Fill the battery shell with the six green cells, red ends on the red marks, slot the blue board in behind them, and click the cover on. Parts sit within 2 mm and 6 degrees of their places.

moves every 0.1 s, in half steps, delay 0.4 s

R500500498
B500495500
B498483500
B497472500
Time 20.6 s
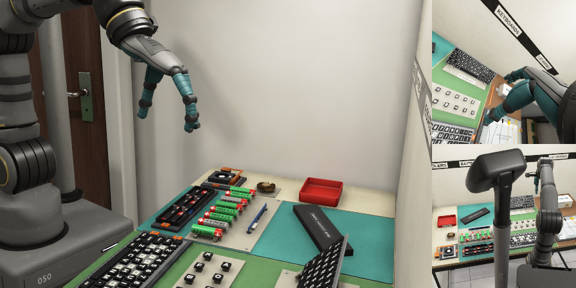C517 R484537399500600500578500437080t513490603i518589604m503590605e402509460

B497470500
B498480500
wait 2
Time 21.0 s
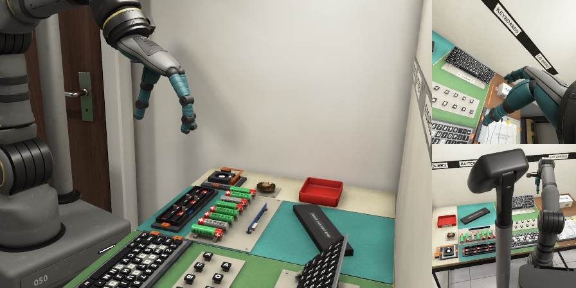C517 R481537397500600500578500437080t513490603i518589604m503590605e400509458

hold
hold
hold
hold
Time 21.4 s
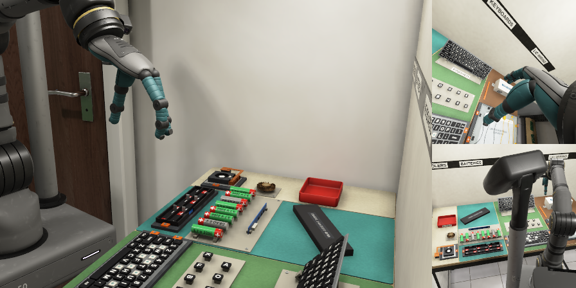C517 R476537391500600500578500437080t513490603i518589604m503590605e394509452

hold
Rm500498500
Ri498500500m500483498
Ri496500500m500460486
Ri496500500m501453466
Ri497500500m502466461
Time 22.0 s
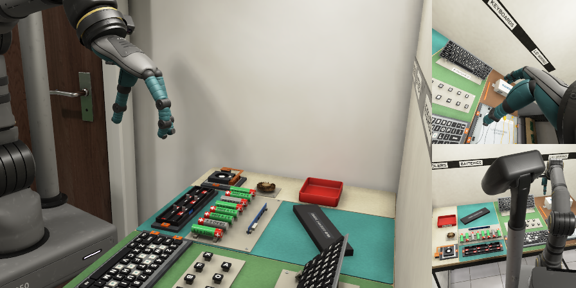C517 R476537392500600500578500437080t513490603i518589604m503590605e394509453

Rm502486472
hold
Rm500499496
hold
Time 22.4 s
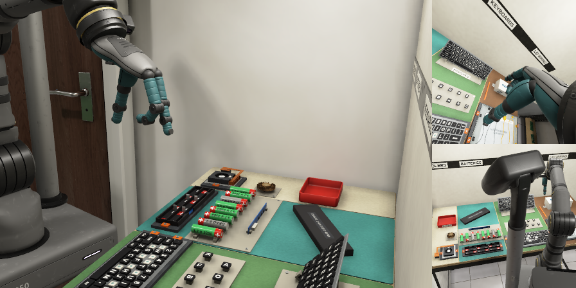C517 R476537392500600500578500437064t513490603i514589604m504544583e394509453

R502502500m500500499
R504510502500500502500
R509522507501500508500
R515540512501502512500
R520556518504502518500
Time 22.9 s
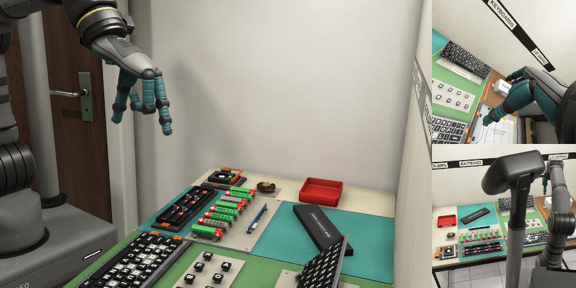C517 R476537392500600500578500437060t513489603i513589604m505536563e394509453

R525574524504504522500
R525588531503504526500
R526604537503502528500
R525612546501502530500
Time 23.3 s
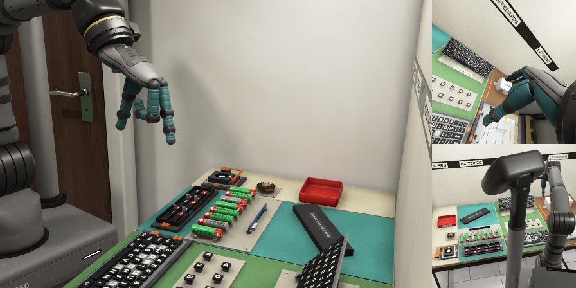C517 R477541393496600500578504437060t513489603i513589604m505536562e395509452

R519620550501500532500
R516624559501500532500e536506476
R511622565499496528500e533508468
R506620572499494524500e528508459
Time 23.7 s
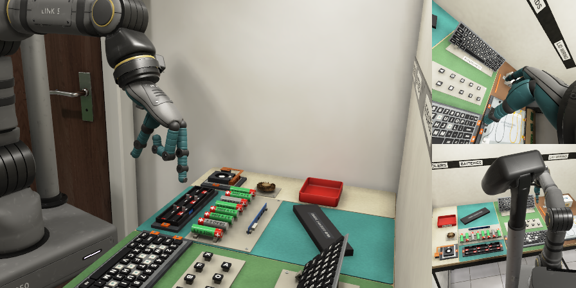C517 R481558399479598502575517436060t513489603i513589604m505536562e401510450

R505616584500490520500e521510453
R502598590499488514500e517510452
R500578593501486506500e509512451
R500560595502484498500e501512452
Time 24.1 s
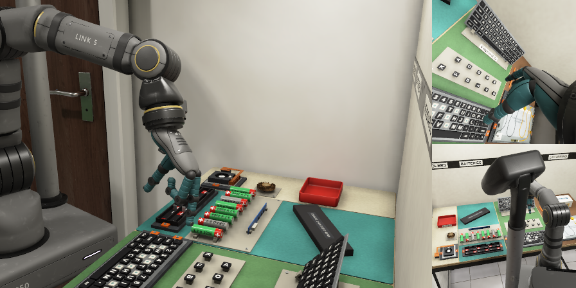C517 R483578409463593502571530436060t513489603i513589604m505536562e407511446

R500542597503482490500e493512450
R500522597504480483500e485512451
R500502595504480477500e479512452
R499486589505482473500e473512453
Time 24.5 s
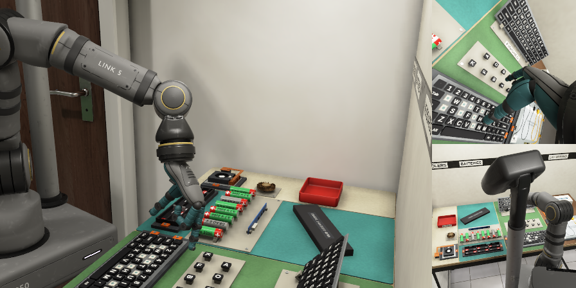C517 R483591422457590499573534440060t513489603i513589604m505536562e409512440

R499472583505484469500e467512457
R496464577507484467500e464512460
R491460569507486469500e462512466
R488460560507486471500e463510470
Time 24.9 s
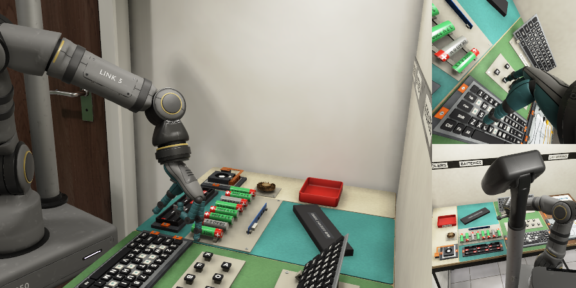C517 R483595438466594496582527449060t513489603i513589604m505536562e407514432

R485462552507488473500e463510474
R486464542506490477500e468508479
R487470534506492481500e472508483
R490476523504494485500e479506488
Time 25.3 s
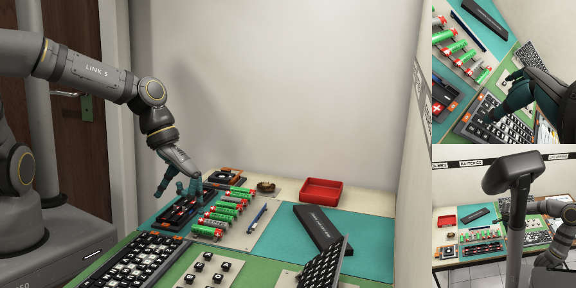C517 R483590450483599497589514457060t513489603i513589604m505536562e401516425

R492484515503496490500
hold
hold
hold
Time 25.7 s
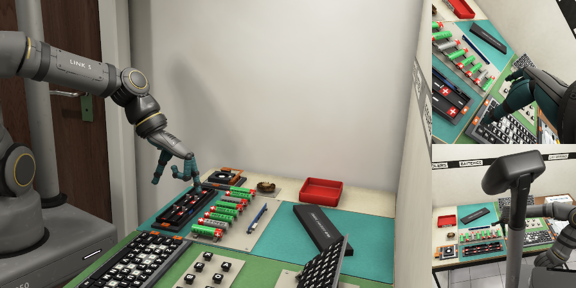C517 R481584457497600499593503463060t513489603i513589604m505536562e396517421

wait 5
R508506495
R517516492
R541544486
R560566481
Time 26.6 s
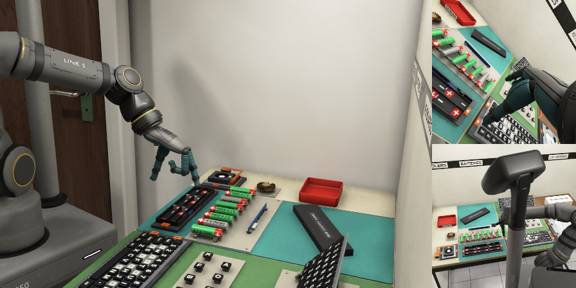C517 R480583459500600500593500464060t513489603i513589604m505536562e394518420

R564572479
R556564482500500500500
R546554483e540478596
R541546486e540488576
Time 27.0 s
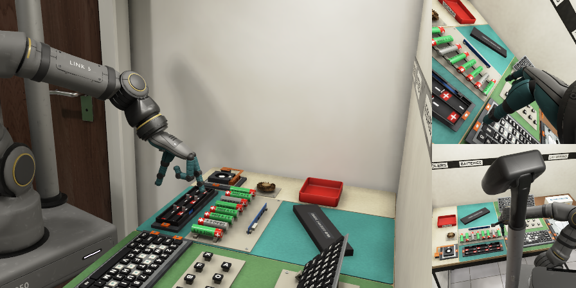C517 R484587458500600500593500464060t513489603i513589604m505536562e395517422

R531534487
R521524492
R511514493500502498500
hold
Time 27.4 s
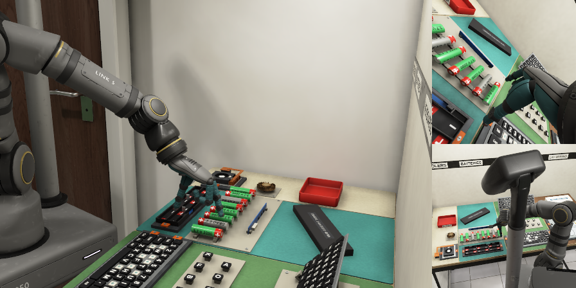C517 R493598455499600500593501464060t513489603i513589604m505536562e404512436

hold
hold
hold
hold
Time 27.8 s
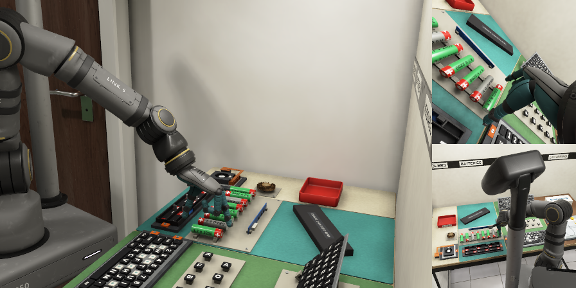C517 R497602454500600500593500463060t513489603i513589604m505536562e409512440

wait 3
R500506498t500503501i500497501
R500512498t500505501i500496501
R498522498
R498526498502498500500t500505501i500493501
R498522498t500506500i500494500
Ri500494500
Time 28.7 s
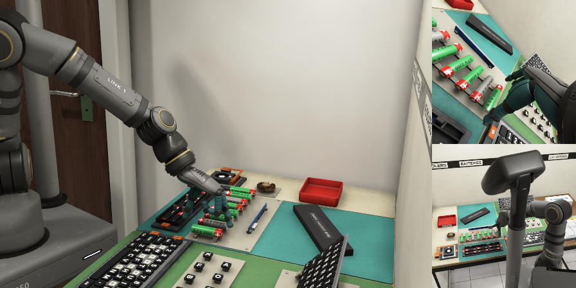C517 R497603454500600500593500463058t513491604i513587604m505536562e409512440

R500504498500500500500t500504500i500496500
Rt500504500i500495500
Rt500505500i500495500
R500498498t500502500i499500500
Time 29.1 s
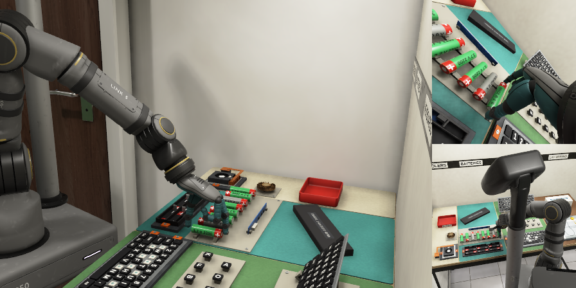C517 R497607454500600500593500464046t513499605i513579605m505536562e412513439

R500490498t500505500i500495500
R500478500t500510501i500489501m500500497
R500462500500498500500t500514500i501484500
R498454502500494500500i501486500
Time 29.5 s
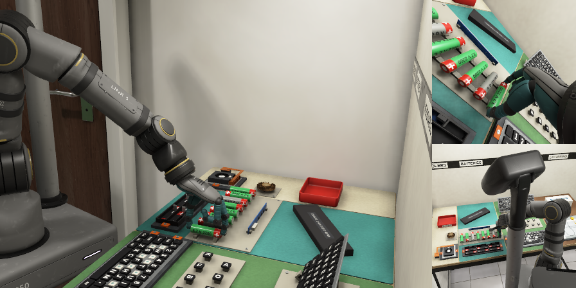C517 R497607454500600500593500464042t513501604i513576605m505536562e412513439

R491460507500478500500t500514500i501486500m500500497
R484474516500460500500
R474488525500436500500m500500497
R469492533500420500500
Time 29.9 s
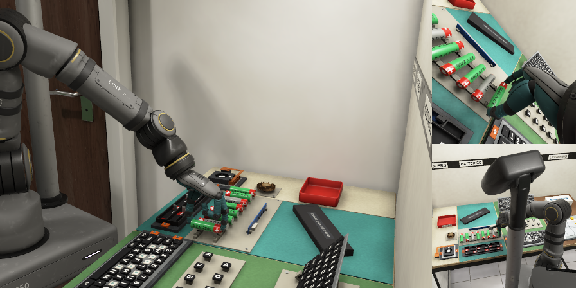C517 R497603454500600500593500464041t513502605i513575606m505537560e410512440

R466494536502408500500t501514500m500500497
R464494538502404500500
R462498540502402500500
R462500542500400500500m500501498
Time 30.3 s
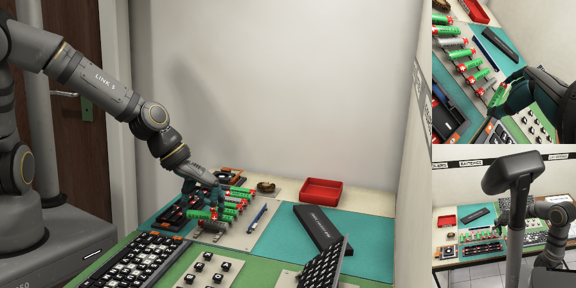C517 R494599457500600500599500488041t512502605i513575606m505537557e404511440

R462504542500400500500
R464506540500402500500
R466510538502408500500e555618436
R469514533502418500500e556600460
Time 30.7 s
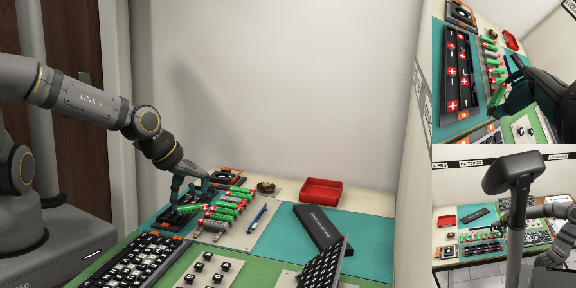C517 R487598464500600500588500547041t513502605i513575606m505537554e403528408

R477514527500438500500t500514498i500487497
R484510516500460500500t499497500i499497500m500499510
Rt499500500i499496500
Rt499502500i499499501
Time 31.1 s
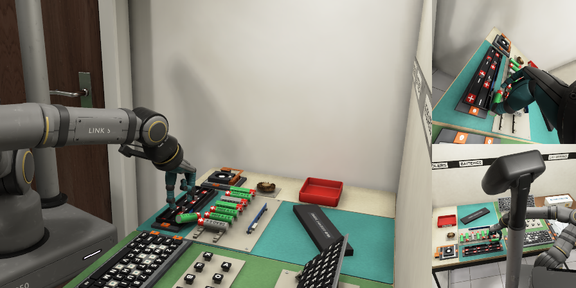C517 R482599470500600500557500582024t513513605i514563606m505538553e409542397

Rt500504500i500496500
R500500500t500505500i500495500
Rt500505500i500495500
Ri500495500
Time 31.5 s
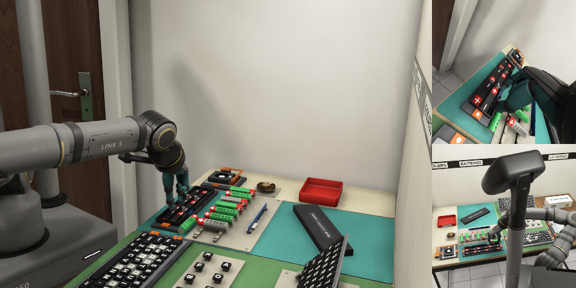C517 R479601473500600500537500593017t513516604i513557605m506536561e415552394

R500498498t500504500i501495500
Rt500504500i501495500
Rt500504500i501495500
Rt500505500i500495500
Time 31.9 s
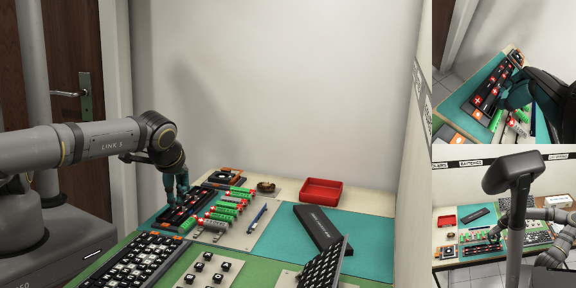C517 R479601473500600500537500593009t513523604i513551605m505537563e415552394

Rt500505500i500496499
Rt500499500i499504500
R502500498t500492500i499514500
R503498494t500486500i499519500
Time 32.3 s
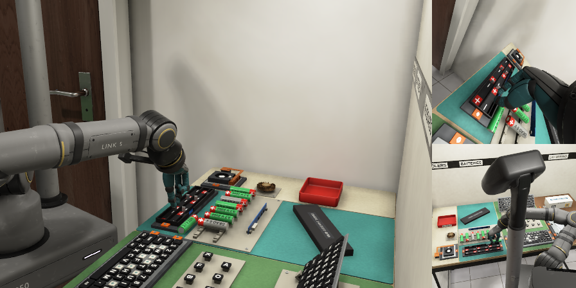C517 R479601473500600500537500593001t513527604i514546606m505537563e415552394

R511498487500502500500t500483500i499520500
R516496480t500482500i500519500
R521500474500504500500t500481500i500519500
R525504471500506500500t500481500i500518500
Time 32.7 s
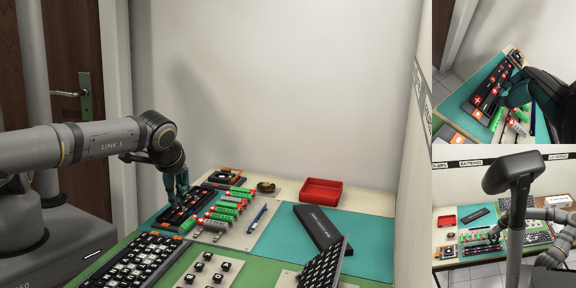C517 R480601473500600500537500593010t513523605i513555606m505537563e415552394

R525514471t500483498i500516498
R523520473500504500500
R516520480
R511514487500502500500
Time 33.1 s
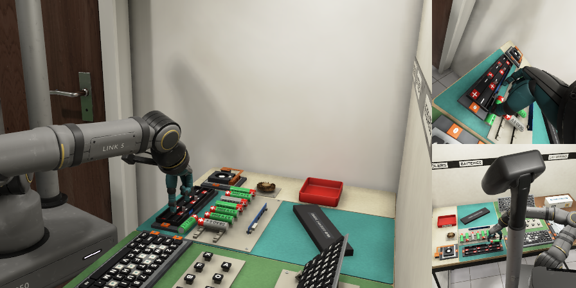C517 R483601469500600500539500592045t513500605i513579606m505537563e415553394

Rt500499500
hold
hold
R500500500
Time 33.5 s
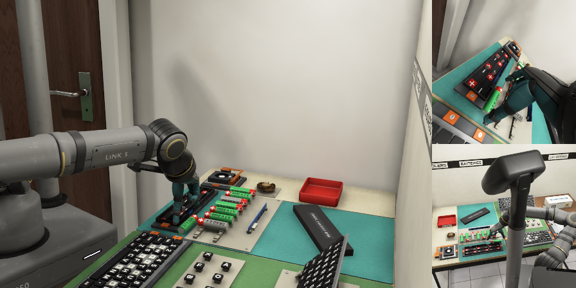C517 R486604466500600500540500592059t513490603i513589604m505537563e415554394

hold
hold
hold
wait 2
R500504498t500503501i500492502
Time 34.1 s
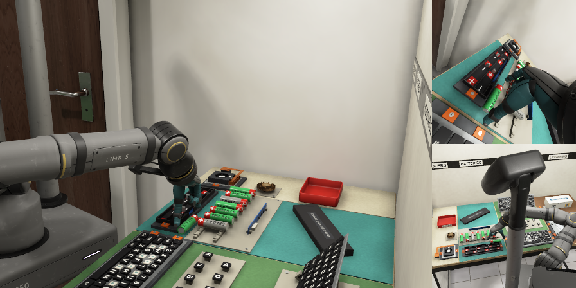C517 R486605466500600500541500591060t513490603i513589604m505537563e416554394

R500512498t500505501i500491501
R500522500i500492501
R498526500t500505501i500495500
R498522500498500498500t500505500i500495500
Rt500505500i500495500
R500504498t500504500i500495500
R500500498500500500500t500504500i500499500
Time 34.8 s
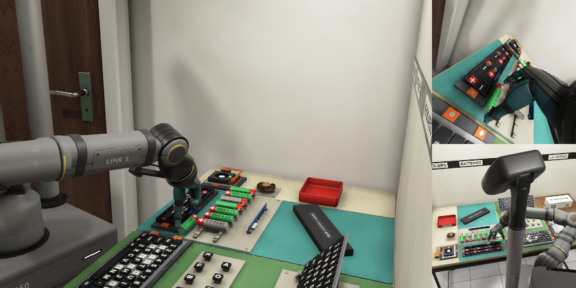C517 R486606466500600500541500591052t513494604i513580605m505537563e416555394

Rt499500500i500499500
R500496498t500505500i500494500m500500499
R500486500t500510501i500488500m500500497
R500472500t501515501i501485500
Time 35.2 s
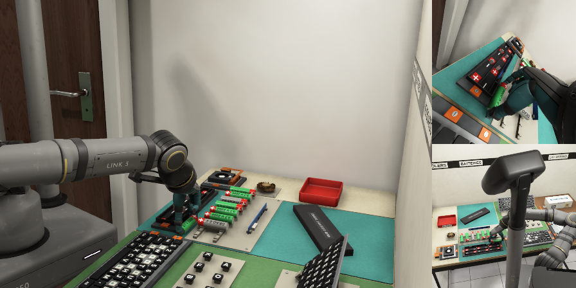C517 R486609466500600499541500591044t513499605i513575605m505537563e416555394

R498454502m500500497e496494500
R494444505t501515500i501485499m500500497
R484452516500496500500
R473470529m500500497
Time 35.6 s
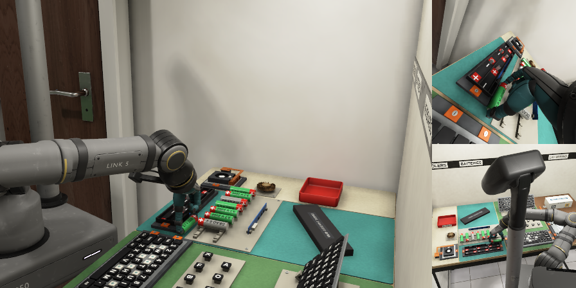C517 R486609466500600500541500591042t513500604i513574605m505537562e416555394

R466492538500494500500
R466504538502494500500
R475510527i501486499m500500498
R485508514
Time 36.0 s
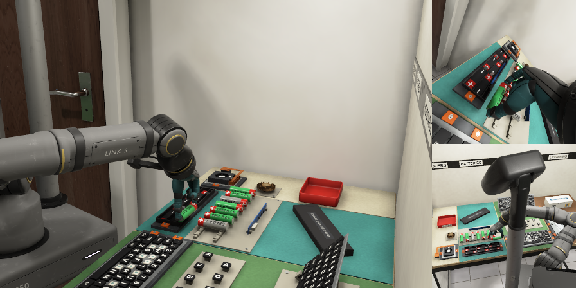C517 R485600467500600499540500592041t513501605i512573605m505537558e415552394

hold
Rt500515500m500501498
hold
hold
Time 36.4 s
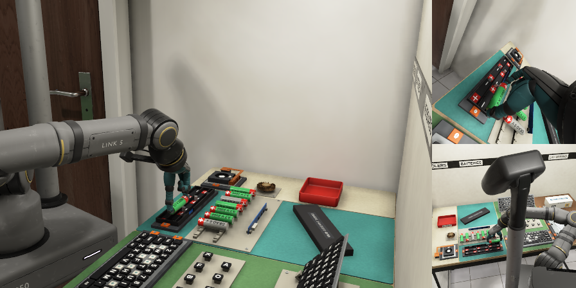C517 R480600473500600500537500593042t513501605i512573605m506537556e415551395

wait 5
R500500500
R500504502498500500500
R500510502
R500514504
R500518502
R500520500
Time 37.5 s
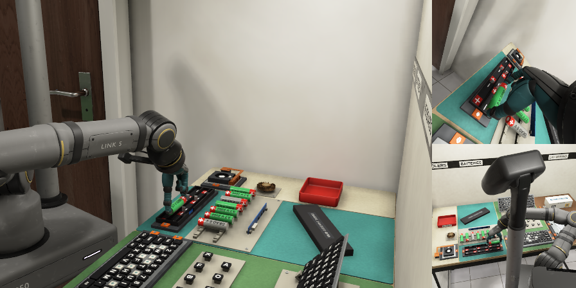C517 R479601473500600500537500593042t513501605i512573605m506538553e415551395

R500516500
R500510500
hold
hold
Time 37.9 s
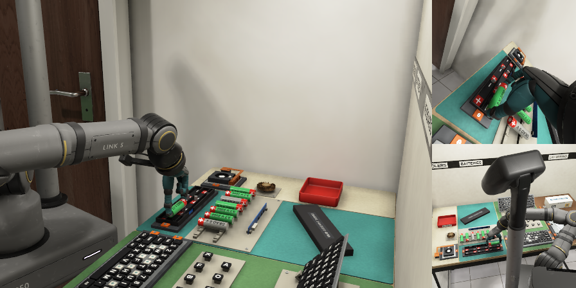C517 R480603474500600499537501593042t513501605i512573605m506538553e416551395

R500500498500500504500t499512501i501490500
R500500498503500508500t500504500i501496500
Rt500499500i500501500
R500496498t500498500i500501500
R500486502t500498500i500501500
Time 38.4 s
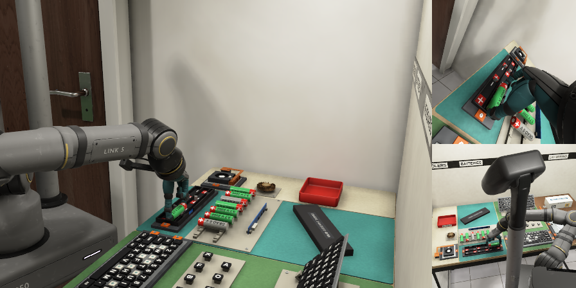C517 R480605474500600499537501593042t513500604i512573605m506538553e416551395

R503474508502500498500t500498500i500502500
R511470525508500495500t500495500i500507500m500500501
R519474544513500491500t500491499i500513499m500499505
R522484554515500488500t500493499i500512499m500498506
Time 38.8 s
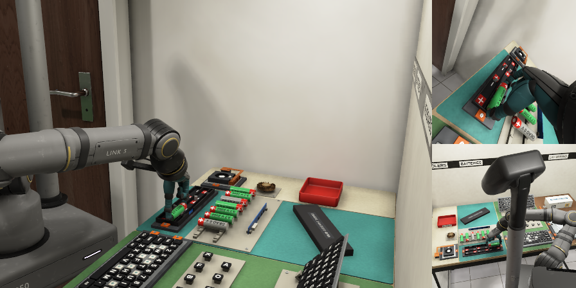C517 R480605474497600501537501593045t513499604i512575605m506538553e417552395

R522494554515500488500m500499506e531512509
R514502539511500493500m500500505e523514504
R508510521508500495500e514514501
R503520506e506508499
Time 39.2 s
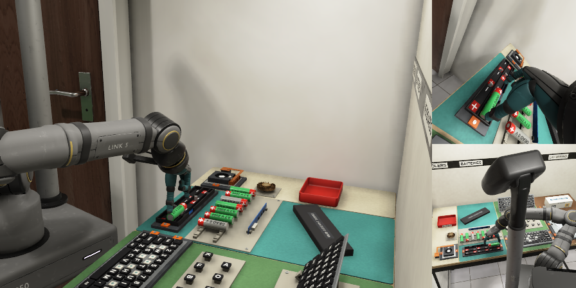C517 R481601477499600504537497593054t512493604i512583605m506537554e418551396

R500526500
R500524500
R500522498t501502501
hold
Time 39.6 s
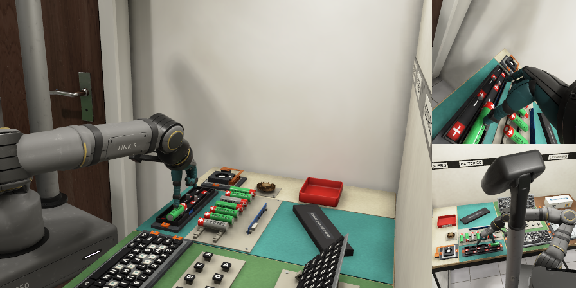C517 R484601485504599510537489592060t512489603i512588604m506536561e422553397

hold
Rt501504502
hold
Rt502505502
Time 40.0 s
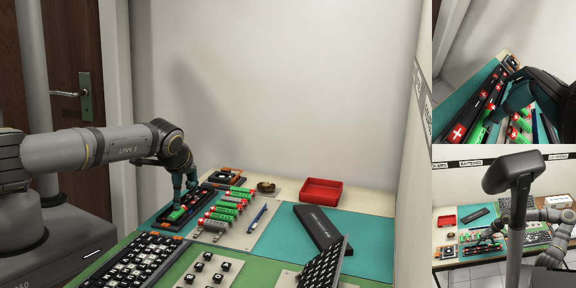C517 R484603486504599510537489592063t512487602i512588604m505537562e423553397

hold
Rt502506502
R500510496
R500502496t502506502
R500490496
R503484494504508500500t502506502
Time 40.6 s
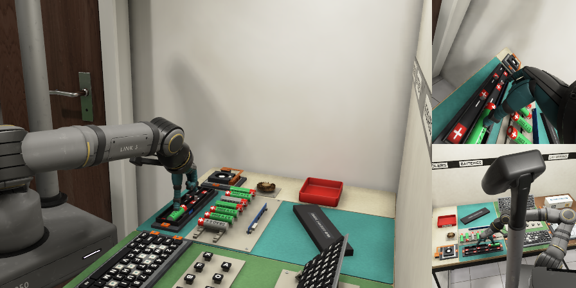C517 R484604485504600508537491593062t512488603i512588604m505537562e424552398

R509480491500522500500t502506502
R518484484494544503500t501502501
R530490477491566507500t499497499
R537496470489584509500
R541498467491594509500t499496499e464358612
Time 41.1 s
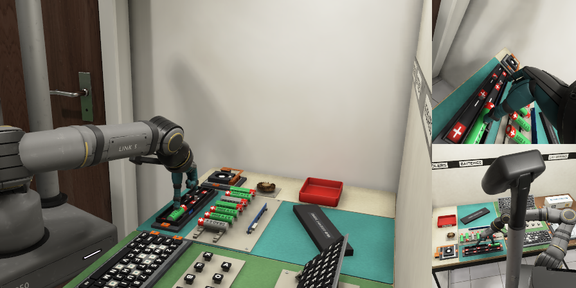C517 R484602485504599509539490592057t514492604i512588604m505537562e423552397

R543498465493600507500e465366639
R542498463496602504500
R540500464498602502500
R542500463500602500500
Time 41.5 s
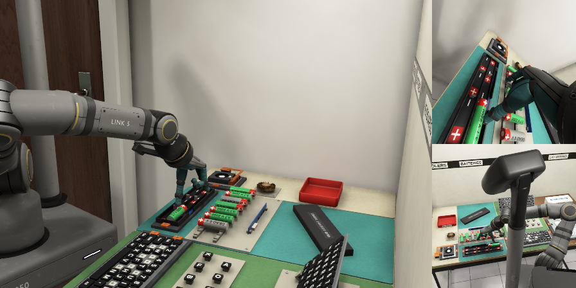C517 R489601481502600503570497572058t513491604i512588604m505537562e418537404

R540500464500598498500e510470610
R541500465500592496500
R533504470500574496500
R522506480498552498500
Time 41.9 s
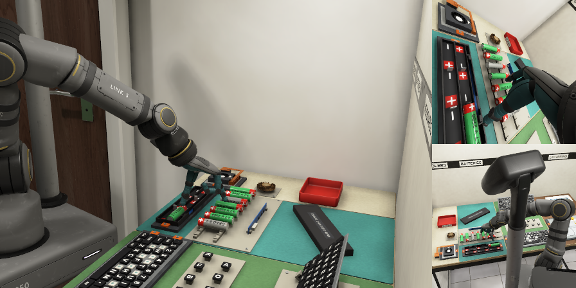C517 R496601475499600499597501523060t513489603i512588604m505537562e413517428

R511506487498530500500
R503502494500514500500
hold
hold
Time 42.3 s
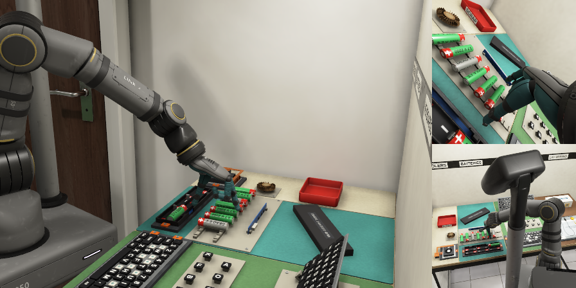C517 R502602470500600500597500474060t513489603i512588604m505537562e416514442

hold
hold
R500500498
hold
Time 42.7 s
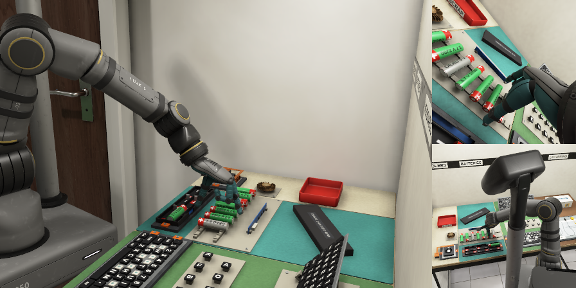C517 R503602469500600500594500465060t513489603i512588604m505537562e419515442

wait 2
R500506498t499506501i500495501
R500512498500502500500
R500522498i500495501
R500526498t500503501i500499500
R500520498i500501499
R500512498t500502500
Rt500502500
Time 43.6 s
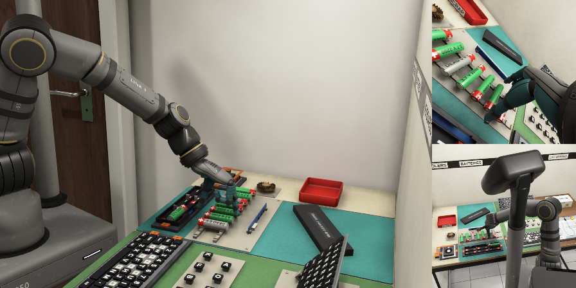C517 R503604469500600500594500465052t512494604i513581606m505537562e420515442

Rt500502499i500503498
Rt500503499i500507498
R500498498t500504500i500508498
R500488498t500505500
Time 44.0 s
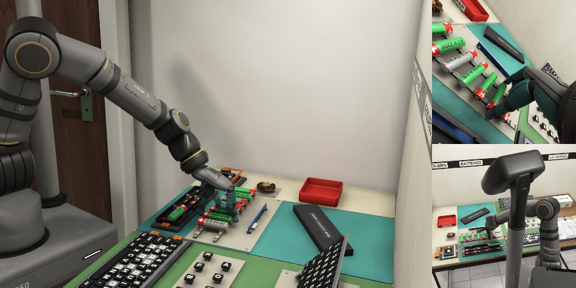C517 R503607469500600500593500464047t513497605i513577607m505537562e422516441

R500478498t500505500
R500464500t500505500
R496456498500494500500t500504500
R486460501500480500500t500504500
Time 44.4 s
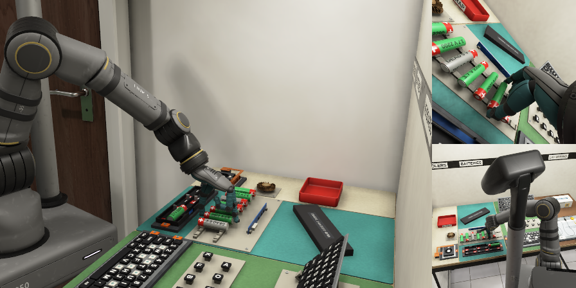C517 R503607469500600500593500464046t513501604i513581606m505537562e422516441

R474470503500462500500t500504500
R464484506500444500500
R458494506500434502500t500503500e439484513
R452500507500428502500e453494473
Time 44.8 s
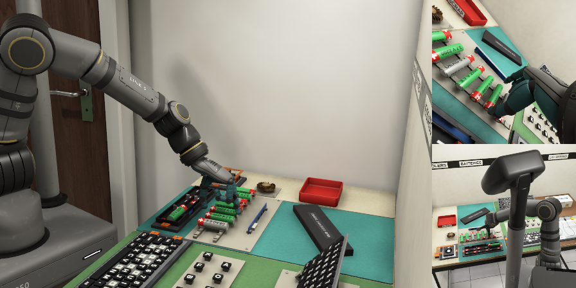C517 R503601469500600500594500466042t513506604i513584606m505537562e419515442

R449502508500418500500t500502500e469514403
R443498508502410498500t500502500e483544341
R441494510502404498500t500502500
R439494511502402500500t500502500
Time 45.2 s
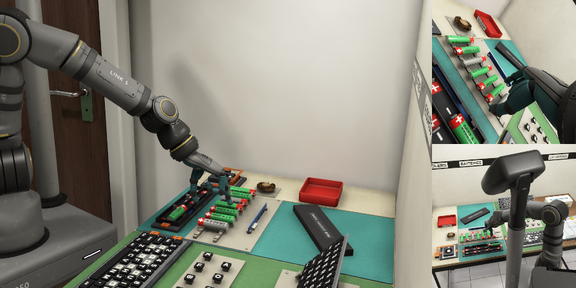C517 R497599471499600500600501496038t513509604i513584605m505537562e409511446

R437500511500400500500t500502500
R439506511500402502500t500502500
R443512510500408500500
R453514509500424502500
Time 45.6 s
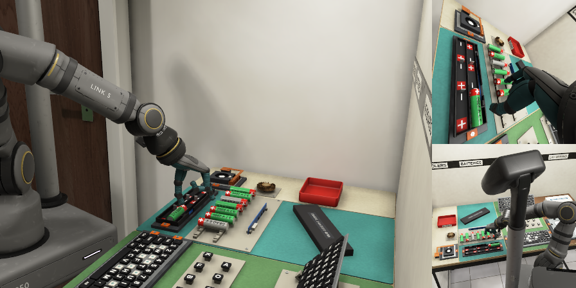C517 R488599473500600499590500544036t513512604i513584605m505537562e405516426

R465514508500446502500t500499500i500498501
R478508504500468502500t500497500i500501500
R490504501500484500500t500501500i500497500
Ri500498500
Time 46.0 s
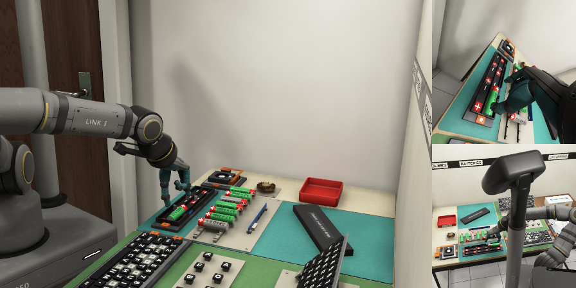C517 R478600474500600499554500584034t512513604i513584605m505537562e408536401

Rt500502500i500498500
Ri500501499
Rt500501500i500503498
Ri500506498
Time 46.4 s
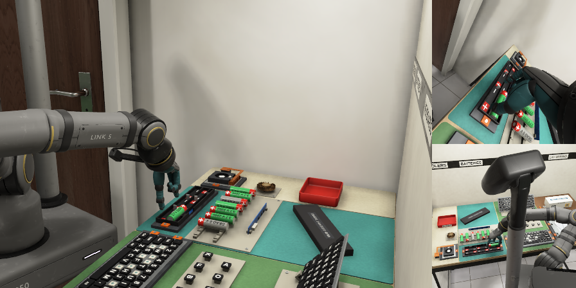C517 R474601475500600500537500593033t512513604i513581606m505537562e411545396

Rt500502500i500508498
Rt500503500
hold
Rt500503500
Rt500503500
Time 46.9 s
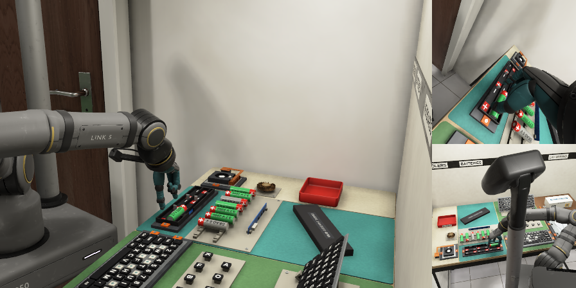C517 R474601475500600499536500593030t512514604i513578607m505537562e411545396

hold
Rt500502500
Rt500502500
Rt500502500
Rt500502500
Rt500502500
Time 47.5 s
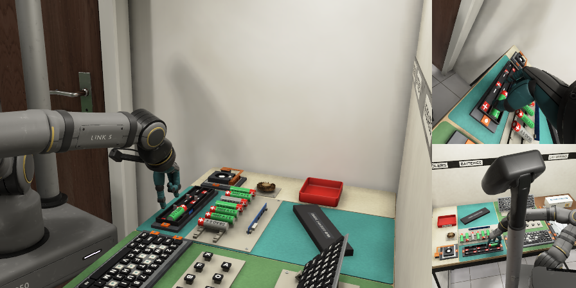C517 R474601475500600499537500593028t513520604i513583606m505537562e411545396

Rt500502500
Rt500502500
Rt500502500
Rt500502500
Rt500502500
Rt500502500
hold
Rt499502500
Rt500501499i500497501
Rt500505498i500492502m500500498
Rt500499500i500499499m500500501
Rt500499501i500500499
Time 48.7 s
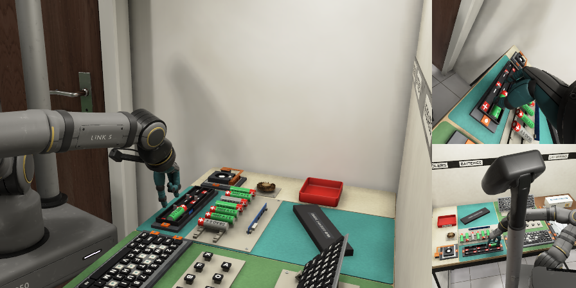C517 R474601475500600499537500593022t513526604i513584606m505537562e411545396

Ri500502498
Ri500502499
Rt500503500i500503498
Ri500504498
Rt500503500i500508498
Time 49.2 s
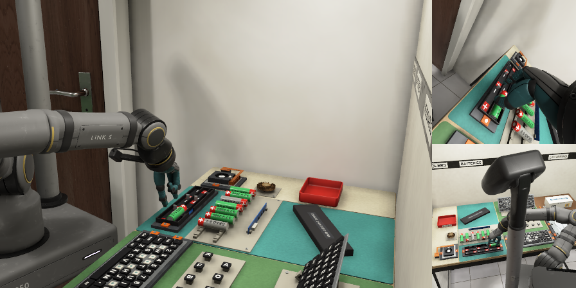C517 R474601475500600499537500593018t513526604i513578607m505536562e411545396

Rt500503500
Rt500503500
Rt500503500
Rt500503500i500503499
Rt500503500
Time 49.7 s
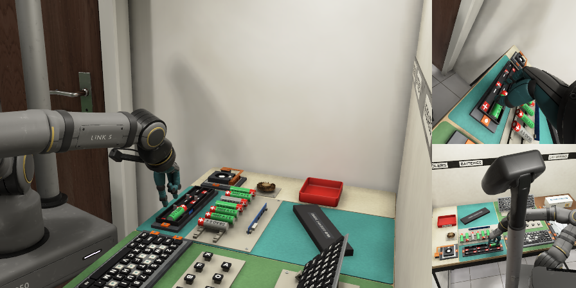C517 R474601475500600499537500593016t513529605i513580607m505537563e411545396

Rt500503500
Rt500504500
Rt500501499i500499500m500500499
Rt500499500i500503499
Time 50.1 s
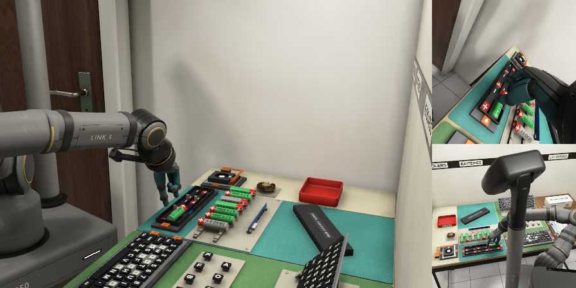C517 R474601475500600499537500593014t513533605i513582606m505537563e411545396

Rt499501500i500499499
Ri500501499
Ri500500499
Ri500502499m500500501
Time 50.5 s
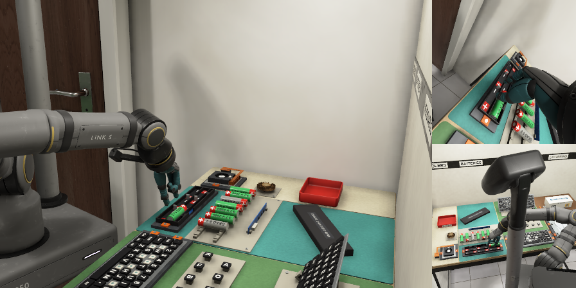C517 R474601475500600499537500593010t513536604i513580606m505537562e411545396

Ri500503498
Ri500505499
Rt501505498i500502499m500500499
Rt500501500i500505498m499500500
Ri500501498
Rt500498501i500499499
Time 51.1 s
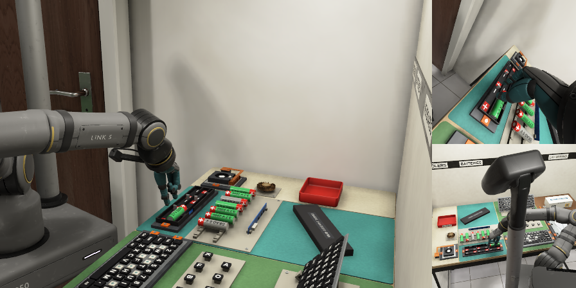C517 R474601475500600499537500593007t512537605i513577607m505536563e411545396

Ri500495500
Ri500494500m501500500
Ri500494500
Ri500495500
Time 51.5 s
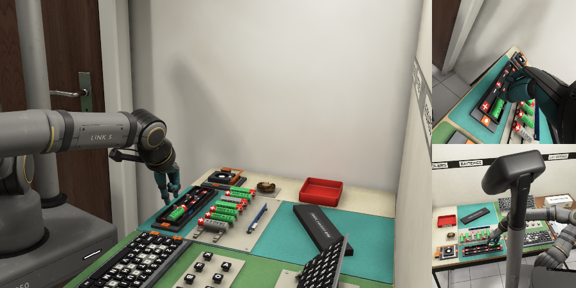C517 R474601475500600499537500593008t513538604i513581605m505536562e411545396

Ri500494500
Ri500494500
Ri500495500
Ri500495500
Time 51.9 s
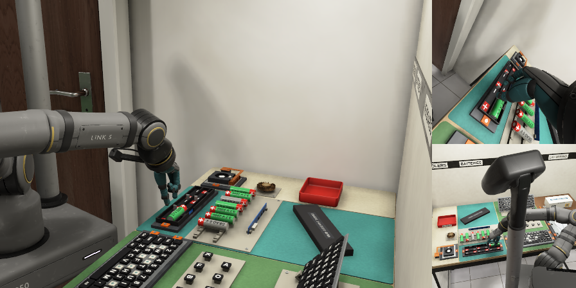C517 R474601475500600499537500593006t513537605i513574605m505537563e411545396

Ri500495500
Ri500495500
Ri500495500
Ri500495500
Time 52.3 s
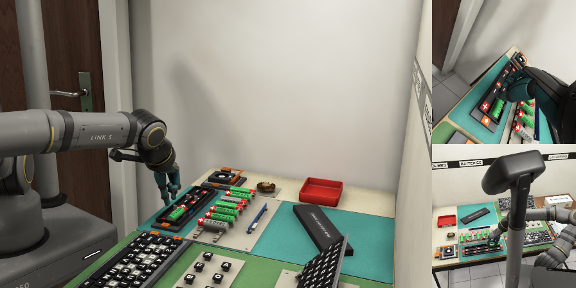C517 R474601475500600499537500593002t513537605i513567605m506537563e411545396

Ri500495500
Ri500495500
Ri500495500
Ri500495500
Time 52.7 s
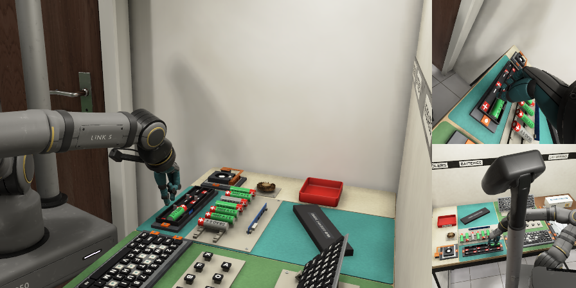C517 R474601475500600499537500593000t513537605i513562605m506537563e411545396

Ri500495500
Rt500492500i500497500
R504500498500506500500t500485500i500504500
R510498497500516500500t500480500i500511500
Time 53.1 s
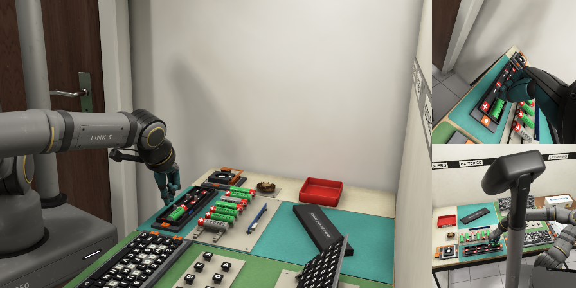C517 R474601475500600499537500593000t513537605i513556605m506536563e411545396

R525496493500540500500t500479500i500516500
R543496489500566500500t500480500i500517500
R557496486500588500500t500481500i500518500
R565496485500600500500t500481500i500518500
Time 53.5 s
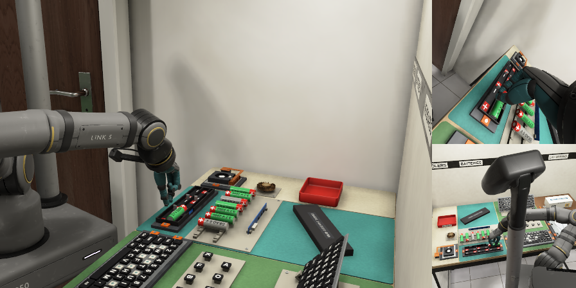C517 R474601475500600499537500593000t513531605i513552605m506537563e411545396

R569498485500604498500t500482498i500517498
R569500485500604498500i500510498
R563502485500596498500
R555500488500586498500e509452662
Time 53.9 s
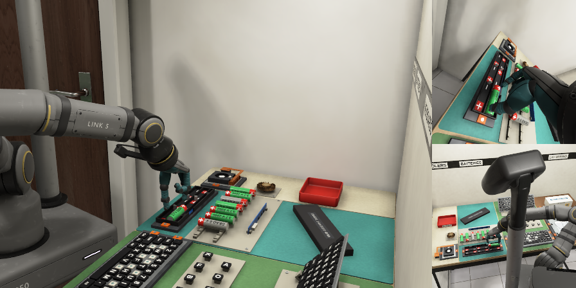C517 R480601474499600499564501577035t513507605i513572606m506537563e408534403

R551496489500578496500e523482604
R553498488500578496500e543502546
R555502486500580496500e563516509
R545506487500568496500
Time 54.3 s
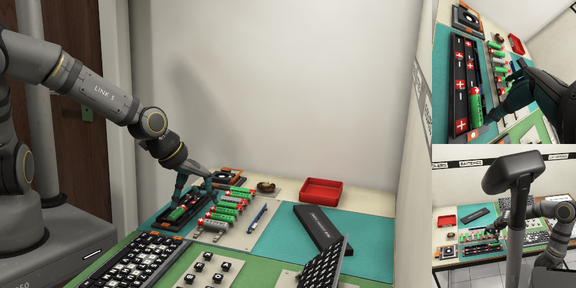C517 R491601472498600499596502530060t513490603i513589604m506537563e407514432

R531508491500548498500
hold
hold
hold
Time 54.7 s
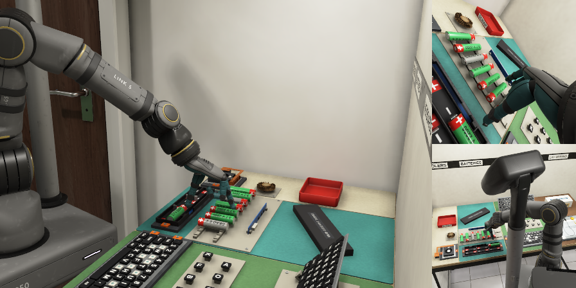C517 R500601470499600500599501485061t513489603i513589604m506537563e413512444

hold
hold
hold
hold
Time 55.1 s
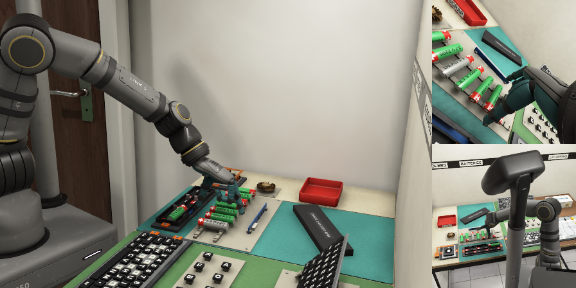C517 R504602469500600500594500465061t513489603i513589604m506536563e419515443

hold
hold
R500508498500502500500t500505501i500496501
R500516498
R500524498t500505501i500496501
R500524498
R500518498
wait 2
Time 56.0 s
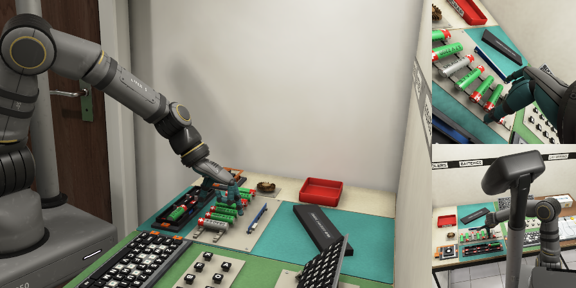C517 R504603469500600500593500464055t513493604i513586605m506537563e420515443

hold
hold
Rt500505500i500494500
hold
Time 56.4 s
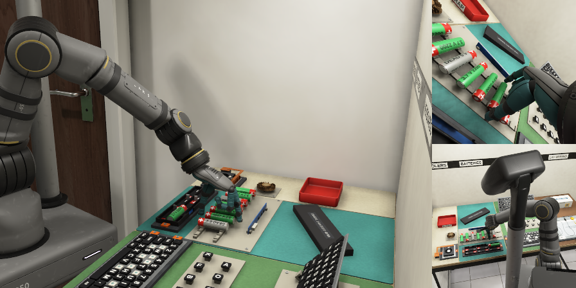C517 R504607469500600500593500464052t513495604i513584605m506537563e422516443

Rt500505500i500495500
Rt500505500i500495500
Rt500505500i500495500
Rt500502500i499500500
Rt500505500i500495500m500500499
Rt500510501i500489501m500500497
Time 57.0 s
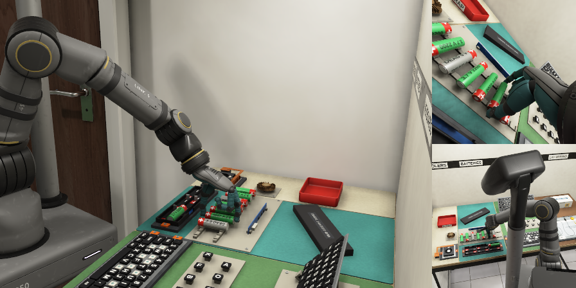C517 R504607469500600500593500464044t513500605i513578605m506537563e422516443

Rt500514500i501485500
Rt500514500m500500497
Rt500515500i501486500m500500497
hold
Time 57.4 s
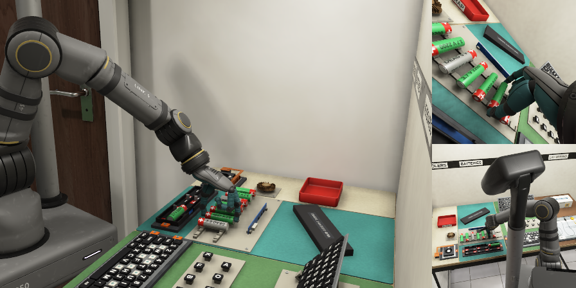C517 R504607469500600500593500464042t513502604i513576605m506537562e422516443

Rm500500497
hold
hold
R500494498m500500498
R500486498
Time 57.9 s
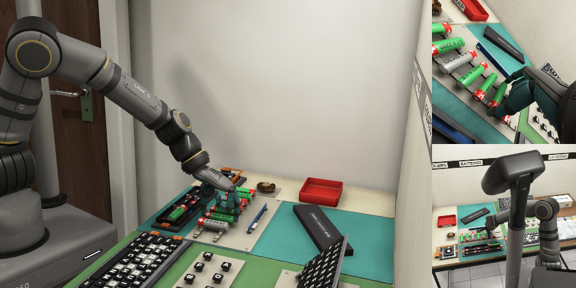C517 R504607469500600500593500464040t512503605i513575606m506537557e422516443

R498468498
R496456498500496500500m500501498
R488456499500484498500
R480464502500470500500
R468478505500454500500
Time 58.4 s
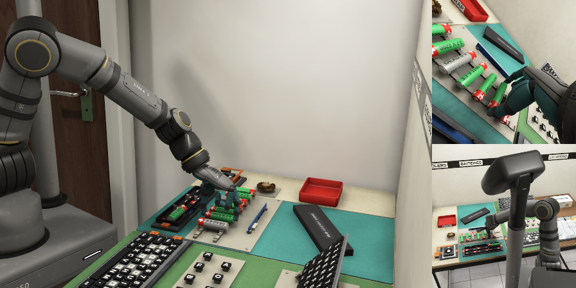C517 R504606469500600500593500464040t512503605i513575606m506537554e422516443

R463488508500442502500
R459496508500438500500e444486522
R462500506500442500500e461492496
R468502503500448500500e477500458
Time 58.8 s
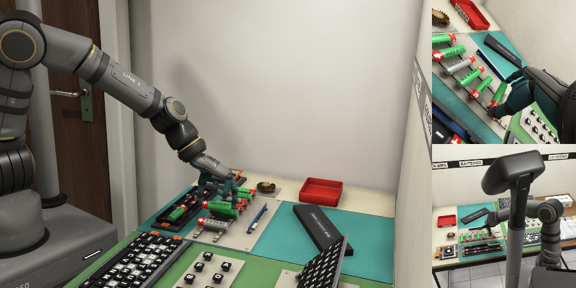C517 R502599469500600500597500474041t512503605i513575606m506538553e415513445

R470500503500452500500
R470496503502452500500
R462496504502440500500t502514500
R450496507500424500500
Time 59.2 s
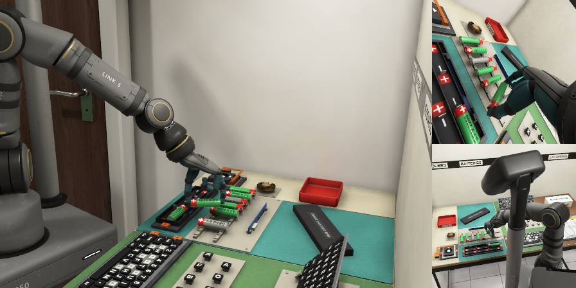C517 R495599471500600499600500507041t512503605i513575606m506538553e406510449

R441500510500410500500
R437504513500402500500
R439508513502404500500
R443514510502410502500
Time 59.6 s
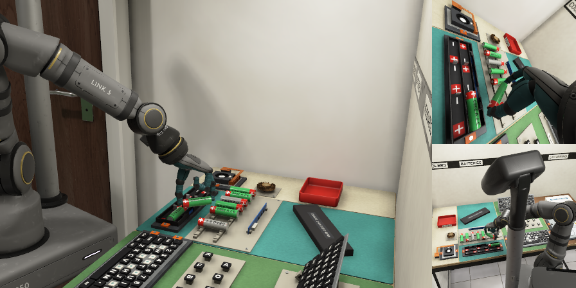C517 R490599472500600500593500536041t513503605i513575606m506538553e404513434

R455514509500428502500
R468512505500450502500
R482506504500474500500
hold
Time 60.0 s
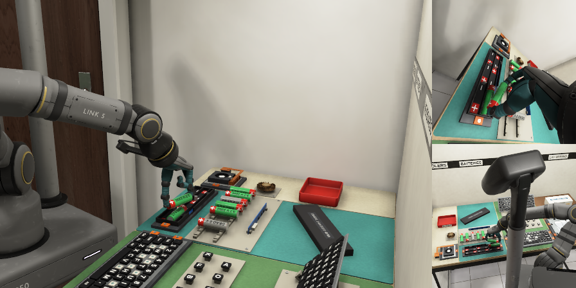C517 R480599474500600500562500579041t513503605i513575606m506538553e406529407

hold
hold
hold
hold
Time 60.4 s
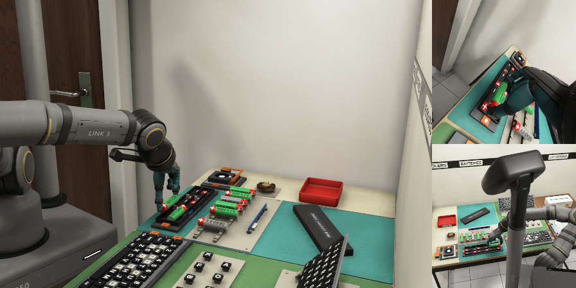C517 R474601475500600500537500593041t513503605i513575606m506538553e410541398

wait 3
R500500498
R500504498500498500500
R500510500
R500514500t500514500
R500518500500498500500
R500520498
R500516498
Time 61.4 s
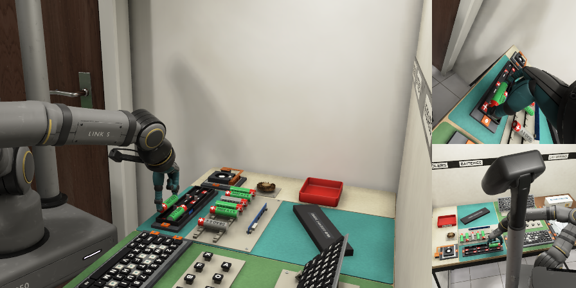C517 R474602475500600500537500593041t513503605i513575606m506538553e410541398

R500510500
hold
hold
hold
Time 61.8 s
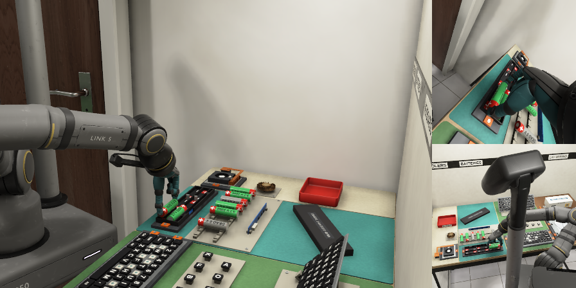C517 R474604475500600500536500593041t513503605i513575606m506538553e411542398

R500502498500500504500t500507500i500493500
R502500498501500508500t501500500i500499500
Rt500499500i500501500
R502496500t500498500i500501500
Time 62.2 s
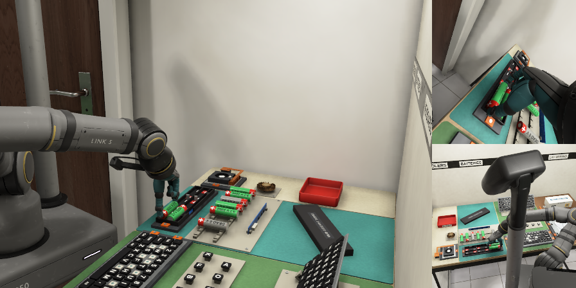C517 R474605475500600500536500593041t513503605i513575606m506538553e411542398

R500486502502500502500t500498500i500502500
R503474508504500500500t500498500i500503500
R511470527508500495500t500492500i500509500m500499504
R519474546511500491500t500490499i500510499m500500505
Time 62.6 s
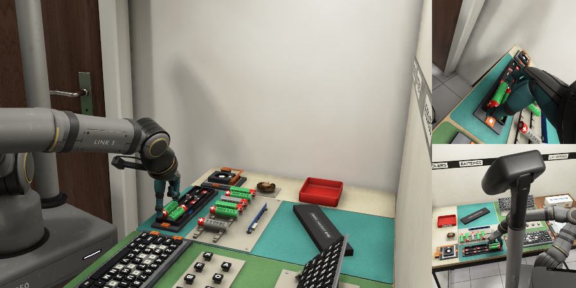C517 R474605475497600500536501593044t513501605i513577605m506538553e412542398

R522484558515500488500m500500506
R520494556515500488500i500503499m500500505
R514504539511500493500m500499504
R508510521508502495500m500499503
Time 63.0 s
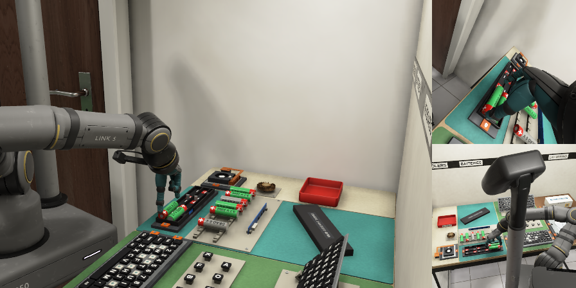C517 R475602478498600503536498593052t513495604i513584605m506537555e413542398

R503518508
R500524502
R498524500
R500520498
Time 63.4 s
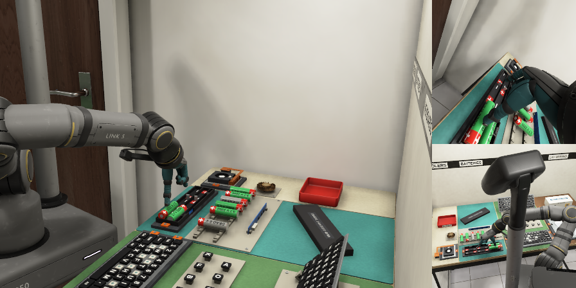C517 R479601487503599510535490593060t513489603i513587605m506536561e417542400

R500518496t500503501
hold
Rt500504501
Rt500505502
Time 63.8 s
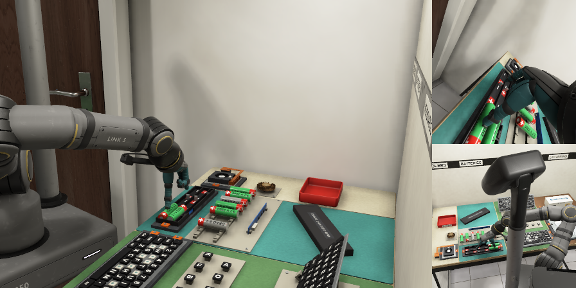C517 R479603488504599510536489593062t512487602i513586605m506536562e419541401

Rt501505502
Rt501506502
hold
Rt501506502
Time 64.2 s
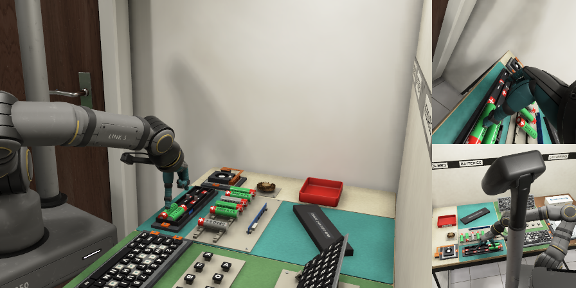C517 R479603488504600509536491593062t512487602i513586605m506536562e419541402

R499510494t501507502
R502502496
R502492496
R508484499504508500500
R519480506500522500500
R536484512494544503500t500502500
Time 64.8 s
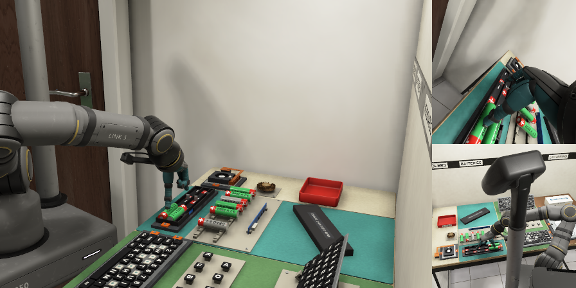C517 R479603487504600508536491593061t512488603i513587605m506536562e419540402

R554492520491568507500t499497499
R569498525489586509500t499496499
R577500528489596509500
R581498528493600507500e503418695
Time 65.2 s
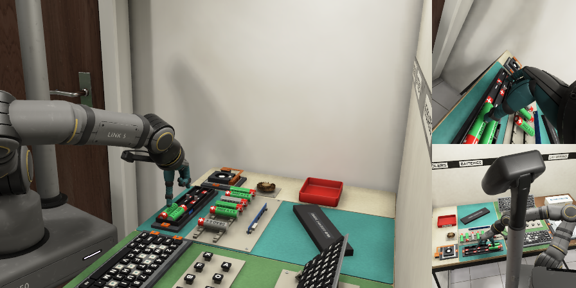C517 R480602487504600509540490591055t513493604i513587604m506536562e418539403

R583492527496602502500t500499500e515460657
R583488527498602498500e535492617
R583492527498602496500
R581498526497600494500
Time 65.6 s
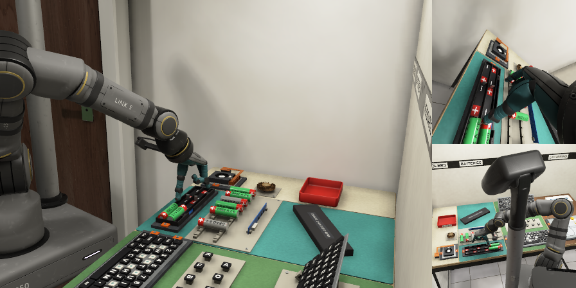C517 R490602491500600501574499567059t513490603i513587604m506536562e418520426

R577506522497594494500
R560508518498578496500
R541508512498554498500
R521506506498532498500
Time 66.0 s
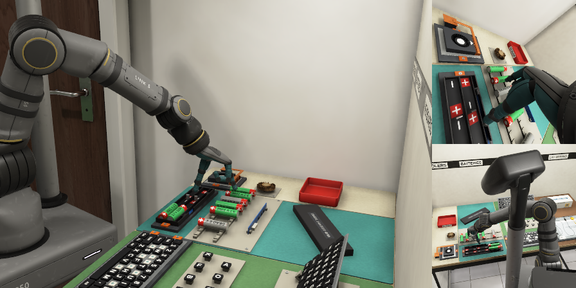C517 R505601496498600500600502509060t513489603i513587604m506536562e426517451

R510504501
hold
hold
hold
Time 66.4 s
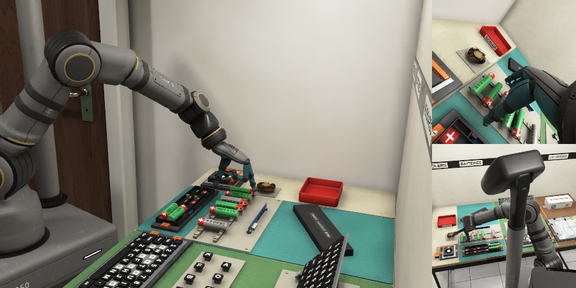C517 R514602500499600500595501470060t513489603i513587604m506536562e435523457

hold
hold
hold
R500508498t500505501i500495501
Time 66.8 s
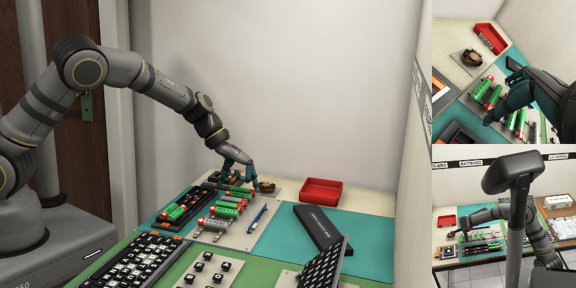C517 R515602500500600499593500464060t513489603i513587604m506536562e436524458

R500516498502500500500i500495501
R500524498t500504501
R498524498t500503501i500502500
R498516498t500507501i500499500m500500499
R500508498t500501500i500503499m500501500
Rt500505501i500498501
Rt500498499i500502499
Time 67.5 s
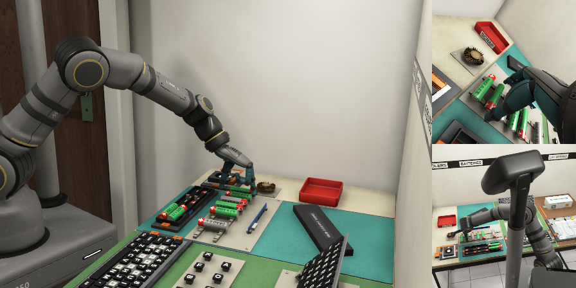C517 R515605500500600500593500464051t513494604i513579607m506536562e437525459

Rt500503500i500498500
Rt500507501i500493501m500500498
Rt500502499i500499499m500500501
Rt500501499i500499499
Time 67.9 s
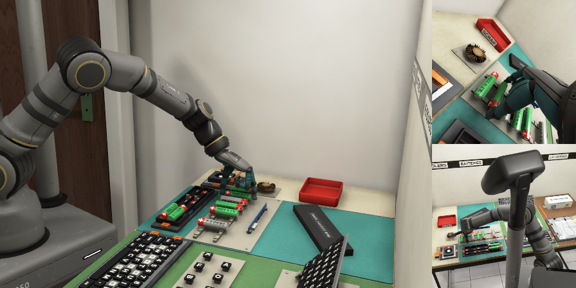C517 R515607500500600500593500464048t513498605i513581606m506537562e438525459

Rt500499500i500501500m500500501
Rt500505501i500495501m500500498
Rt501515500i501485500
Rm500500497
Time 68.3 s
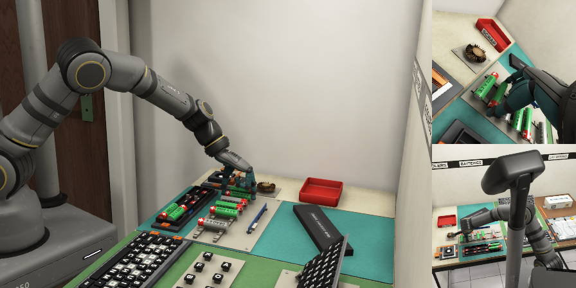C517 R515607500500600500593500464043t513502605i513577606m506537561e438525459

R500496498m500500497
R500490498t500514500
R500476498m500500497
R498460498t500513500
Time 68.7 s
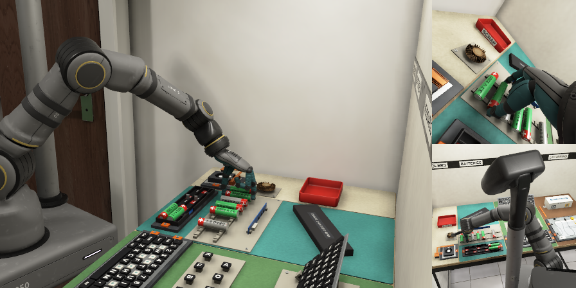C517 R515607500500600500593500464041t513503605i513576606m506537561e438525459

R494454499500492500500
R484458502500478500500m500500498
R472472505500456500500
R457484509500432500500
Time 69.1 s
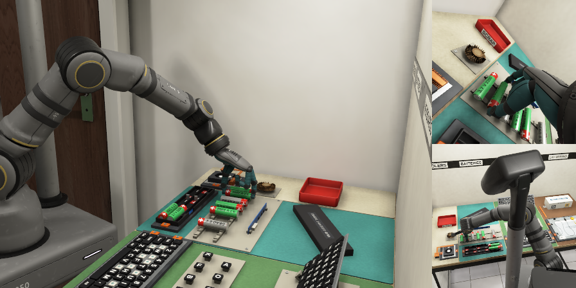C517 R515606500500600500593500464040t513503605i513576606m506537558e437525459

R447494512500414500500m500500498
R439498515500404500500e452474449
R437500515500400502500e469486437
R435500515500400502500e489504417
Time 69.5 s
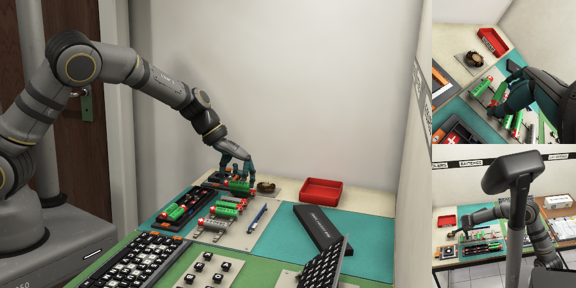C517 R513599500500600500596500474040t513503605i513576606m506537555e433521457

R437500515502398502500e513526392
R437500515502398500500e535554374
R441500514504402500500
R445504514504408500500
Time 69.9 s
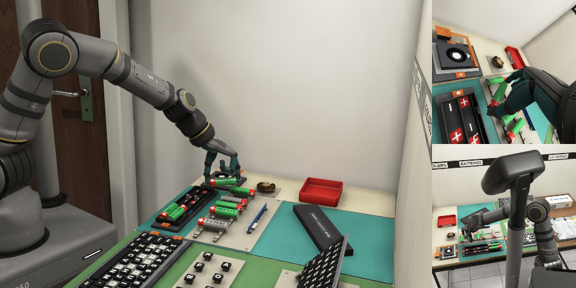C517 R504599503500600499597501524040t513503605i513576606m506537553e425517449

R455508511504424500500
R466508506502446502500
R480506502502468500500
R490502501
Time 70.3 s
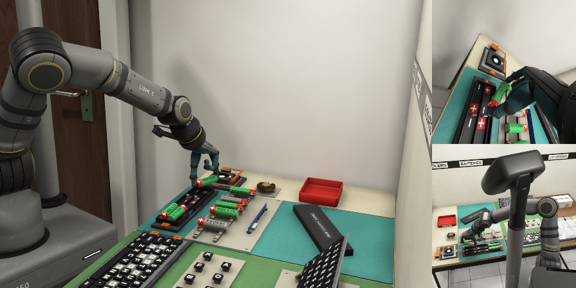C517 R493600505500600499568501573040t513503605i513576606m506537553e429523431

hold
R500498498500500502500
R500498498
hold
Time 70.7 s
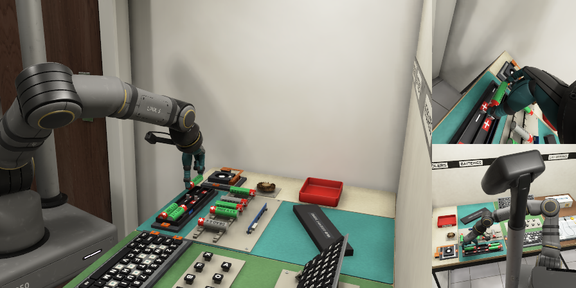C517 R487601507500600500538500592040t513503605i513576606m506537553e435534420

hold
hold
R500500498
R500502498
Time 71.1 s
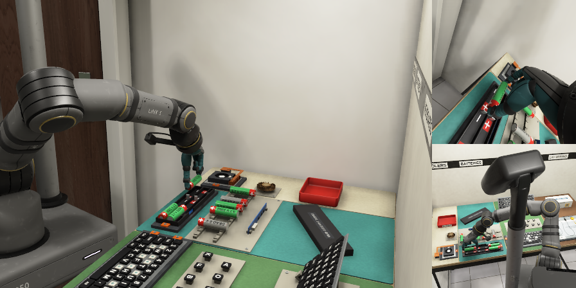C517 R487601507500600500537500593040t513503605i513576606m506537553e436535420

R500508498498500500500
R498514498
R498518498498502500500
R498520498
R500516498
R500510498
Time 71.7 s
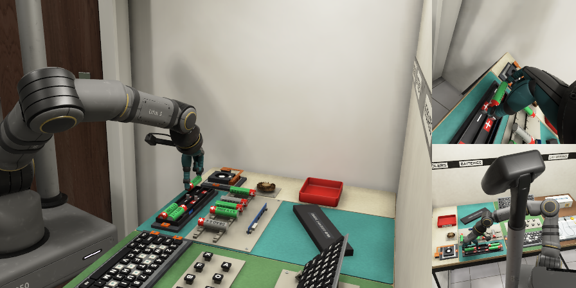C517 R487602507499600500537500593040t513503605i513576606m506537553e436535420

hold
hold
hold
R500500498502500504500t501507500i500494500
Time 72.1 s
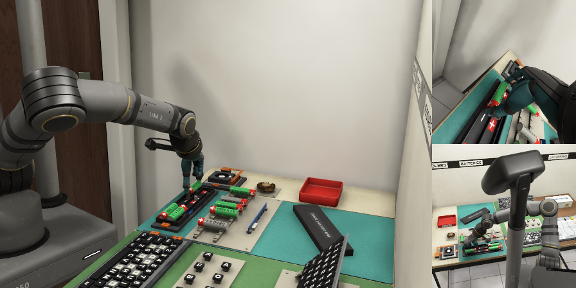C517 R487605507499600499537501593040t513503605i513576606m506537553e437535421

R500500498503500508500t501500500i500499500
R500498498t500499500i500501500
R500496498t500498500i500501500
R500484502502500500500t500498500i500502500
R503474508504500498500t500497500i500502500
R511470527507500493500t500492499i500509499m500499503
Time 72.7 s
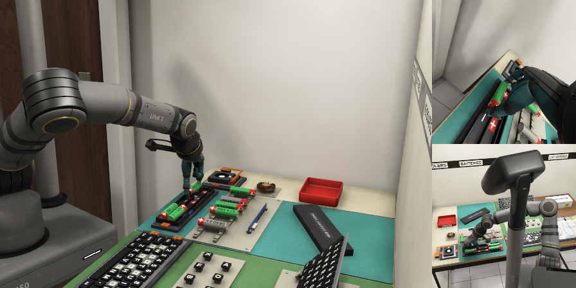C517 R487606507498600500537501593041t513503605i513577605m506537553e437536420

R519474546513500491500t500490499i500510499m500500505
R522484558515500488500m500500506
R522492556517500488500m500500505
R514502541511500491500m500500504
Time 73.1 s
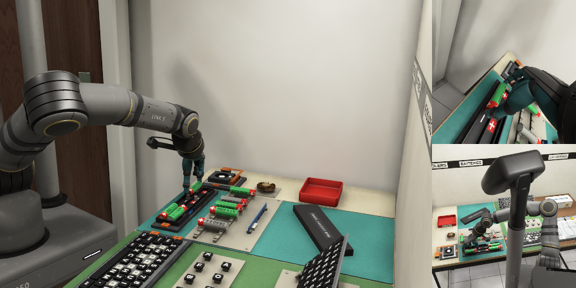C517 R487604508496600501537501593046t513499605i513579605m506537553e437536420

R508510521507500493500
R503518508
R500524500
R500524498
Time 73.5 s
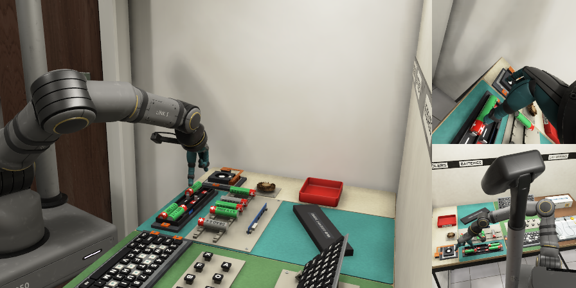C517 R490601516502600508537492592059t513490603i513587604m506537559e440536424

R500520498m500500501
hold
Rt501503501
hold
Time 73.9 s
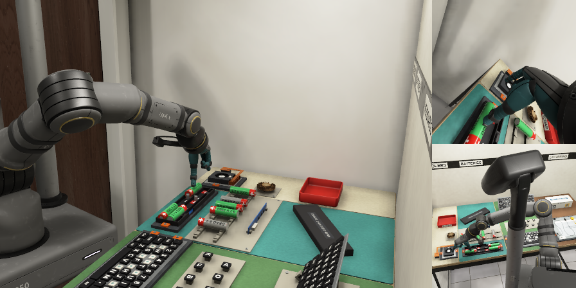C517 R492603519505599511537488592061t512489603i513587604m506537562e441537426

Rt502505502
hold
Rt502505502
R501514494t502506502
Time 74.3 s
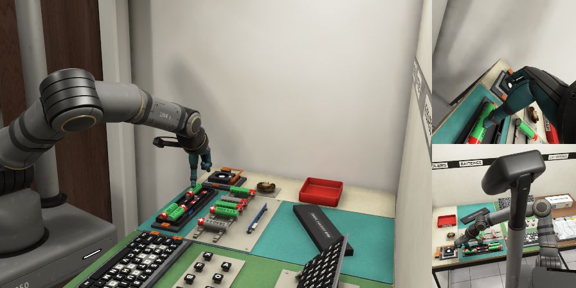C517 R492603520504599509537490592062t512487602i513587604m506537562e442536427

R499510494
R501502494t503506502
R499492494e499508486
R505484493504508500500t502506502e491492495
R513482493500522500500e481468514
R525484489494544503500t501502501e465436550
R538492484489568507500t499497499
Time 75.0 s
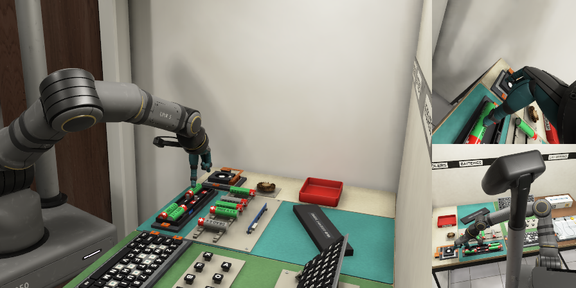C517 R492603519504600509537490592061t512488603i513587604m506537562e442536427

R550496479489586509500
R558494476491596509500t498497499
R560492474493600507500t499498499
R561490471496602502500e480478595
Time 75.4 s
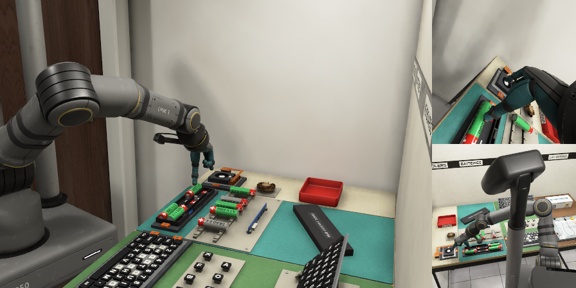C517 R493601518504600508546491588055t514494605i513587604m506537562e439533429

R561492471498602500500
R561496471500602498500
R557502472500598498500
R554508474498592498500
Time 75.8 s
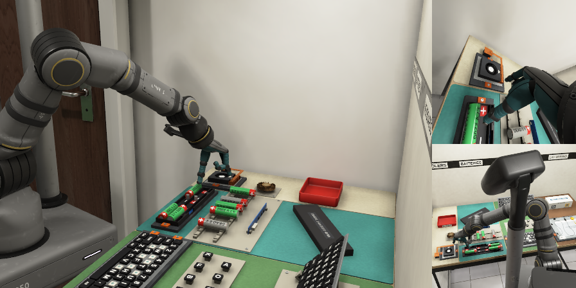C517 R502602515500600501583500555059t513490604i513587604m506537562e431521447

R544510477498576498500
R528508483498554498500
R515506488498530498500
R505502493
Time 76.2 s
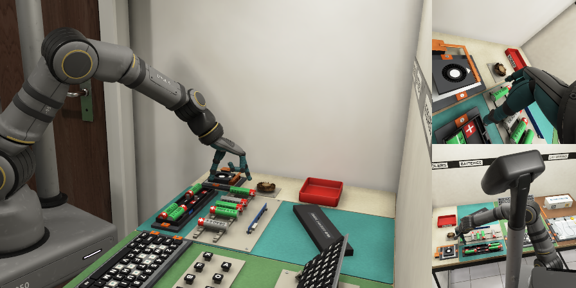C517 R512601510499600501600501501060t513490603i513587604m506537562e433521459

R502500498500504500500
hold
hold
R500500498
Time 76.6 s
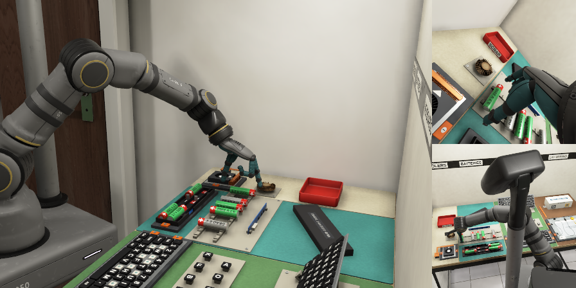C517 R518602508500600500594500466060t513490603i513587604m506537562e438526465

hold
hold
hold
hold
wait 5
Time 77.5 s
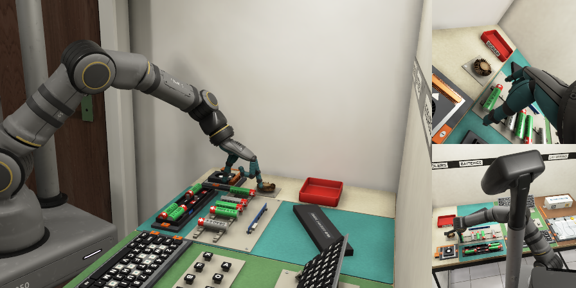C517 R518602507500600500593500464060t513490603i513587604m506537562e438527465

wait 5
R500506498t500504501i500499500
R500516498500502500500t500507502i500495501
R502524498t500508502i500497501
R502524498t500511502i500495501m500500498
R500518498t500501500i500502499m499500500
R500508498t500504501i500498501m500500499
Rt500497499i500502499m500500501
Rt500502500i500498500
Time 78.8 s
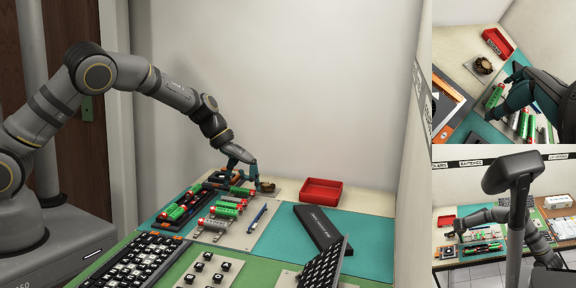C517 R518605507500600500593500463050t513496605i513581606m506537562e439527466

Rt500507500i500493501m500500498
Rt500498499i500502499m500500501
Rt500501499i500499499m500500501
Ri499500500m500500501
Rt500509501i500492501m500500498
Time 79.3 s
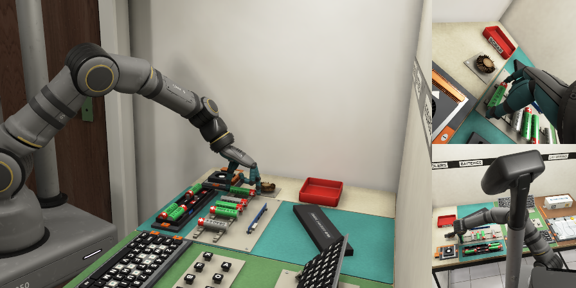C517 R518607507500600500593500463047t513499605i513580606m505537562e439528466

Rt500502500i500498500m499500500
Ri500502499
Rt500506500i500497500m500500499
Rt500512500i500490501m501500497
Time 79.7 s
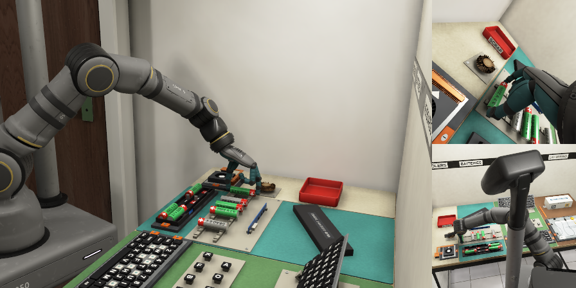C517 R518607507500600500593500463044t513501604i513578606m505537563e439528466

Rt500514500i500487501
R500496498i501487501m500500497
R500490498t501514499i501486500m500500497
R500476498
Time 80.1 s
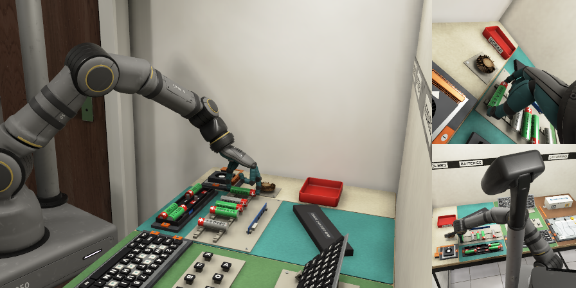C517 R518607507500600500593500463042t513503604i513579605m505537562e439528466

R498460498m500500497
R494454497500492500500
R485460496500478500500
R473472495500454500500m500500498
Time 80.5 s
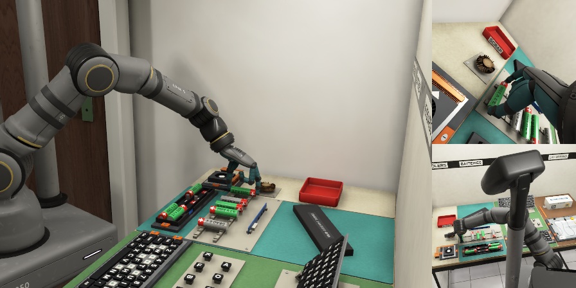C517 R518606507500600500593500463039t513505605i513577606m505537558e439528466

R461486494500432500500
R451494493500414500500
R443498494500404500500m500501499
R441498494500400502500e468480423
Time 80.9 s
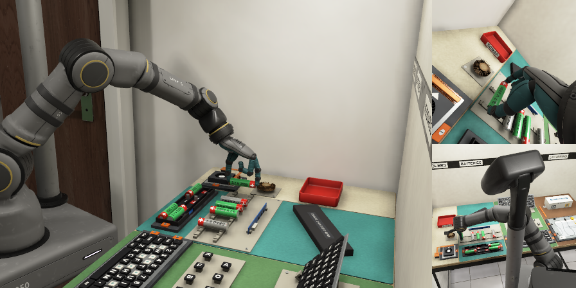C517 R518600507500600500594500467039t513505604i513577606m505537555e437525464

R441500492500400502500e488496407
R443500492502398502500e510520384
R443502492502398500500e528544368
R445502494504402500500
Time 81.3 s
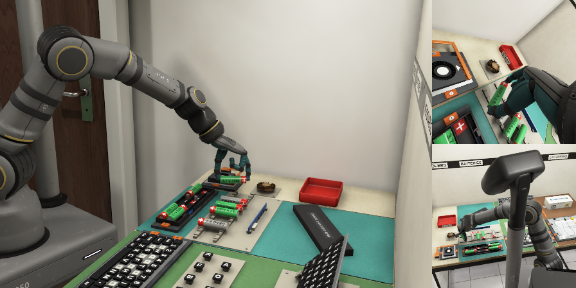C517 R509599507500600499599500517040t513505604i513577606m505537553e428518454

R449504493504408500500
R459504494504424500500
R471506495502446502500
R482504498502468502500
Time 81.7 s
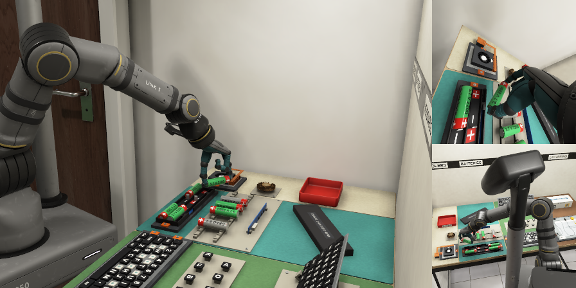C517 R499600506500600498573501568040t513505604i513577606m505538553e430523434

hold
R496500498
hold
hold
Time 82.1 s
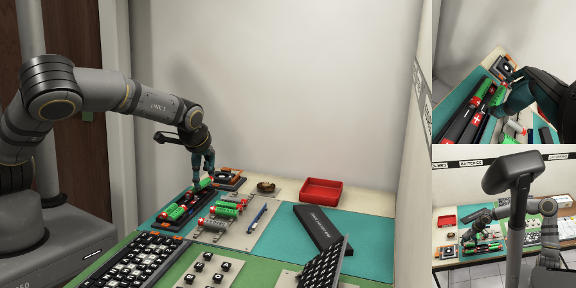C517 R493601505501600500542500591040t513505604i513577606m505538553e435532423

hold
hold
hold
hold
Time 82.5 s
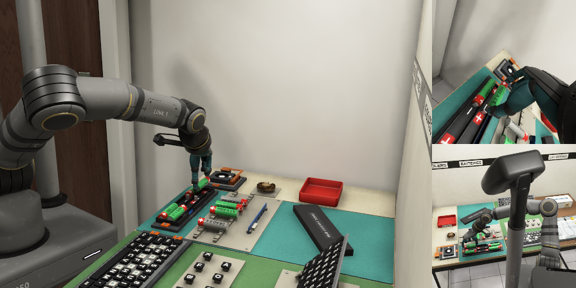C517 R492601505500600500536500593040t513505604i513577606m505538553e436534421

R498502498
R498508496498502500500
R498514496
R498518496
R498518498
R500514498
R500510498
hold
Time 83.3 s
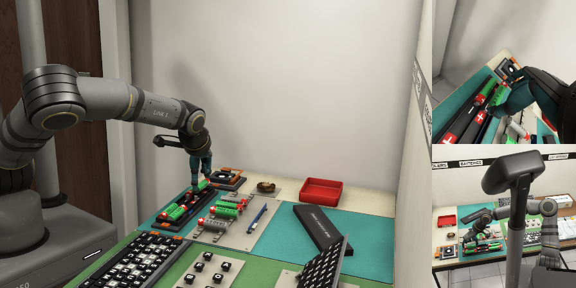C517 R492603505500600499537501593040t513505604i513577606m505538553e436534422

hold
hold
R500500498500500504500t500507500i500493501
R500500498503500508500t500499500i500499500
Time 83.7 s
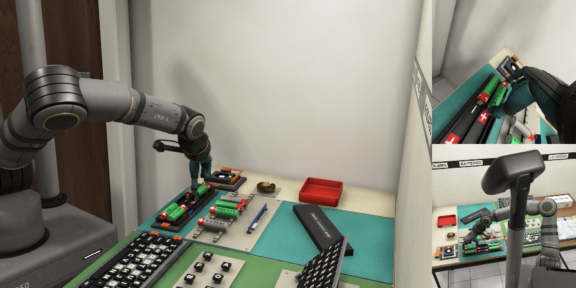C517 R492605505500600499537501593040t513505604i513577606m505538553e437535422

Ri500501500
R502496500t500498500i500501500
R502484502t500498500i500502500
R503474510502500498500t500497500i500502500
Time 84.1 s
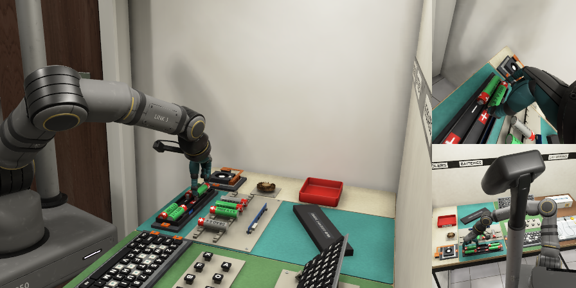C517 R492605505499600499537501593040t513505604i513578606m505538553e437535422

R511470527507500493500t500489500i500508499m500499503
R519474548513500491500t500485498i500508499m500499506
R524484558517500488500t500490498m500499506
R522492558517500488500t500497499m500500505
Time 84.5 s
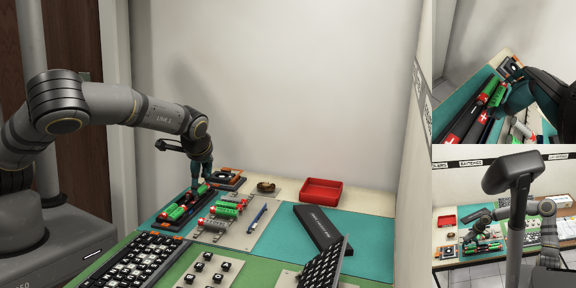C517 R492604505496600500537501593044t513502604i512580605m505538553e438536421

R514502541m500500504
R507510523
R503520508
R500524500502500498500
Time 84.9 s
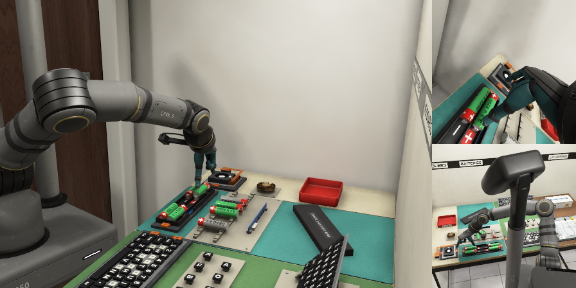C517 R495601513501600507537493593061t513489603i512587604m505536559e440536424

R500524498
R500520496t500502501
R500518496t500503501
Rt500504501i500502499
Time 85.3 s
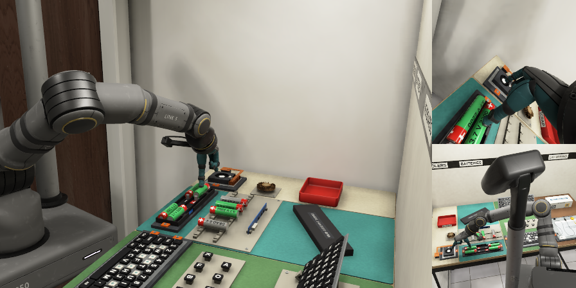C517 R497602517504599511537489592061t513488603i512587604m505536562e442537427

hold
Rt501505502
hold
Rt501506502
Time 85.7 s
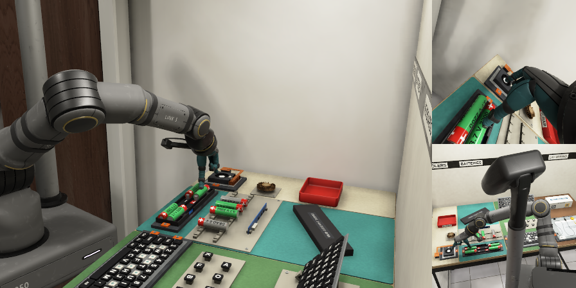C517 R497604517504599509537490592062t512487602i512587604m505536562e443537428

Rt501506502
R501512494t501507502
R501510494
R502502496t502508503
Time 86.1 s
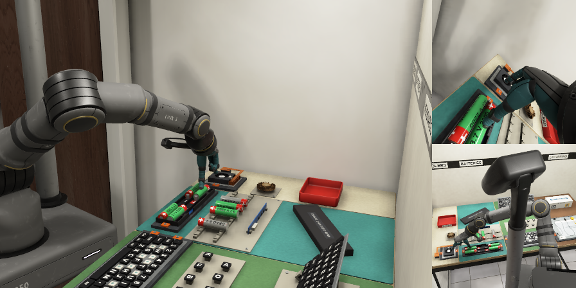C517 R497604517504600509537490592061t512487602i512586605m505536562e443537428

R502492496
R503484492504510500500t501508503
R506480481500524500500
R511484467494544503500t500503501
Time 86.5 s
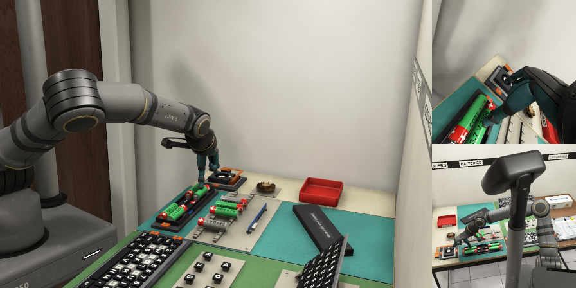C517 R497603517504600509537490592061t513488602i512586605m505536562e443537428

R517492452491566507500t499497499
R522496439489584509500t499495498
R525496431489596511500t499495498e422418601
R526494427493600509500
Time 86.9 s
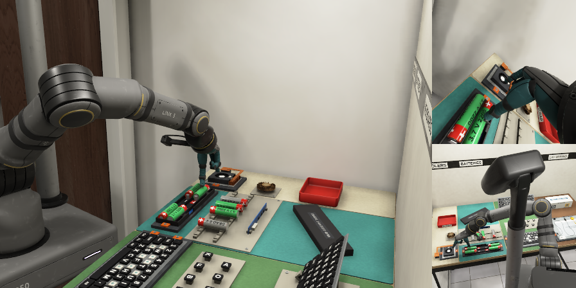C517 R498601516505600509544490589053t514495605i512586605m505536562e441535428

R528494425496602504500
R528494425498602500500t500499500
R528494425500602498500
R528498427500598498500
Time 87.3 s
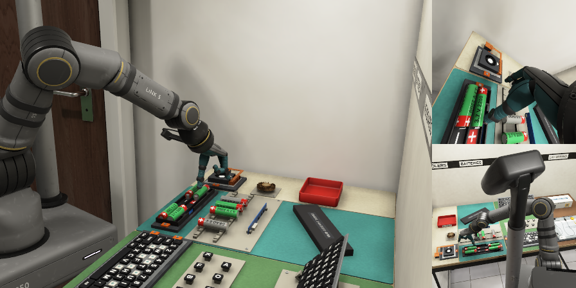C517 R501601506501600501579499561057t513491603i512586605m505536562e429520440

R527504431498592498500
R522508443498576498500
R514508460498552498500
R508506477498530498500
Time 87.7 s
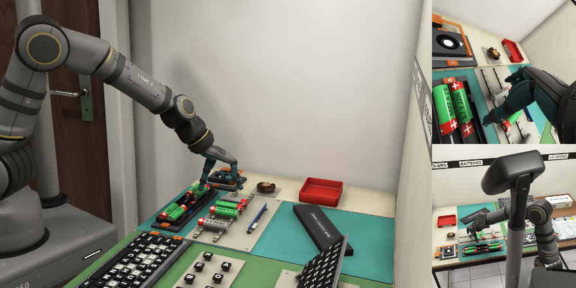C517 R505601494499600500600501508059t513489603i512586605m505536562e421515453

R503502488
hold
hold
hold
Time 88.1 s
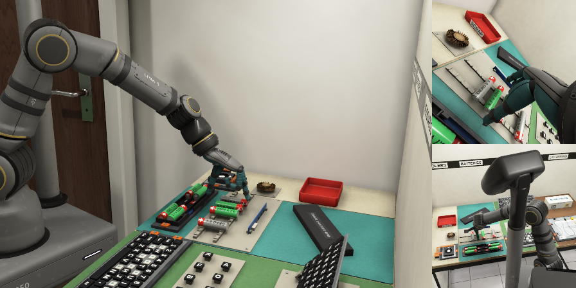C517 R509602485500600500595500467059t513489603i512586605m505536562e424516456

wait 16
R498508498502500502500t500506502i500497501
R498518498502502502500t500510503i500494502
R500524496t500506501i500498500
R500526498t500503501i500499501
R500518498t500506501i500495501m500500499
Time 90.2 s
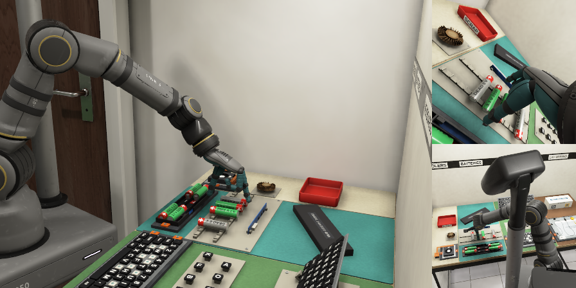C517 R509602484500600499593499464059t513489603i512586605m505536562e424516457

Rt500499500i500501500m500500501
Rt500504501i500496501m500500499
Rt500508501i500491501m500500497
Rt500512501i501488501m500500497
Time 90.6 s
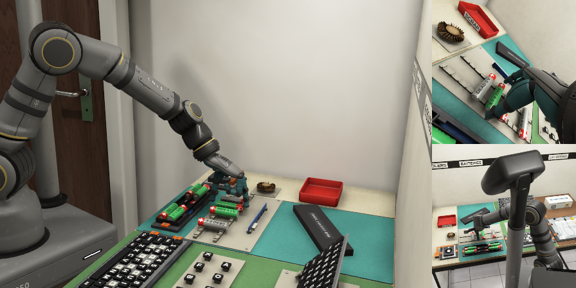C517 R509605484500600500593500463049t513497605i513582606m505536562e426517457

Rm500500497
Rm500500497
Ri500492500
R500496498i500491500m500500497
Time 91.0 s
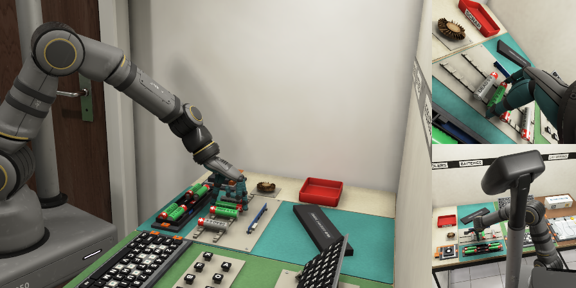C517 R509607484500600500593500463043t513501606i513577607m505536561e427518457

R500490498
R500478498t500509500m500500498
R500462498
R494454499500490500500t501510500m500501498
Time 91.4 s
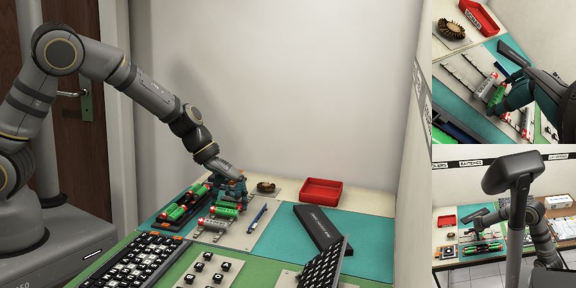C517 R509607484500600500593500463041t513502606i513576607m505536557e427518457

R488460499500476500500
R476472501500456500500i500490500
R464486504500432500500
R456494507502418500500
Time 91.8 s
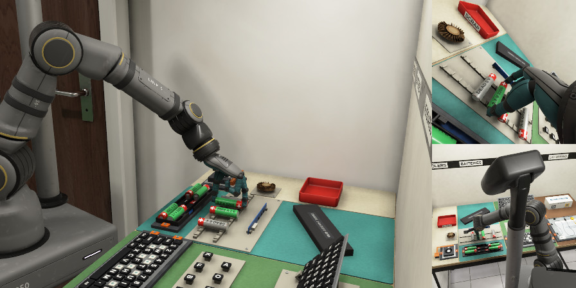C517 R509604485500600500593500463041t513502606i513576606m505536555e425517457

R452496507502412500500
R454498507502414500500
R456500507500414500500e486498443
R458500506500412500500
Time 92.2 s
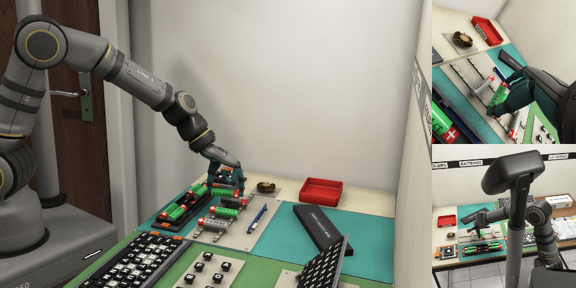C517 R506599485499600500599501483041t513503606i513575606m505537553e419514455

R457498509502408500500t500511500i501490500
R455496509504404500500
R453500509504404500500
R454506507504410500500t500511500i501488500
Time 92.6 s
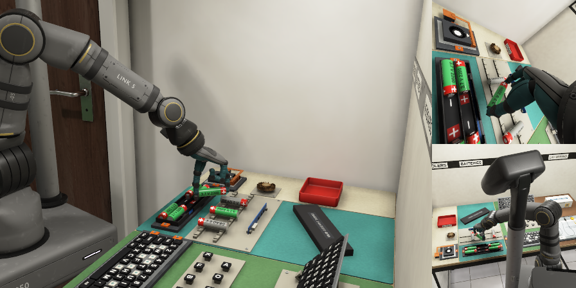C517 R498599487499600499595501532041t513503606i513575606m505537553e412512450

R464508506504430500500
R476508503502454500500
R488506501502476500500
hold
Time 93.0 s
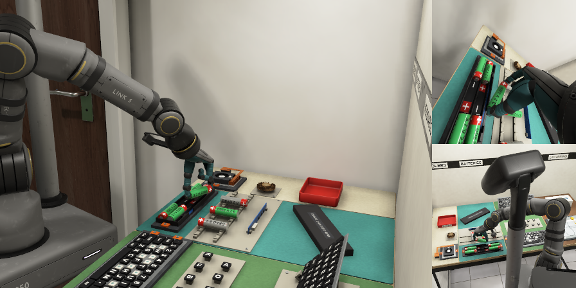C517 R491600488499600499566501575041t513503605i513576606m505537553e416516431

hold
hold
hold
hold
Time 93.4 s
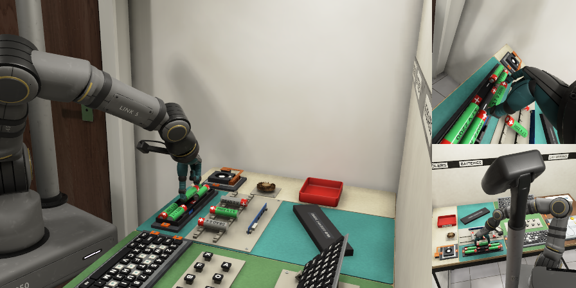C517 R486601489500600500538500592041t513502605i513575606m505537553e421524420

hold
R500500498498500500500
R500502498498502500500
R500508500496502502500
R500512500
R500512500498502502500
Rt501512500i499489500
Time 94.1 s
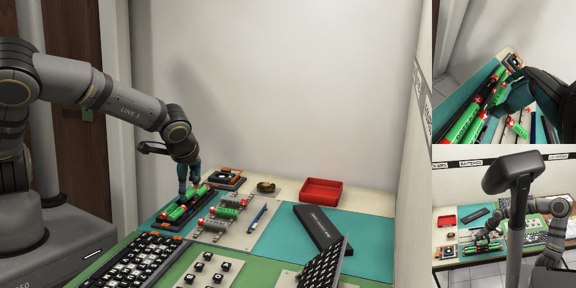C517 R486601489500600500537500593041t513502605i513575606m505537553e421524420

R498504498
hold
hold
hold
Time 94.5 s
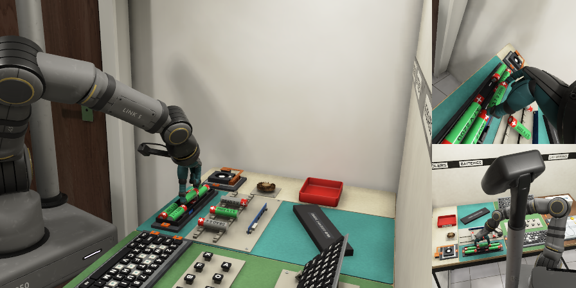C517 R486603489499600499538502592041t513502605i513575606m505537553e422524421

R502500498500500504500t500506500i500494500
R502500498501500506500t499500500i501500500
Rt500499500i500501500
R500498498500500504500t500499500i500502500
R500492502502500502500t500498500i499502500
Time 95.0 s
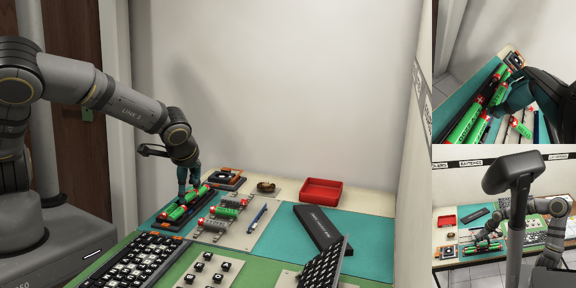C517 R486603489499600499538502592041t514503605i512575606m505537553e422524421

R503484508504500500500t501498500i500503500
R511482527507500493500t500491499i500509499m500499503
R519484546513502489500t500491499i501510499m500500505
R524490558517502486500m500500505
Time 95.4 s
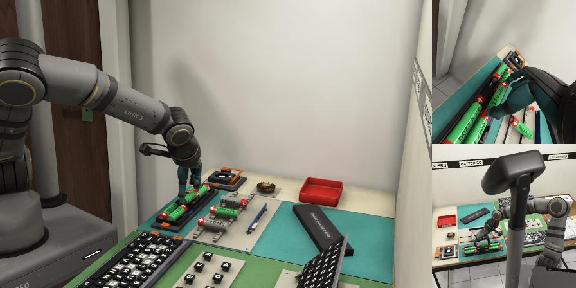C517 R486603489496600499538502592044t513500605i512577606m505537553e423525421

R522496554517500488500i501503499m500500505
R516502538513500491500t499498499m500500504
R508510521m500500504
R503518508
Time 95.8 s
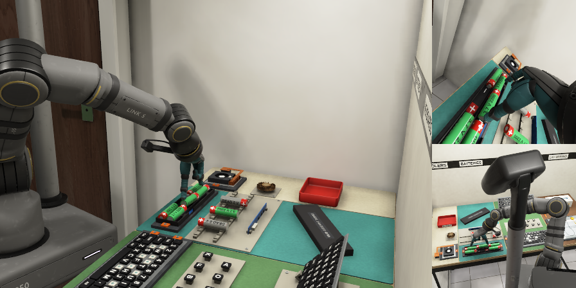C517 R488601494499600504538496592057t513492604i512587604m505537557e424525421

R500526500t500499500
R500524498
R500520498
Rt501503501
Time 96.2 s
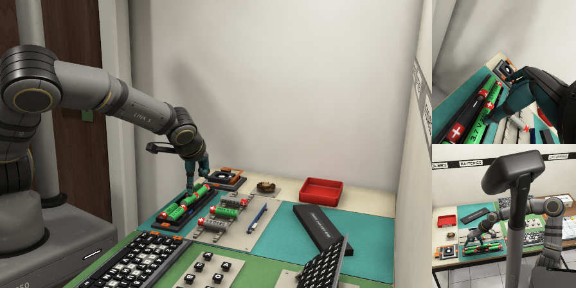C517 R491601501504599511538488592060t513489603i513587605m505537562e428527422

hold
hold
R499512494t502504501
R499506494
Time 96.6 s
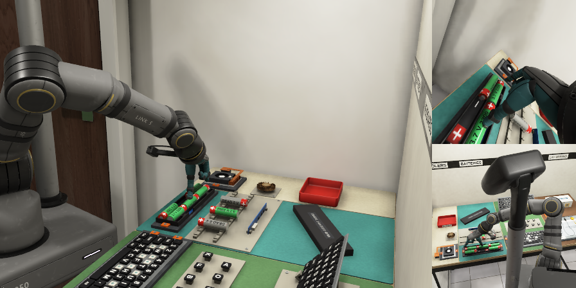C517 R491603501504599510538489592062t512487602i513587605m505537562e429527422

R499496494t502505502
R499486494506502499500
R505482489502514500500
R510480483498532502500
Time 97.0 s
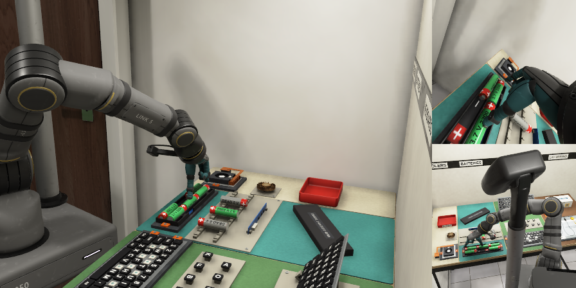C517 R491603501504600509538491592062t512488602i513587604m505537562e429527423

R519486472492556505500t500499500
R526494461489576509500t499498499
R531500450487590509500
R532500446489596509500t499498499
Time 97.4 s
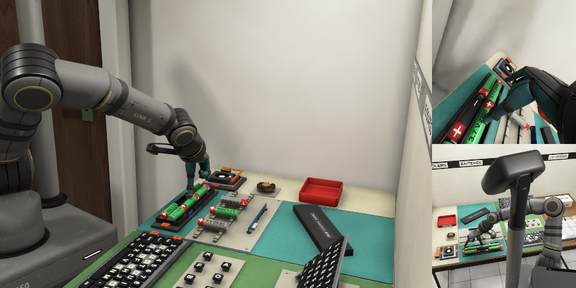C517 R491602500504599509542490590058t514492604i513587604m505537562e428527423

R534494444492598505500
R534490446498598502500t500499500
R534490446500598500500
R534494444500598498500
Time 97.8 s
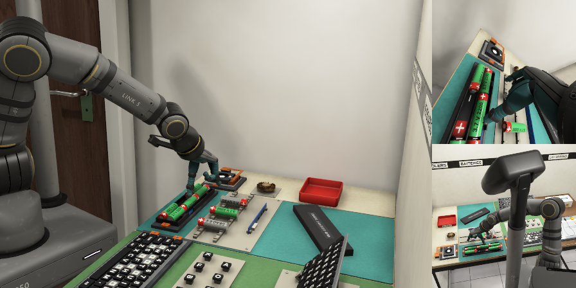C517 R496602493500600501580500560059t513490603i513588604m505537562e418514442

R534502444498596496500
R533506448496588496500
R524508461496566498500
R515506474498544498500
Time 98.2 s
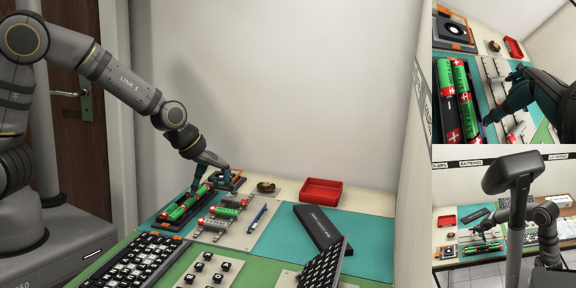C517 R500601485498600501599502516061t513489603i513588604m505537562e414512453

R506502485
R503502492
hold
hold
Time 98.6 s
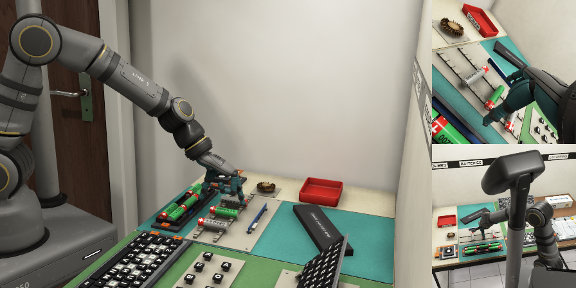C517 R505602478499600500595501470060t513489603i513588604m505537562e417513457

hold
hold
hold
R500508498500502500500t500505501i500497501
R500516498
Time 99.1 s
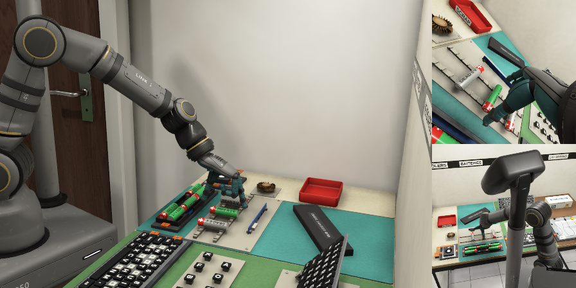C517 R506602477500600500593500464060t513489603i513588604m505537562e419514458

R500524498
R500524498
R500518498
hold
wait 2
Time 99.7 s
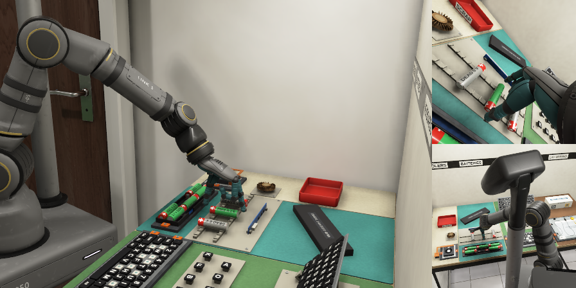C517 R506605477500600500593500463054t513494604i513585605m505537562e420514458

hold
Rt500506500i500496500
Ri500496500
Rt500506500i500497499
Rt500506500i500501499
Rt500506500
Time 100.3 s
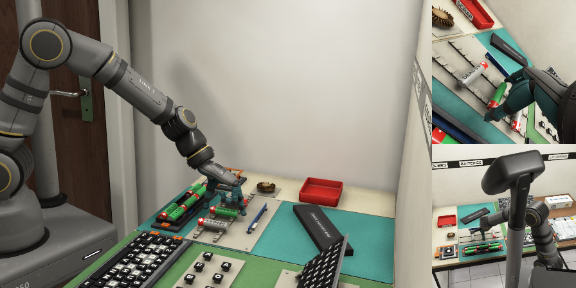C517 R506607477500600500593500463053t513494604i513584605m505537562e421515459

Rt500506500i500498499
Rt500505500
Rt500502500i500498500
Rt500508500i500494501m500500498
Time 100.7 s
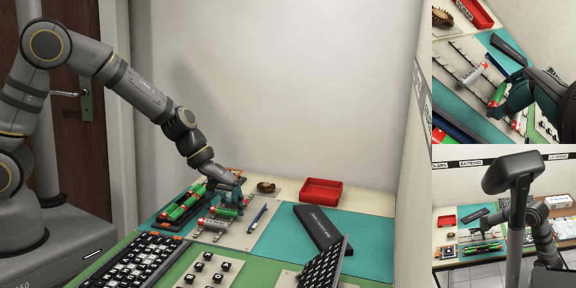C517 R506607477500600500593500463044t513501604i513579606m505537562e421515459

Rt500513500i500488502m500500497
R498496498t500514500i500486502
R500490498t501514499i500485501m500500497
R500478498
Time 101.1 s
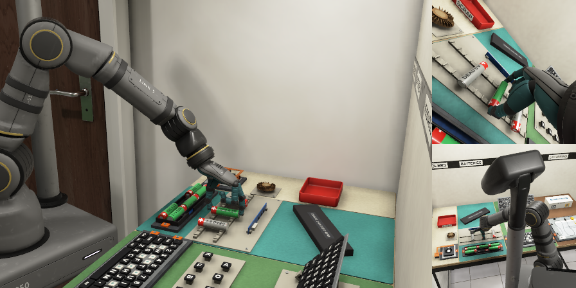C517 R506607477500600500593500463041t513505604i513580605m505537562e421515459

R500462498t501514499m500500497
R494454501500492500500
R487460505500476500500
R473472513500454500500m500500498
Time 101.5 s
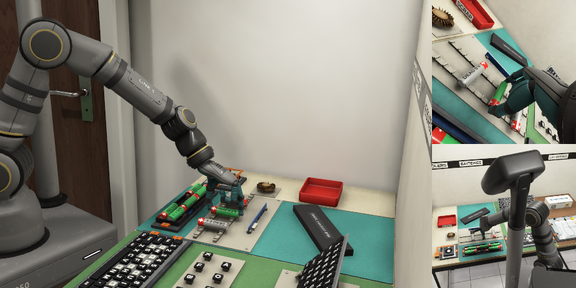C517 R506606477500600500593500463039t513506605i513579606m505537559e421515458

R460486520500432502500
R454494523502420502500
R456496523502422500500m500500498
R462496520502428498500
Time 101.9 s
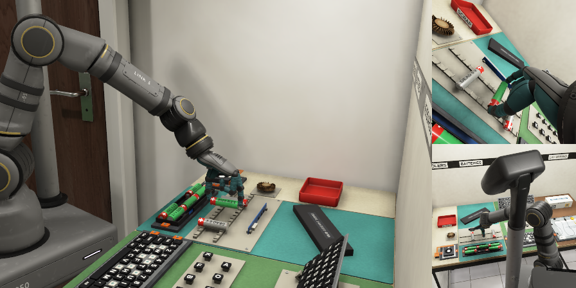C517 R505600477500600500594500467039t513506604i513578606m505537557e417513457

R464498518500432498500
R464500518500434500500
R464500520500432500500
R460500524502426500500
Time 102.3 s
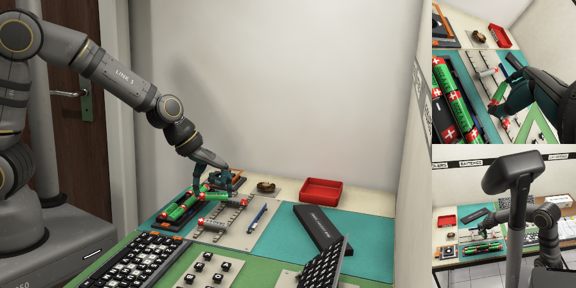C517 R498599481499600500600501507039t513506604i512578606m505537555e409511455

R455500527502416500500
R451502529502408500500
R453508529502408500500
R458512525502422500500
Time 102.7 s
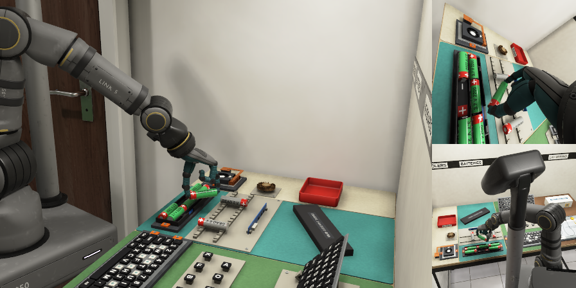C517 R492599484499600499590501543039t513506604i512578606m505537553e406510454

R469512515502444500500
R483506508502468500500
hold
hold
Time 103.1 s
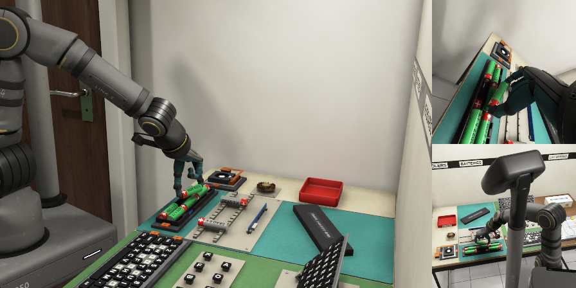C517 R485599489499600499559501580039t513506604i512578606m505537553e407510453

R498500498
hold
hold
hold
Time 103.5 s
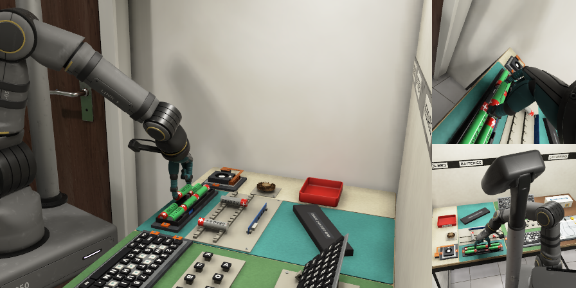C517 R481601491500600500538500593039t513506604i512578606m505537553e410511451

Rt499515499i501486500m500501499
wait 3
R500500496
R500504496500498500500e503502492
R497508494t502515499e505502489
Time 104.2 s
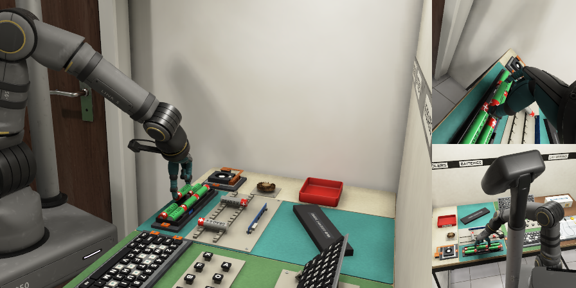C517 R481601491500600500537500593039t512506604i513578606m505538553e410511451

R497512494
R497512494
hold
R500504498
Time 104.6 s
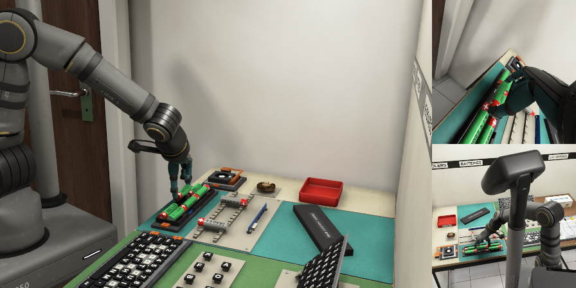C517 R480601491500600500537500593039t511506604i513578605m505538553e410511451

hold
hold
hold
R500500498502500504500t501507500i500493501
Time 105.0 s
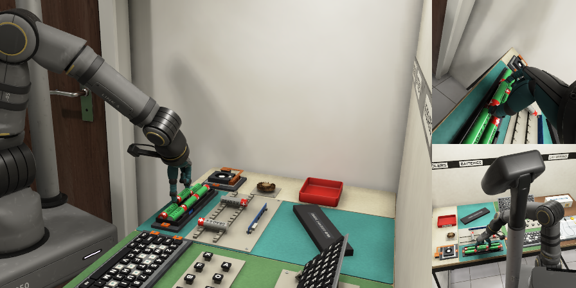C517 R480603491500600500536500593039t512506604i513578605m505538553e411511449

R500500498503500506500t499500500i500499500
R500500498503500506500t500499500i500501500
R500498498t500498500i500501500
R502490502502500502500t500498500i500502500
R505484508504500500500t500497500i500502500
R513480529508500495500t500489500i500507499m500499504
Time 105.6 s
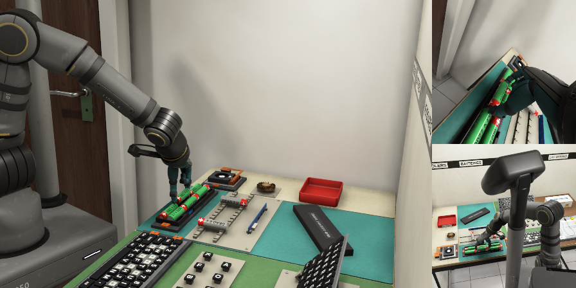C517 R480604491498600501536500593040t512506604i513579605m505538553e412512449

R519482548511500491500t501485498i500507499m500498506
R525490562515500488500m500498506
R522496558515500488500m500500505
R517504542511500491500t500499500m500501504
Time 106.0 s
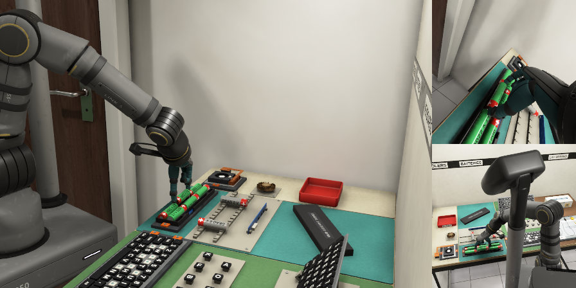C517 R480603491496600502536500593045t512503604i513582605m505538553e413512449

R509510523
R503518508m500500502
R502526500
R500526498t501505502
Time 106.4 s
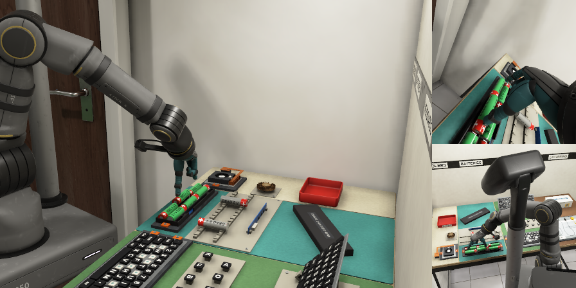C517 R484601500502600508536492593060t513489603i513588604m505536559e415513448

R502520498t501506502
R500516498t501508503
Rt502508503
Rt502509503
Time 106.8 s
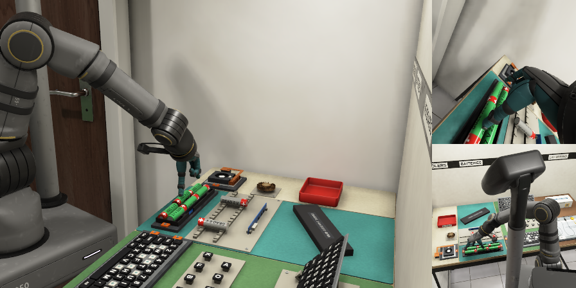C517 R485603503504599510536489593064t512485601i513588604m505536562e419514447

Rt502510504
Rt503511504
Rt503512504
R502506498504500500500
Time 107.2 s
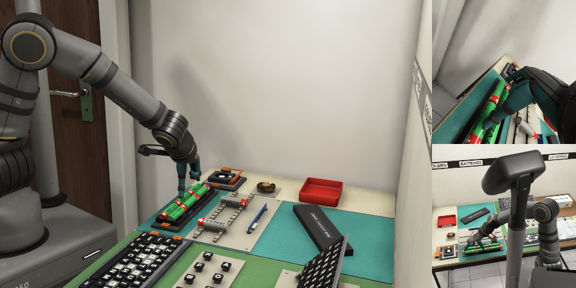C517 R485604503504600509536491593064t511485601i513588604m505536562e419514448

R502496500498500502500t504513504
R502486502492500505500
R502476504487500507500t504512503
R502474502487500505500
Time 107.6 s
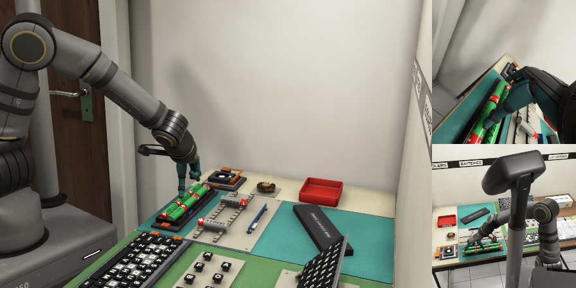C517 R485604503504600508536491593063t511486602i513588604m505536562e419514448

Rt499496499
Rt498491498
hold
Rt498495499
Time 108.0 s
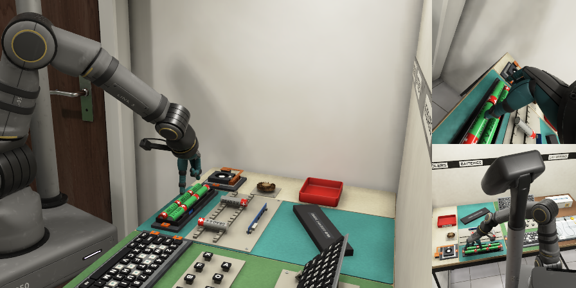C517 R485602503501600502536497593051t515498606i513588604m505536562e418514449

hold
hold
hold
Ri501501500m500500504
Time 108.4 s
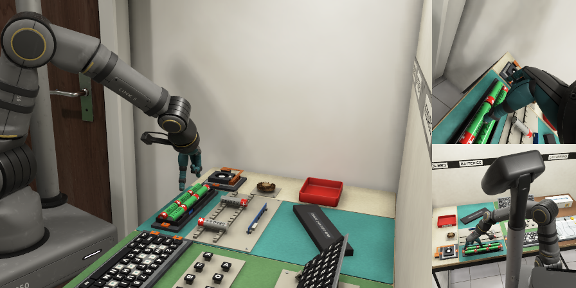C517 R485600503500600500536500593059t513490603i513588604m505536562e417513451

Ri502501500m499504519
Ri504501500m498524537
Ri504501500m498546537
Rm499544523
Rm500532506
Rt500499500m500515500
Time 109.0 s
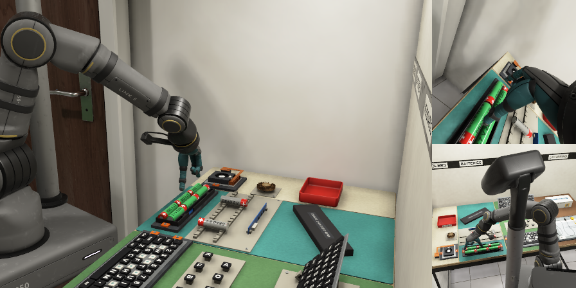C517 R485600503500600500536500593060t512490603i514588604m505537575e417513451

hold
hold
R503498494500506500500t500503501i500497501m500497500
R511498489500514500500t500508501i500492501m500491500
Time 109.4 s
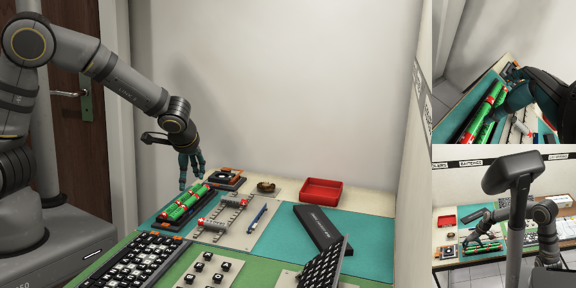C517 R485600503500600500536500593080t512490603i518589604m503585606e417513451

R528498477500532500500t500511501i500489501m500489500
R545498465500552500500t500512501i500488500m500489500
R561498451500570500500t500511500i500489500m500489500
R572498442500584500500t500511500i500489500m500488500
R578500437500590498500t500511500i500489500m500488500
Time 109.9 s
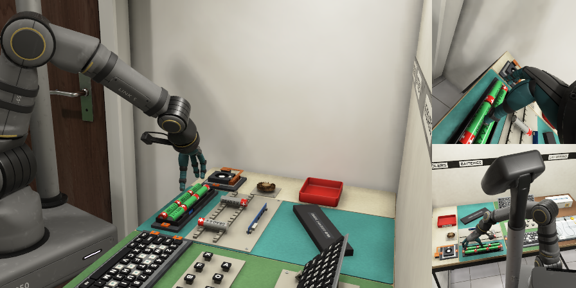C517 R486600503500600500539500592080t512492604i517585605m503585606e417513451

R580500437500592498500t500511500i500489500m500488500
R582498437500594498500t500510500i500495500m500494500
R582498437500594498500t500508500i500494500m500494500
R582500437500594498500t500503500
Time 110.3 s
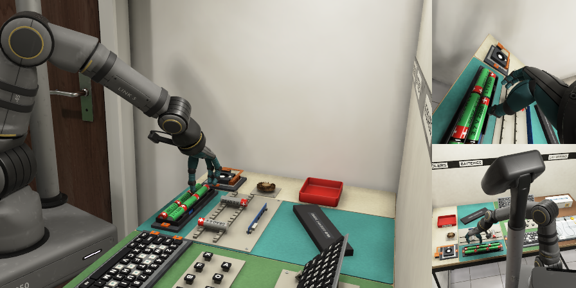C517 R495600496499600499568501574051t512507605i517570606m503571606e416513452

R582506437498594498500t500501499m500498499
R578512439498588496500t501506499i500494499m500497499
R568516444498578496500t500502500i500499500m500499500
R550514458498558496500
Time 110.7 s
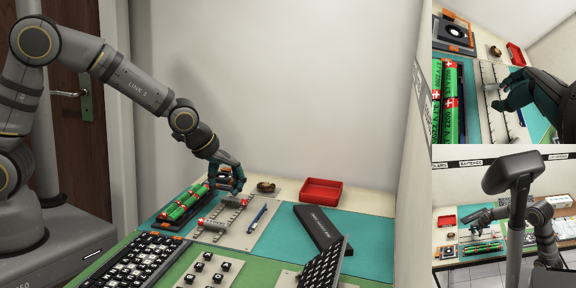C517 R508600486499600500596501529030t512518605i517561606m503560606e419514457

R531510473498536498500m500501500
R515506486498518500500t500499500
hold
hold
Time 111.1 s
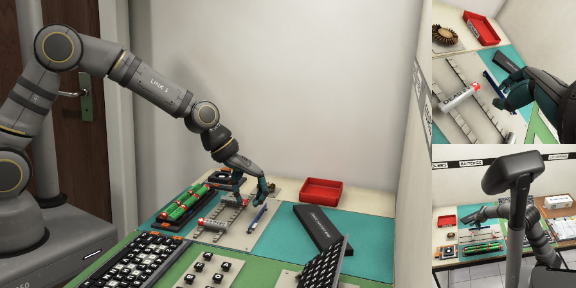C517 R521602477499600501598501480021t513522604i517555605m503557605e426519468

R500500498
hold
hold
hold
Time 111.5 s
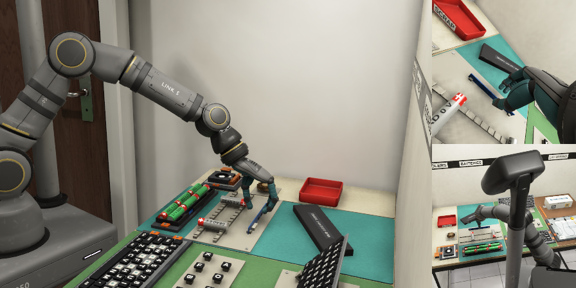C517 R525604474500600500593500464023t513521605i517557606m503558605e429522472

R500508496t500501500i500499500
R500518496t500506499i500496499m500499500
R500524496t500503500i500498500m500498500
R500524498t500502499i500498499m500499500
R500516498t501506499i500495499m500498500
Rt500499500i500499500m501500500
Rt500504500i500498500m500499500
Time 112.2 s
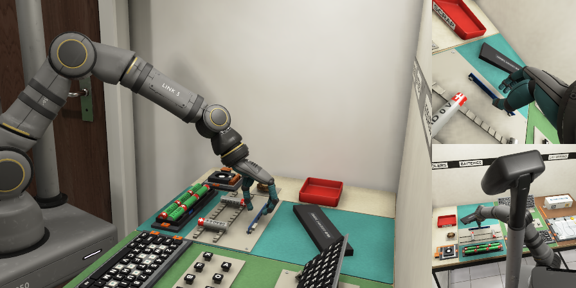C517 R525605473499600500593500464021t513522604i517556605m503558605e430523472

R500500498t500497501i500503501m500499500
hold
hold
Rt500504500i500495500m500496500
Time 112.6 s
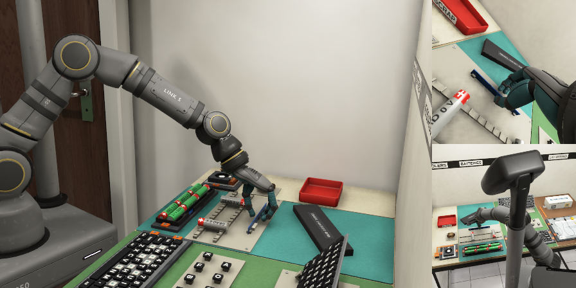C517 R525608473499600500593500464015t513526604i517552605m504556605e431524473

hold
Rt500505500i500494500m500496500
Rt500504500i500494500m500496500
Rt500504500i500494500m500496500
Rt500504500i500494499m500495500
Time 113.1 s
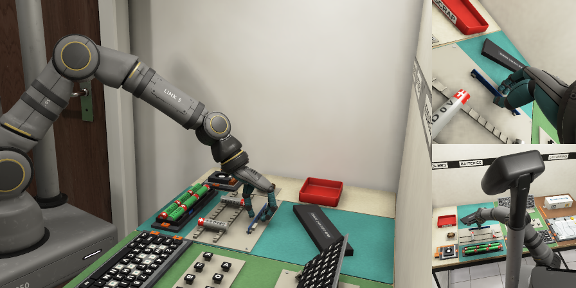C517 R525608473500600500593500464011t513528604i517551606m503552605e431524473

Rt499504500m500495500
Rt499500500i500499500m500495500
Rt500502500i500499500m500501500
Rt501506498i500495498m500500499
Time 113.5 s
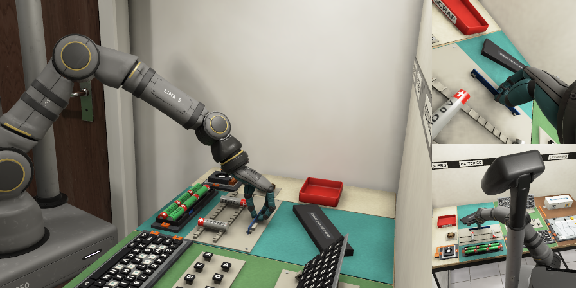C517 R525608473500600500593500464002t513532604i517545606m503548605e431524473

Rt501510496i499493497m500499498
Rt501511496i499492497m500497499
Ri499492497
hold
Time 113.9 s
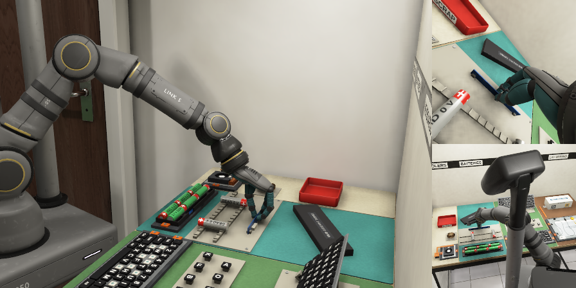C517 R525608473500600500593500464000t513533605i518544606m503545605e431524473

Ri500491497
hold
hold
R498492498
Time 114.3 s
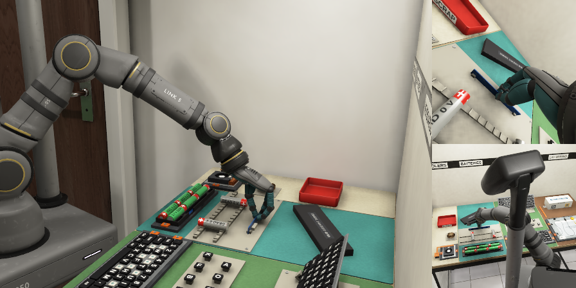C517 R525608473500600500593500464000t513534604i517543606m503544605e431524473

R498482498
R498462498
R496448500
R479450506502502500500
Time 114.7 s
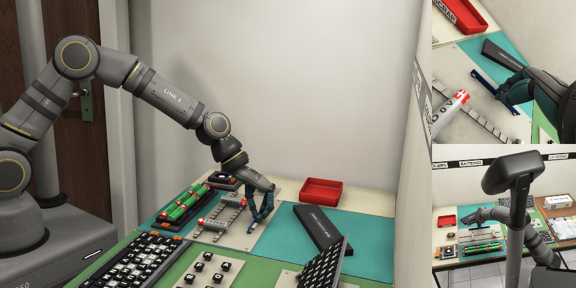C517 R525608473500600500593500464000t513534604i519543606m503544605e431524473

R454464517502504502500
R413482533503506510500
R378494547504508516500
R359506557504508522500
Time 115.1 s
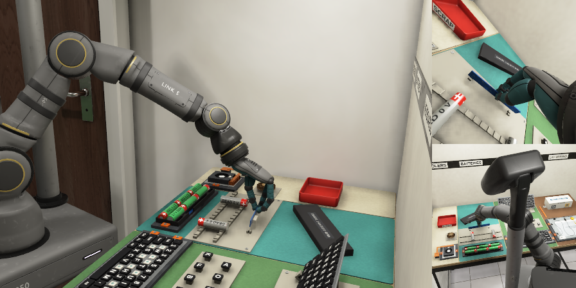C517 R524602473500600500593500464000t513533604i519542606m503545605e429522471

R359512555505508524500
R390514542504508520500
R426510526503506514500
R463506512
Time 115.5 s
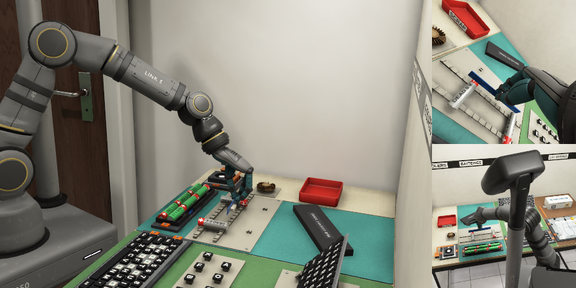C517 R510599479495600502592505461000t513533604i519542606m503545605e420517470

R484502504500500504500
R496500500
hold
hold
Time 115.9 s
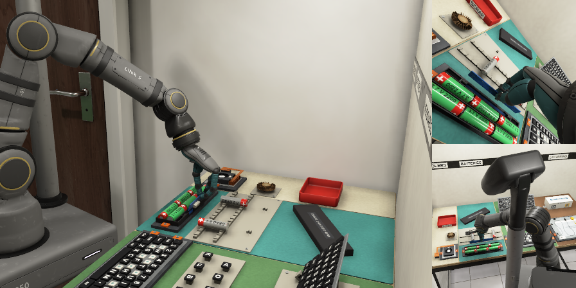C517 R493601486485599504589515457000t513533604i519542606m503545605e412513466

hold
hold
hold
hold
R500498498500502500500t502510496i498492496m501497498
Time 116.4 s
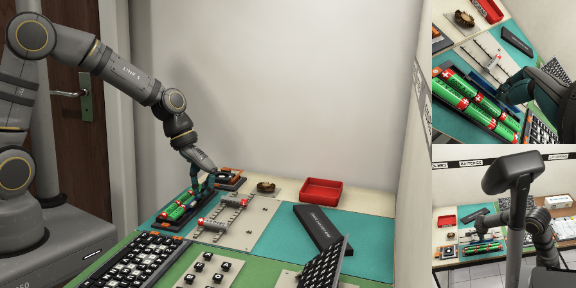C517 R491601487484599504589516458000t513533604i519542606m503545605e411513466

R500500498
R498502498500504500500
R496506498500504498500
R494510499
R494512499
R496512498500500502500
R498508498500500504500
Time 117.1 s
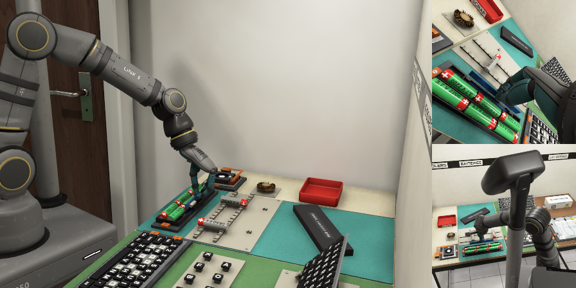C517 R491602487484599504589516457000t513533604i517542605m504544604e411513466

R500508498503500510500
R500508498505500513500
R500506498506500515500
R500504498505500512500
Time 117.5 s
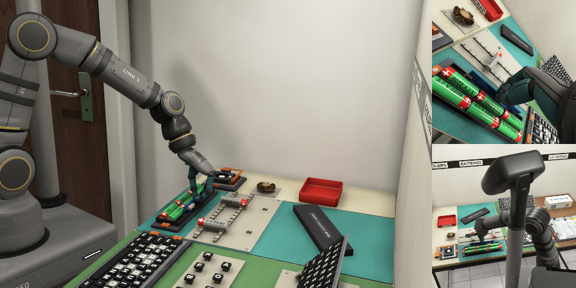C517 R490604487484599504588516456000t513533604i517542605m504544604e412513467

hold
R498502498502500504500
hold
hold
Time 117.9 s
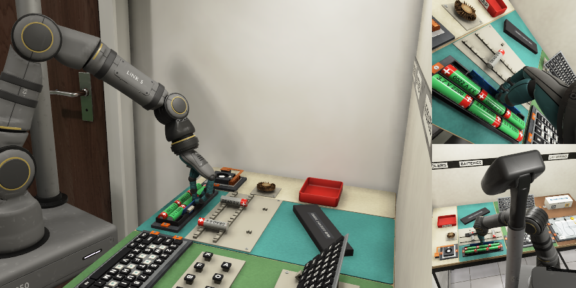C517 R490605487479597506587522456000t513533604i517542605m504544604e413514468

hold
R498500498500500498500
R498498498497500494500
R498494498495500488500
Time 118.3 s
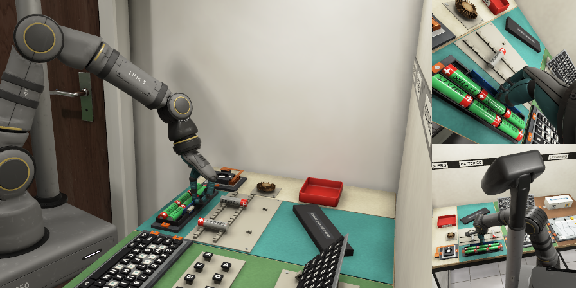C517 R490605487475597507586525456000t513533604i517542605m504544604e414514468

R498490498494500485500
R500488498495500487500
R500490498497500488500
hold
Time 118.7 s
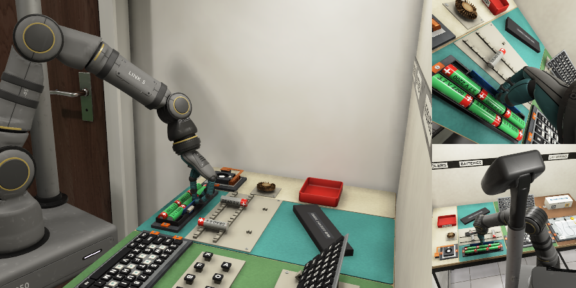C517 R490605487477597507587524456000t513533604i517542605m504544604e414514468

R500496498
hold
hold
hold
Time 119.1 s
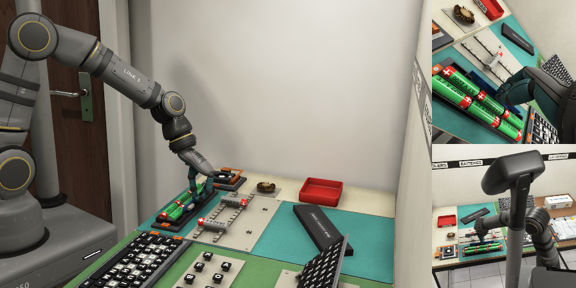C517 R490603487484599504588516455000t513533604i517542605m504544604e411513467

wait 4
R500500498
R500502498500498502500
R500504498
R500504498502496502500
R500504498502496502500
R500502498502498504500
R500504498505500510500
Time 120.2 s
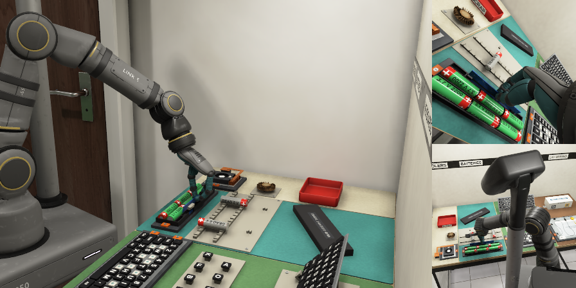C517 R490603487485599504588515456000t513533604i517542605m504544604e411513467

R500506498506500515500
R500506498508500515500
R500504498505500513500
hold
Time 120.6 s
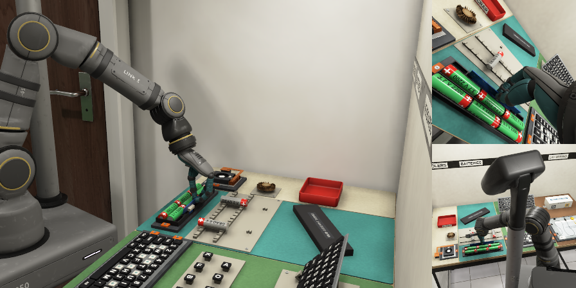C517 R490604487483599504589517457000t513533604i517542605m504544604e412513467

hold
hold
hold
hold
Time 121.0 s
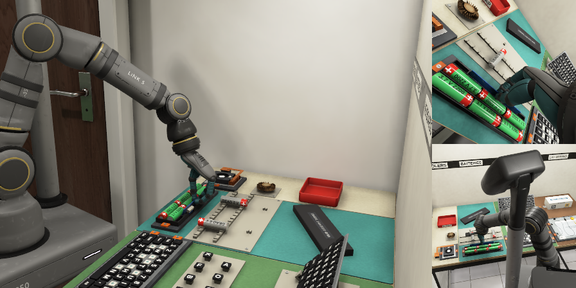C517 R490605487476597507587525458000t513533604i517543605m504544604e414514467

R500500496503500506500t501505499i500496499m500498499
R500500496507500513500t500499500i500499500m500499500
R500500498507498513500i500501500m500501500
R498498500507498509500t500498500i500501499m500502500
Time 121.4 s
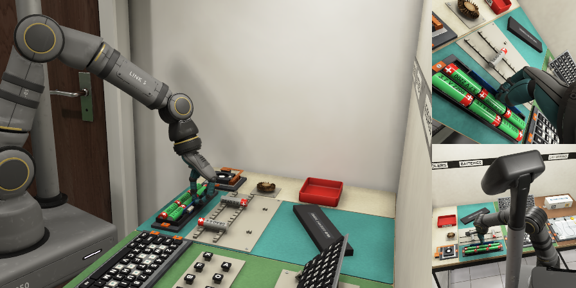C517 R490605487474596508587527458000t513534604i517543605m504544604e414514467

R492492505507494505500t500497500i500502499m500503500
R489488507509490505500t500496500i500503500m500503500
R487488509508490503500t500492500i500508500m500505500
R488490505506492503500t500495500
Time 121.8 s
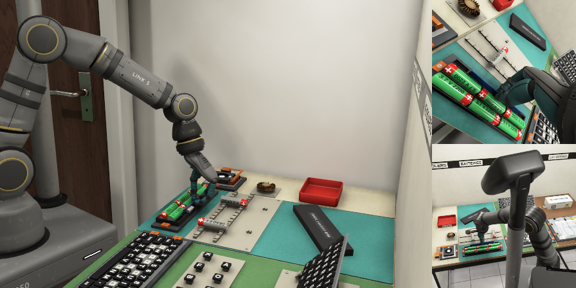C517 R490605487469594511585533459000t513533604i517544606m504545605e416514467

R490494503i500505500
R492498501m499502500
R494502501
R496504500
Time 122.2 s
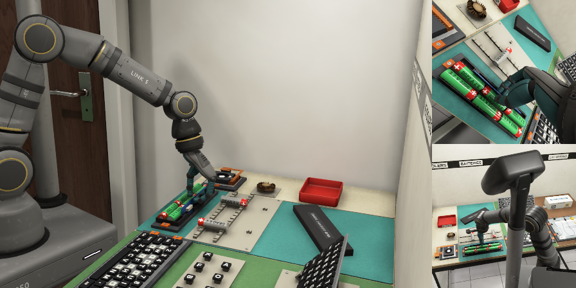C517 R488604489466593513586537465009t513528604i517550605m504550605e415514466

R498500500
R498496498
R500490498
R500486498m500500501
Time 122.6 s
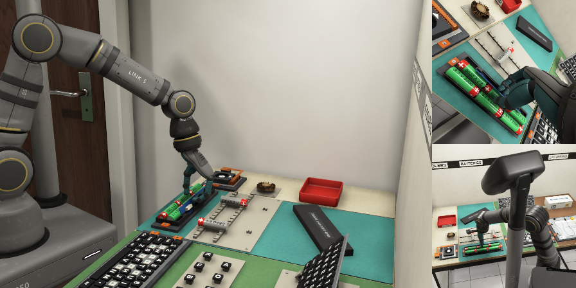C517 R487603489465593513586538466014t513526604i517553605m503552605e414514465

R500488498
hold
hold
hold
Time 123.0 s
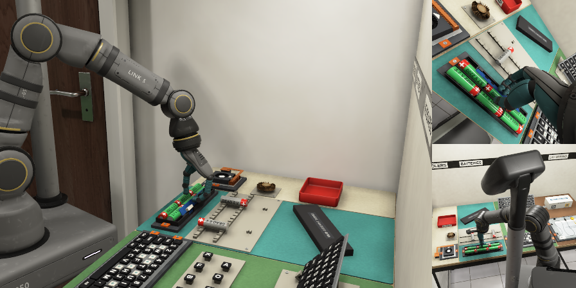C517 R487603489465593513586538466014t513526604i517553605m503553605e414513465

hold
R500498498500500496500
R500498498497500488500
R501498494489500473500
R501498494483500458500
R501502494481500450500
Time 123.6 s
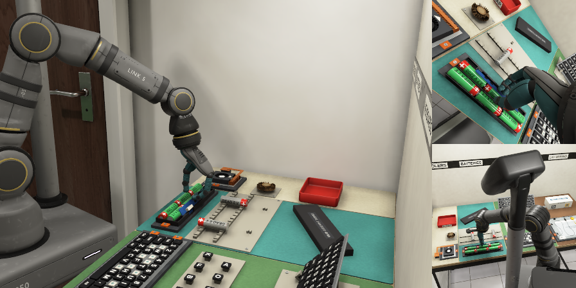C517 R487602489465593513586537466014t513526604i517553605m503553606e414513465

R502504496481500452500
R500508498486500465500
R502508500494500479500
R500506500
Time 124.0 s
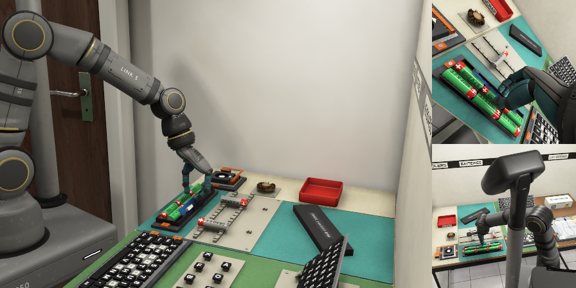C517 R488602488484599506591517463014t513526604i517553605m503553606e409512463

R502506498
R502502496
R506502495
R506500495
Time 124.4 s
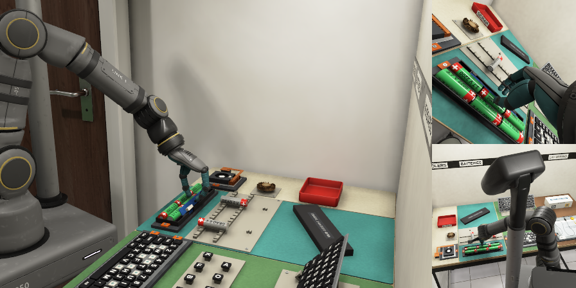C517 R488603488499600500593501463014t513526604i517553605m503553606e407511463

R508500495
R507500493
R509500493t500503500
R509500493
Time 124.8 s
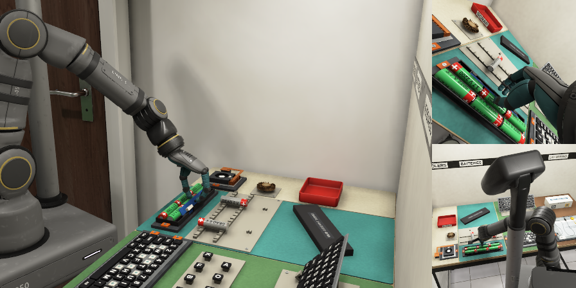C517 R489604488500600500593500463015t513525604i517553605m503553606e407511464

R509502493t500505500
R507502493t500507500
Rt500508499
R506504495498500500500t500510498
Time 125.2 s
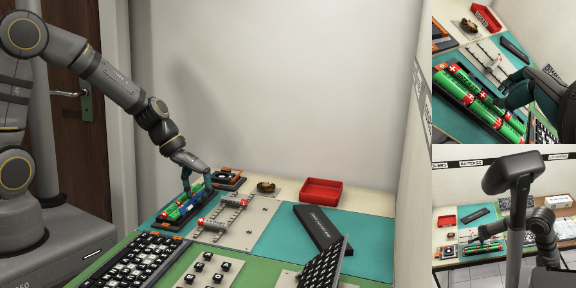C517 R490603488500600500593500463018t513522605i517553605m503553606e408512464

R504504496t500511498
R504504496t500511497
Rt500512497
Rt500505498
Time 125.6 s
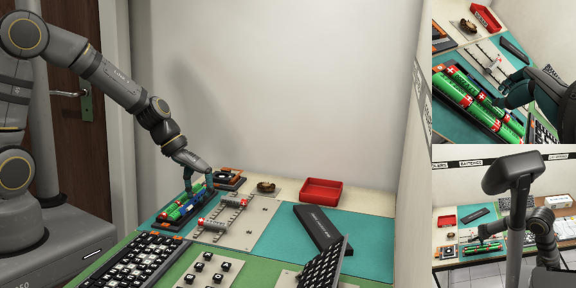C517 R491603487500600501593500463019t513521606i517553605m503553606e408512464

Rt500497501
Rt500495501
Rt500495501
hold
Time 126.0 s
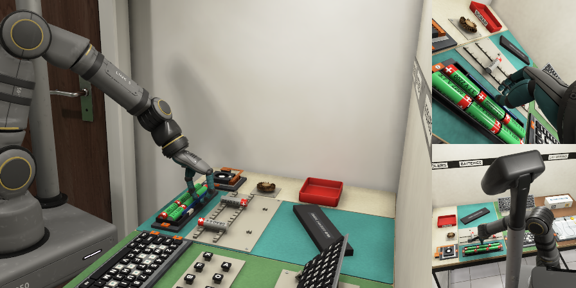C517 R491604487499600500593500463009t512531603i517553605m503553606e409512465

hold
R502500498
R504502496
R504504496
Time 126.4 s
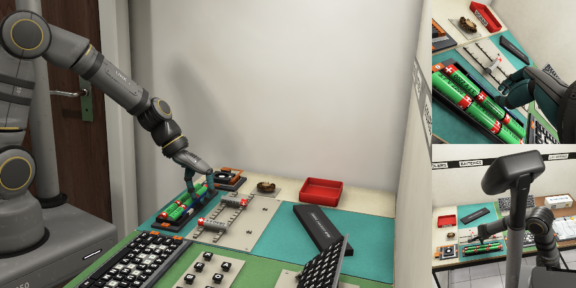C517 R491604487500600500593500463013t512527604i517553605m503553606e409512465

R504506496e499502512
R502506498
hold
R500504498
hold
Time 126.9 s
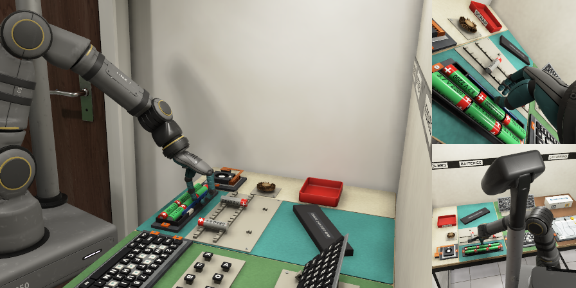C517 R492604487500600500593500463014t512526604i517553605m503553606e409512465

R500498498
R500492498t501499501
R500488498
R500486498
hold
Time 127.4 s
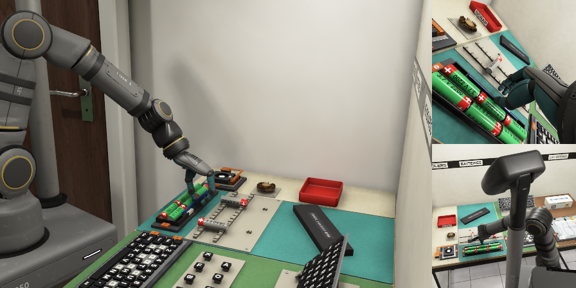C517 R492605487500600500593500463014t512526604i517553605m503553606e409512466

hold
Rt500501499
hold
hold
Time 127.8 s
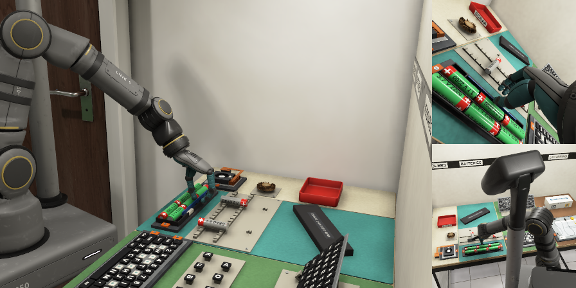C517 R492603487500600500593500463015t513525605i517553605m503553606e408512465

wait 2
R500496498t500494500i500506500m500506499
R500494498t500488500i500511500m500512499
R502486496t500484500i500516500m500516500
R504482496t500482500i500517500m500518500
R519480490500496500500t500481500i500518500m500518500
R538484484500492500500t500484500i500515500m500515500
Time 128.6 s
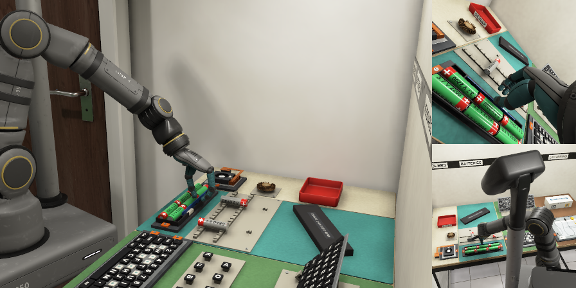C517 R492603487500600500593500463016t513525604i517554605m503554605e408512465

R570490474500484500500
R595496466502480500500
R614498458502476500500
R622498453502474498500
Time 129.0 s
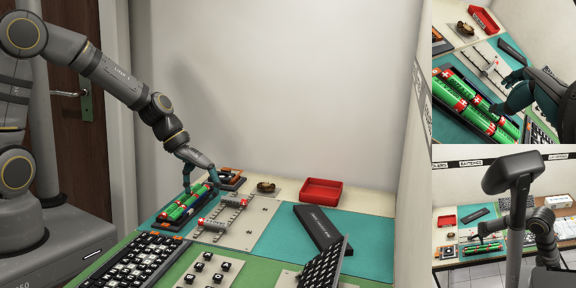C517 R492600487500600500593500464056t513505605i517574606m503574605e408512464

R624498453500472498500
R626500452500472498500
R626500452500472498500
R626500452502472500500
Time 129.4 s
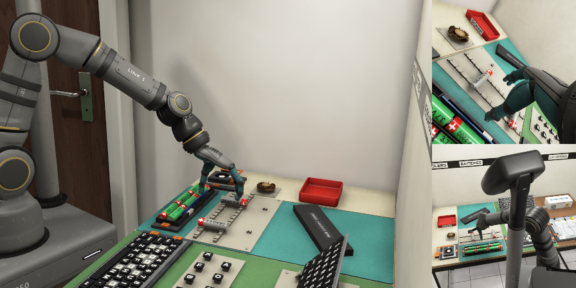C517 R506599482499600500596501473076t513495604i517584605m503583605e414514467

R626504452502472500500
R624510455502472500500
R616520457502474498500
R604526461502478498500
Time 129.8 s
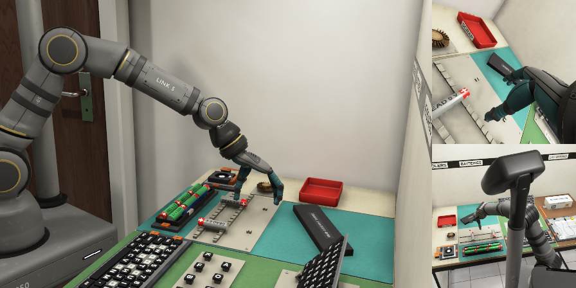C517 R527599475499600499599501488076t513495604i517584605m503583605e429520465

R575526470502484498500
R548520481502490498500
R523510489
R510504495500498498500
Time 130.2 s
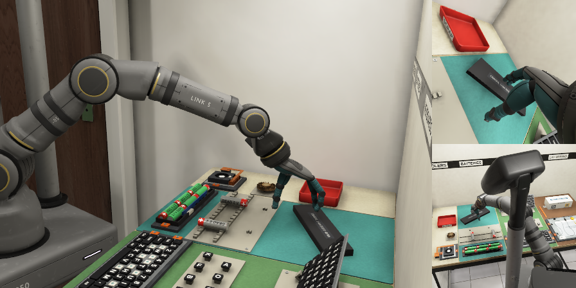C517 R547601468499600499600501504076t513495604i517584605m503583605e446533457

hold
hold
hold
hold
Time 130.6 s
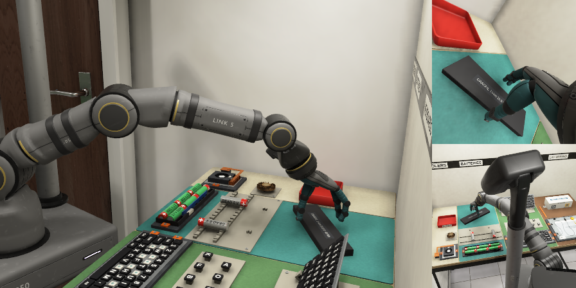C517 R557604464499600500599501511076t513495604i517584605m503583605e454546453

hold
hold
hold
R498498500
hold
hold
R498498498
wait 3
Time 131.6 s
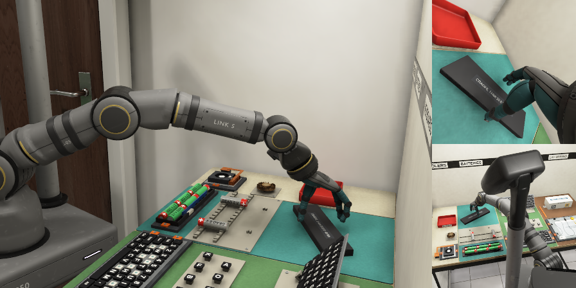C517 R558605464500600500599500512076t513495604i517584605m503583605e454547453

R498508498t500502500m500499500
R498518498t500507501i500497501m500498500
R498528496t500502500i500499500m500499500
R498528496t500505501i500497500m500498500
R498520498t500498499i500500499m500499500
Rt500498500
hold
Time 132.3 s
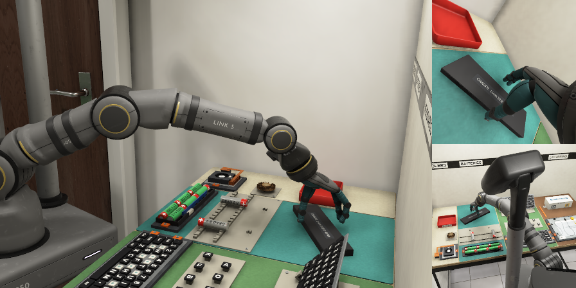C517 R557606464500600500599500512073t513497605i517583606m503583605e454547453

hold
hold
Rt500502500i500496500m500497500
Rt500504500i500494500m500495500
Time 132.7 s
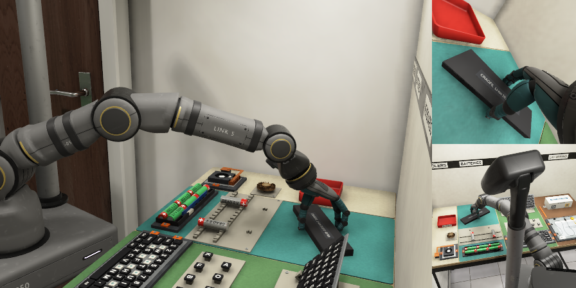C517 R557610464500600500599500512070t513499605i517581605m503581605e455547453

Ri500494500m500495500
Rt500503499i500494500m500495500
Rt500503499i500494500m500495500
Rt500504500i500494500m500495500
Rt500506500i500494500m500495500
Rt500501500i501500500m500495500
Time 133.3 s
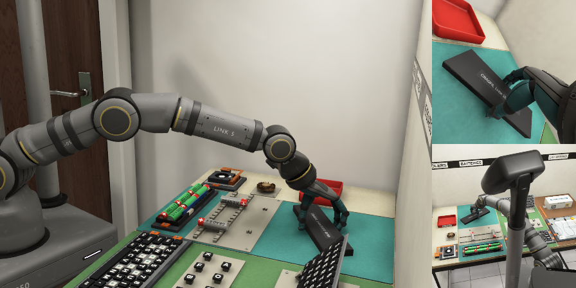C517 R557610464500600500599500512064t513500605i517577605m503577605e455547453

Rt500509500i500495500m500498499
Rt501525498i500485499m500494499
Rt502540492i499476496m501489498
Rt503543489i499473494m501486497
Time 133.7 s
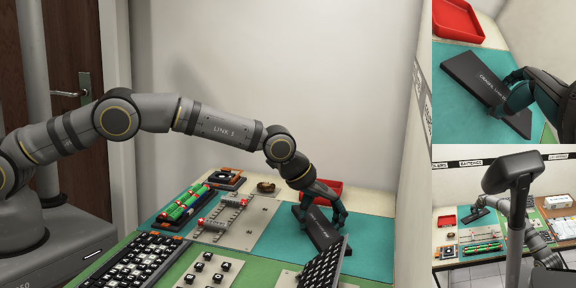C517 R557610464500600500599500512056t513502604i518571605m503571605e455547453

Ri499471494m500484497
hold
hold
Ri500471493
hold
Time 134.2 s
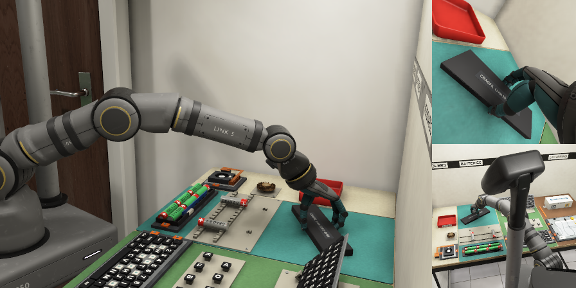C517 R557610464500600500599500512053t513506604i517571605m503571605e455547453

hold
R500492498
R500480498
R500458498
R498438498
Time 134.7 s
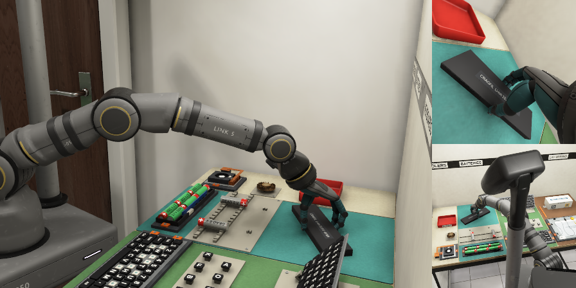C517 R557610464500600500599500512052t513506605i518570605m503571605e455547453

R486434503500502500500
R471444509500506500500
R438464523500512500500
R403482534500520500500
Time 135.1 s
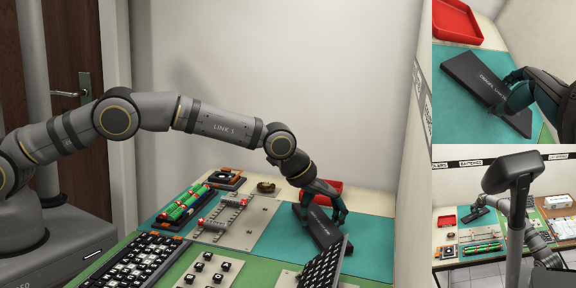C517 R557607464500600500599500512052t513505605i518570605m503571605e455547453

R370492544500528500500t504542488
R348496548500532500500
R341498551500534502500
R337500554500534502500
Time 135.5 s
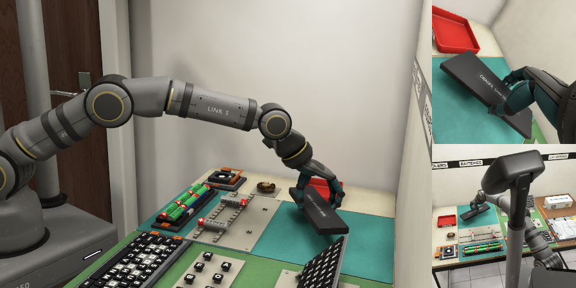C517 R554598465500600500600500509052t513505605i518570605m503571605e450539454

R337502554500536502500
R341504553500536502500
R350510550500534502500
R368512544500530502500
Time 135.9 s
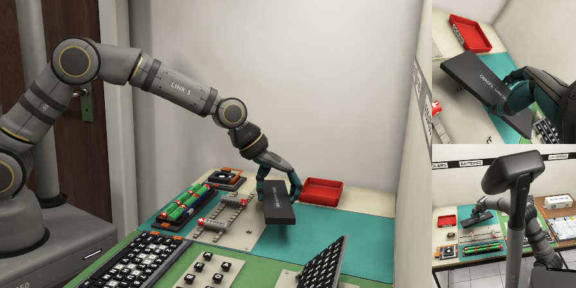C517 R531597473501600500600499493052t513506605i518570605m503571605e432522462

R403512531500522500500
R440506519
R471504509498506500500
hold
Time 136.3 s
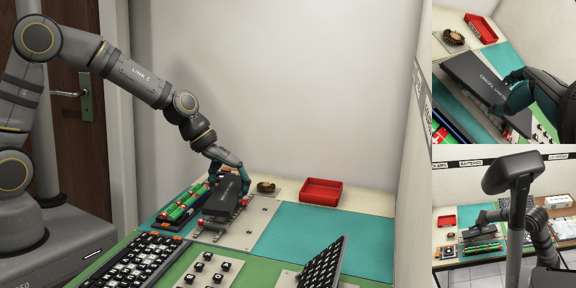C517 R505598482500600500596500473052t513506605i518570605m503571605e413513465

hold
hold
hold
hold
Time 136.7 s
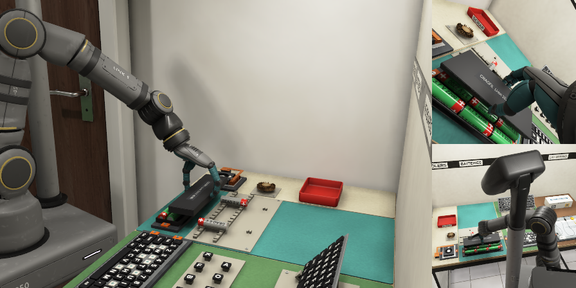C517 R492600486500600500593500464052t513506605i518570605m503571605e407511463

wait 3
R494498499
R488498503
R475500509502502500500
R463504514t505542488m501485497
R463510512502502498500
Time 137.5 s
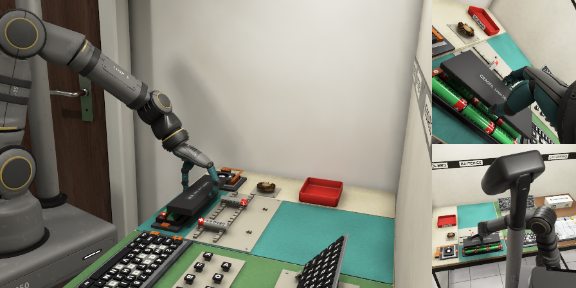C517 R492600487500600500593500464052t513506605i518570605m503571605e407511463

R471516509
R484520504500502500500
R492522501
R498520498
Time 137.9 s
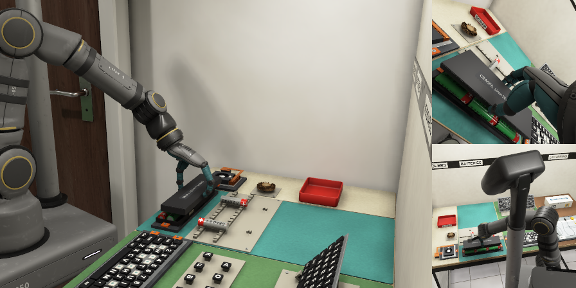C517 R487600489500600500593500463052t514506605i518570605m504571605e406511462

R500518498
R500514498
R500514498
R500516498
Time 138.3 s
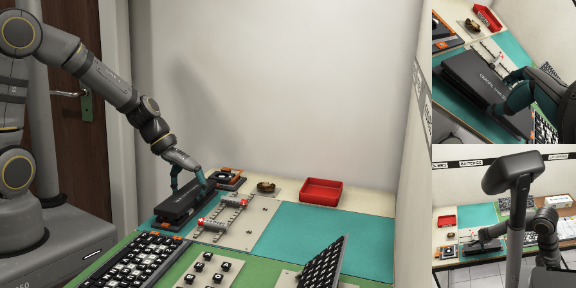C517 R484604490500600500592500462052t515506605i518570605m504571605e405511462

R500518498
R500518498
R500518498
Rt503543488i499472494
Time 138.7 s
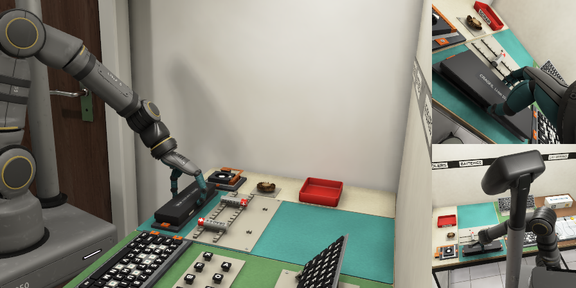C517 R485606490501600500593500462052t514506605i518570605m504571605e406511463

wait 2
R500514498
R500512498
R500506498
R500500498
R500498498
R500498498
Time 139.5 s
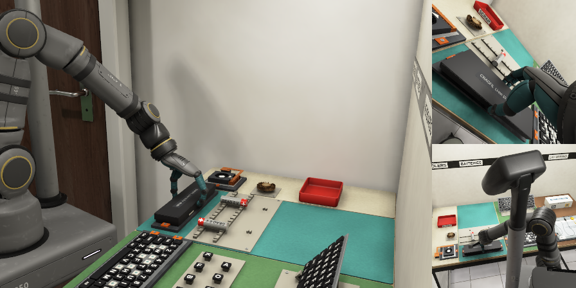C517 R485606490501600500592499462052t513505604i519570605m504571605e407511464

hold
hold
R500498498
R500496498
hold
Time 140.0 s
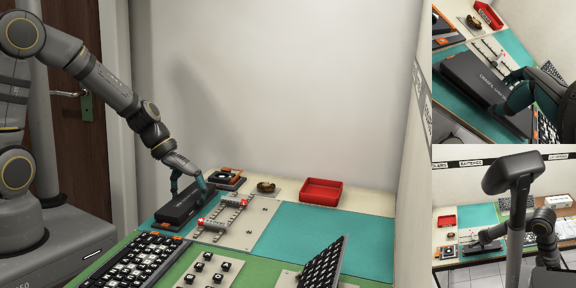C517 R485606490500600500592500462052t513505604i519570605m504571605e406511464

hold
R500496498
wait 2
R500498498t501523498i499485499m500492499
R500502498t500501500i500499500m500499500
Rt500499500i500501500m500501500
Rt500499500i500502500m500502500
R500498498t500499500i500502500m500502500
R500492498t500498500i500502500m500503500
R500472498t500493499i500508500m500508500
R500448498t500490500i500512500m500513500
R500422498i499511500
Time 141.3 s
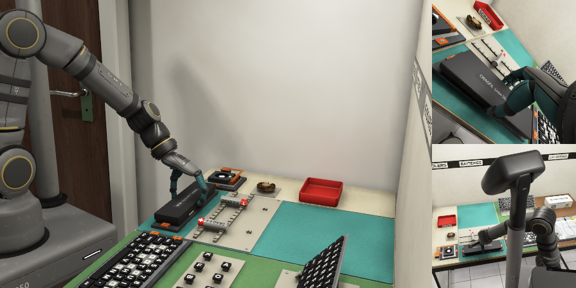C517 R485606490500600500592500462057t513503604i519572605m504573605e406511464

R500404498t500497500i499504499m500505499
R500400498
R500406498m500499500
R500430496
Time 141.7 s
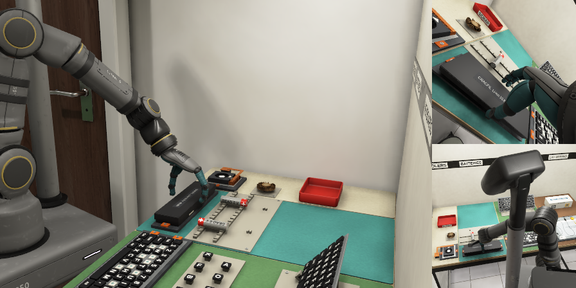C517 R485602490500600500592500462072t513496604i519581606m504581606e405511462

R500454496
hold
hold
hold
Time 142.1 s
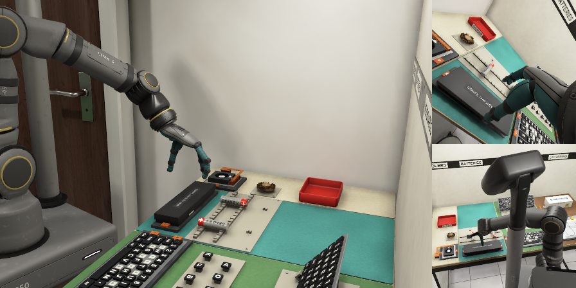C517 R485587490501600500592500462078t513493604i518582606m504586605e400510454

hold
hold
hold
hold
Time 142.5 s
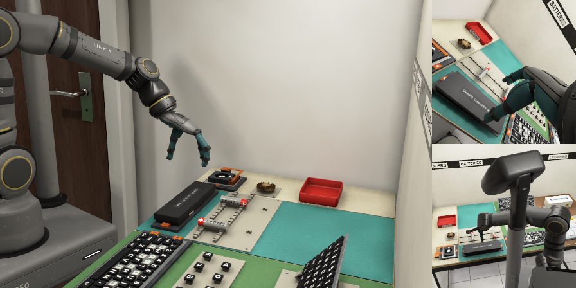C517 R485581489500600500592500462078t513493604i518582606m504585605e399509453

R502500498
hold
hold
hold
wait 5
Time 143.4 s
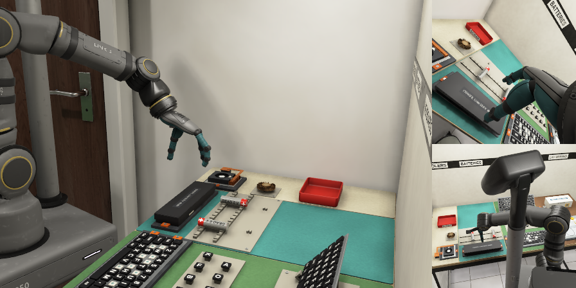C517 R485581489500600500592500462078t513493604i518582606m504585605e399509453

hold
hold
hold
hold
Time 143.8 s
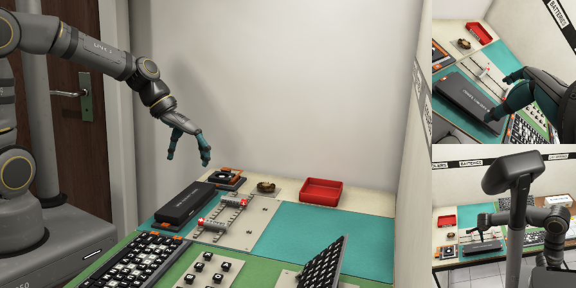C517 R485581489500600500592500462078t513493604i518582606m504585605e399509453

done
